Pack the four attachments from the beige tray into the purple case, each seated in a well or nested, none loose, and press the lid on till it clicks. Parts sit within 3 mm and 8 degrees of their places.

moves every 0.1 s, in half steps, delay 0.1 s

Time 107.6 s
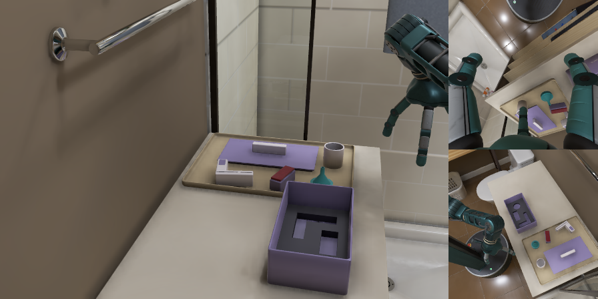C526 R604617494500600500402500482148t500416653i573542653m427542653e616571433

hold
R492494511506506503500t500506500i495497500m505497500
R478486526514514508500t500512500i490494500m510494500
R457482547524526518500t500511500i490494500m510494500
R439484566533540526500t500509500i491495500m509495500
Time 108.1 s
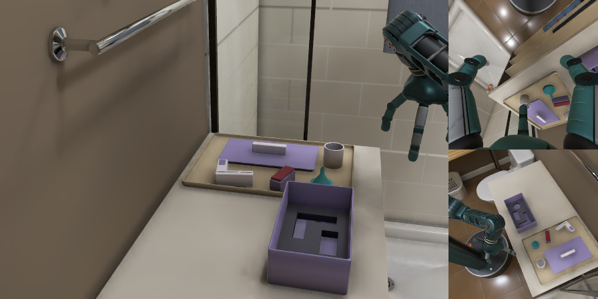C526 R601615498496600507401497489134t500425653i565538653m435538653e615571434

R425488577533550535500t500506500i491495500m509495500
R413490577530552543500t500505500i491495500m509495500
R406492570526554551500t500505500i497498500m503498500
R400494559516554555500t500507500i497498500m503498500
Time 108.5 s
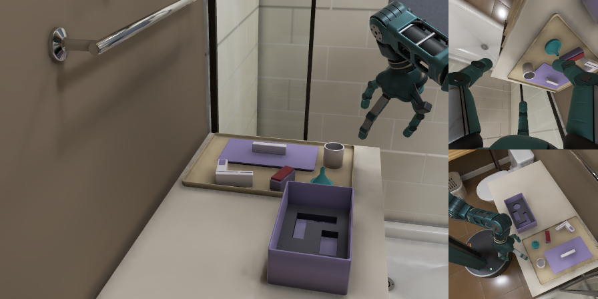C526 R583613515477591535407469521112t500433653i554531653m446531653e611566440

R399496544504554557500t500500501i495497500m505497500
R400496525492554557500t500512500i478487498m522487498
R405498503478552551500t500501500i499500500m501500500
R414500483464552546500t500505499i498499500m502499500
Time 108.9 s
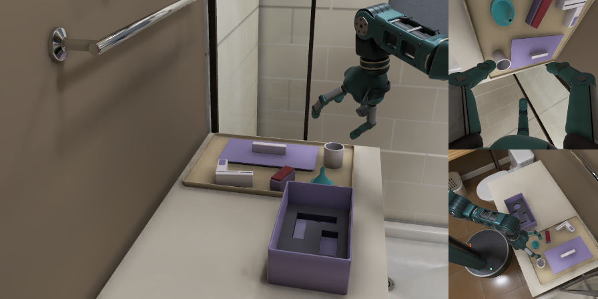C526 R561612523460578548442438553087t500442653i542524652m458524652e606559446

R425502468455550537500t500497499i510506500m490506500
R439504457452546526500
R453506454456538516500
R466508458462532510500
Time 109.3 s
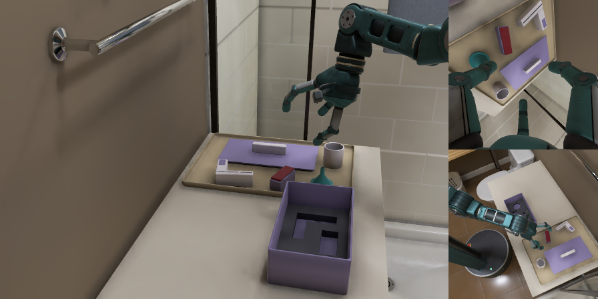C526 R546612516458582538481451585101t500440652i550529653m450529653e601551452

R477512469472524506500
R487514479482516502500
R493510487490508502500
hold
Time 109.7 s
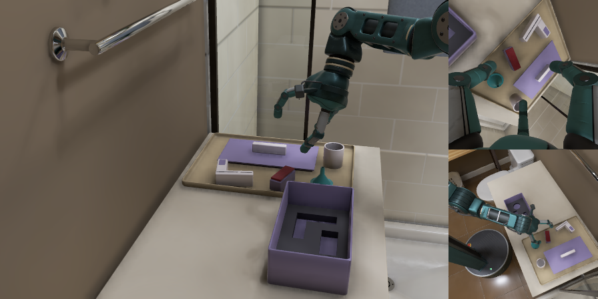C526 R542615509460587529497467595103t500440652i552530652m449530652e598547454

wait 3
R499500499
B500500499
B500500498
R499500499 B500500497
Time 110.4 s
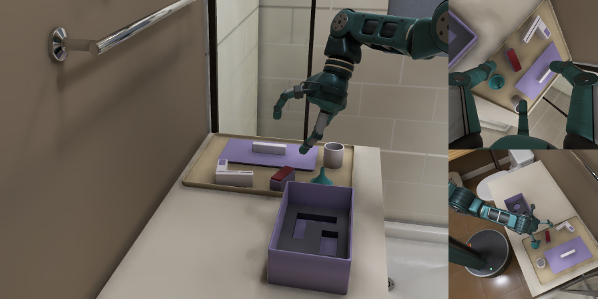C526 R541615509460587528498468595103t500440652i552530652m448530652e598546454

R497500497 B500500497
R496500496500498500500 B500500496
R497500494 B500500496
R496500496 B500500495
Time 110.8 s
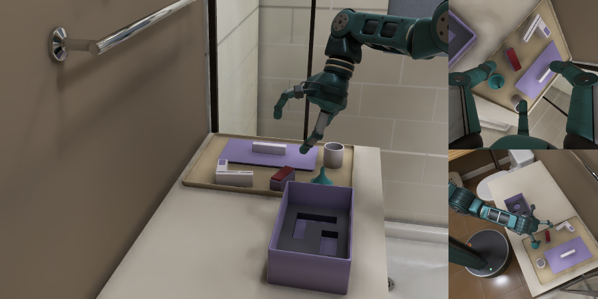C526 R542615510460587528498468595103t500440652i552530652m448530652e598546455

R494500494500498500500 B500500495
R493498493 B500500494
R493500490500498500500 B500500494
R491500489500498500500 B500500493
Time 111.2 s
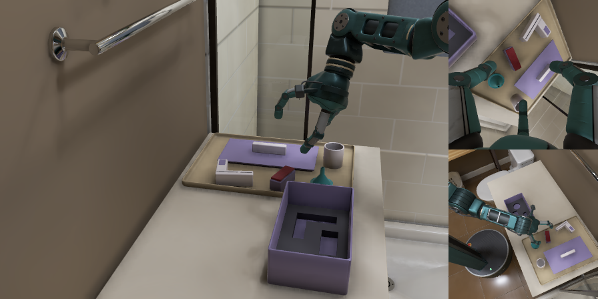C526 R542615510460587529498468595103t500440652i552530652m448530652e599547455

R490500491500498500500 B500500493
R490500491500498500500 B500500492
R488500489500496500500 B500500492
R488500487500496500500 B500500491
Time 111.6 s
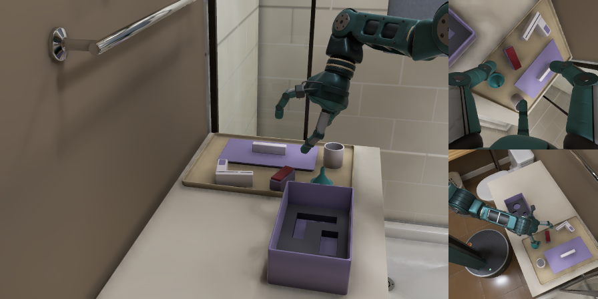C526 R543615510460587529499468595103t500440652i552530652m448530652e599547455

R488498487500496500500 B500500491
R488500487500496500500 B500500490
R486500485500496500500 B500500490
R484500484500496500500 B500500489
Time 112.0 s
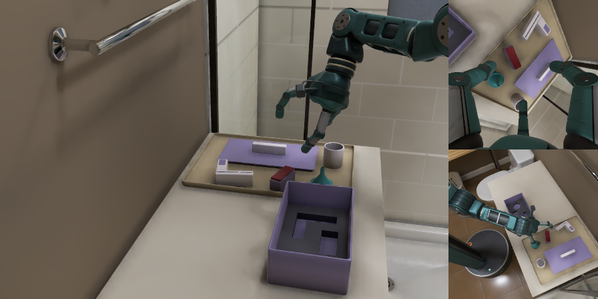C526 R543615511460587529498468595103t500440652i552530652m448530652e599548455

R483498483500496500500 B500500489
R484500482500496500500 B500500488
R484500482500496500500 B500500488
R482500481500496500500 B500500487
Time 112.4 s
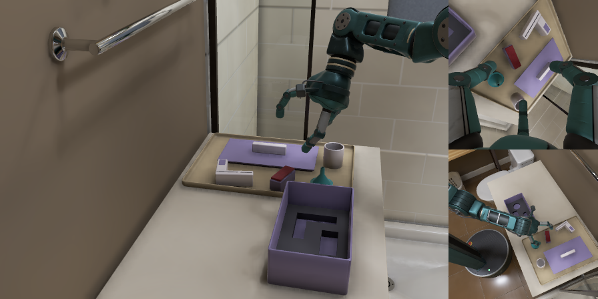C526 R543615511461587529499468595103t500440652i552530652m448530652e599549455

R479500481500494500500 B500500487
R480500480500494500500 B500500486
R480498480500494500500 B500500486
R481500479500496500500 B500500485
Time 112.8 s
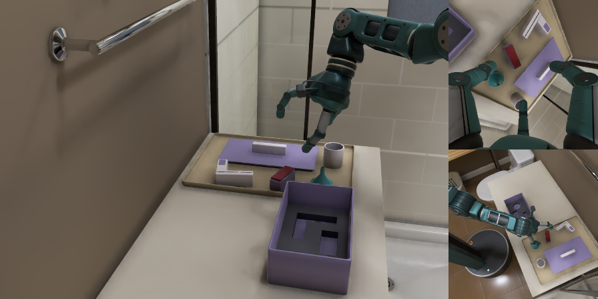C526 R543615511461587529499468595103t500440652i552530652m448530652e600550455

R479500478500494500500 B500500485
R475500476500494500500 B500500484
R475500476500494500500 B500500484
R476500475500494500500 B500500484
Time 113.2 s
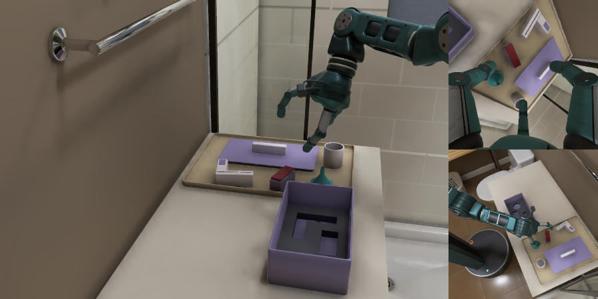C526 R544615511461587529499468595103t500440652i552530652m448530652e600551455

R476500475500494500500 B500500483
R474500474499492502500 B500500483
R473500474499492502500 B500500482
R472500472500492500500 B500500482
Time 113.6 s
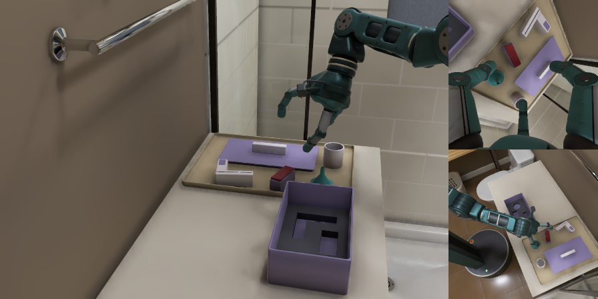C526 R544615512461587529499468595103t500440652i552530652m448530652e601552455

R472500472500494500500 B500500481
R473500471500494500500 B500500481
R472500472500492500500 B500500481
R471500469500492500500 B500500481
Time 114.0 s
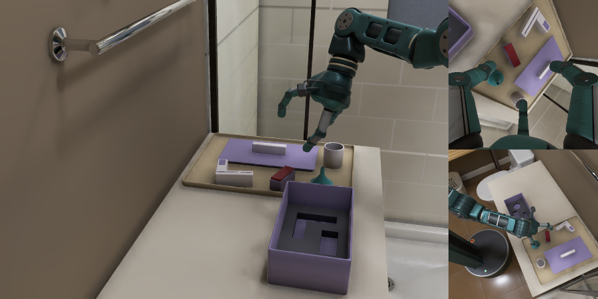C526 R544615512461587529500468595103t500440652i552530652m448530652e601553456

R469500469500492500500 B500500480
R468500469500492500500 B500500479
R470498471500492500500 B500500479
R468500468500492500500 B500500479
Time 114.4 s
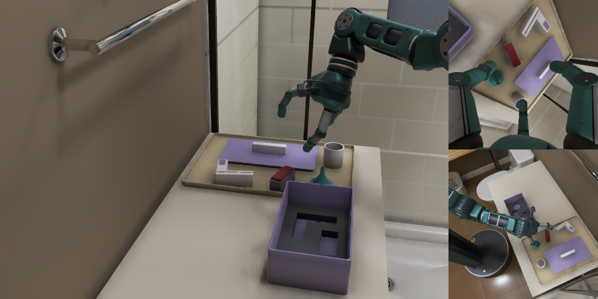C526 R544615512461587529500468595103t500440652i552530652m448530652e601554456

R467500466500490500500 B500500479
R467500465500490500500 B500500478
R468500466500492500500 B500500478
R467500467500492500500 B500500478
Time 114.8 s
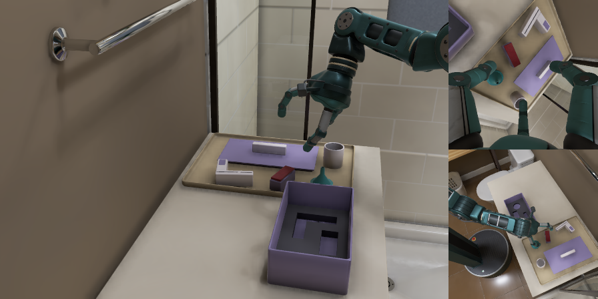C526 R544615512461587529499468595103t500440652i552530652m448530652e602555456

R466500465499490502500 B500500478
R465500465499490502500 B500500477
R465500464500492500500 B500500477
R465500465500492500500 B500500476
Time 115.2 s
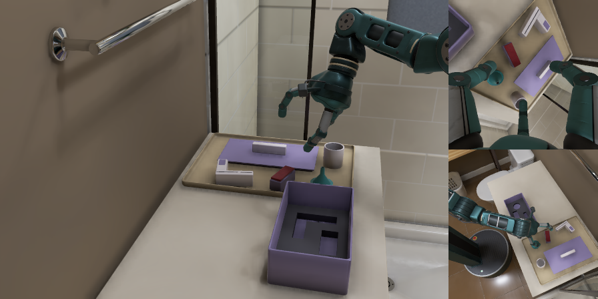C526 R544615512460587529500468595103t500440652i552530652m448530652e603557456

R464500463500490500500 B500500476
R462498463500490500500 B500500476
R462500462500490500500 B500500476
R463500461500490500500 B500500476
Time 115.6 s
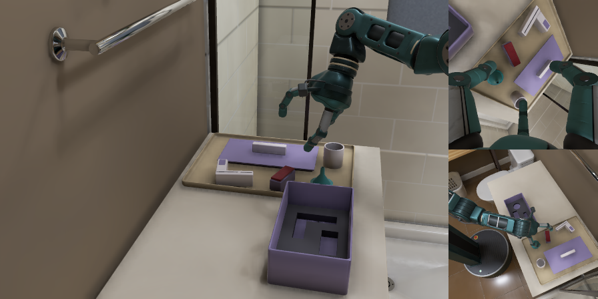C526 R545615512461587530500468595103t500440652i552530652m448530652e603558456

R463500462500490500500 B500500476
R462498463500490500500 B500500475
R462500461500490500500 B500500475
R461500462500490500500 B500500475
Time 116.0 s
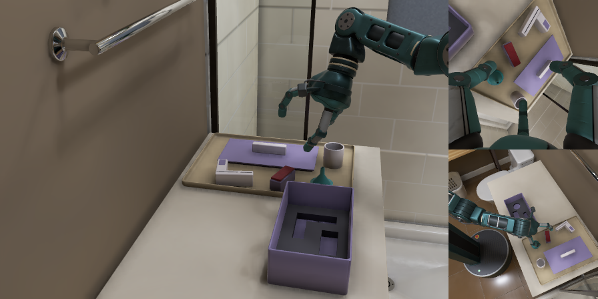C526 R545615512461587530500468595103t500440652i552530652m448530652e603558457

R460500461500490502500 B500500475
R462500460500490502500 B500500475
R461500459498490500500 B500500475
R460500461498490500500 B500500474
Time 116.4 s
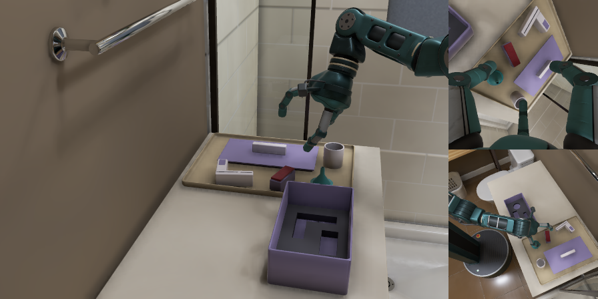C526 R545615512461587530500467595103t500440652i552530652m448530652e604559457

R460500462500488500500 B500500474
R461500459500488500500 B500500474
R460500458500490500500 B500500474
R460500458500490500500 B500500474
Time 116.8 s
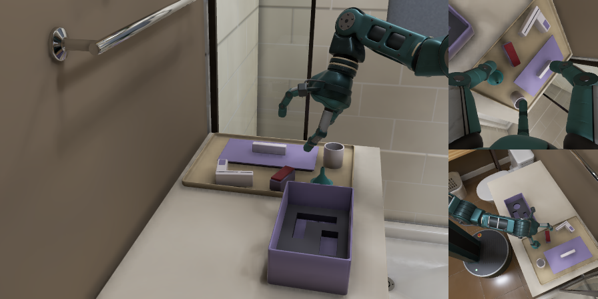C526 R545615512461587529500468595103t500440652i552530652m448530652e605560458

R459500459500488500500 B500500474
R458498460500488500500 B500500474
R459498459500490500500 B500500474
R460500459500490502500 B500500474
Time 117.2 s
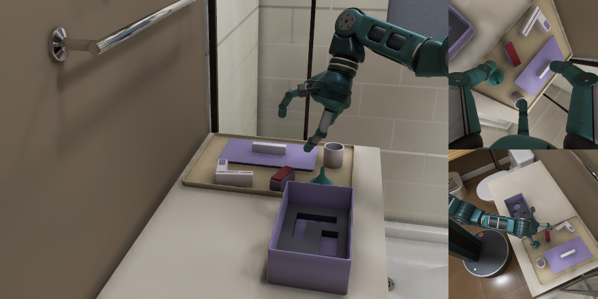C526 R544615512461587529499468595103t500440652i552530652m448530652e605560458

R459502458500490502500 B500500474
R458500459500490500500 B500500474
R460500460500488500500 B500500474
R460500458500488500500 B500500474
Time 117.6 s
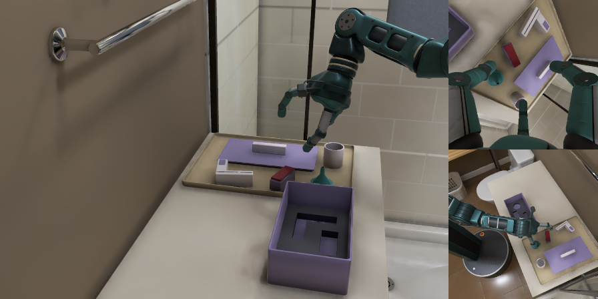C526 R544615512461587530500467595103t500440652i552530652m448530652e606561458

R459500457498490500500 B500500474
R459500460498490500500 B500500474
R460500460500490500500 B500500474
R461500458500488500500 B500500474
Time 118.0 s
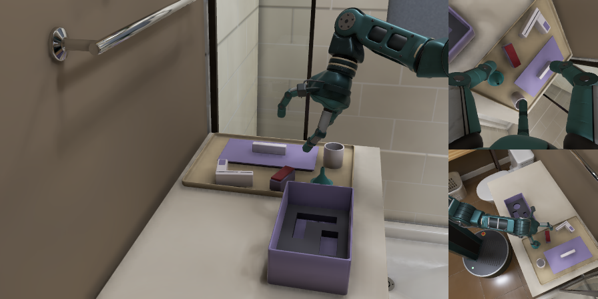C526 R544615512461587529500468595103t500440652i552530652m448530652e606560459

R460500459500488500500 B500500474
R459500460500490500500 B500500474
R460500458500490500500 B500500475
R461500458500490500500 B500500475
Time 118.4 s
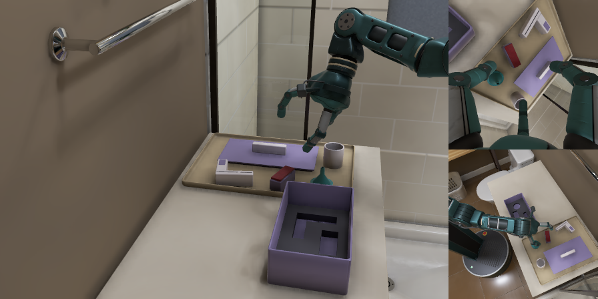C526 R544615512461587529499468595103t500440652i552530652m448530652e607561459

R460500459500490500500 B500500475
R461500459500490500500 B500500475
R462498459498488501500 B500500475
R461500460498488501500 B500500475
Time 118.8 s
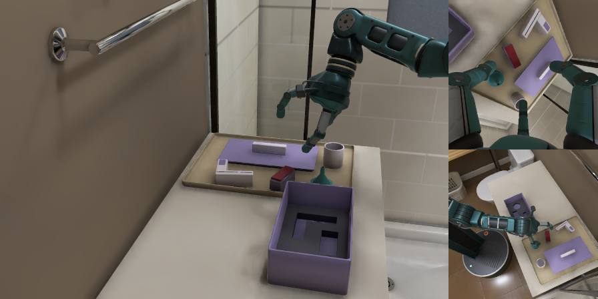C526 R543615511461587530499468595103t500440652i552530652m448530652e607561459

R461500462501490502500 B500500475
R463500462501490502500 B500500475
R463500460500490500500 B500500476
R461500459500490500500 B500500476
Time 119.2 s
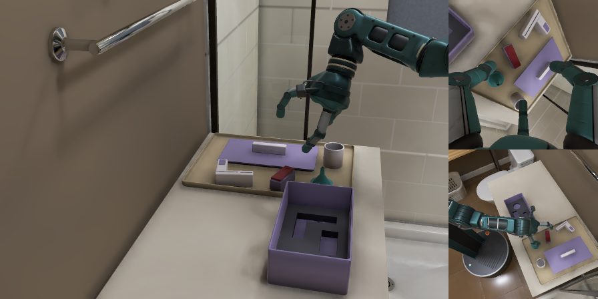C526 R544615511460587529499468595103t500440652i552530652m448530652e608561460

R460500460500490500500 B500500476
R462500461500490500500 B500500476
R463498464500490500500 B500500477
R464498463500490500500 B500500477
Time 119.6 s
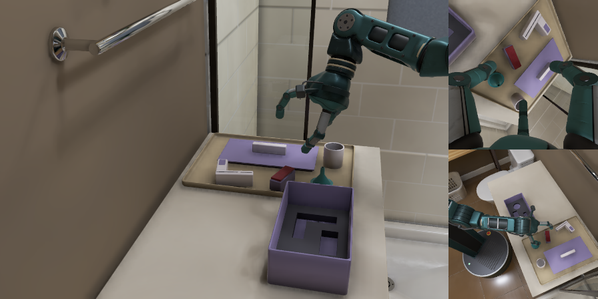C526 R543616511461587529499468595103t500440652i552530652m448530652e609560460

R464500461498490501500 B500500477
R464500464498490501500 B500500477
R465498466500490500500 B500500477
R465500464500490500500 B500500478
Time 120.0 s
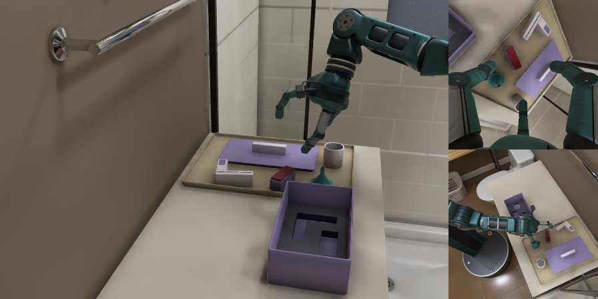C526 R543615510460587529498468595103t500440652i552530652m448530652e609560461

R466500463500492500500 B500500478
R467500463500492500500 B500500479
R467500465500490500500 B500500479
R467500465500490500500 B500500479
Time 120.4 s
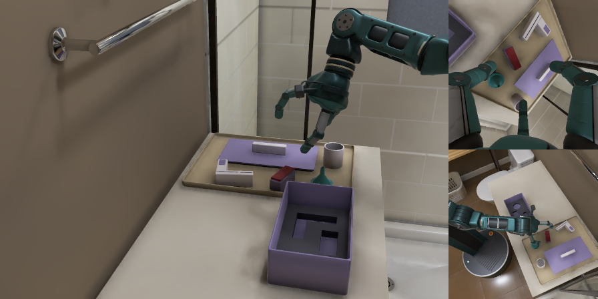C526 R542615510460587529498468595103t500440652i552530652m448530652e609559461

R467500467500492500500 B500500479
R468500466500492500500 B500500480
R468500467500492500500 B500500481
R469500466499492501500 B500500481
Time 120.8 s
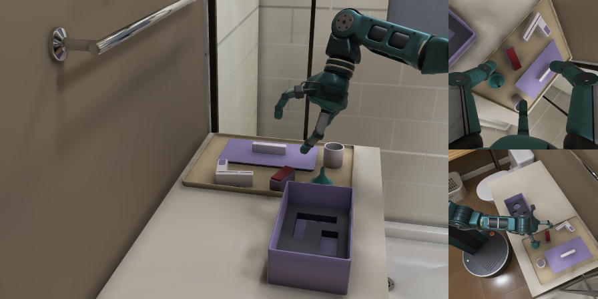C526 R542615510461587529498468595103t500440652i552530652m448530652e609559461

R470500468499492501500 B500500481
R471498470500492500500 B500500481
R470498470500492500500 B500500482
R473500471500492500500 B500500482
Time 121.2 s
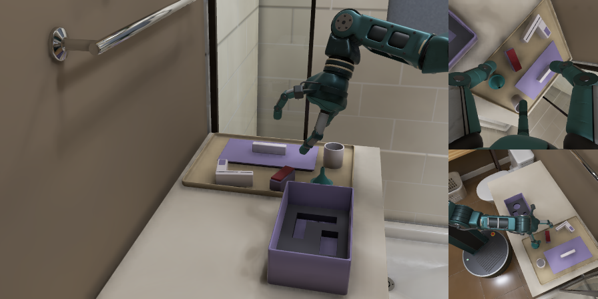C526 R542615509460587529498468595103t500440652i552530652m448530652e610558462

R472500471500492500500 B500500482
R473500473500492500500 B500500483
R473500470500492500500 B500500484
R473500471500492500500 B500500484
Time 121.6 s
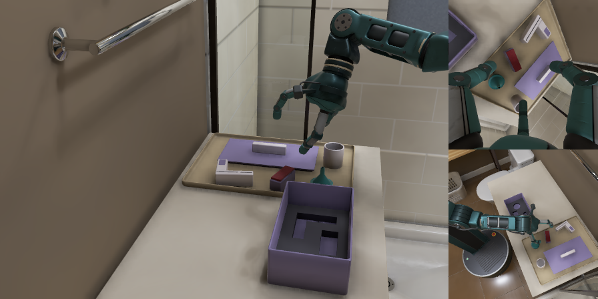C526 R541615509460587528497468595103t500440652i552530652m448530652e610557462

R474500472500492500500 B500500484
R476500475500494500500 B500500484
R477500474499494502500 B500500485
R477500474499494502500 B500500486
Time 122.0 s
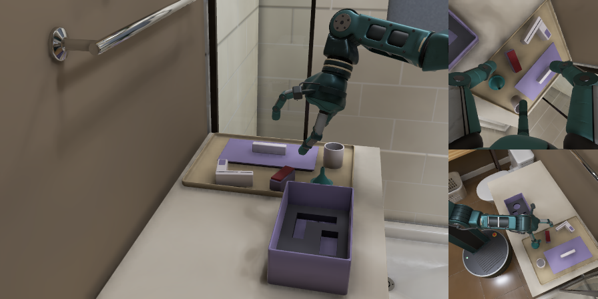C526 R541615508460587528497468595103t500440652i552530652m448530652e610556462

R477500474500494500500 B500500486
R477498477500494500500 B500500487
R478498479500494500500 B500500487
R481500479500494500500 B500500488
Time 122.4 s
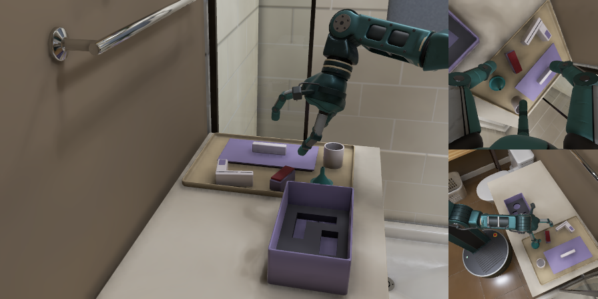C526 R540615508460587528496468595103t500440652i552530652m448530652e610556462

R482500480500494500500 B500500488
R480500479500494500500 B500500488
R480500479 B500500489
R483500482500496500500 B500500490
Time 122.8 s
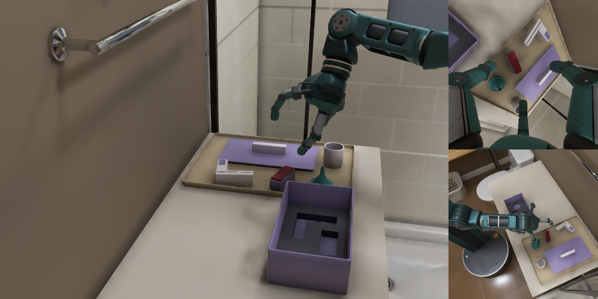C526 R540615508460587528496468595103t500440652i552530652m448530652e610555462

R485500483500496500500 B500500490
R485500483500496500500 B500500490
R485500483500496500500 B500500491
R486500484500496500500 B500500492
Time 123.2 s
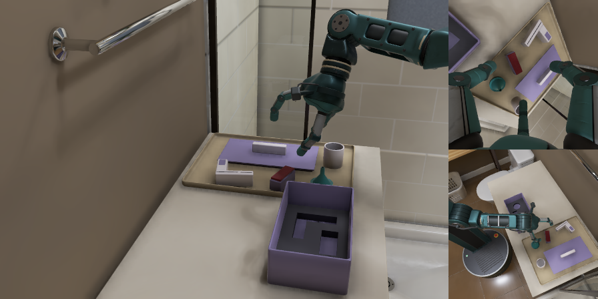C526 R540615507460587528496468595103t500440652i552530652m448530652e610555462

R486500484500496500500 B500500492
R487500487500496500500 B500500492
R488498488500496500500 B500500493
R488498488499496502500 B500500494
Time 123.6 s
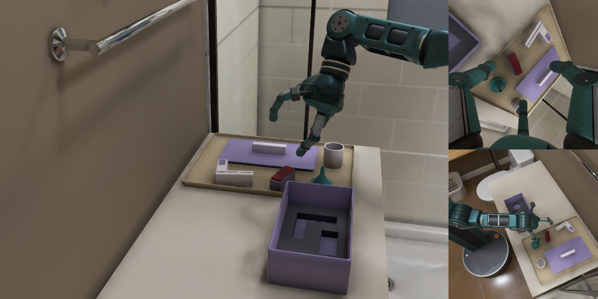C526 R539616507460587528495468595103t500440652i552530652m448530652e609554462

R489500487 B500500495
R490500489500498500500 B500500495
R492500491 B500500495
R492498493500498500500 B500500496
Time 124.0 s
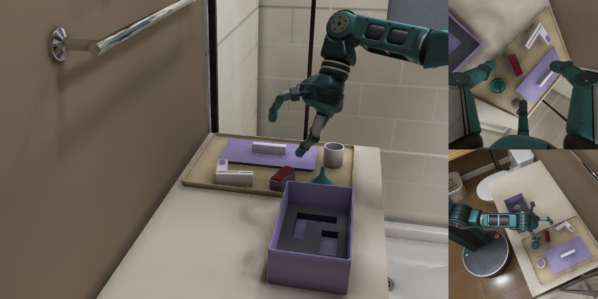C526 R539616506459587527495468595103t500440652i552530652m448530652e609554462

R493500492500498500500 B500500497
R495500493500498500500 B500500497
R497500494500498500500 B500500497
R496500495
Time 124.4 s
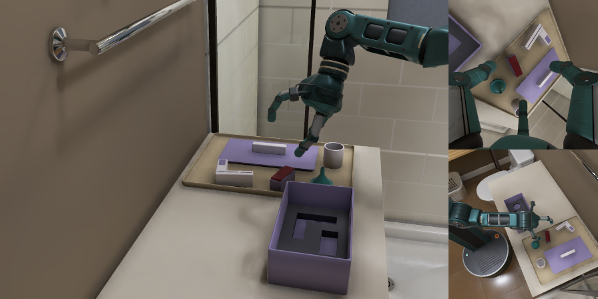C526 R538615506459587527495468595103t500440652i552530652m448530652e609554462

R496500495500498500500 B500500499
R496500495
R518500517500504500500
R527500526500508500500 B501500500
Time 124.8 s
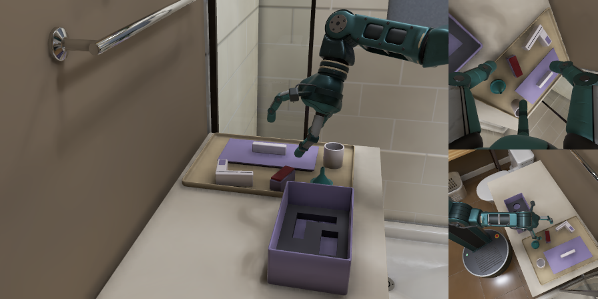C526 R538615505459587527494468595103t500440652i552530652m448530652e609553462

R519500515 B502500500
R504500500 B504500500
R500500491 B505500500
R498500487 B506500500
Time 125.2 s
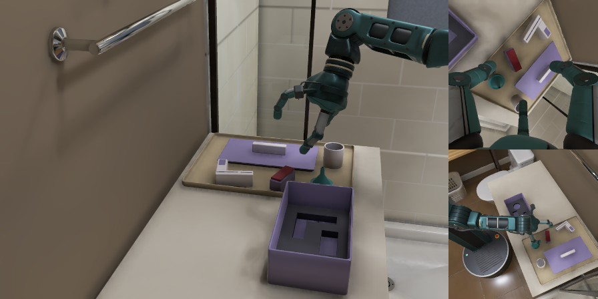C526 R542615509460587528497468595103t500440652i552530652m448530652e611555463

R499500486 B507500500
R498500483 B509500500
R499500481 B510500500
R500502479 B511500500
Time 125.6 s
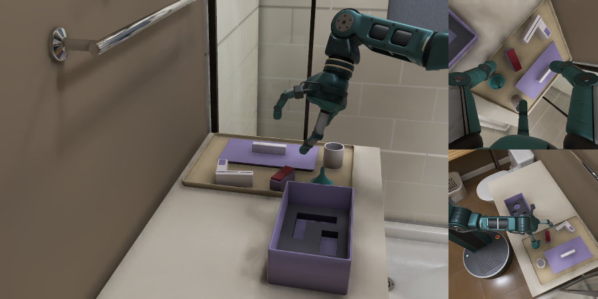C526 R541615509460587529497468595103t500440652i552530652m448530652e612557464

R498500478 B511500500
R497498476 B512500500
R498500474 B513500500
R498500471 B515500500
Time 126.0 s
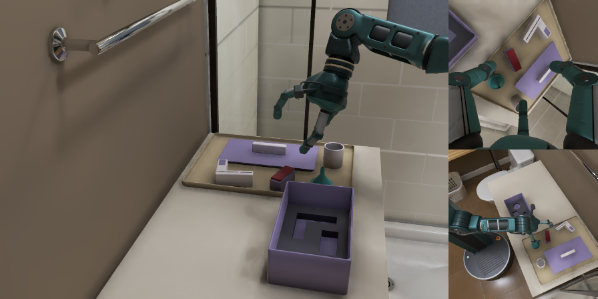C526 R542615509460587528497468595103t500440652i552530652m448530652e614560465

R498500471 B515500500
R498502471 B516500500
R498500471 B516500500
R498500467 B517500500
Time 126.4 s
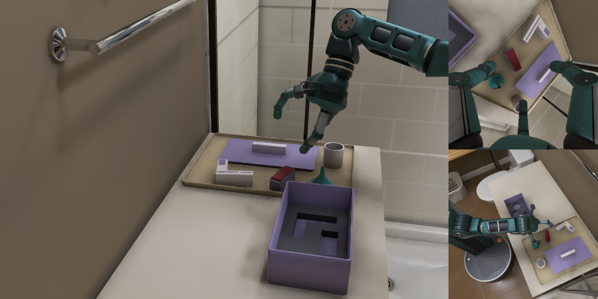C526 R542615509460587529497468595103t500440652i552530652m448530652e615563468

R498500467 B517500500
R496500466 B517500500
R495500468 B517500500
R498500467 B517500500
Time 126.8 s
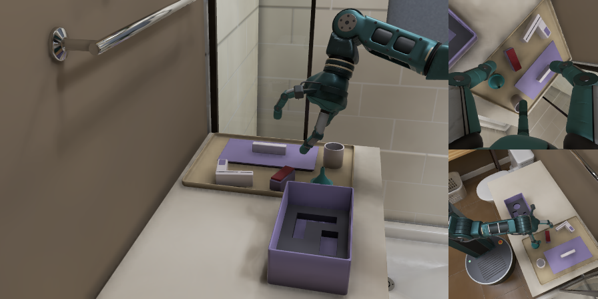C526 R542615509460587529497468595103t500440652i552530652m448530652e617566471

R498500467 B517500500
R497500469 B517500500
R498500467 B516500500
R497500469 B516500500
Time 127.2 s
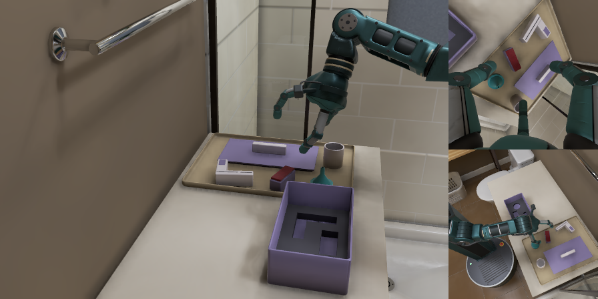C526 R542615510460587529497468595103t500440652i552530652m448530652e619568474

R499500470 B516500500
R499500470 B515500500
R498500474 B514500500
R497500473 B514500500
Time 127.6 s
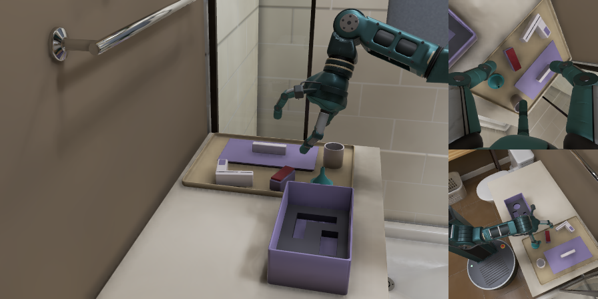C526 R542615510460587529497468595103t500440652i552530652m448530652e621570477

R498500474 B513500500
R499500477 B512500500
R498500478 B511500500
R497500480 B510500500
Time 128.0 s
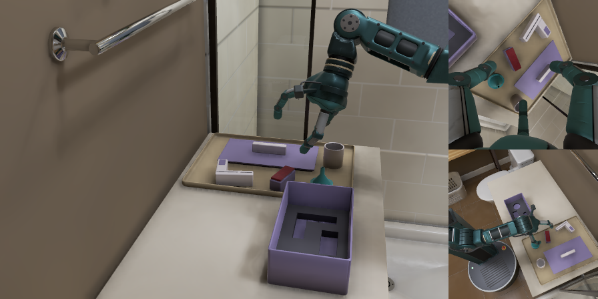C526 R542615510460587528497468595103t500440652i552530652m448530652e622571480

R498500483 B509500500
R499500486 B508500500
R498500487 B507500500
R499500490 B505500500
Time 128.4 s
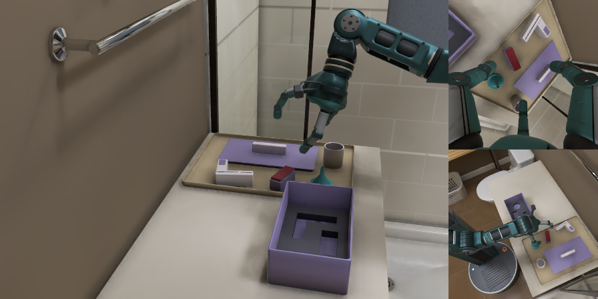C526 R542615510460587528497468595103t500440652i552530652m448530652e623572482

R500498491 B504500500
hold
R500500496
R498500495
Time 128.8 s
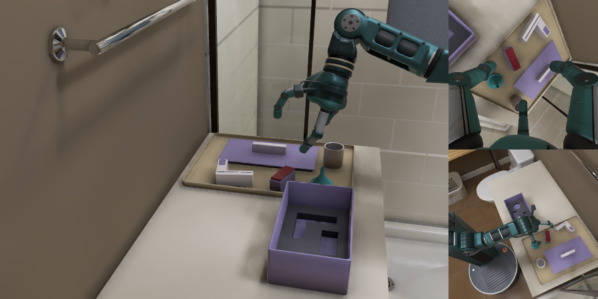C526 R542615510460587528497468595103t500440652i552530652m448530652e623572483

R499500493
R500500496 B501500502
B501500503
R501500503 B501500505
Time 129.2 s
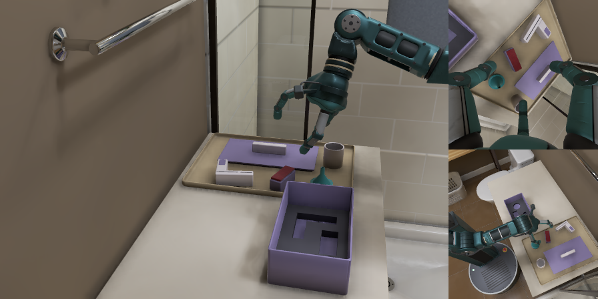C526 R542615509460587528497468595103t500440652i552530652m448530652e623572483

R503500504500502500500 B500500506
R504500505 B501500507
R504498505500502500500 B501500507
R505498507500502500500 B501500508
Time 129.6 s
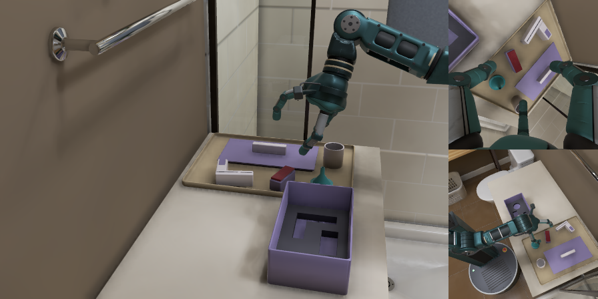C526 R541616508460587528497468595103t500440652i552530652m448530652e623572483

R506500510500504500500 B501500509
R507500511 B501500511
R509500512500504500500 B501500511
R509500512500504500500 B501500512
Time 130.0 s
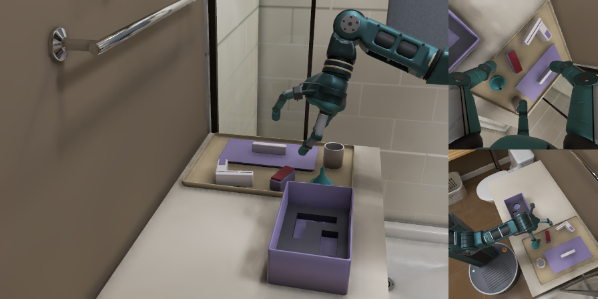C526 R541615508460587528496468595103t500440652i552530652m448530652e623573483

R509500515500504500500 B501500513
R511500516500504500500 B502500514
R511500517500506500500 B502500515
R511500519500506500500 B502500515
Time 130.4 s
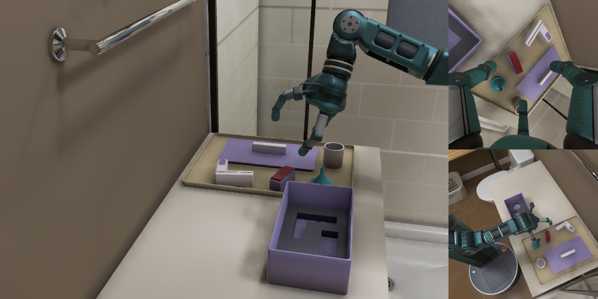C526 R540615507459587527495468595103t500440652i552530652m448530652e623573483

R513500521500506500500 B501500516
R514500522500506500500 B502500517
R514500522500506500500 B502500518
R513500522500506500500 B502500519
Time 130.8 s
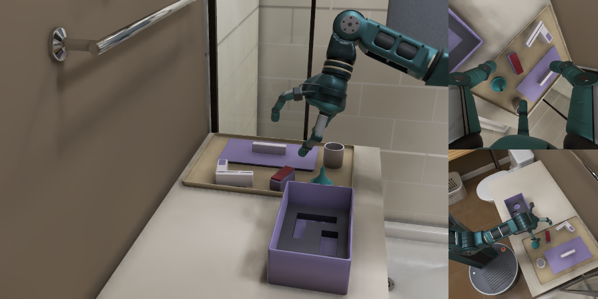C526 R540615506459587527495468595103t500440652i552530652m448530652e622574483

R515500524500508500500 B502500519
R516500525500508500500 B502500520
R516500528500508500500 B502500521
R517500527500508500500 B502500522
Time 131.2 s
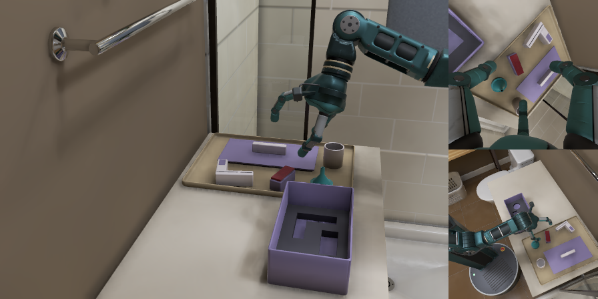C526 R540615506459587527495468595103t500440652i552530652m448530652e622574483

R518500528501508498500 B503500522
R517500529501508499500 B503500522
R517500532500508500500 B502500522
R519500532500510500500 B502500523
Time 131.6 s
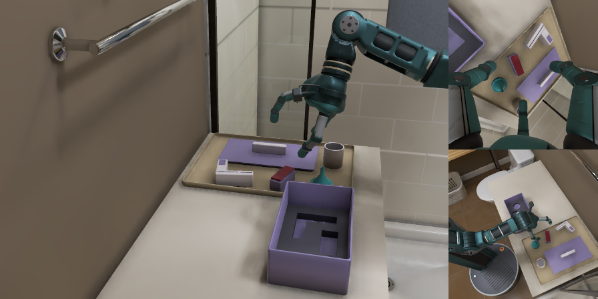C526 R540615505459587527494468595103t500440652i552530652m448530652e622575483

R520500531500510500500 B503500524
R518500530500510500500 B503500524
R518500533500510500500 B503500524
R520500533501510501500 B503500525
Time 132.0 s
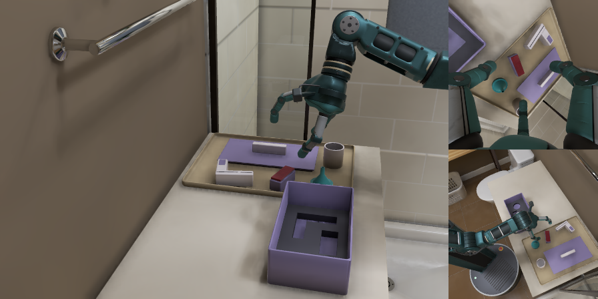C526 R540615505459587527494468595103t500440652i552530652m448530652e622575483

R522500534501510501500 B503500525
R521500534500510500500 B502500525
R521500535500510500500 B502500525
R520500535502510499500 B503500526
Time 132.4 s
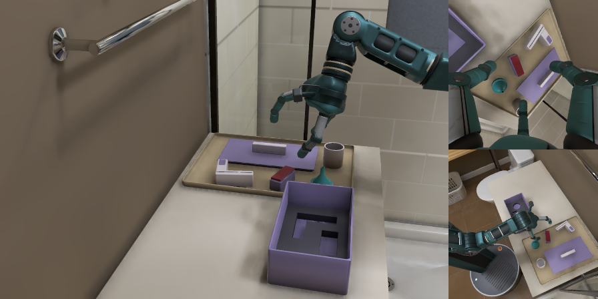C526 R539615505459587527494468595103t500440652i552530652m448530652e622576483

R521500534502510499500 B503500526
R520500538500510500500 B503500526
R521500537500510500500 B503500525
R522500536500510500500 B503500525
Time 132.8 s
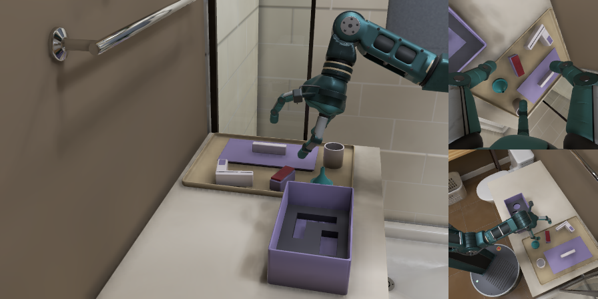C526 R539615504459587527494468594103t500440652i552530652m448530652e622577483

R523500535500510500500 B502500525
R521500534500510500500 B502500526
R520498534500510500500 B503500525
R520500535500510500500 B503500525
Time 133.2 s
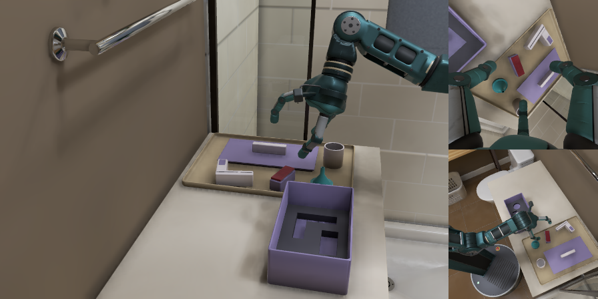C526 R540615504459587526493468595103t500440652i552530652m448530652e622578483

R520500537502510499500 B503500525
R519500537502510499500 B503500525
R519500535500510500500 B503500524
R521500535500510500500 B502500524
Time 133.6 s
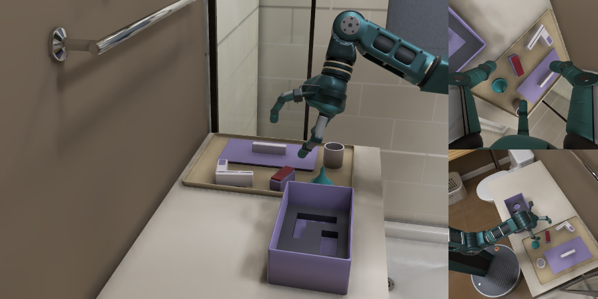C526 R539615505459587527493468594103t500440652i552530652m448530652e621578483

R522500534500510500500 B502500523
R520500533500510500500 B503500523
R520500533500510500500 B503500522
R517500534500510500500 B502500522
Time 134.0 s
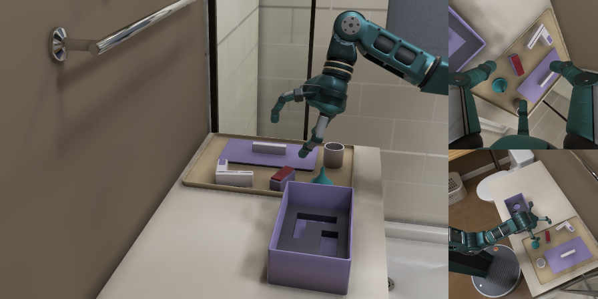C526 R540615505459587527494468595103t500440652i552530652m448530652e621579482

R518500532500510500500 B502500521
R519500529502508499500 B502500521
R518500530502508499500 B503500520
R517500528500508500500 B502500520
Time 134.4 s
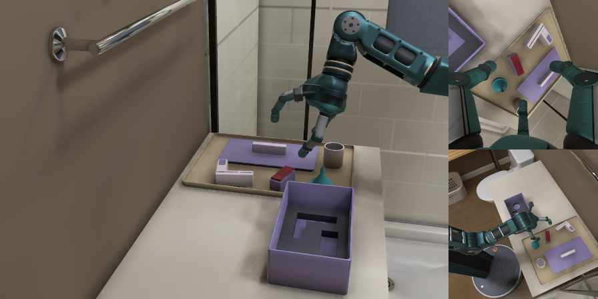C526 R540615505459587527494468595103t500440652i552530652m448530652e621579482

R515500529500508500500 B502500519
R514500529500508500500 B502500518
R515500527500508500500 B502500517
R515500525500508500500 B502500517
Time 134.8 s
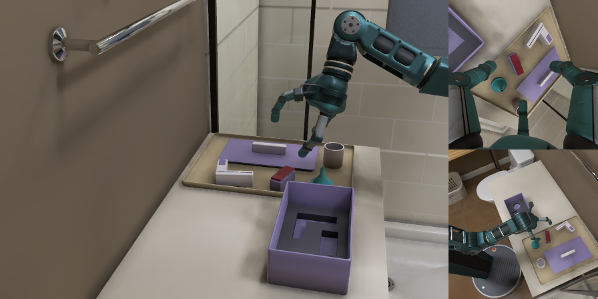C526 R540615506459587527494468595103t500440652i552530652m448530652e621580482

R514500525500508500500 B502500516
R514500524500508500500 B502500515
R513500524500506500500 B501500514
R513500522500506500500 B501500513
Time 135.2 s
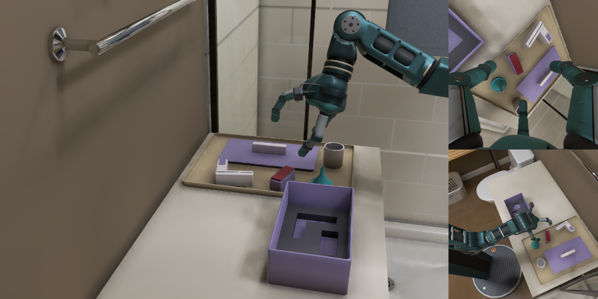C526 R540615506459587527495468595103t500440652i552530652m448530652e620580482

R512500520502506500500 B501500512
R511500518502506500500 B502500512
R511500516500504500500 B501500511
R509500517500504498500 B501500510
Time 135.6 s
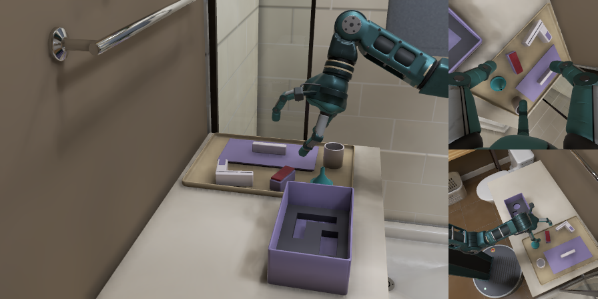C526 R541615507459587528496468595103t500440652i552530652m448530652e620580481

R508500515500504498500 B501500508
R508498515500504500500 B501500507
R508500513500504500500 B501500507
R506500511500504500500 B501500506
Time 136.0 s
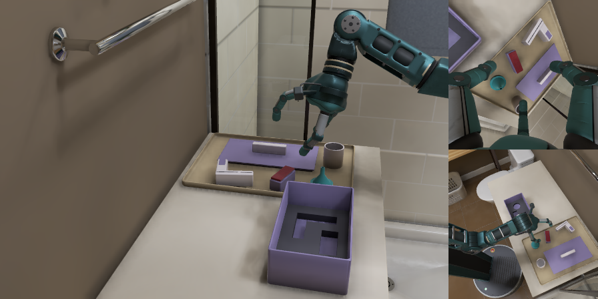C526 R541615508460587528496468595103t500440652i552530652m448530652e620580481

R505500509 B500500505
R503500508500502500500 B500500503
R503498506500502500500 B500500502
R503498506
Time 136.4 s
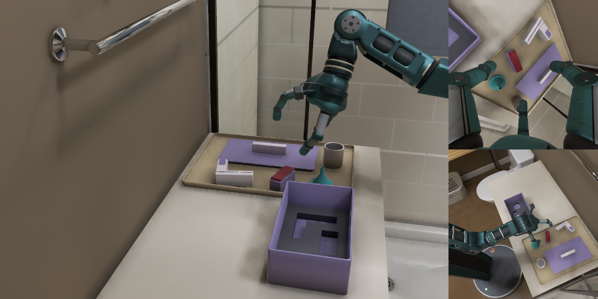C526 R541616508460587528496468595103t500440652i552530652m448530652e620580481

R503500506500502500500
R502500504
R502500504
R500500502
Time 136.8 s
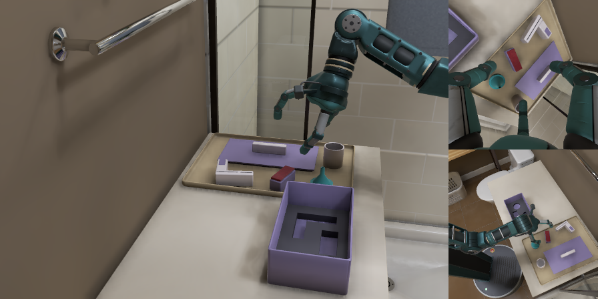C526 R542615509460587528497468595103t500440652i552530652m448530652e620580481

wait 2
R500500500
E509500
E529500
E558500
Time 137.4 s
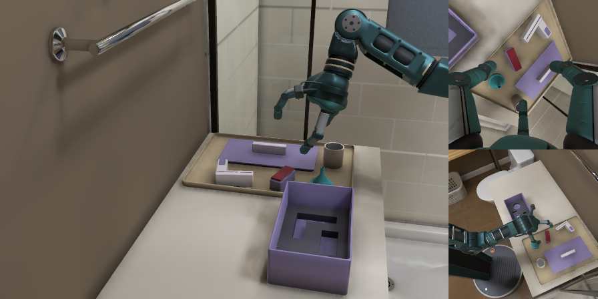C526 R542615509460587528497468595103t500440652i552530652m448530652e620580481

E589500
E617500
E640500
E656500
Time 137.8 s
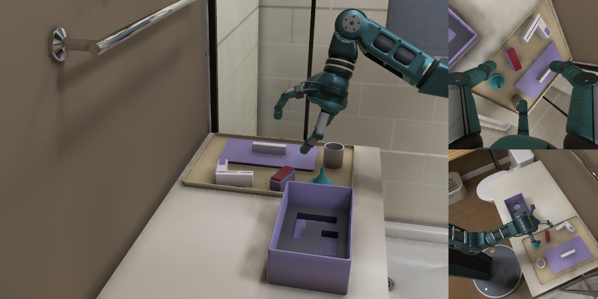C526 R542615509460587528497468595103t500440652i552530652m448530652e620580481

E663500
E661500
E650501
E632501
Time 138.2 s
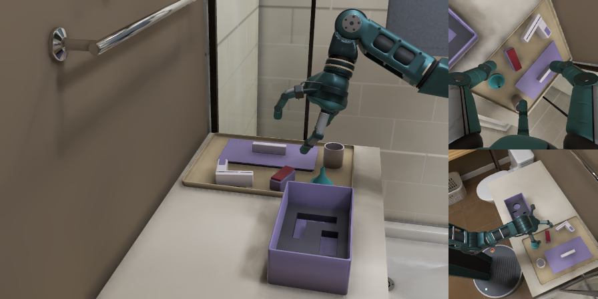C526 R542615509460587528497468595103t500440652i552530652m448530652e620580481

E606500
E575500
hold
hold
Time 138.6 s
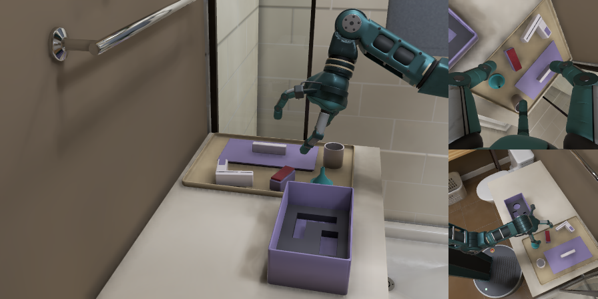C526 R542615509460587528497468595103t500440652i552530652m448530652e620580481

hold
hold
hold
hold
hold
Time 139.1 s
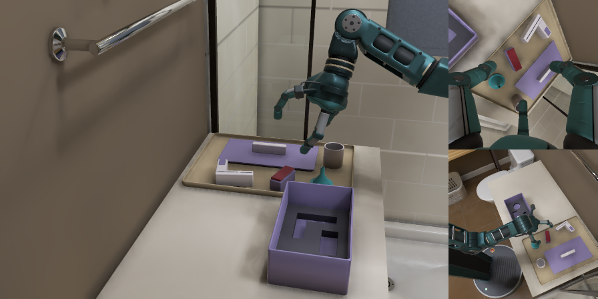C526 R542615509460587528497468595103t500440652i552530652m448530652e620580481

R489498505496504496500
R473500513491508493500
R462514521487512489500
R456530523482512488500
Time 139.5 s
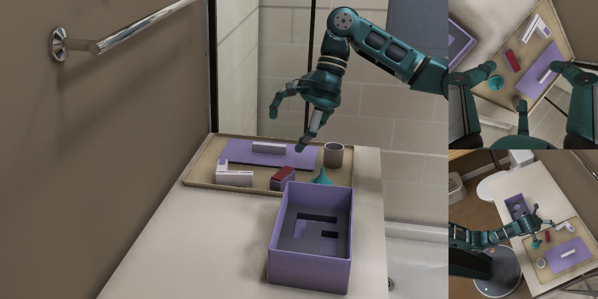C526 R538616511464590526500472596103t500440652i552530652m448530652e616579483

R458536521484512488500
R464536518487512489500
R473532513489508493500
R483526510492506497500
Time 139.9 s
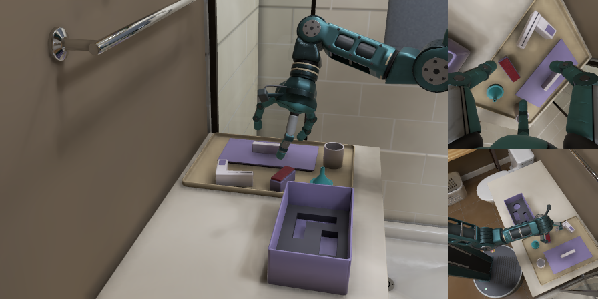C526 R530624515474595518507483598103t500440652i552530652m448530652e605574490

R489522505496504498500
R492516503498502498500
R498510500
hold
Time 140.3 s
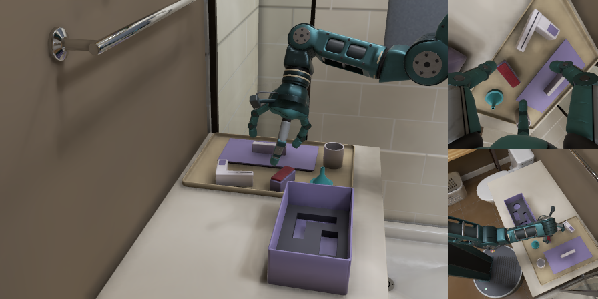C526 R528628516477596516509486599103t500440652i552530652m448530652e601571493

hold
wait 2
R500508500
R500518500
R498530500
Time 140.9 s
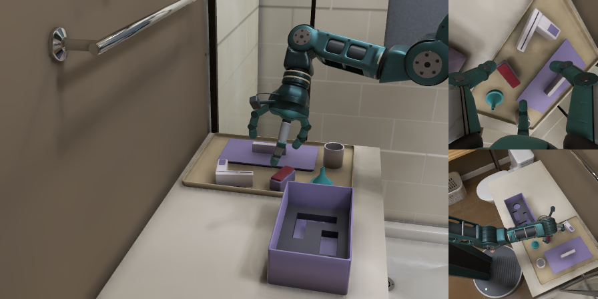C526 R528629516477596516509486599103t500440652i552530652m448530652e601571493

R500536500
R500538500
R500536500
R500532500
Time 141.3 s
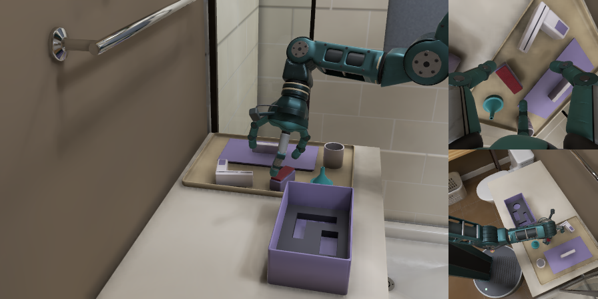C526 R528636516477596516509486599103t500440652i552530652m448530652e601571493

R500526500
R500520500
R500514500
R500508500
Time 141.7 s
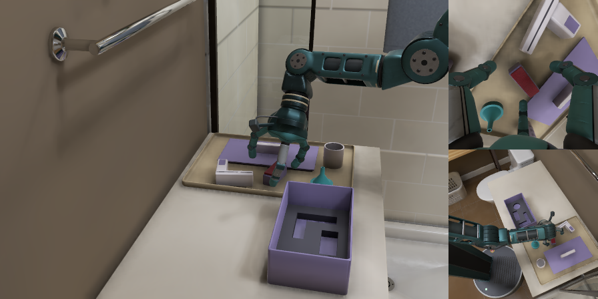C526 R528642516477596516509486599103t500440652i552530652m448530652e600570493

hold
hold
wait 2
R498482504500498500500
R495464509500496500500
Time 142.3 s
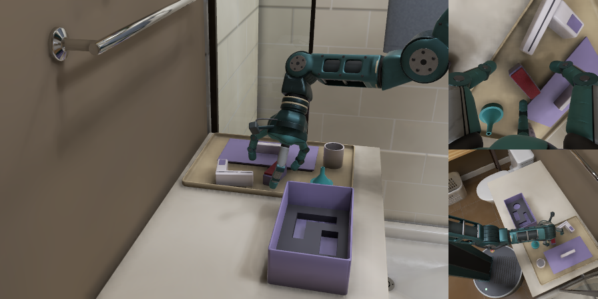C526 R528643516477596516509486599103t500440652i552530652m448530652e599570494

R490450515500496500500
R488446520500496500500
R486450522500494500500
R488460520500494500500
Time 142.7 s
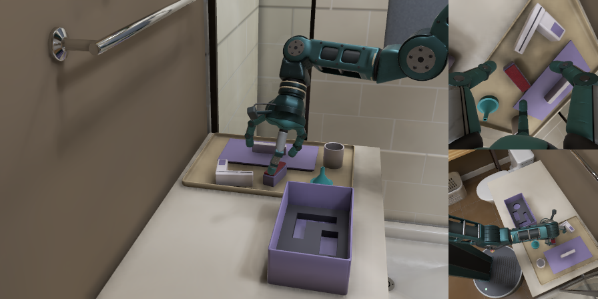C526 R526633519476596515506486599103t500440652i552530652m448530652e598569495

R490478515500496500500
R493492511
R496500504500498498500
hold
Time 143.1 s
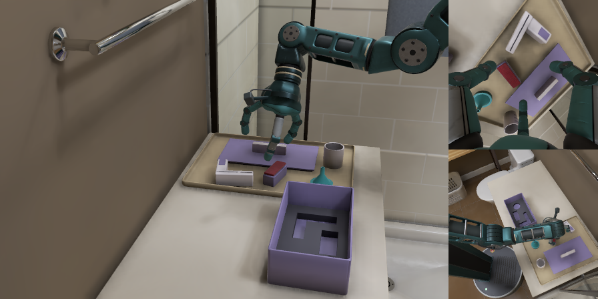C526 R524628522475596514503486599103t500440652i552530652m448530652e595567498

hold
hold
hold
R502508500
R502520500500500502500
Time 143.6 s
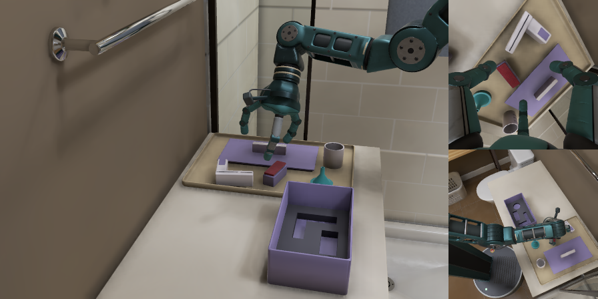C526 R524628523476596514502486599103t500440652i552530652m448530652e595566498

R500530500
R500536500
R500538500
R500538500
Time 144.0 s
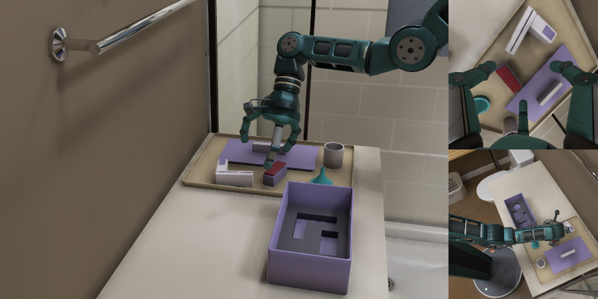C526 R524635522475596514502486599103t500440652i552530652m448530652e595566498

R500532500
R500526500
R500520500
R500514500
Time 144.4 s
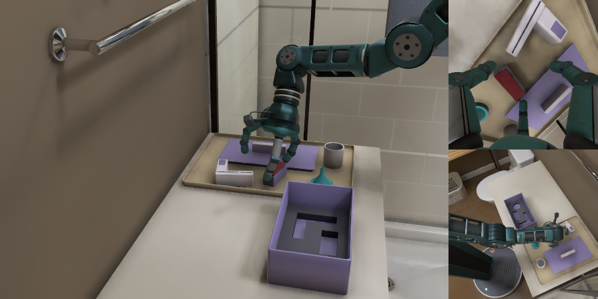C526 R524641522475596514502486599103t500440652i552530652m448530652e593565499

R500508500
R500502500
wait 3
Rt500507500i495497500m505497500
Rt500513500i490494500m510494500
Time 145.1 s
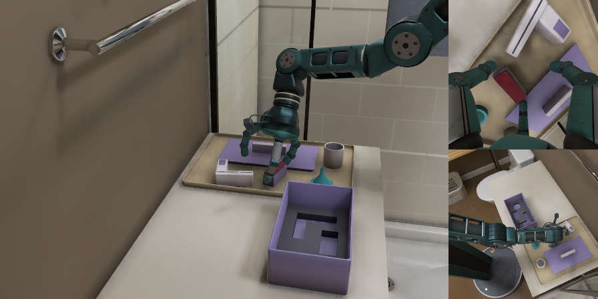C526 R524643522475596514502486599103t500440652i552530652m448530652e592564500

Rt500512500i490494500m510494500
Rt500509500i491495500m509495500
Rt500500499i498499500m504498500
Rt500504499i496498499m508495499
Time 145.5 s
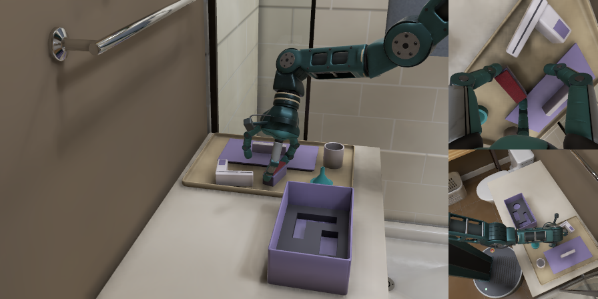C526 R524643522475596514502486599084t500450653i541524652m455526653e592564500

Rt500507499i493496499m512493499
hold
R500492500t500513499i492495499m513492498
R500476500
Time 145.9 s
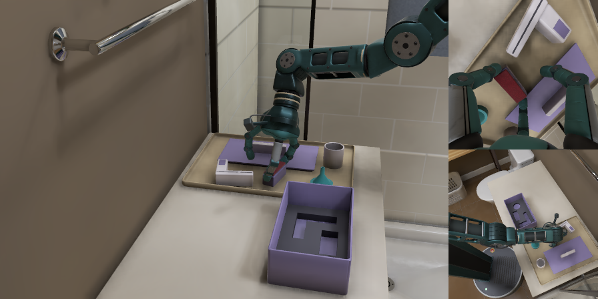C526 R524643522475596514502486599078t500448652i535520652m457525653e592564500

R501454494t500512499
R504432483500498500500
R511426458500494500500
R519432425500492500500
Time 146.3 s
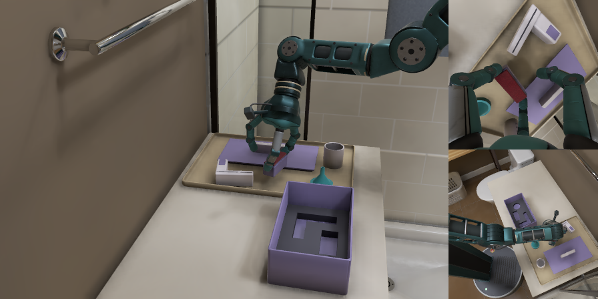C526 R524634521475596514502486599074t500450652i530517651m456525653e596567497

R527446400500490498500
R531460386500486498500
R532474381500486498500
R532482381500486498500
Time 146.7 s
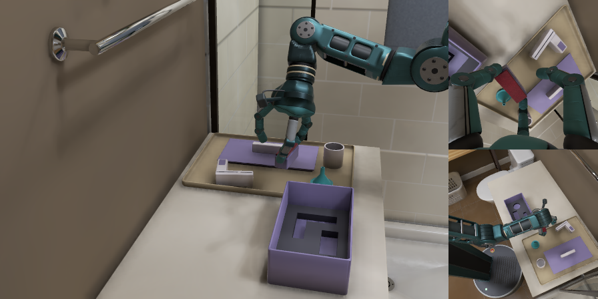C526 R529622502474596512494486599074t500450652i530517651m456525653e603574487

R532490381498486500500
R532496381498486500500
R531500384498486498500
R530504392498488498500
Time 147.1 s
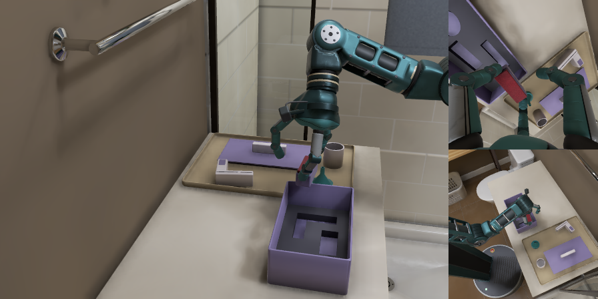C526 R537619476474596510484486598074t500450652i530517651m456525653e612578477

R525510406498490500500
R521514425500490500500
R514514446
R510516465498496500500
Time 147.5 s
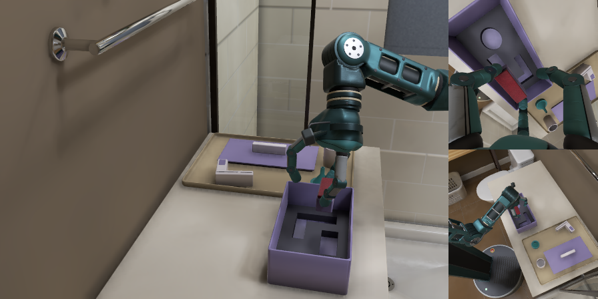C526 R542621455473596508476486596074t500450652i530517651m456525653e617580471

R506512481
R501506494
Rm513491498
hold
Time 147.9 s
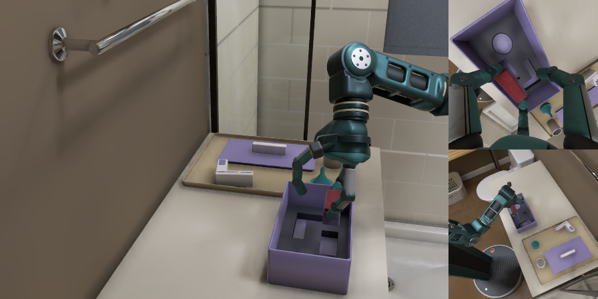C526 R544623450473596507474486596074t500450652i530517651m456525653e618580470

hold
hold
R500508500
R500518500500498500500m513491498
R500528502m513491498
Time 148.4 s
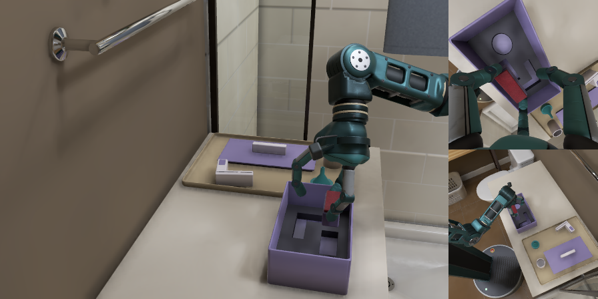C526 R543624450473596506474486596074t500450652i530517651m456525653e618580470

R500536502498498500500m513491498
R500540502m513491498
R502538502m513491498
R502532500m513491498
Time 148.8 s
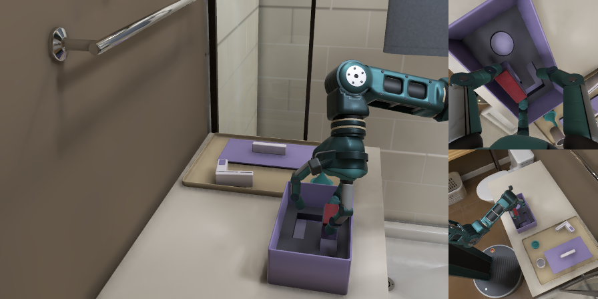C526 R543632451473596505473487595074t500450652i530517651m456525653e619580471

R500526500m513491498
R500520500m513491498
R500514500m513491498
R500508500m513491498
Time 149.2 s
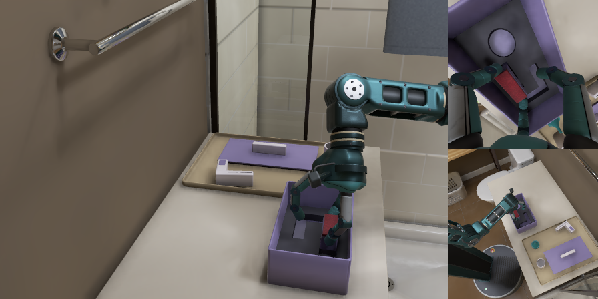C526 R544638451473596505473487595074t500450652i530517651m456525653e620581471

Rm513491498
Rm513490498
Rm513490498
Rm513490498
R500502500m513490498
R500504500m513490498
R500508500m513490498
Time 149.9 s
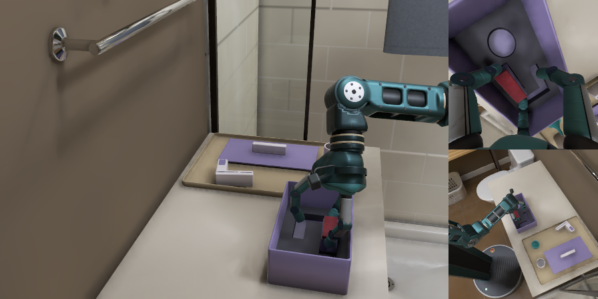C526 R543638451473596505473487595074t500450652i530517651m456525653e620581471

R500510500m513490498
R500510500m513490498
R500510500m513490498
R500510500m513490498
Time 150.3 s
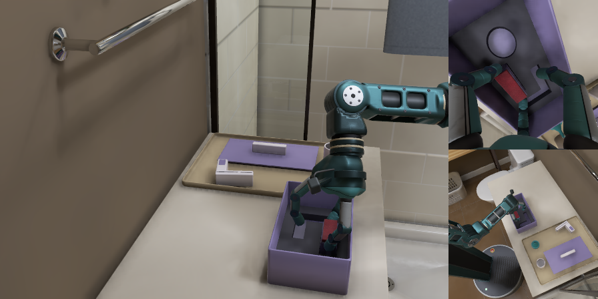C526 R543640451473596505473487595074t500450652i530517651m456525653e620581471

R500508500m513490498
R500508500m513490498
R500506500m513490498
R500504500m513490498
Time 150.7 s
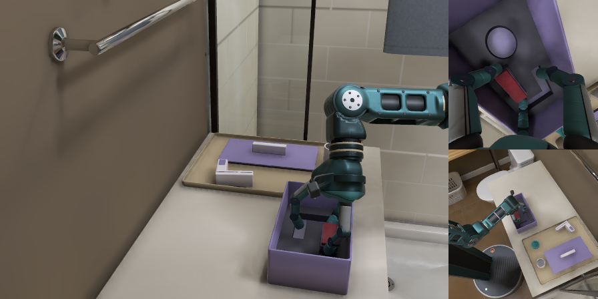C526 R543642451473596505473487595074t500450652i530517651m456525653e620581471

Rm513490498
Rm513490498
Rm513490498
Rt500508499m510492499
Rt500503500m503497500
Rt500499500i501500500m499500500
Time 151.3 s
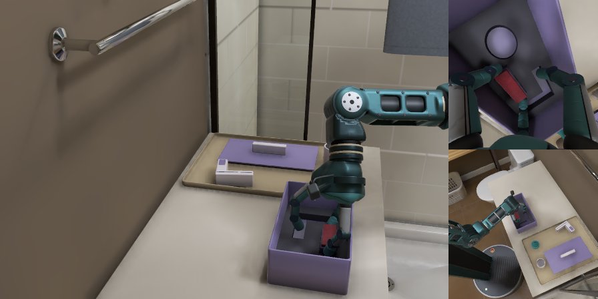C526 R543643451473596505473487595074t500450652i530517651m456525653e620581471

Rt500499500i501501500m499501500
Rt500498500i502501500m499501500
Rt500498500i503502500m498501500
Rt500495500i507504501m495503500
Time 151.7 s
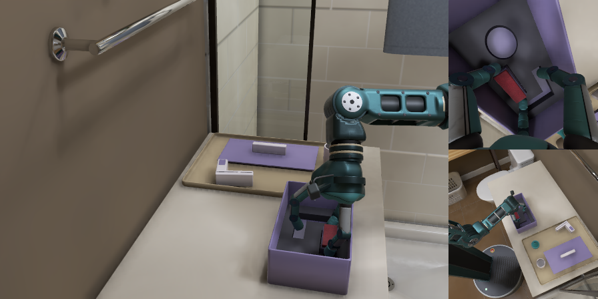C526 R543643451473596505473487595078t500447652i531518651m455526653e620581471

Rt500494500i513508501m493504500
Rt500497500i514508501m493504500
Rt500501500m494503500
Rt500503500
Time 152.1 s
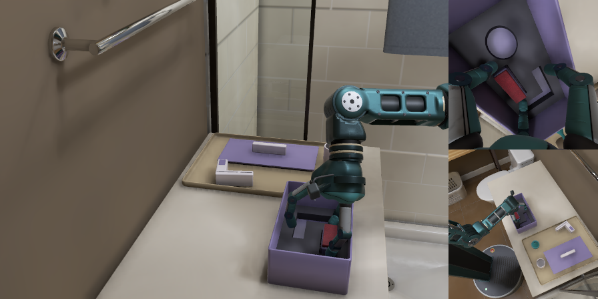C526 R543643451473596505473487595095t500442653i544526652m450529653e620581471

hold
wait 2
R500498502
R500480502
R498458504500502500500m501500500
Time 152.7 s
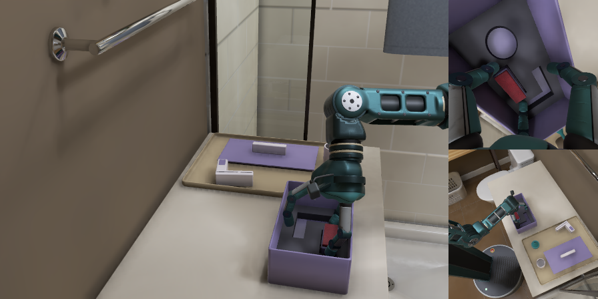C526 R544642451473596505473487595098t500445653i547527652m447531653e620581471

R496436519498506498500m504498500
R491428543496512496500m505497500
R489440580493524495500
R488458608491532493500
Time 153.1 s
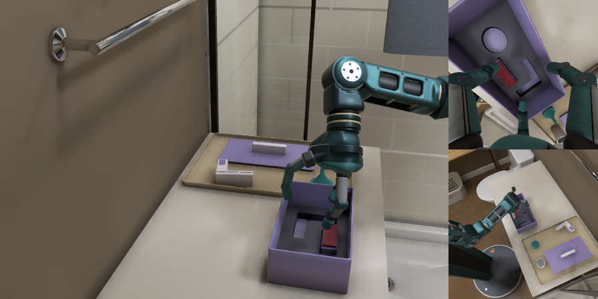C526 R542629457475597505479490597095t500445652i547527652m450529653e619580472

R494472623491536491500
R501480627491536491500
R511486626491536491500
R519488625493538491500
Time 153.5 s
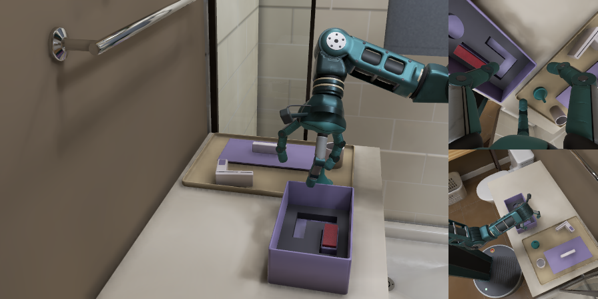C526 R542623483482598503505498600094t500445652i547527652m451528653e615579479

R530492623495538489500
R538494620495536489500
R546498617495536491500
R552500615497538490500
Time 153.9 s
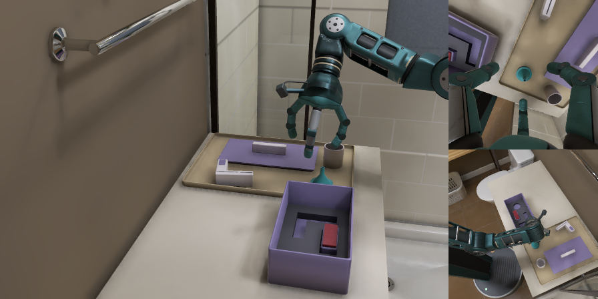C526 R549622510490599501532502595094t500445652i547527652m451528653e614578488

R558504604497536490500
R559506592499532490500
R555508574499528492500
R545510555499522494500
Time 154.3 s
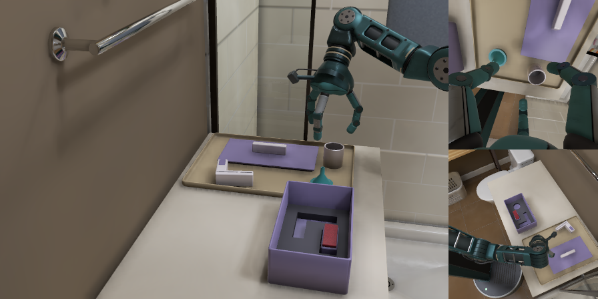C526 R562623531497600500555502583094t500445652i547527652m451528653e616576496

R530512537501514494500
R519514522502508496500
R509508511
R502504504500502500500
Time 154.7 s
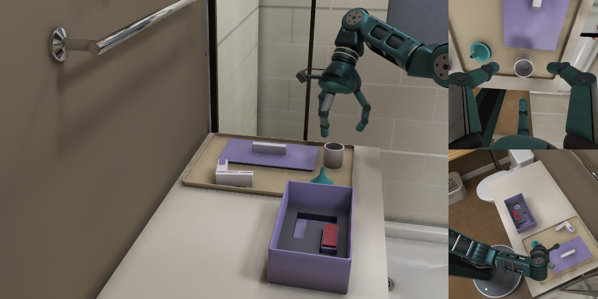C526 R568625538500600500563500578094t500445652i547527652m451528653e618576500

R500500500
hold
hold
hold
R498504498t500505500i495497500m505497500
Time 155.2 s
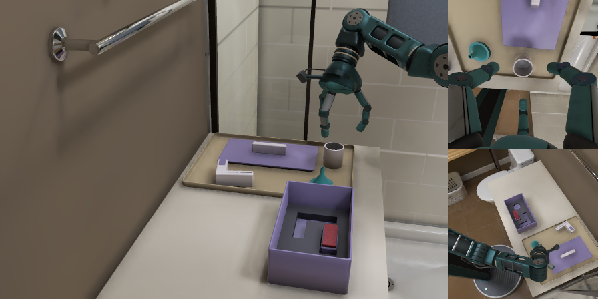C526 R568625539500600500563500577094t500445652i547527652m451528653e618576500

R498510498t500511500i490494500m509495500
R500512500t500511500i489494500m510494500
R500510500t500511500i491495500m510494500
R500510500t500503499i496498499m504497499
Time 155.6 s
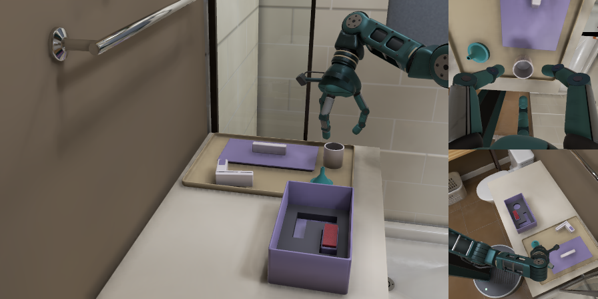C526 R568627539500600500563500577073t500455653i538522652m460523653e618576500

R500512498t500501500i499499500m501499500
R500514500502500500500t500501500i499500500m501499500
R500514500t500505499i495497499m506497499
R500518500t500502500i499499500m502499500
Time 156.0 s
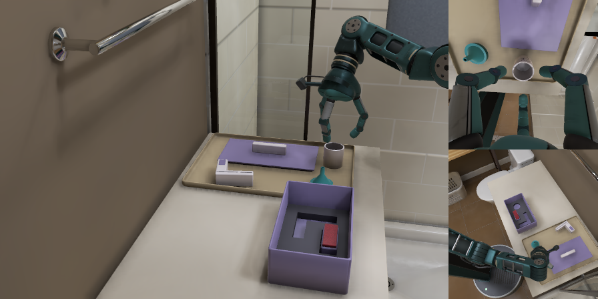C526 R568630538500600500563500577066t500459652i535520652m464521652e618576499

R500524500t500502500i498499500m503498500
R500528500t500499501i501501501m499500501
R500530500
R500526500
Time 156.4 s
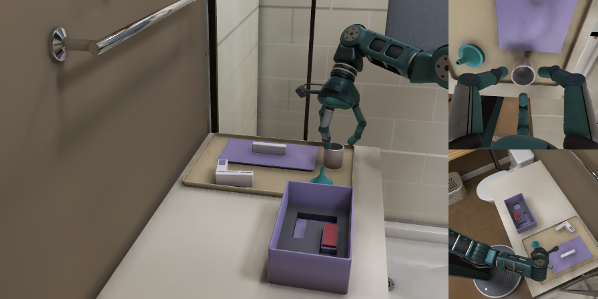C526 R568635538500600500563500577061t500461652i533519652m466519653e618576499

R500520500
R500516500
R500512500
R500506500
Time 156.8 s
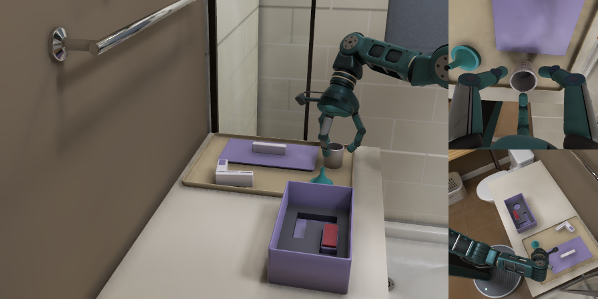C526 R568640538500600500563500577062t500460653i534520652m466520653e618576499

R500502500
hold
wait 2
Rt500506500i495497500m505497500
Rt500511500i491495500
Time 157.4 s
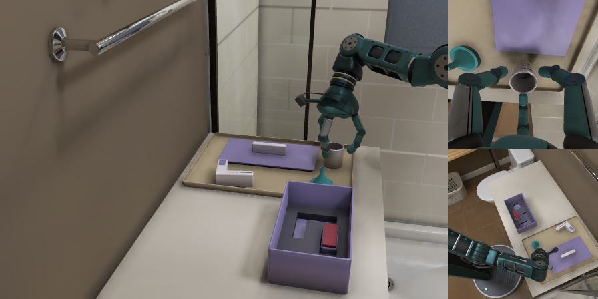C526 R568640538500600500563500577062t500460653i534520652m466520653e618576499

Rt500506500i496498500m505497500
Rt500505500i496498500m505497500
Rt500502499i498499499m503498499
Rt500507498i492495497m507496497
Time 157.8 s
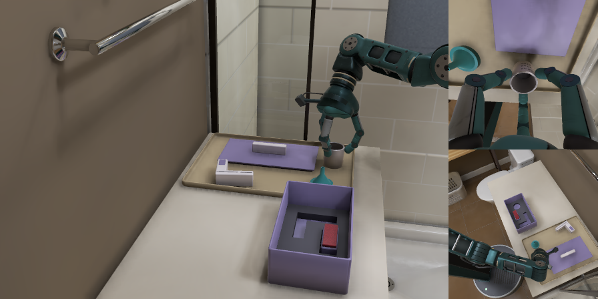C526 R568640538500600500563500577047t500469653i528516653m472516653e618576499

Rt500511496i487492495m512493495
Rt500512496i486492495m513492495
R494494499500498500500
R481480496500494500500
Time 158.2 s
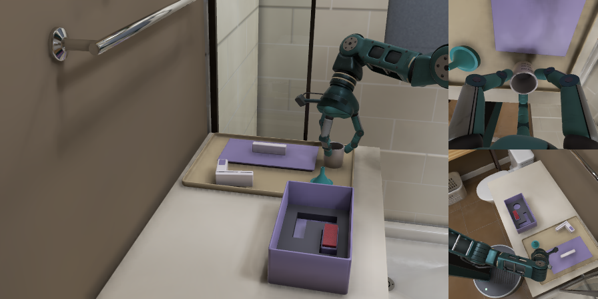C526 R568640538500600500563500577044t500471652i527515652m473515652e618576499

R456470489500488500500
R429468478500482500500i486492495
R409470464500474500500
R400470453500470500500
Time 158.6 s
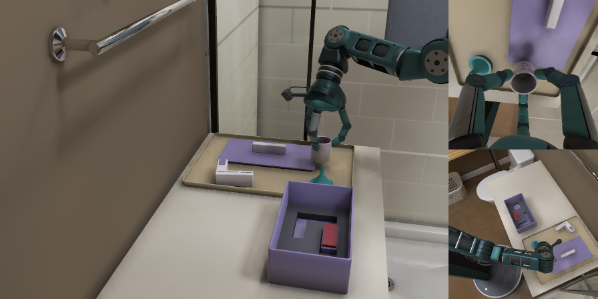C526 R557634535500600501555499584044t500471652i527515652m473515652e613574501

R399472443500470502500
R402472433500470502500
R411474424500470502500
R418474415500468502500
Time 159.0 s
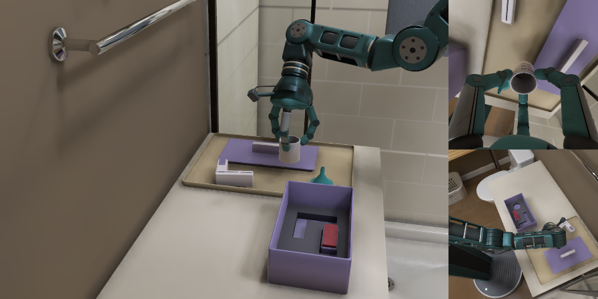C526 R535628522500600501534499594044t500471652i527515652m473515652e598567501

R429476406500468502500
R438478397500470502500
R451480391500470502500
R464478385500468502500
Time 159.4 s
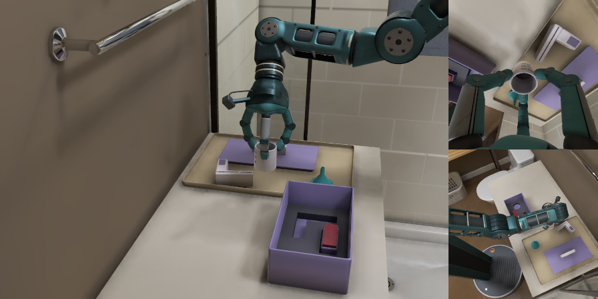C526 R520623501498600502512499599044t500471652i527515652m473515652e586561495

R480480383500468500500
R492480382500468500500
R506482380500470502500
R520486381502470502500
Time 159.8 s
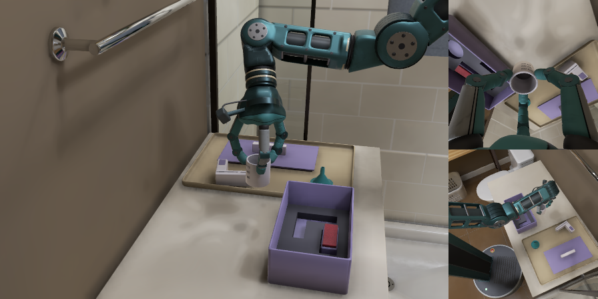C526 R516619476498600502488498599044t500471652i527515652m473515652e581560483

R535488385502468500500
R545490388500468500500
R552494397500470500500
R558498409500472500500
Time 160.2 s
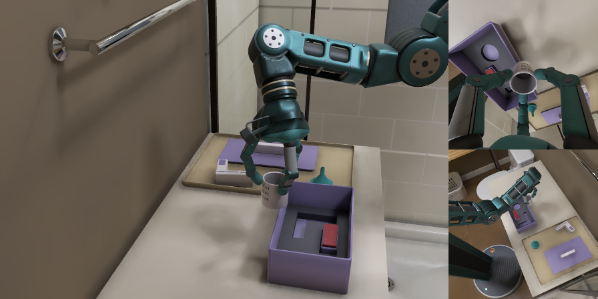C526 R524616451496600503465496594044t500471652i527515652m473515652e585564471

R555502423500476500500
R547508440500480500500
R536514460500484498500
R522518477500490498500
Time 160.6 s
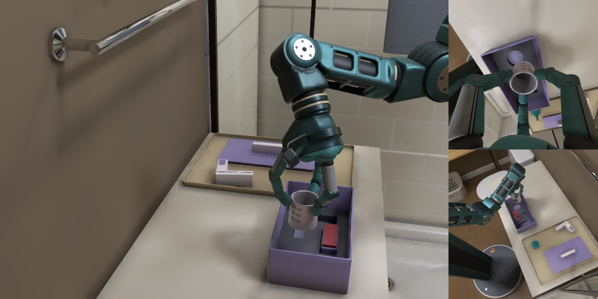C526 R535617436495600503450495586044t500471652i527515652m473515652e592569463

R511516489
hold
R500502500
hold
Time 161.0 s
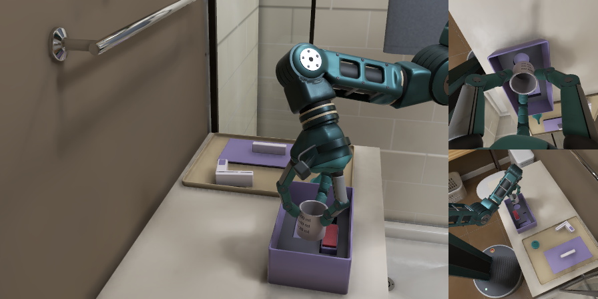C526 R537620433496600503447495585044t500471652i527515652m473515652e594570462

hold
hold
R500508500498500498500
R500518502
R500528502496500496500
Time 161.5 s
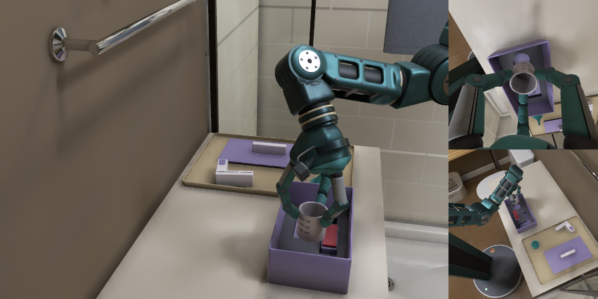C526 R537621433497600502447497585044t500471652i527515652m473515652e594570462

R500536502495500495500
R500540502
R500540502
R502534500
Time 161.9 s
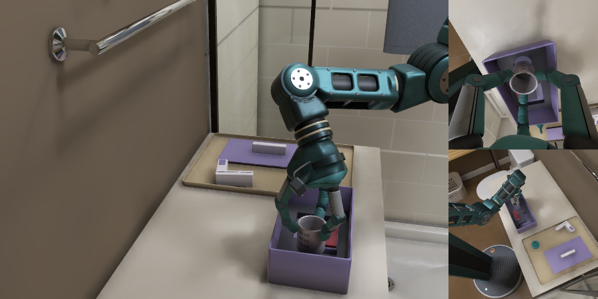C526 R537629434499600500447500585044t500471652i527515652m473515652e593569463

R500526500
R500520500
R500516500
hold
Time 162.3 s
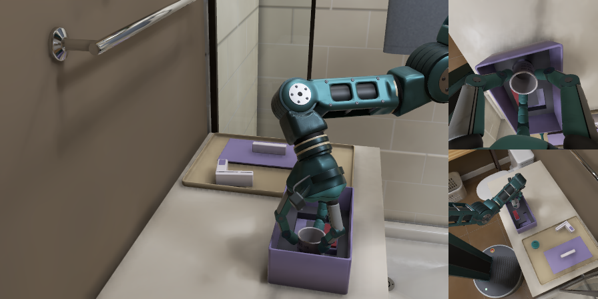C526 R538635434499600500447500585044t500471652i527515652m473515652e593569463

hold
hold
hold
R500502500
R500504502
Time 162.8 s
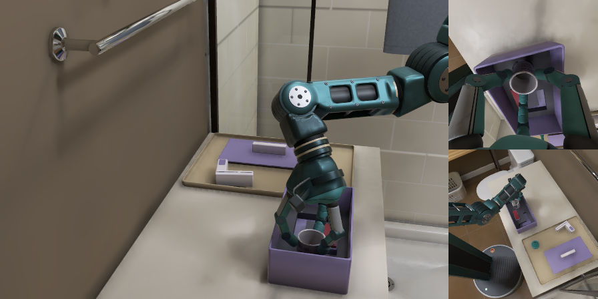C526 R538635434499600500447500585044t500471652i527515652m473515652e593569463

R500506502
R502510500m512494496
R502512500
R500510500
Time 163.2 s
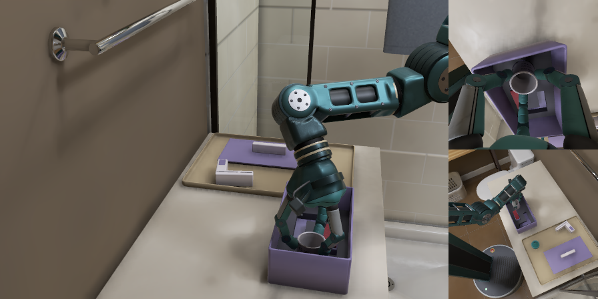C526 R538637434499600500447500585044t500471652i527515652m473515652e593569463

R498510500
R500510500
R500508500
R500506500
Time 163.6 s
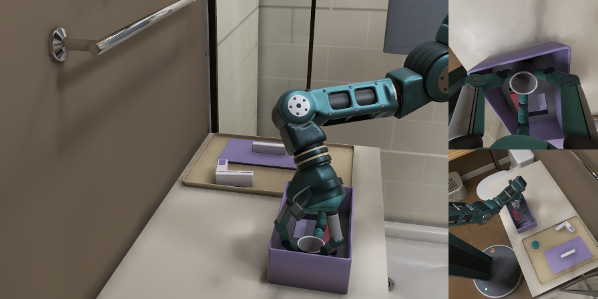C526 R538639434499600500447500585044t500471652i527515652m473515652e592568462

R500504500
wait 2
Rt500508497i489494496m509496497
Rt500503499i496498499m503498499
Rt500499500i501500500m499500500
Rt500499500i501501500m499501500
Rt500498500i501501500m499501500
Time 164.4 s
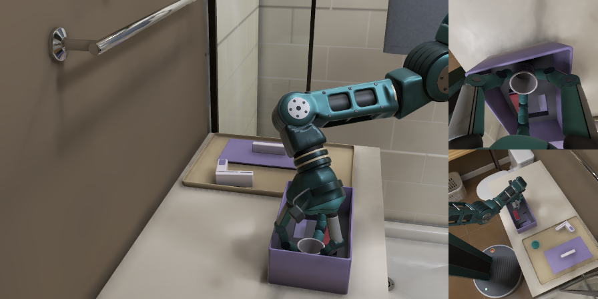C526 R538640434499600500447500585047t500469652i528516652m472516652e592568462

Rt500498500i502501500m498501500
Rt500498500i502501500m498501500
Rt500497500
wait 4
R500496500
R500480500
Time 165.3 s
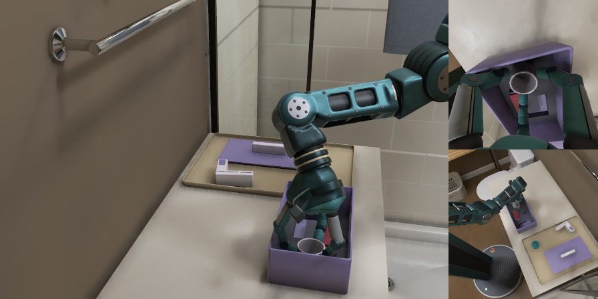C526 R538640434499600500447500585054t500465652i530518652m470517652e592568462

R498464504498502500500
R487452526498510500500
R476444551500520502500
R464442575500528504500
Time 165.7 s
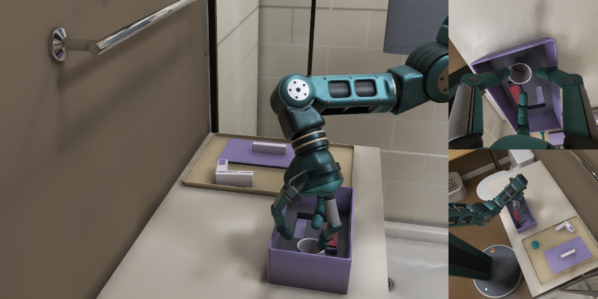C526 R536632437499600499452500588054t500465652i530518652m470517652e593569464

R458446589500532504500
R453448596500536504500
R451450596500536504500
R451452596500536504500
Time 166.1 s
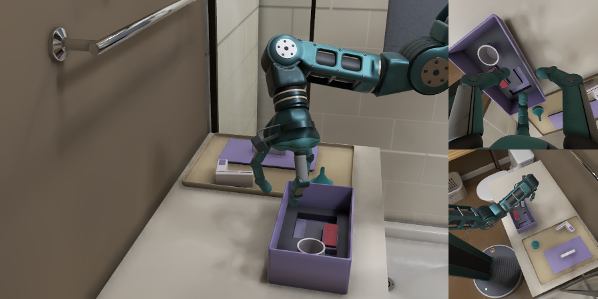C526 R527620456495600500475499597054t500465652i530518652m470517652e591568472

R451452596500536504500
R453454598501536506500
R453454598501536506500
R451456598500538504500
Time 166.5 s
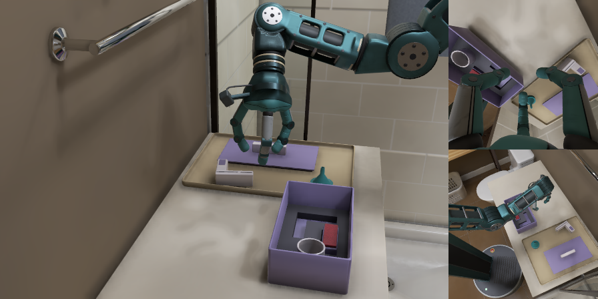C526 R516610477492600501501499600054t500465652i530518652m470517652e585564481

R451456598500538504500
R451458598503538506500
R451460598503536506500
R454464592501534506500
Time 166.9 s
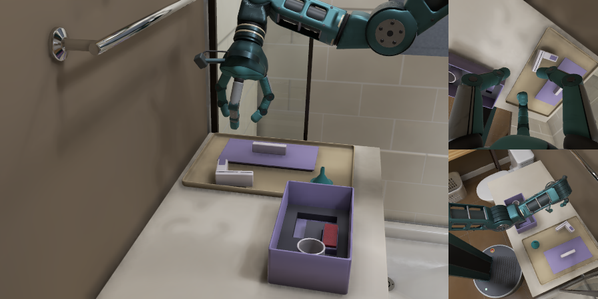C526 R505601499490599504529499596054t500465652i530518652m470517652e579556491

R459470583501532506500
R466478570500526504500
R472484558500520504500
R480494539502514502500
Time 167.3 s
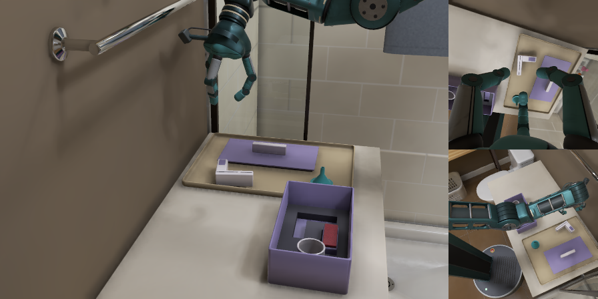C526 R497595516488599506549501587054t500465652i530518652m470517652e573545500

R489502523502510502500
R495502511
hold
hold
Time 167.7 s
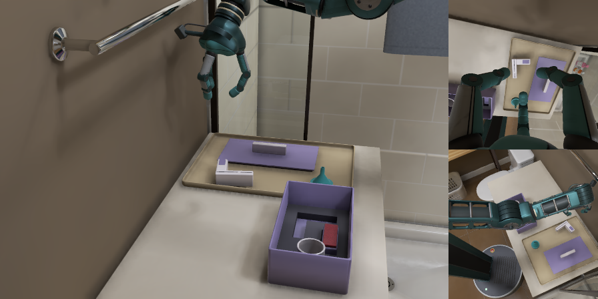C526 R495595520488599508554500584054t500465652i530518652m470517652e572541503

hold
R500502500
R500508500e500506500
R500520500e500518500
R500532500e500532500
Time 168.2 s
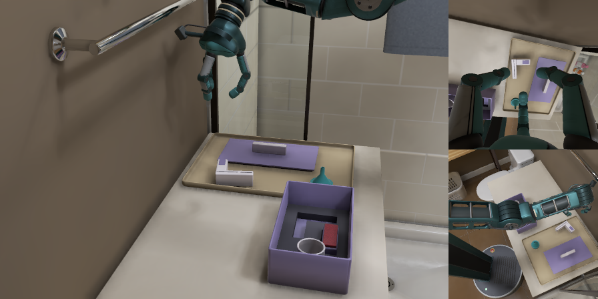C526 R495596520487599508554500584054t500465652i530518652m470517652e572542503

R500544500e500540500
R500550500e500542500
R500546500e500540500
R500540498e500538500
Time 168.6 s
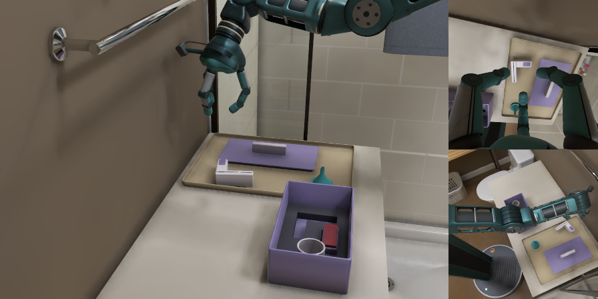C526 R495606520487599508554500584054t500465652i530518652m470517652e572549503

R500536500e500538500
R500538500e500540500
R500540500e500540500
R500540500e500540500
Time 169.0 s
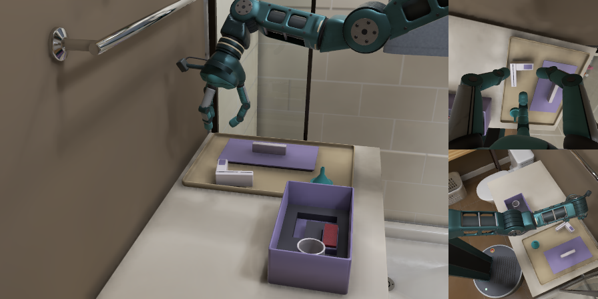C526 R495614520487599508554500584054t500465652i530518652m470517652e572558503

R500538500e500540500
R500538500e500540500
R500540500e500540500
R500540500e500540500
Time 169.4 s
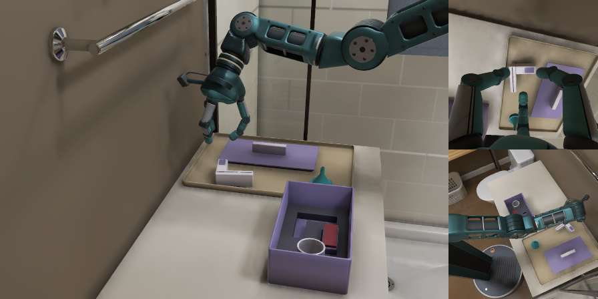C526 R495623520487599508554500584054t500465652i530518652m470517652e572566503

R500536500e500540500
R500526500e500538500
Re500522500
hold
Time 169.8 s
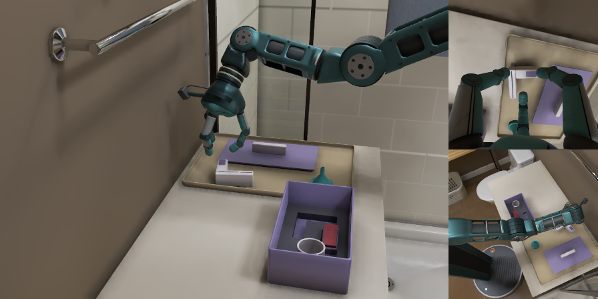C526 R495630520487599508554500584054t500465652i530518652m470517652e572575503

hold
hold
hold
R500512500
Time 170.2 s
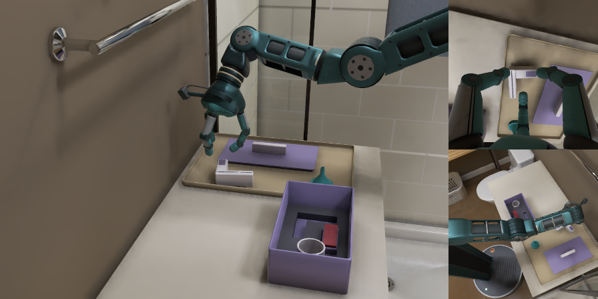C526 R495629520487599508554500584054t500465652i530518652m470517652e572575503

R500522500
R500530500
R500536500
R500540500498502500500
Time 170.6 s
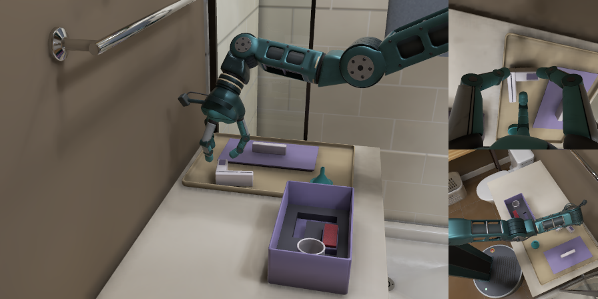C526 R495634520487599508554500584054t500465652i530518652m470517652e572576503

R500540500
R500534502500500500500
R500528500
R500520500
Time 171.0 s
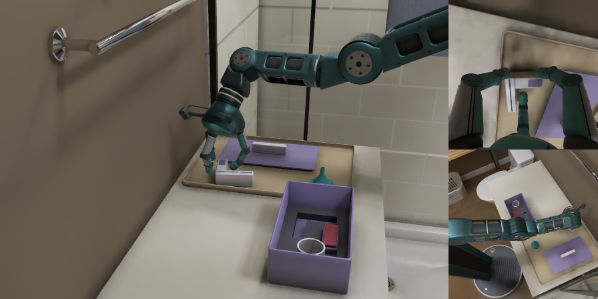C526 R495642521488599507555501584054t500465652i530518652m470517652e571574504

R500514500
hold
hold
hold
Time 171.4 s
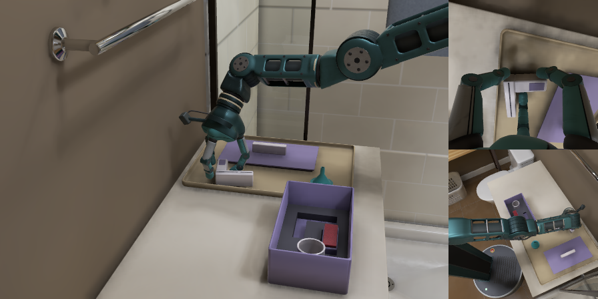C526 R495645521488599507555501584054t500465652i530518652m470517652e570572504

R502502500
hold
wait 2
Rt500505500i496497500m504498500
Rt500511500i491495500m509495500
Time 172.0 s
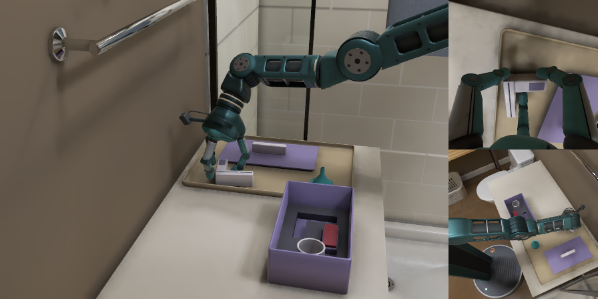C526 R495645520488599507555501584053t500465652i530518652m470517652e570572504

Rt500512500i490494500m510494500
Rt500510500i490494500m510494500
Rt500502498i496498498m504498498
Rt500506496i491495495m511494494
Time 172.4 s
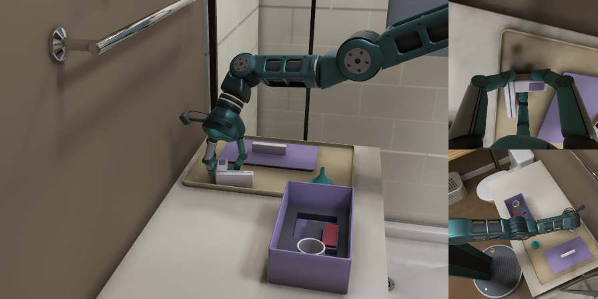C526 R495645520488599507555501584034t500476653i522512653m476514653e570572504

Rt500511494i485492491m518490490
hold
R498494498t500510496m519489491
R498484498500496502500t500509497i487493495m518490492
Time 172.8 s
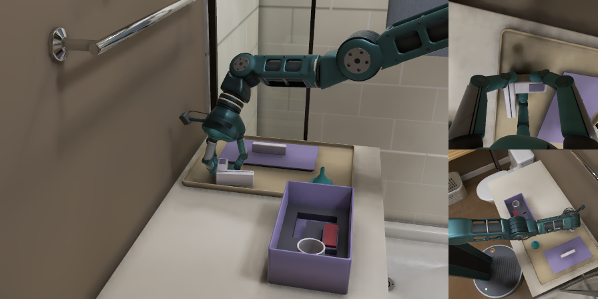C526 R495645520488599507555501584030t500479650i519511650m477513652e570572504

R497474494505484507500i488494495
R499468488514464516500t500509497i488493495
R498466480523446524500
R497468474529436527500
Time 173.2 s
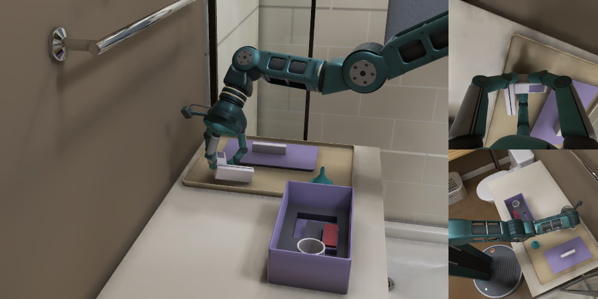C526 R494639519478597511538498592027t500481650i516509650m476514653e573578502

R495472472533430526500
R495476472539430524500
R497480470543432521500
R499482470549432520500
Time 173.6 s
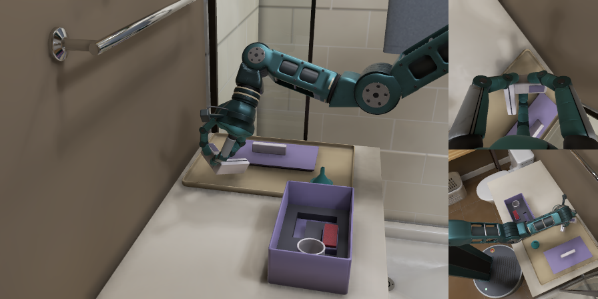C526 R492633513453586518491475596026t500482650i515509650m475514653e578588497

R500482470552434518500
R504482469554436514500
R506484467555438510500
R510486467559440505500
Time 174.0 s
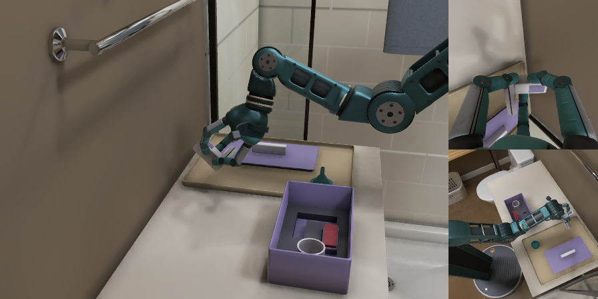C526 R493629507433572520455439566026t500482650i515509650m475514653e583595489

R514486466561440501500
R518486464562442497500
R524486463564444493500
R528486465563444489500
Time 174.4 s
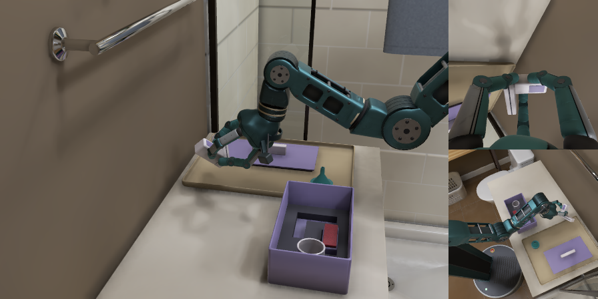C526 R496626499424563519438422509026t500482650i515509650m475514653e588600481

R532486466560444483500
R536488466560444477500
R542488465557442473500
R544490467555442469500
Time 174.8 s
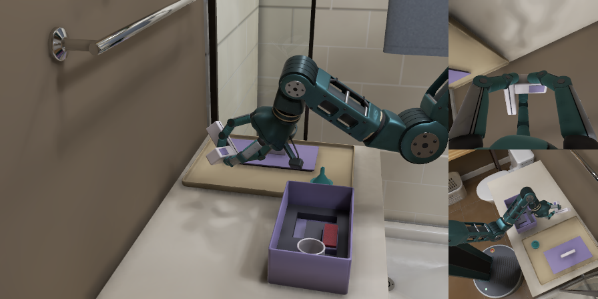C526 R503623491426565515437441450026t500482650i515509650m476514653e593604474

R549490468550440466500
R551490470546440462500
R553494472542438461500
R555494471538436459500
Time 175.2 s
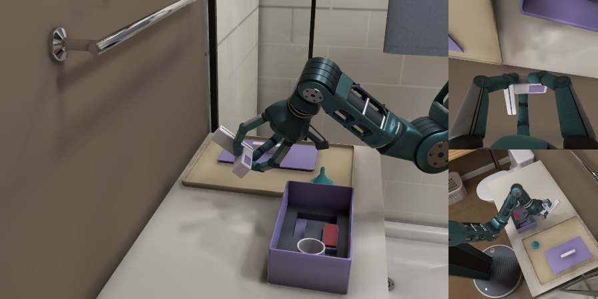C526 R514621484439579510459480411026t500482650i515509650m475514653e598607469

R557494473535434456500
R558496475529434454500
R558498477523432453500
R558502477519430454500
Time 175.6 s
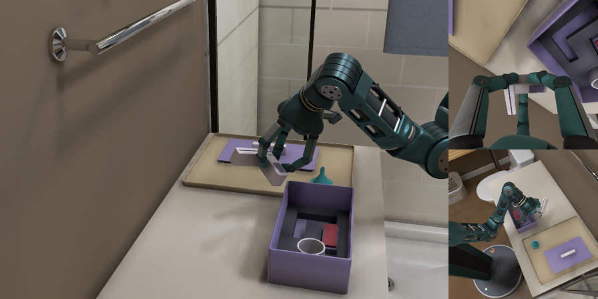C526 R527620479463593506505509401026t500482650i515509650m475514653e601608466

R558504479515432454500
R554506484509438457500
R549508486504446461500
R539512489500454470500
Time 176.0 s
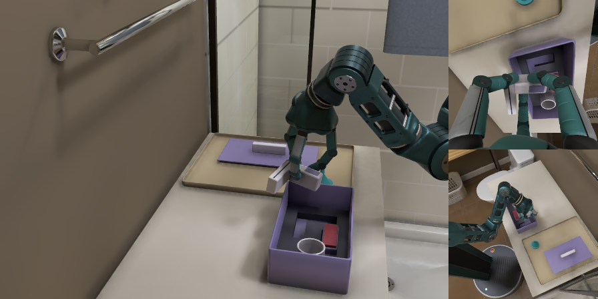C526 R540622474493600504554508416026t500482650i515509650m475514653e602609466

R529514493499466478500
R520518496498478484500
R512514497497488490500
R504508500
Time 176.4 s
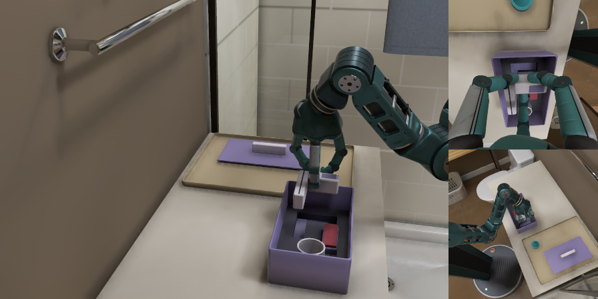C526 R546625473507600504572497431026t500482650i515509650m475514653e604610466

hold
R500500500
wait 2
R500508500
R500518500500500502500
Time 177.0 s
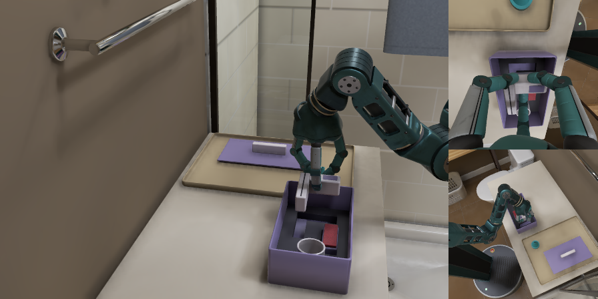C526 R546625473508600503572497431026t500482650i515509650m475514653e604610467

R500526500
R500532498500500504500
R500536498
R500536500
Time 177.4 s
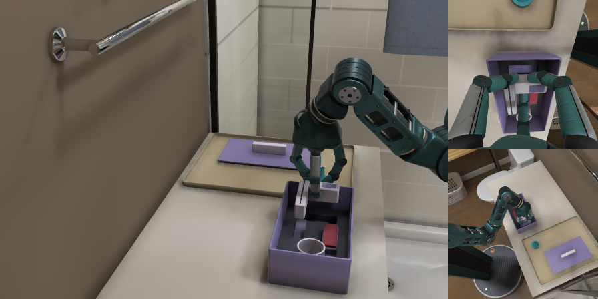C526 R546631473506600504572498431026t500482650i515509650m475514653e608611467

R500530500
R500526500
R500520500
R500514500
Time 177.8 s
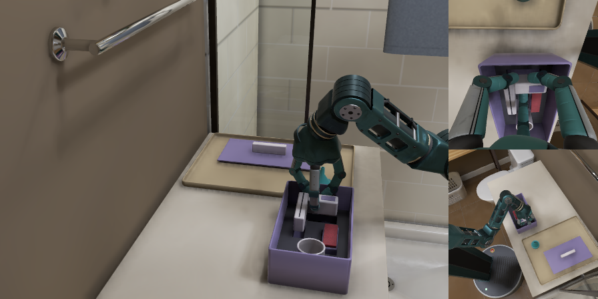C526 R546638473506600504572498431026t500482650i515509650m475514653e612613468

R500506500
hold
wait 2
R500500500
R500502500
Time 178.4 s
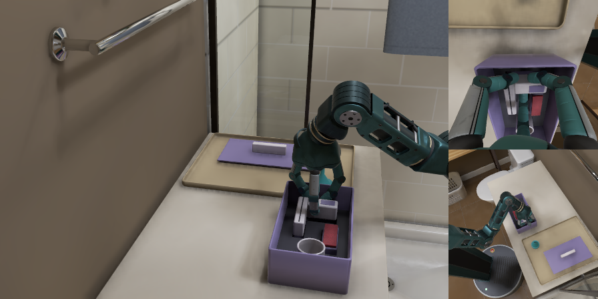C526 R546640473506600504572498431026t500482650i515509650m475514653e613613468

R500506500
R500510500
R500512500
R500512500
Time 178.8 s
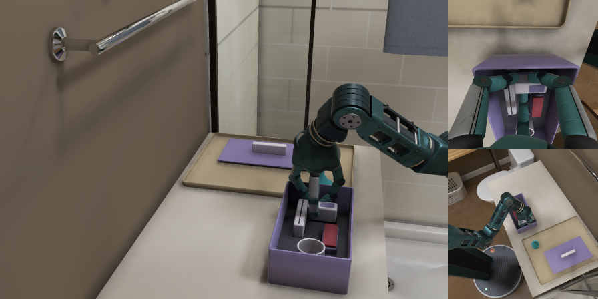C526 R546641473506600504572498431026t500482650i515509650m475514653e613613468

R500510500
R502508500
R502508500
R500510500
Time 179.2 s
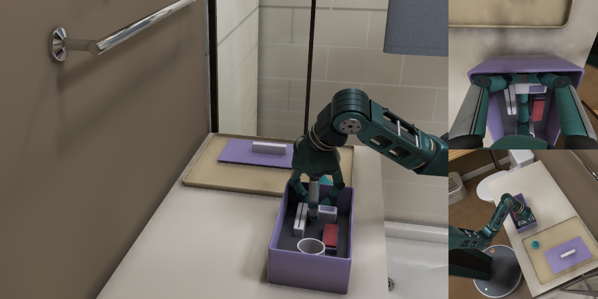C526 R546643473506600504572498431026t500482650i515509650m475514653e614613468

R500510500
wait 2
Rt500506497
R502502498t500502498i494497496m515491493
Rt500495501i503502500m506496497
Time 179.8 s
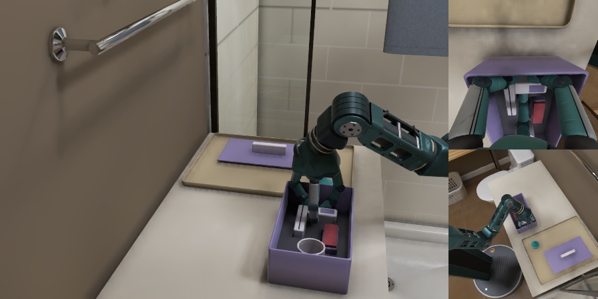C526 R546645473506600503572498431026t500482650i515509650m476514653e615614468

R504502496t500489503i510506503m499500500
Rt500488503i511506503m498501500
R504496498t500490502i510506503
R502480500t500496500
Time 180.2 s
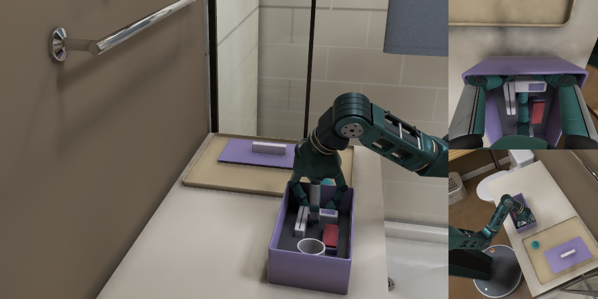C526 R547645472506600503572498431041t500471652i525514652m475514652e615614468

R498458502t500499500i501501500
R487436508503500492500t500501500
R474424517508498483500
R455434531512496468500t500501500i499499500
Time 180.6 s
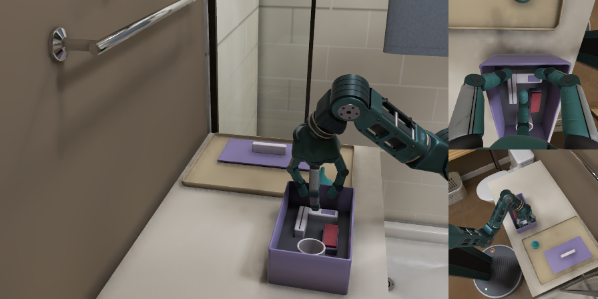C526 R545634473509599505572497431045t500469653i527516653m474515652e610612468

R443452545517496456500
R444468555519496452500
R456478555519496452500
R474488555517496452500
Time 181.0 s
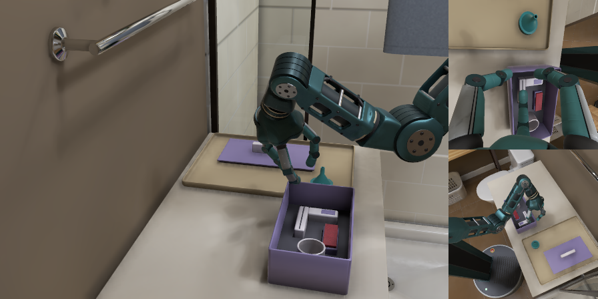C526 R535625483540590517571482432044t500469653i526515653m474515652e587600467

R488494554517496452500
R504500554519496452500
R518504552518496450500
R532512549517496452500
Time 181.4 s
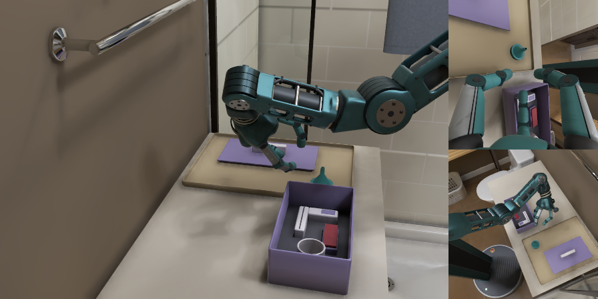C526 R534623495569567529563465430044t500469653i526515653m474515652e573586469

R539518544513496456500
R542524535512498464500
R537526526509498473500
R528526515504498483500
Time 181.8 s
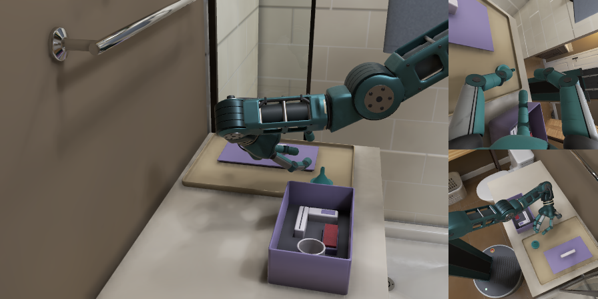C526 R543626504585540535552455427044t500469653i526515653m474515652e568580471

R517524510
R509516505502500498500
hold
hold
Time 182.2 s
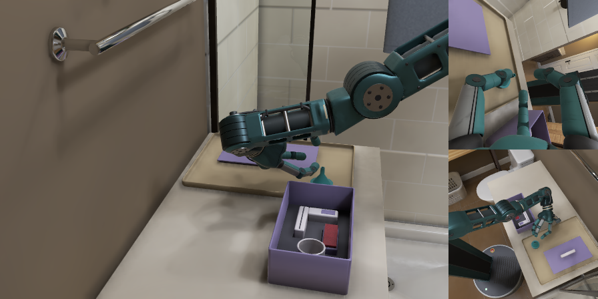C526 R546630506587534537549453427044t500469653i526515653m474515652e568580472

hold
hold
R508508503t500505500i495497500m504498500
R517516506
R523526509498500500500t500505500m504498500
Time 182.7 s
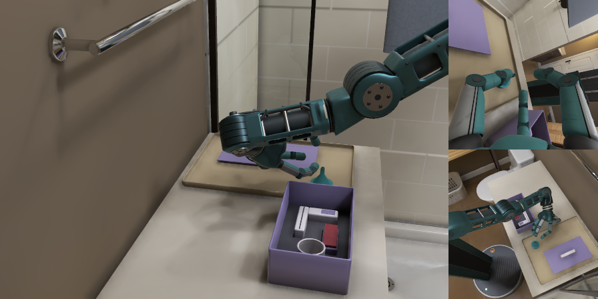C526 R547630506587534537550453427042t500471653i525515653m474515652e568580472

R526530513t500505500i496498500m504498500
R526530513t500501500i499500500m501499500
R523528509t500504498i494497497m505497498
R517522506t500501500i498499500m501499500
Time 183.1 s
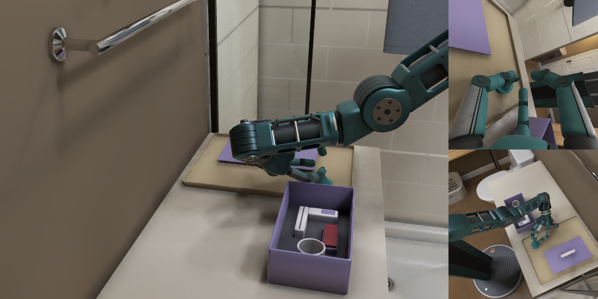C526 R552636509587535536549452427031t500477653i521512653m479512652e574588474

R513514505t500503499i496498499m503498499
Rt500507497i492495496m508495496
Rt500513495i485491492m515491493
R500500500t500498501i501501501m498501501
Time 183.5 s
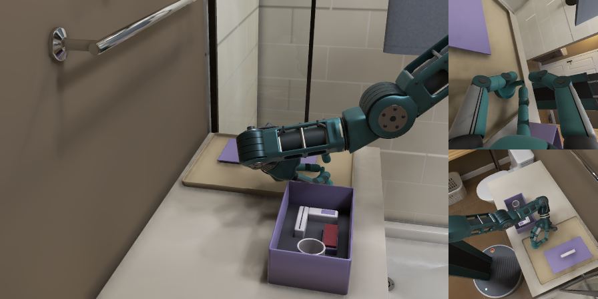C526 R555640510587535536550453427021t500481651i515509651m483510651e576591474

Ri509505504m493504504
Rt500491504i511506505m490506505
Rm496502502
Rt500499501i502501501
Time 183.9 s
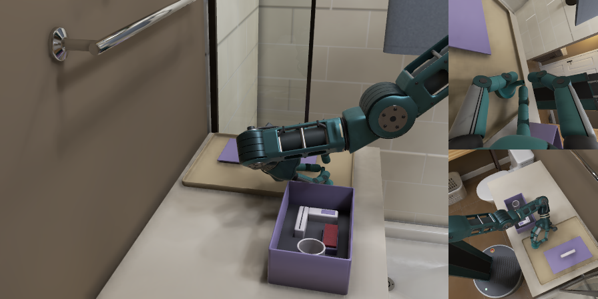C526 R555640510586535536550453427024t500479652i517510651m482510652e576591474

hold
Rt500504499i499499500m502499500
Rt500509499i493496500m507496500
Rt500507500i494497500m505497500
Rt500503499i495497498m505497498
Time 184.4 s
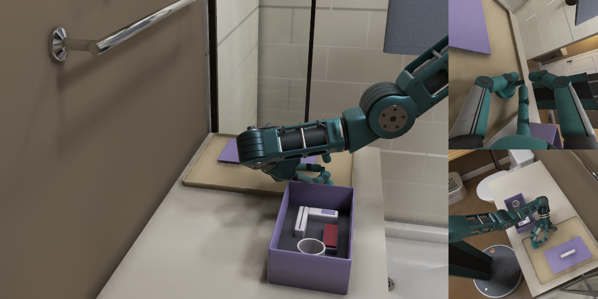C526 R555640510587535536550453427018t500484652i516509652m484509653e576591474

Rt500501500i499499500m502499500
Rt500504500i497498500m504498500
Rt500503501i498499501
Rt500501500i497498500m499500500
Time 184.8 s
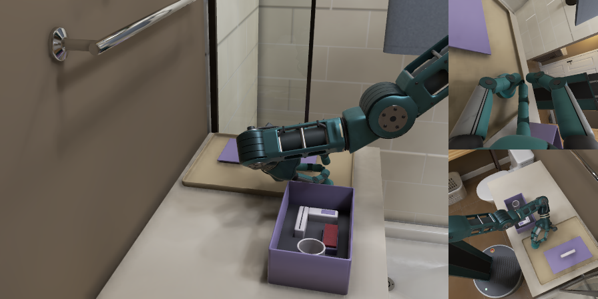C526 R555640510587535536550453427011t500487652i512507652m488507653e576591474

Rt500502499i498499499m503498498
Rt500506496i494497496m508496495
R500498500t500508495i492495494m511493493
R500484500504504498500m510494495
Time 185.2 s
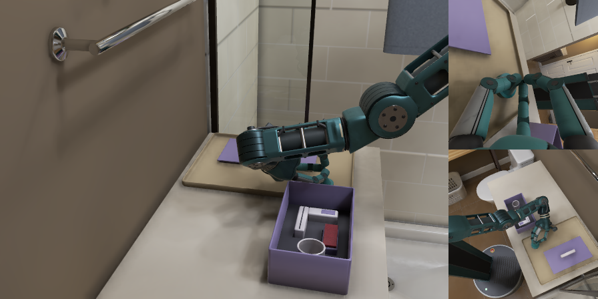C526 R555640510586535536550453427006t500488652i508504650m489507652e576591474

R500468500508510497500i495497498
R498464502511516495500t500507497i496498498
R498468502513516492500m510494495
R498466502505506493500
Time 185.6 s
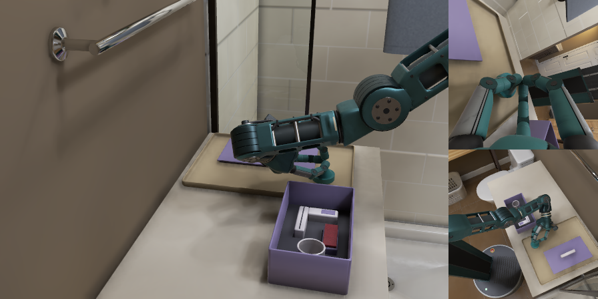C526 R555633510590530531542456421005t500488651i506504649m489506652e573587475

R500466500497494494500
R504476498496492496500
hold
R500498500498498498500
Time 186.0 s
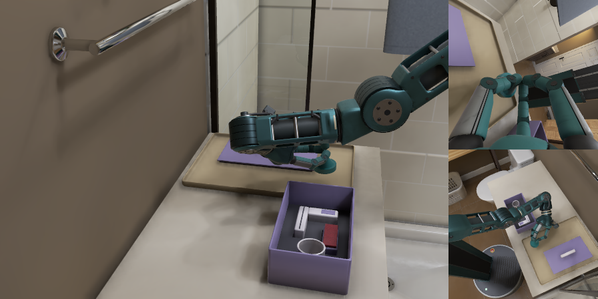C526 R555627509591527533542454422005t500488652i506504649m489506652e574588475

R496500500
R496500500
hold
hold
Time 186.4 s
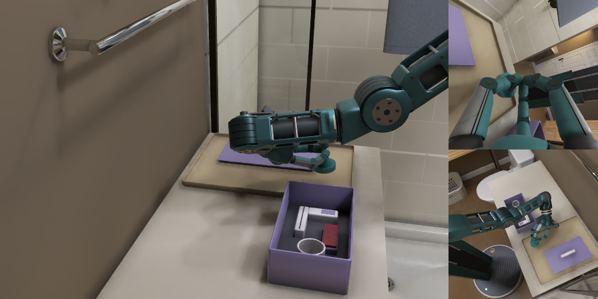C526 R554627510590527533542453422005t500488652i506504649m489506652e574588474

R504506502504496500500
R504512504506494499500t500508496i497498498m509493494
Ri497498498m509493494
R500502500m509493494
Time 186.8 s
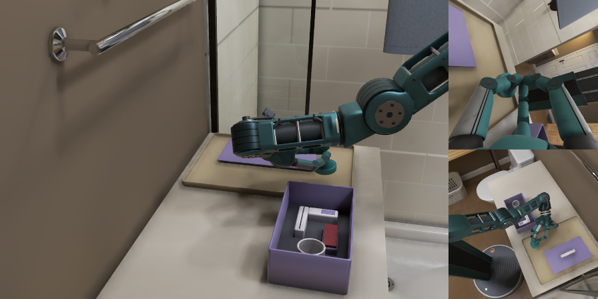C526 R555629510590526536544455422005t500488652i507504649m489506652e575589474

Rm509493495
Rm509493495
R500500500500500502500m509493495
R496502500499502508500m509493494
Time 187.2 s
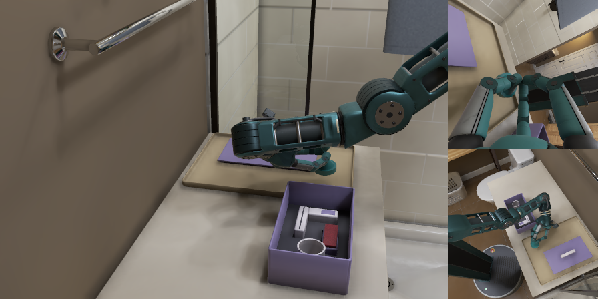C526 R555629510590526536544455422005t500488652i507504649m489506652e575589474

R492504501500506518500m509493494
R488504501500510530500m509493494
R486506502499512540500i497497498m508493495
R486506504498510549500m508492495
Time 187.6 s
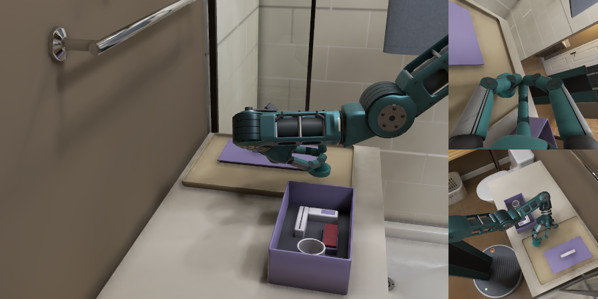C526 R553630510586541531547463420005t500488652i507504649m489506651e576591475

R488506503496508555500m508492495
R493504505494506555500m508492494
R497502506492502555500m508492494
R501500508490498554500i497497498m508492494
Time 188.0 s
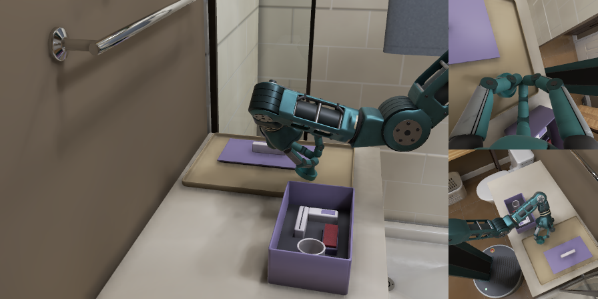C526 R550632511564572525554480418005t500488652i507504649m489506651e585599476

R507500507488496554500i497497498m508492495
R513502511484494554500i497497498m508492495
R516504512482490554500i497497498m508492495
R518506512482490554500i497497498m508492494
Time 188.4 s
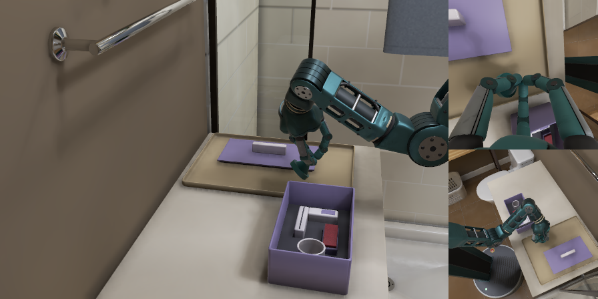C526 R551634512529594518562496422005t500488652i507504649m489506651e600608478

R520510512480490555500i497497498m508492494
R517518510478492555500i497497499m508492495
R515526510478496553500i497497498m508492495
R511530509481498548500i497497498m508492495
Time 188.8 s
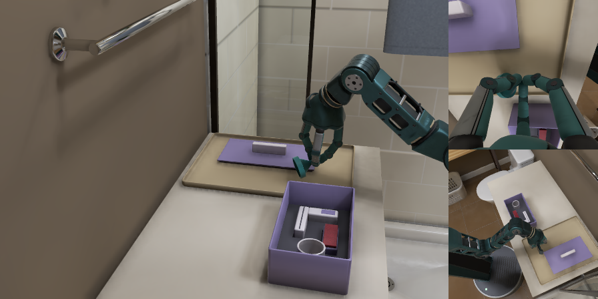C526 R553637514488599504566510425005t500488652i507504650m489506651e621615478

R507530505483500544500i497497498m508492495
R504528504486500538500t500507497i499499500m507493496
R504526504491502529500t500506497i501499500m506493496
R502522502496502519500i501500500m505493496
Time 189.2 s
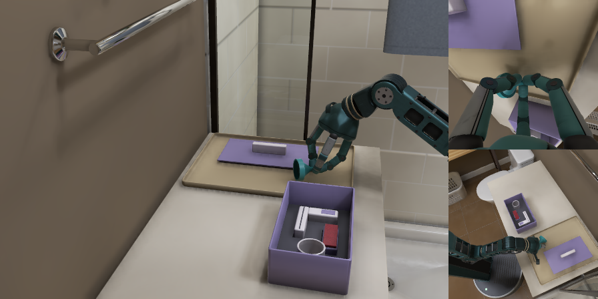C526 R554643515459591492561521424005t500488652i507504650m489506652e638617472

R500520502i500499500m505493497
R500512502498500502500i500499500m506493497
Ri499499499m506493496
Ri499499499m506493496
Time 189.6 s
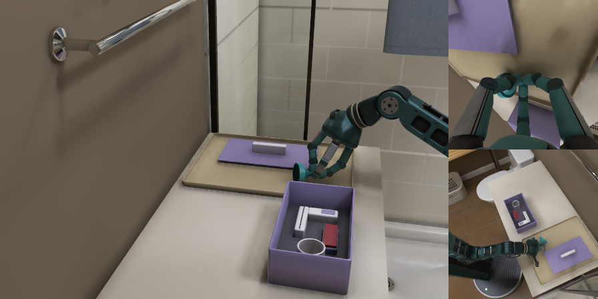C526 R554646515454588491559523423006t500488652i508504650m489506652e642617469

Ri499499499m506493496
Rt500505498m505495497
Rt500502499i500499500m502498499
Rt500499500i501500500m499500500
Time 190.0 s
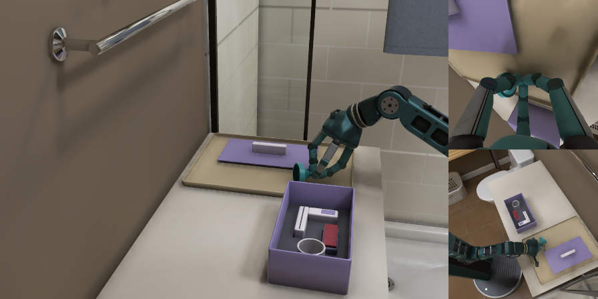C526 R554646515454588491559523423006t500488652i507504650m489506652e642617469

Rt500499500i501501500m499501500
Rt500498500i502501500m498501500
Rt500498499i503502500
Rt500497499i504502500m497502499
Rt500497500i504502501m497501500
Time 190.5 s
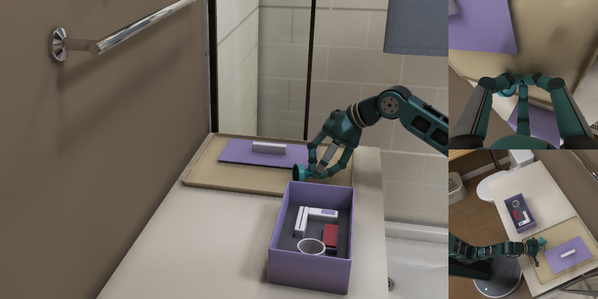C526 R554646515454588491559523423010t500485652i509505650m487508652e642617469

Rt500497501i504502502
Ri504502502
R502498500
R508486501i502501501
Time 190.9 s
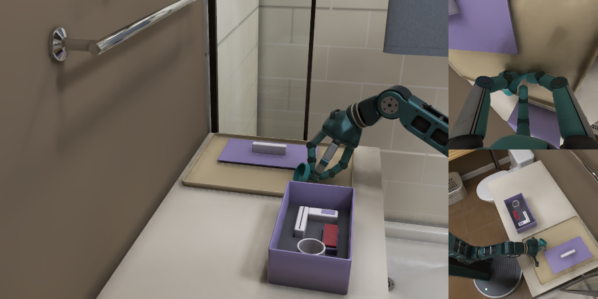C526 R554646516454588491559523423018t500482652i514508651m485509652e642617469

R514472502502500496500t500499500
R504460502504500481500
R488456499506500467500i501501500
R471458495509500455500
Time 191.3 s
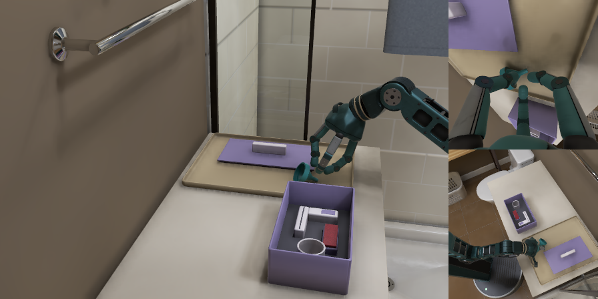C526 R556641516459591492561521423020t500481652i515509652m484509652e640617471

R461464492510500446500
R455468491509500443500
R455472491509500443500
R457478491510500445500
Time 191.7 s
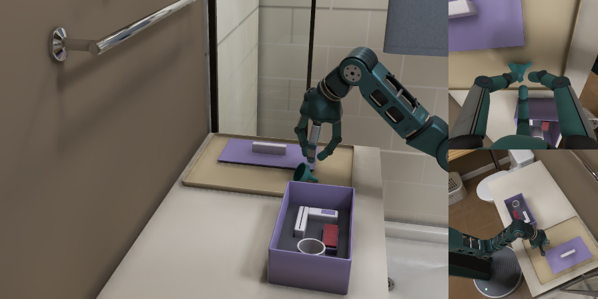C526 R549633515494600499565503424021t500481652i516509652m484509652e615613482

R456482489510500445500
R459486491510500448500
R463490492509498453500
R469496494507500457500
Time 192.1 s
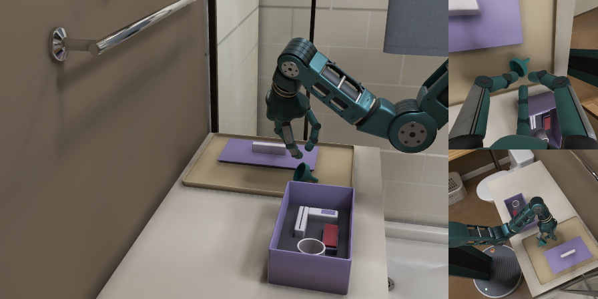C526 R541629513534594506562483423021t500481652i516509652m484509652e590601483

R471500495508500461500
R475504495508500467500
R481506496507500471500
R488508497505500475500
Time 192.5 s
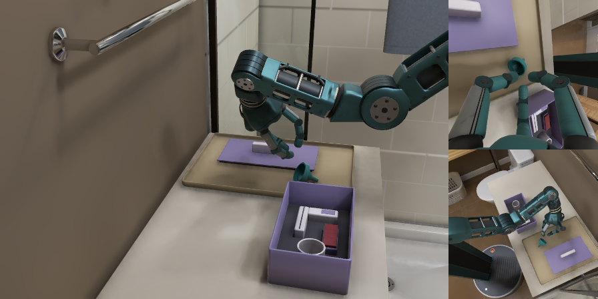C526 R536628512560579511554470422021t500481652i516509652m484509652e575588482

R492508499504500479500
R496510498502498486500
R500512500501498490500
R504514500501500494500
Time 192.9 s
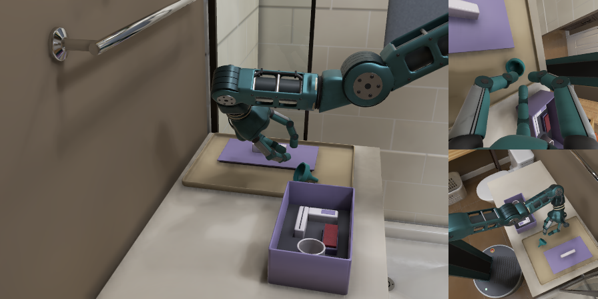C526 R534629512572568514549464421021t500481652i516509652m484509652e566577481

R504512502
hold
hold
hold
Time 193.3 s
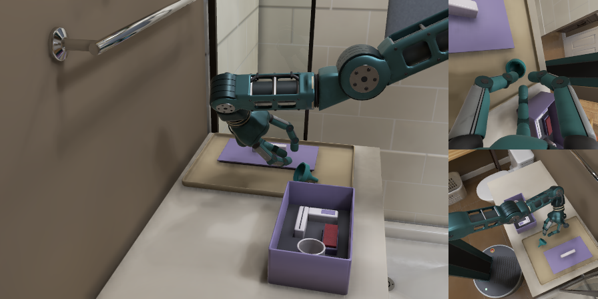C526 R535631512574565514548463421021t500481652i516509652m484509652e565574481

hold
hold
R504504502t500494500i505503500m494504500
R508508503500498498500t500488500i510506500m489506500
R513512505t500484500i514508500m485508500
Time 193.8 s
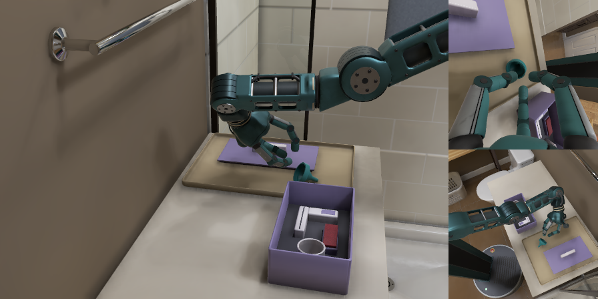C526 R535632512574566514548463421027t500478652i519511652m482511652e565575482

R515514506500498500500t500483500i516509500m484509500
R519518508500498500500t500485500i515508500m485508500
R521518508
R521518508498498500500
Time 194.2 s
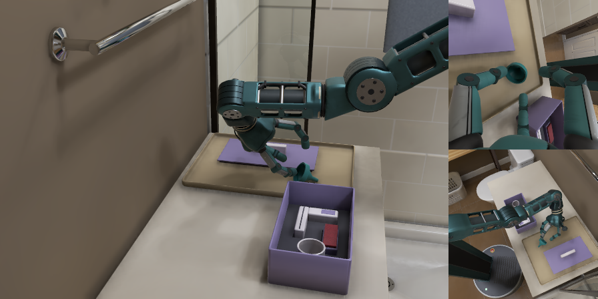C526 R539635513574565516549462422068t500457652i536521652m464521652e568580482

R521518506
R521518506500498500500
R519516506
R517516504
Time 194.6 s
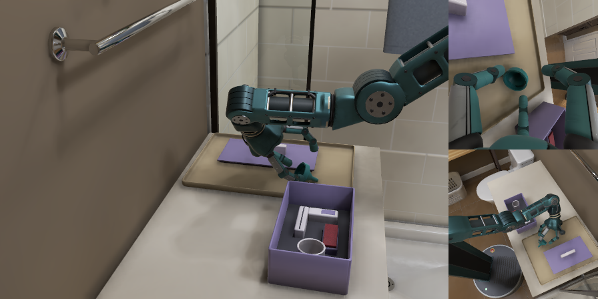C526 R543639515574565516550462423074t500455652i539523652m461523652e573587482

R514514502
R512510503
R510508503
hold
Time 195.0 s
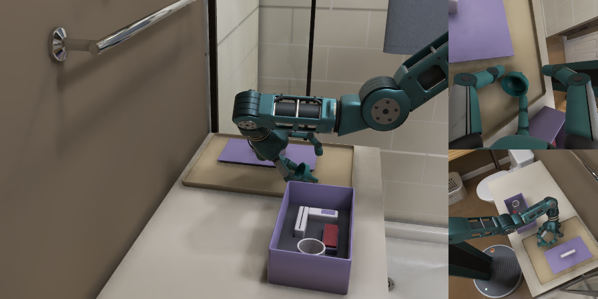C526 R546642515574565516551462423074t500455652i539523652m461523652e577590482

hold
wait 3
Rt500505500i495497500m505497500
Rt500511500i491495500m509495500
Rt500501500i498499500m502499500
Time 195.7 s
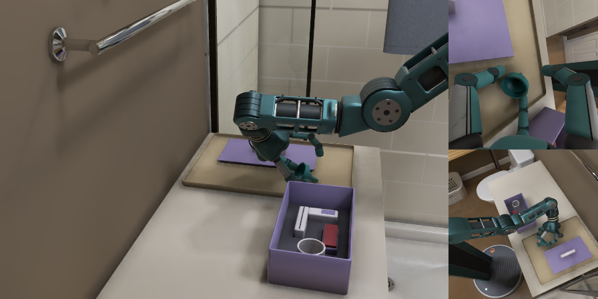C526 R546642515574565516551462423069t500457652i537521652m463521652e577591482

Rt500505499i494496499m506496499
Rt500507498i491495497m510494497
Rt500510498i489493497m512493497
R500490500t500510498i491495498m511494497
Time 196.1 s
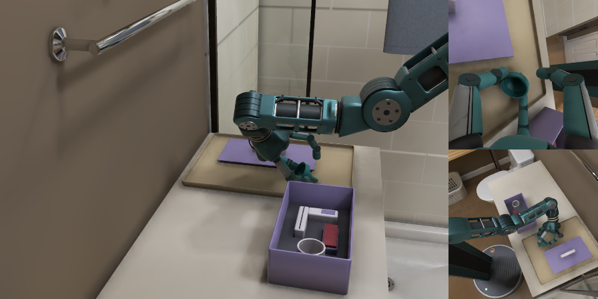C526 R546642515574565516551462423055t500462652i528516650m468519652e577591482

R500470500m511494497
R493446493496498502500
R480426480493496509500
R463422458486494516500
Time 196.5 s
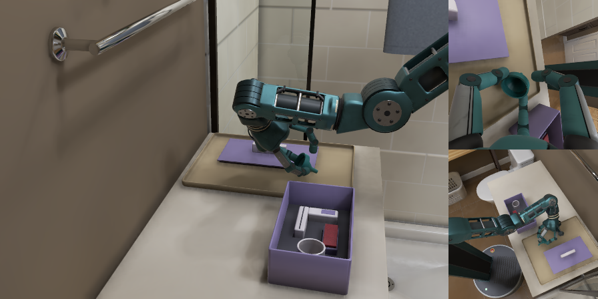C526 R545634514573567516552461424050t500463652i522512649m468519652e578591482

R446432434479490525500
R438448415475486531500
R440462402474484535500
R453472395474484537500
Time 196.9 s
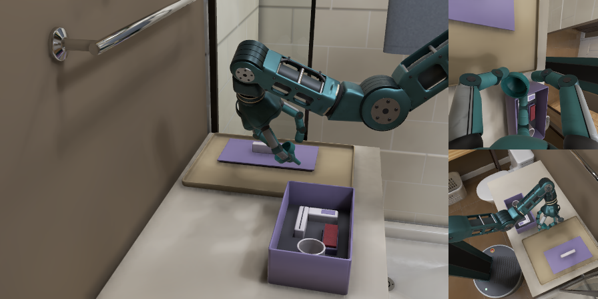C526 R533621499557582510566462435049t500463652i521512649m468519652e575588478

R467478387474482537500
R482486383476482539500
R498492379479482541500
R516498379481480541500
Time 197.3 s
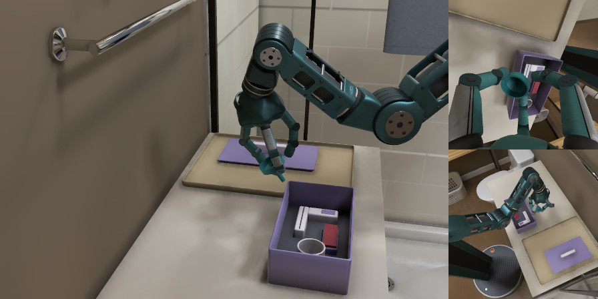C526 R526617474530595500583474451049t500463652i521512649m468519652e578592470

R533504383481480541500
R544510392482480538500
R551514403484482536500
R549520422488484532500
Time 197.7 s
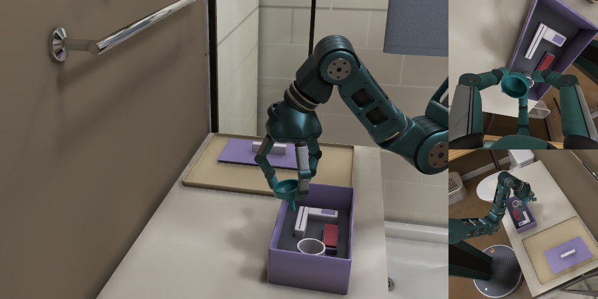C526 R532619450501600490594496467049t500463652i521512649m468519652e593603462

R543528441491488525500
R532530460494492517500
R518528480497494510500
R507520491
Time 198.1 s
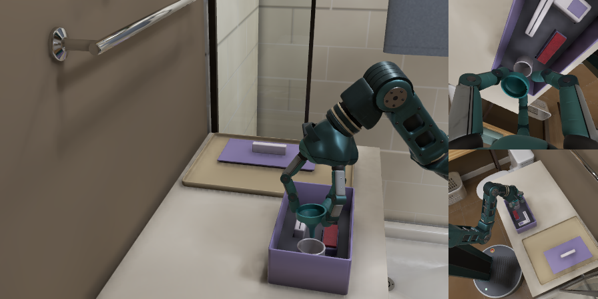C526 R540624438485598484596510475049t500463652i521512649m468519652e611612461

hold
R500502500
hold
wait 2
R500506500502502502500
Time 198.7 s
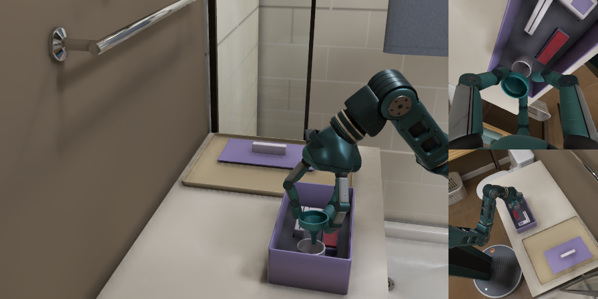C526 R541626437485598484596511475049t500463652i521512649m468519652e614613462

R500514500507502505500
R500524498509502507500
R502528498511502509500
R502532498509502507500
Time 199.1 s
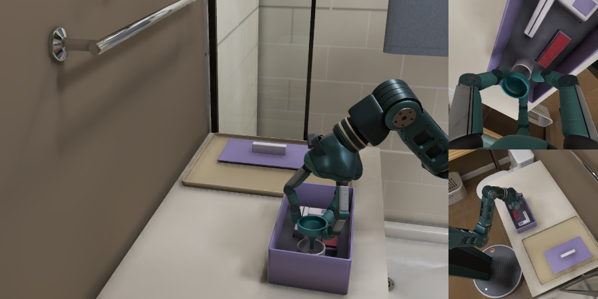C526 R541630437481598489595516474049t500463652i521512649m468519652e617614462

R500532498507502505500
R500528500
R500522500
R500518502
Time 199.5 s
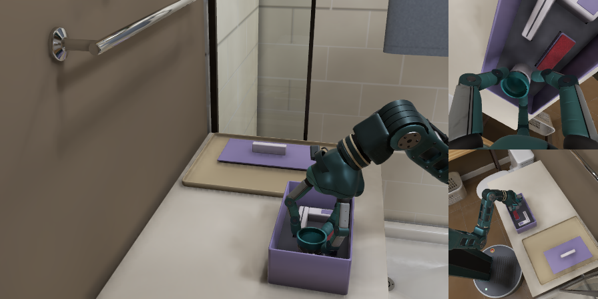C526 R541636437478597493595520474049t500463652i521512649m468519652e621615463

R500512502
R500506500
hold
hold
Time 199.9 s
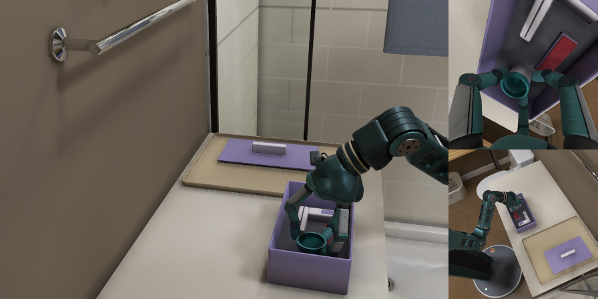C526 R541638437478597493595520474049t500463652i521512649m468519652e623615464

hold
Rt500505499m506497499
Rt500501500m501500500
Rt500499500i501501500m499500500
Rt500498500i502501500m499501500
Rt500498500i503502500m499501500
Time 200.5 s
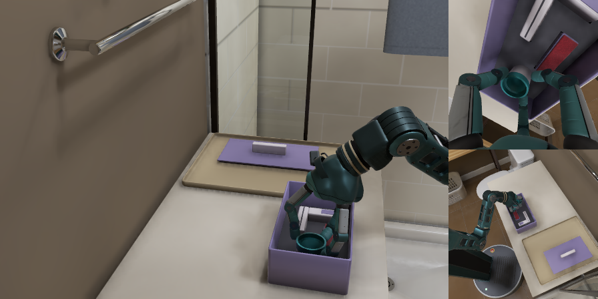C526 R541638437478597493595520474052t500461652i522513649m466520652e622615464

Rt500498500m498501500
Rt500497500i503502501m497502500
Rt500498500i506504501m498501500
Ri509505502
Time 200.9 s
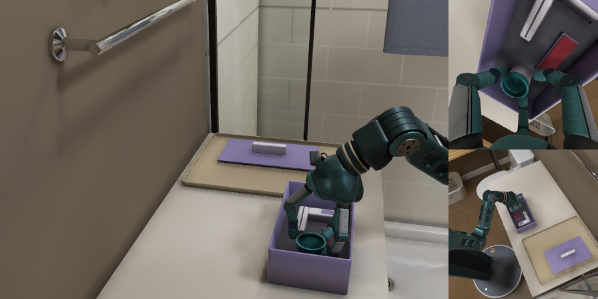C526 R541638437478597493595520474058t500458652i525515650m464521652e622615464

Ri509505502
Ri507504502
hold
hold
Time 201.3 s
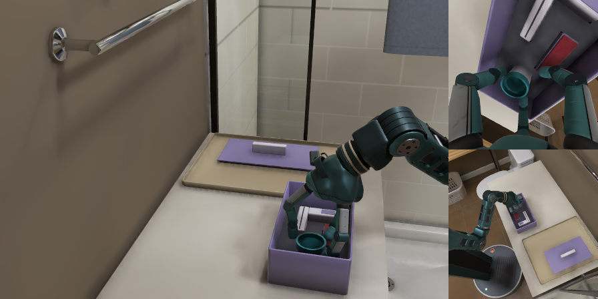C526 R541638437478597493595520474067t500458652i535520652m464521652e622615464

hold
R500490502
R500472502
R496460521500508498500
R492458551500520496500
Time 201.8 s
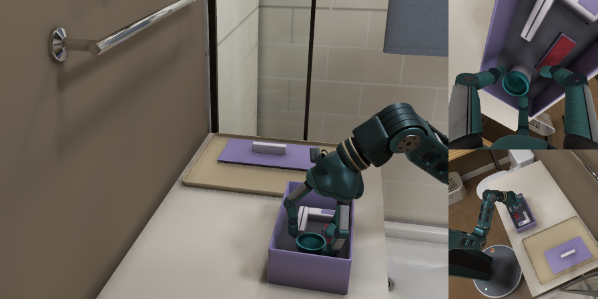C526 R541636437478597493595520474067t500458652i536521652m464521652e621615463

R489464582500532496500
R488472602500540496500
R487480612499546494500
R487486616499548494500
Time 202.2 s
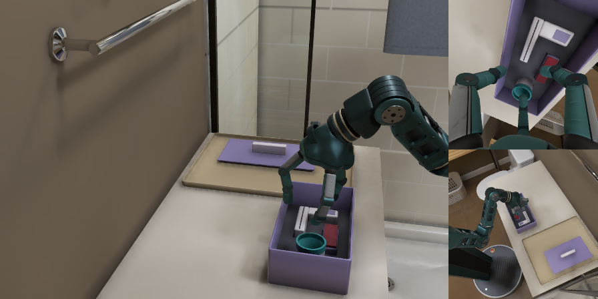C526 R539628453479598497587517455067t500458652i536521652m464521652e616614464

R487492616499546494500
R485494616499546494500
R485496616499546494500
R485498616499548494500
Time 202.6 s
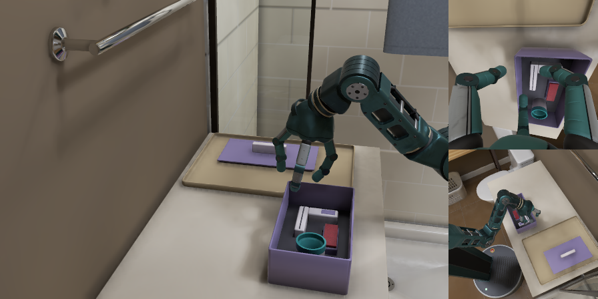C526 R536626478484599502567513427067t500458652i536521652m464521652e609612469

R485500616499548494500
R485502616499546494500
R487502616501546494500
R487504616501546494500
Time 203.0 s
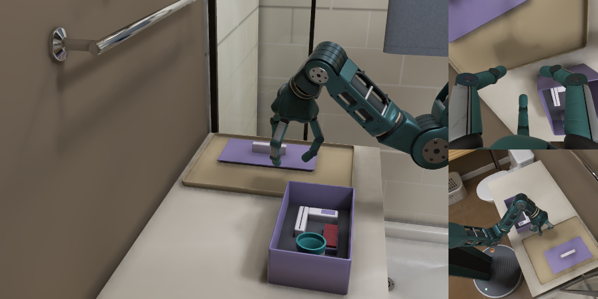C526 R533626503489599505538509408067t500458652i536521652m464521652e600608477

R485506616502546496500
R485508614500546496500
R487508610500544496500
R488510600500540496500
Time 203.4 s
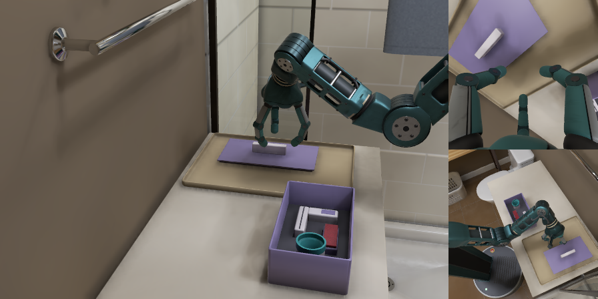C526 R530627529496600507505507400067t500458652i536521652m464521652e590600488

R489512582502532496500
R493512561502524496500
R495512543500518498500
R497512527500512500500
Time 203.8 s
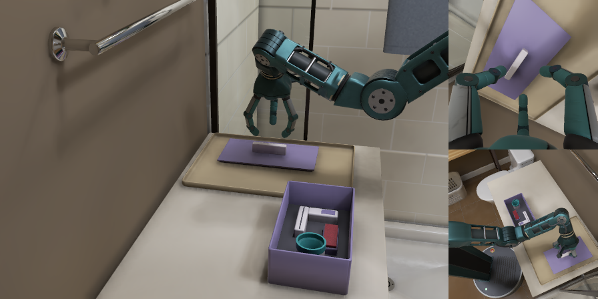C526 R528630547501600507481507402067t500458652i536521652m464521652e582590499

R500508514
hold
R500502500
hold
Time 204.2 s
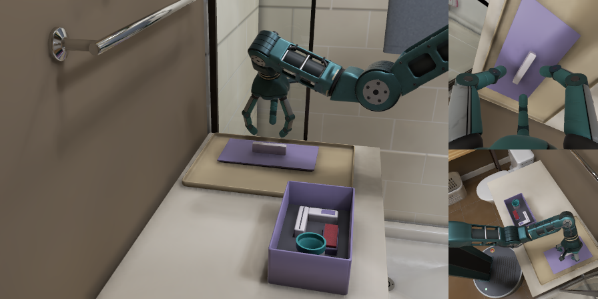C526 R528631551502600506475507403067t500458652i536521652m464521652e580588501

hold
hold
R500506498t500505500i495497500m504497500
R500514498t500511500i491495500m509495500
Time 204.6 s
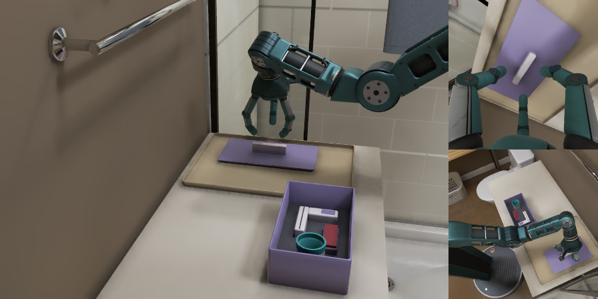C526 R528632551502600507476507403067t500458652i536521652m464521652e581588501

R500518498t500512500i490494500m510494500
R498516498t500501500i498499500m502499500
R498516498t500505498i493496498m506496498
R500516498t500503500i498499500m503498500
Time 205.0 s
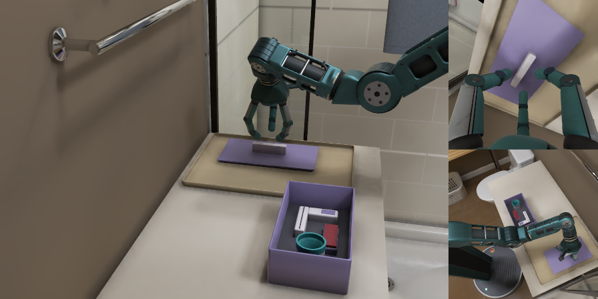C526 R528635550502600507476507403049t500467652i528516652m471516652e581588501

R502520500t500503500i497498500m503498500
R500524500t500504499i494497498m505497498
R500528500t500499500i501500500m499500500
R500528500t500503499i497498499m503498499
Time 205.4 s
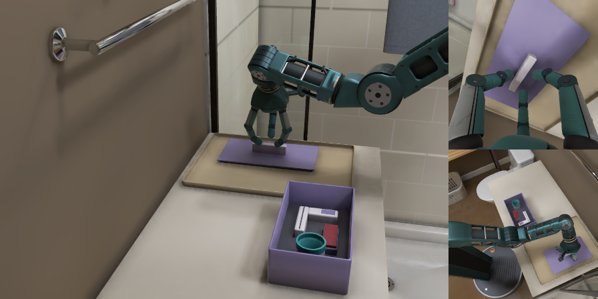C526 R528640550502600507476507403037t500472651i522513651m477513651e581589500

R500526500t500499501i503502502m498501502
R500522500t500501500i498499500m501499500
R500516500t500504499i494497498m506497498
R500512500t500499501i502501501m499501501
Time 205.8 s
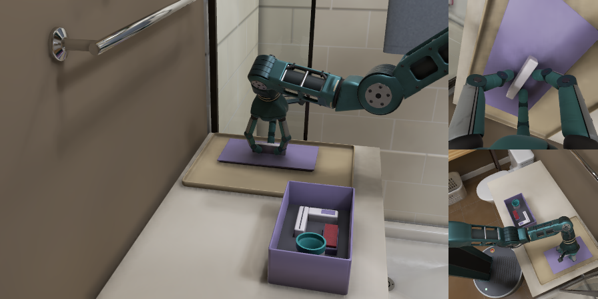C526 R528645550502600507476507403037t500472652i522513652m477514651e582589500

hold
R500502500
hold
Ri502501500
hold
Ri502501500
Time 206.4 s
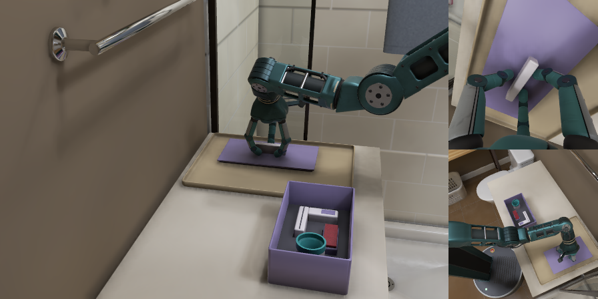C526 R528646550502600507476507403040t500471653i525514652m476514652e582589500

hold
Ri500500501m498501500
Rt500503500i498499500m502499500
Rt500509500i493496500m507496500
Rt500507500i495497500m505497500
Rt500505498i493496498m506496498
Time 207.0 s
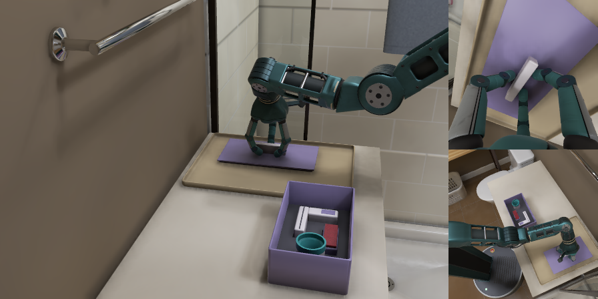C526 R528646550502600507476507403032t500477653i522513653m479512653e582589500

Rt500510496i486492494m513493494
Rt500515492i480489489m519489489
hold
Rt500515493i486492492m514492492
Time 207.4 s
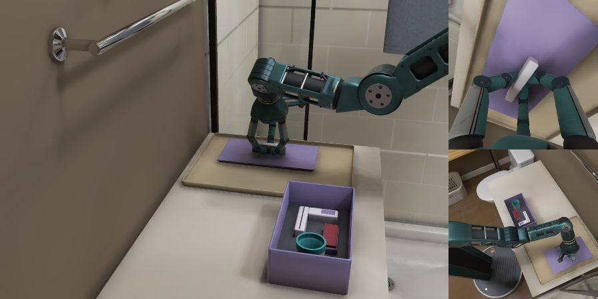C526 R528647550502600507476507403016t500480652i512507649m488507649e582589500

R500496500
R501486492500496500500
R501474478500490500500
R500464452500478500500
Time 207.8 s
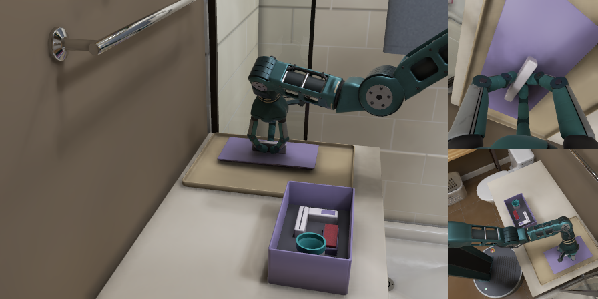C526 R528645549502600507478507403014t500479652i511506649m489506648e582590500

R501458425502466500500
R503454401502454500500
R501454387500448500500
R500454381498446500500
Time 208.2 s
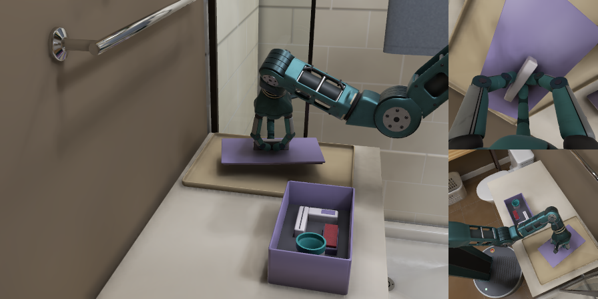C526 R528636532499600508505508400014t500479652i511506649m489506648e588598491

R502458381500444500500
R502460379500442500500
R500462377498442498500
R500462377498444498500
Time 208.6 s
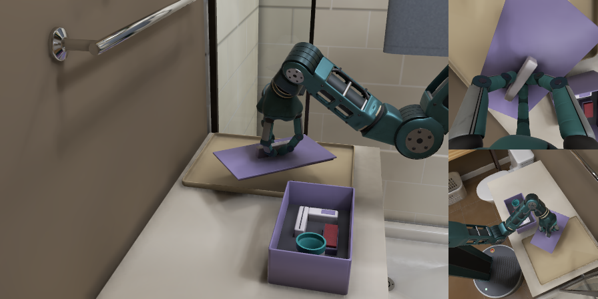C526 R528627506496600507545508411014t500479652i511506649m490506648e594604479

R502466377500444500500
R502470375500442500500
R500472377498442500500
R500478383498446500500
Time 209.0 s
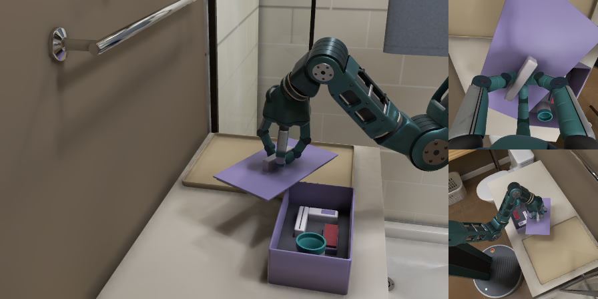C526 R528620479494600506578508438014t500479652i511506649m490506648e596606470

R499486391498450500500
R499496409498458500500
R500504430498466500500
R501514454498478498500
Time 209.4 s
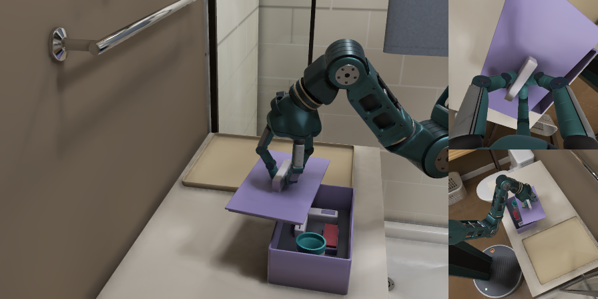C526 R529618458492600503594508468014t500479652i511506649m490506648e597606463

R501518476500488498500
R501512490
R500504498498498502500
hold
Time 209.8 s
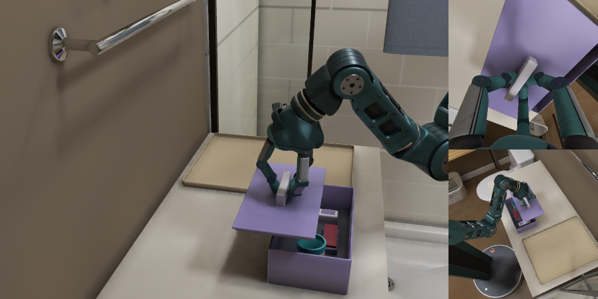C526 R529621453493600502597508476014t500479652i510506649m490506648e599606461

hold
hold
R512500499
R528504497
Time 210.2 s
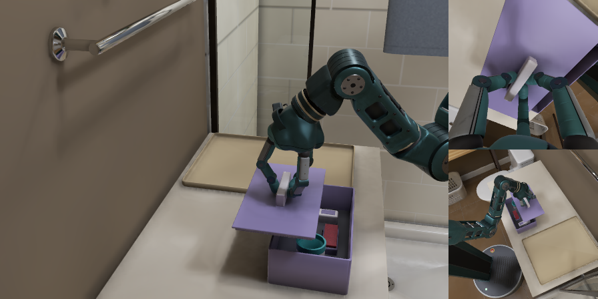C526 R529621453492600502597508476014t500479652i510506649m490506648e599607461

R544508497
R552510496
R552514494
R544522495
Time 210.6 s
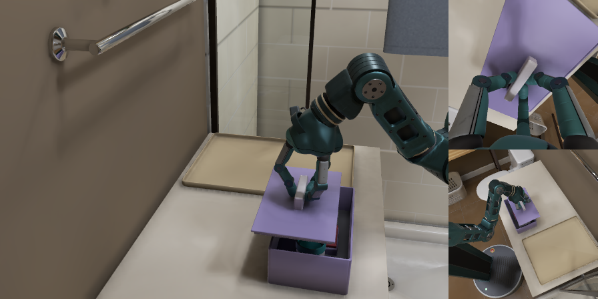C526 R538623452492600502597508476014t500479652i510506649m490506648e606610462

R530528497500500498500
R516528498
R506522499
R504516500
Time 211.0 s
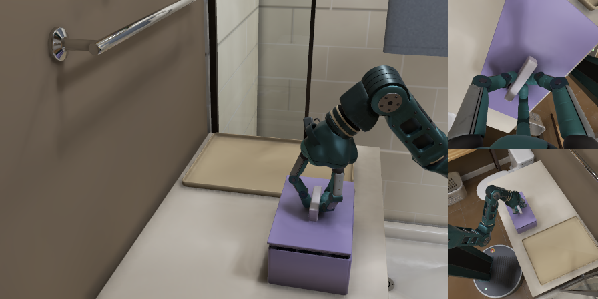C526 R544628451493600502597508476014t500479652i510506649m490506648e613613463

hold
R500502500
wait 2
R500506500
R500514500
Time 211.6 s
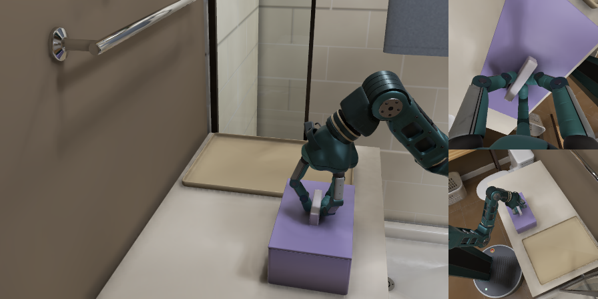C526 R544630451493600502597508476014t500479652i510506648m490506648e615613464

R500522500
R500528500
R500534500
R498536500
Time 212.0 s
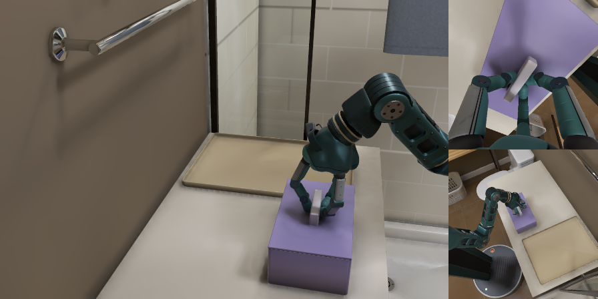C526 R544631451491600501597509476013t500478652i510506648m490506647e616614464

R498538500
R496540500
hold
hold
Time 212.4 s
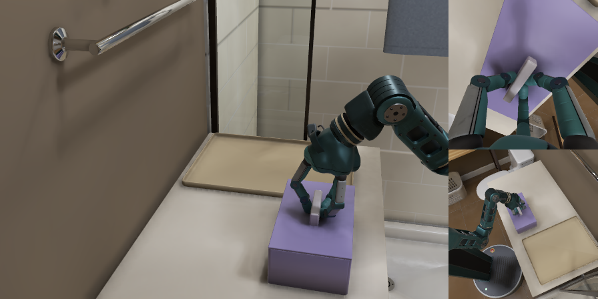C526 R544631451489599502596511476012t500478651i509505647m491505647e617614464

R496530500t500515495i493496497m507496497
R496518500t500506498i502501501m497501501
R496508500t500495501i514508505m486508505
R496500500t500491501i518510505m482510505
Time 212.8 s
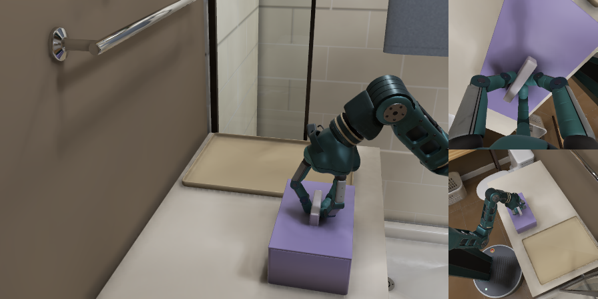C526 R544631451490600502597510476013t500478651i509505647m491505647e617614464

R498496500t500490502i518510505m482510505
R500498500i517510504m484509504
R502498502t500498500i513508503m488507503
R500498502i510506502
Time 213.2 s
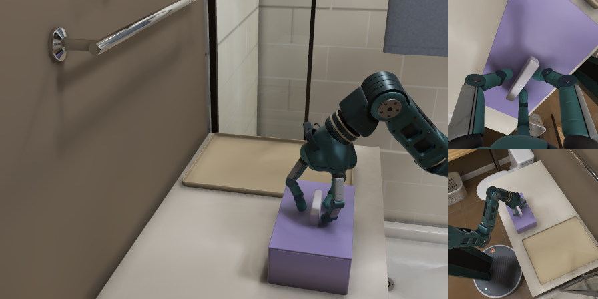C526 R543630451492600502597508476044t500469653i525514652m474515652e615613464

R500488500
R500474500t500501500i503502501
R500454500i496498499m504498499
R500442500i493496499m506496499
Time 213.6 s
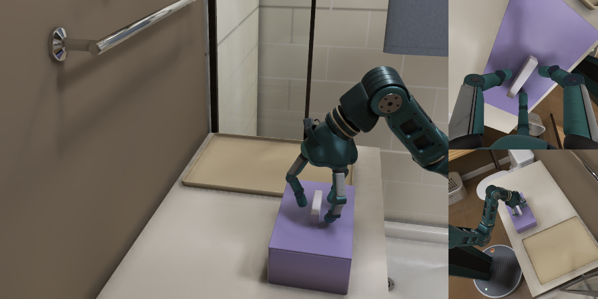C526 R544627451493600502597508476057t500468652i534520654m466519654e613613463

R500438500
R502438500
R502444500
R500452500
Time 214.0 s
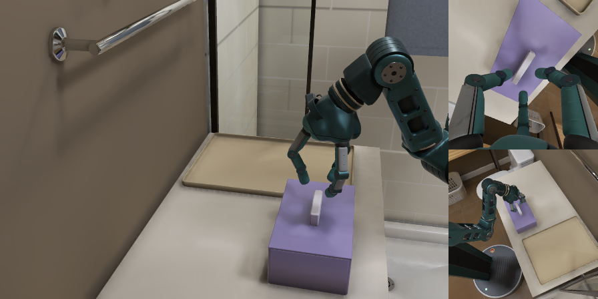C526 R544614451492600501597508476047t500469652i528516653m472516653e604609460

R500464500
R500474500
R500486500
hold
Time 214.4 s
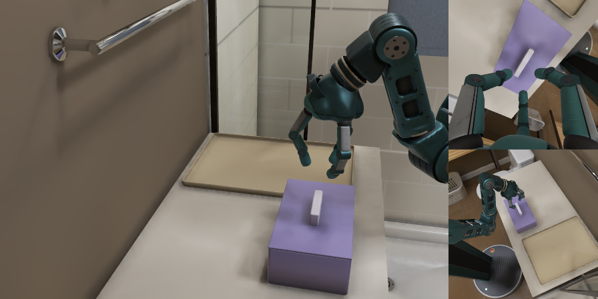C526 R544606451492600501597508476047t500469652i528516653m472516653e598606458

hold
hold
hold
hold
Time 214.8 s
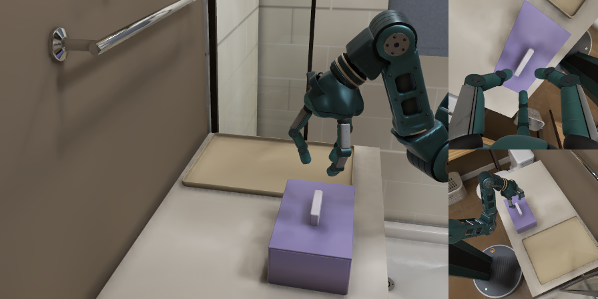C526 R544605451493600502597508476047t500469652i528516653m472516653e598605458

hold
hold
hold
hold
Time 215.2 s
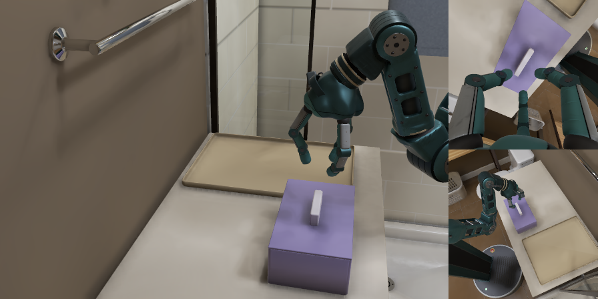C526 R544605451493600502597508476047t500469652i528516653m472516653e598605458

done
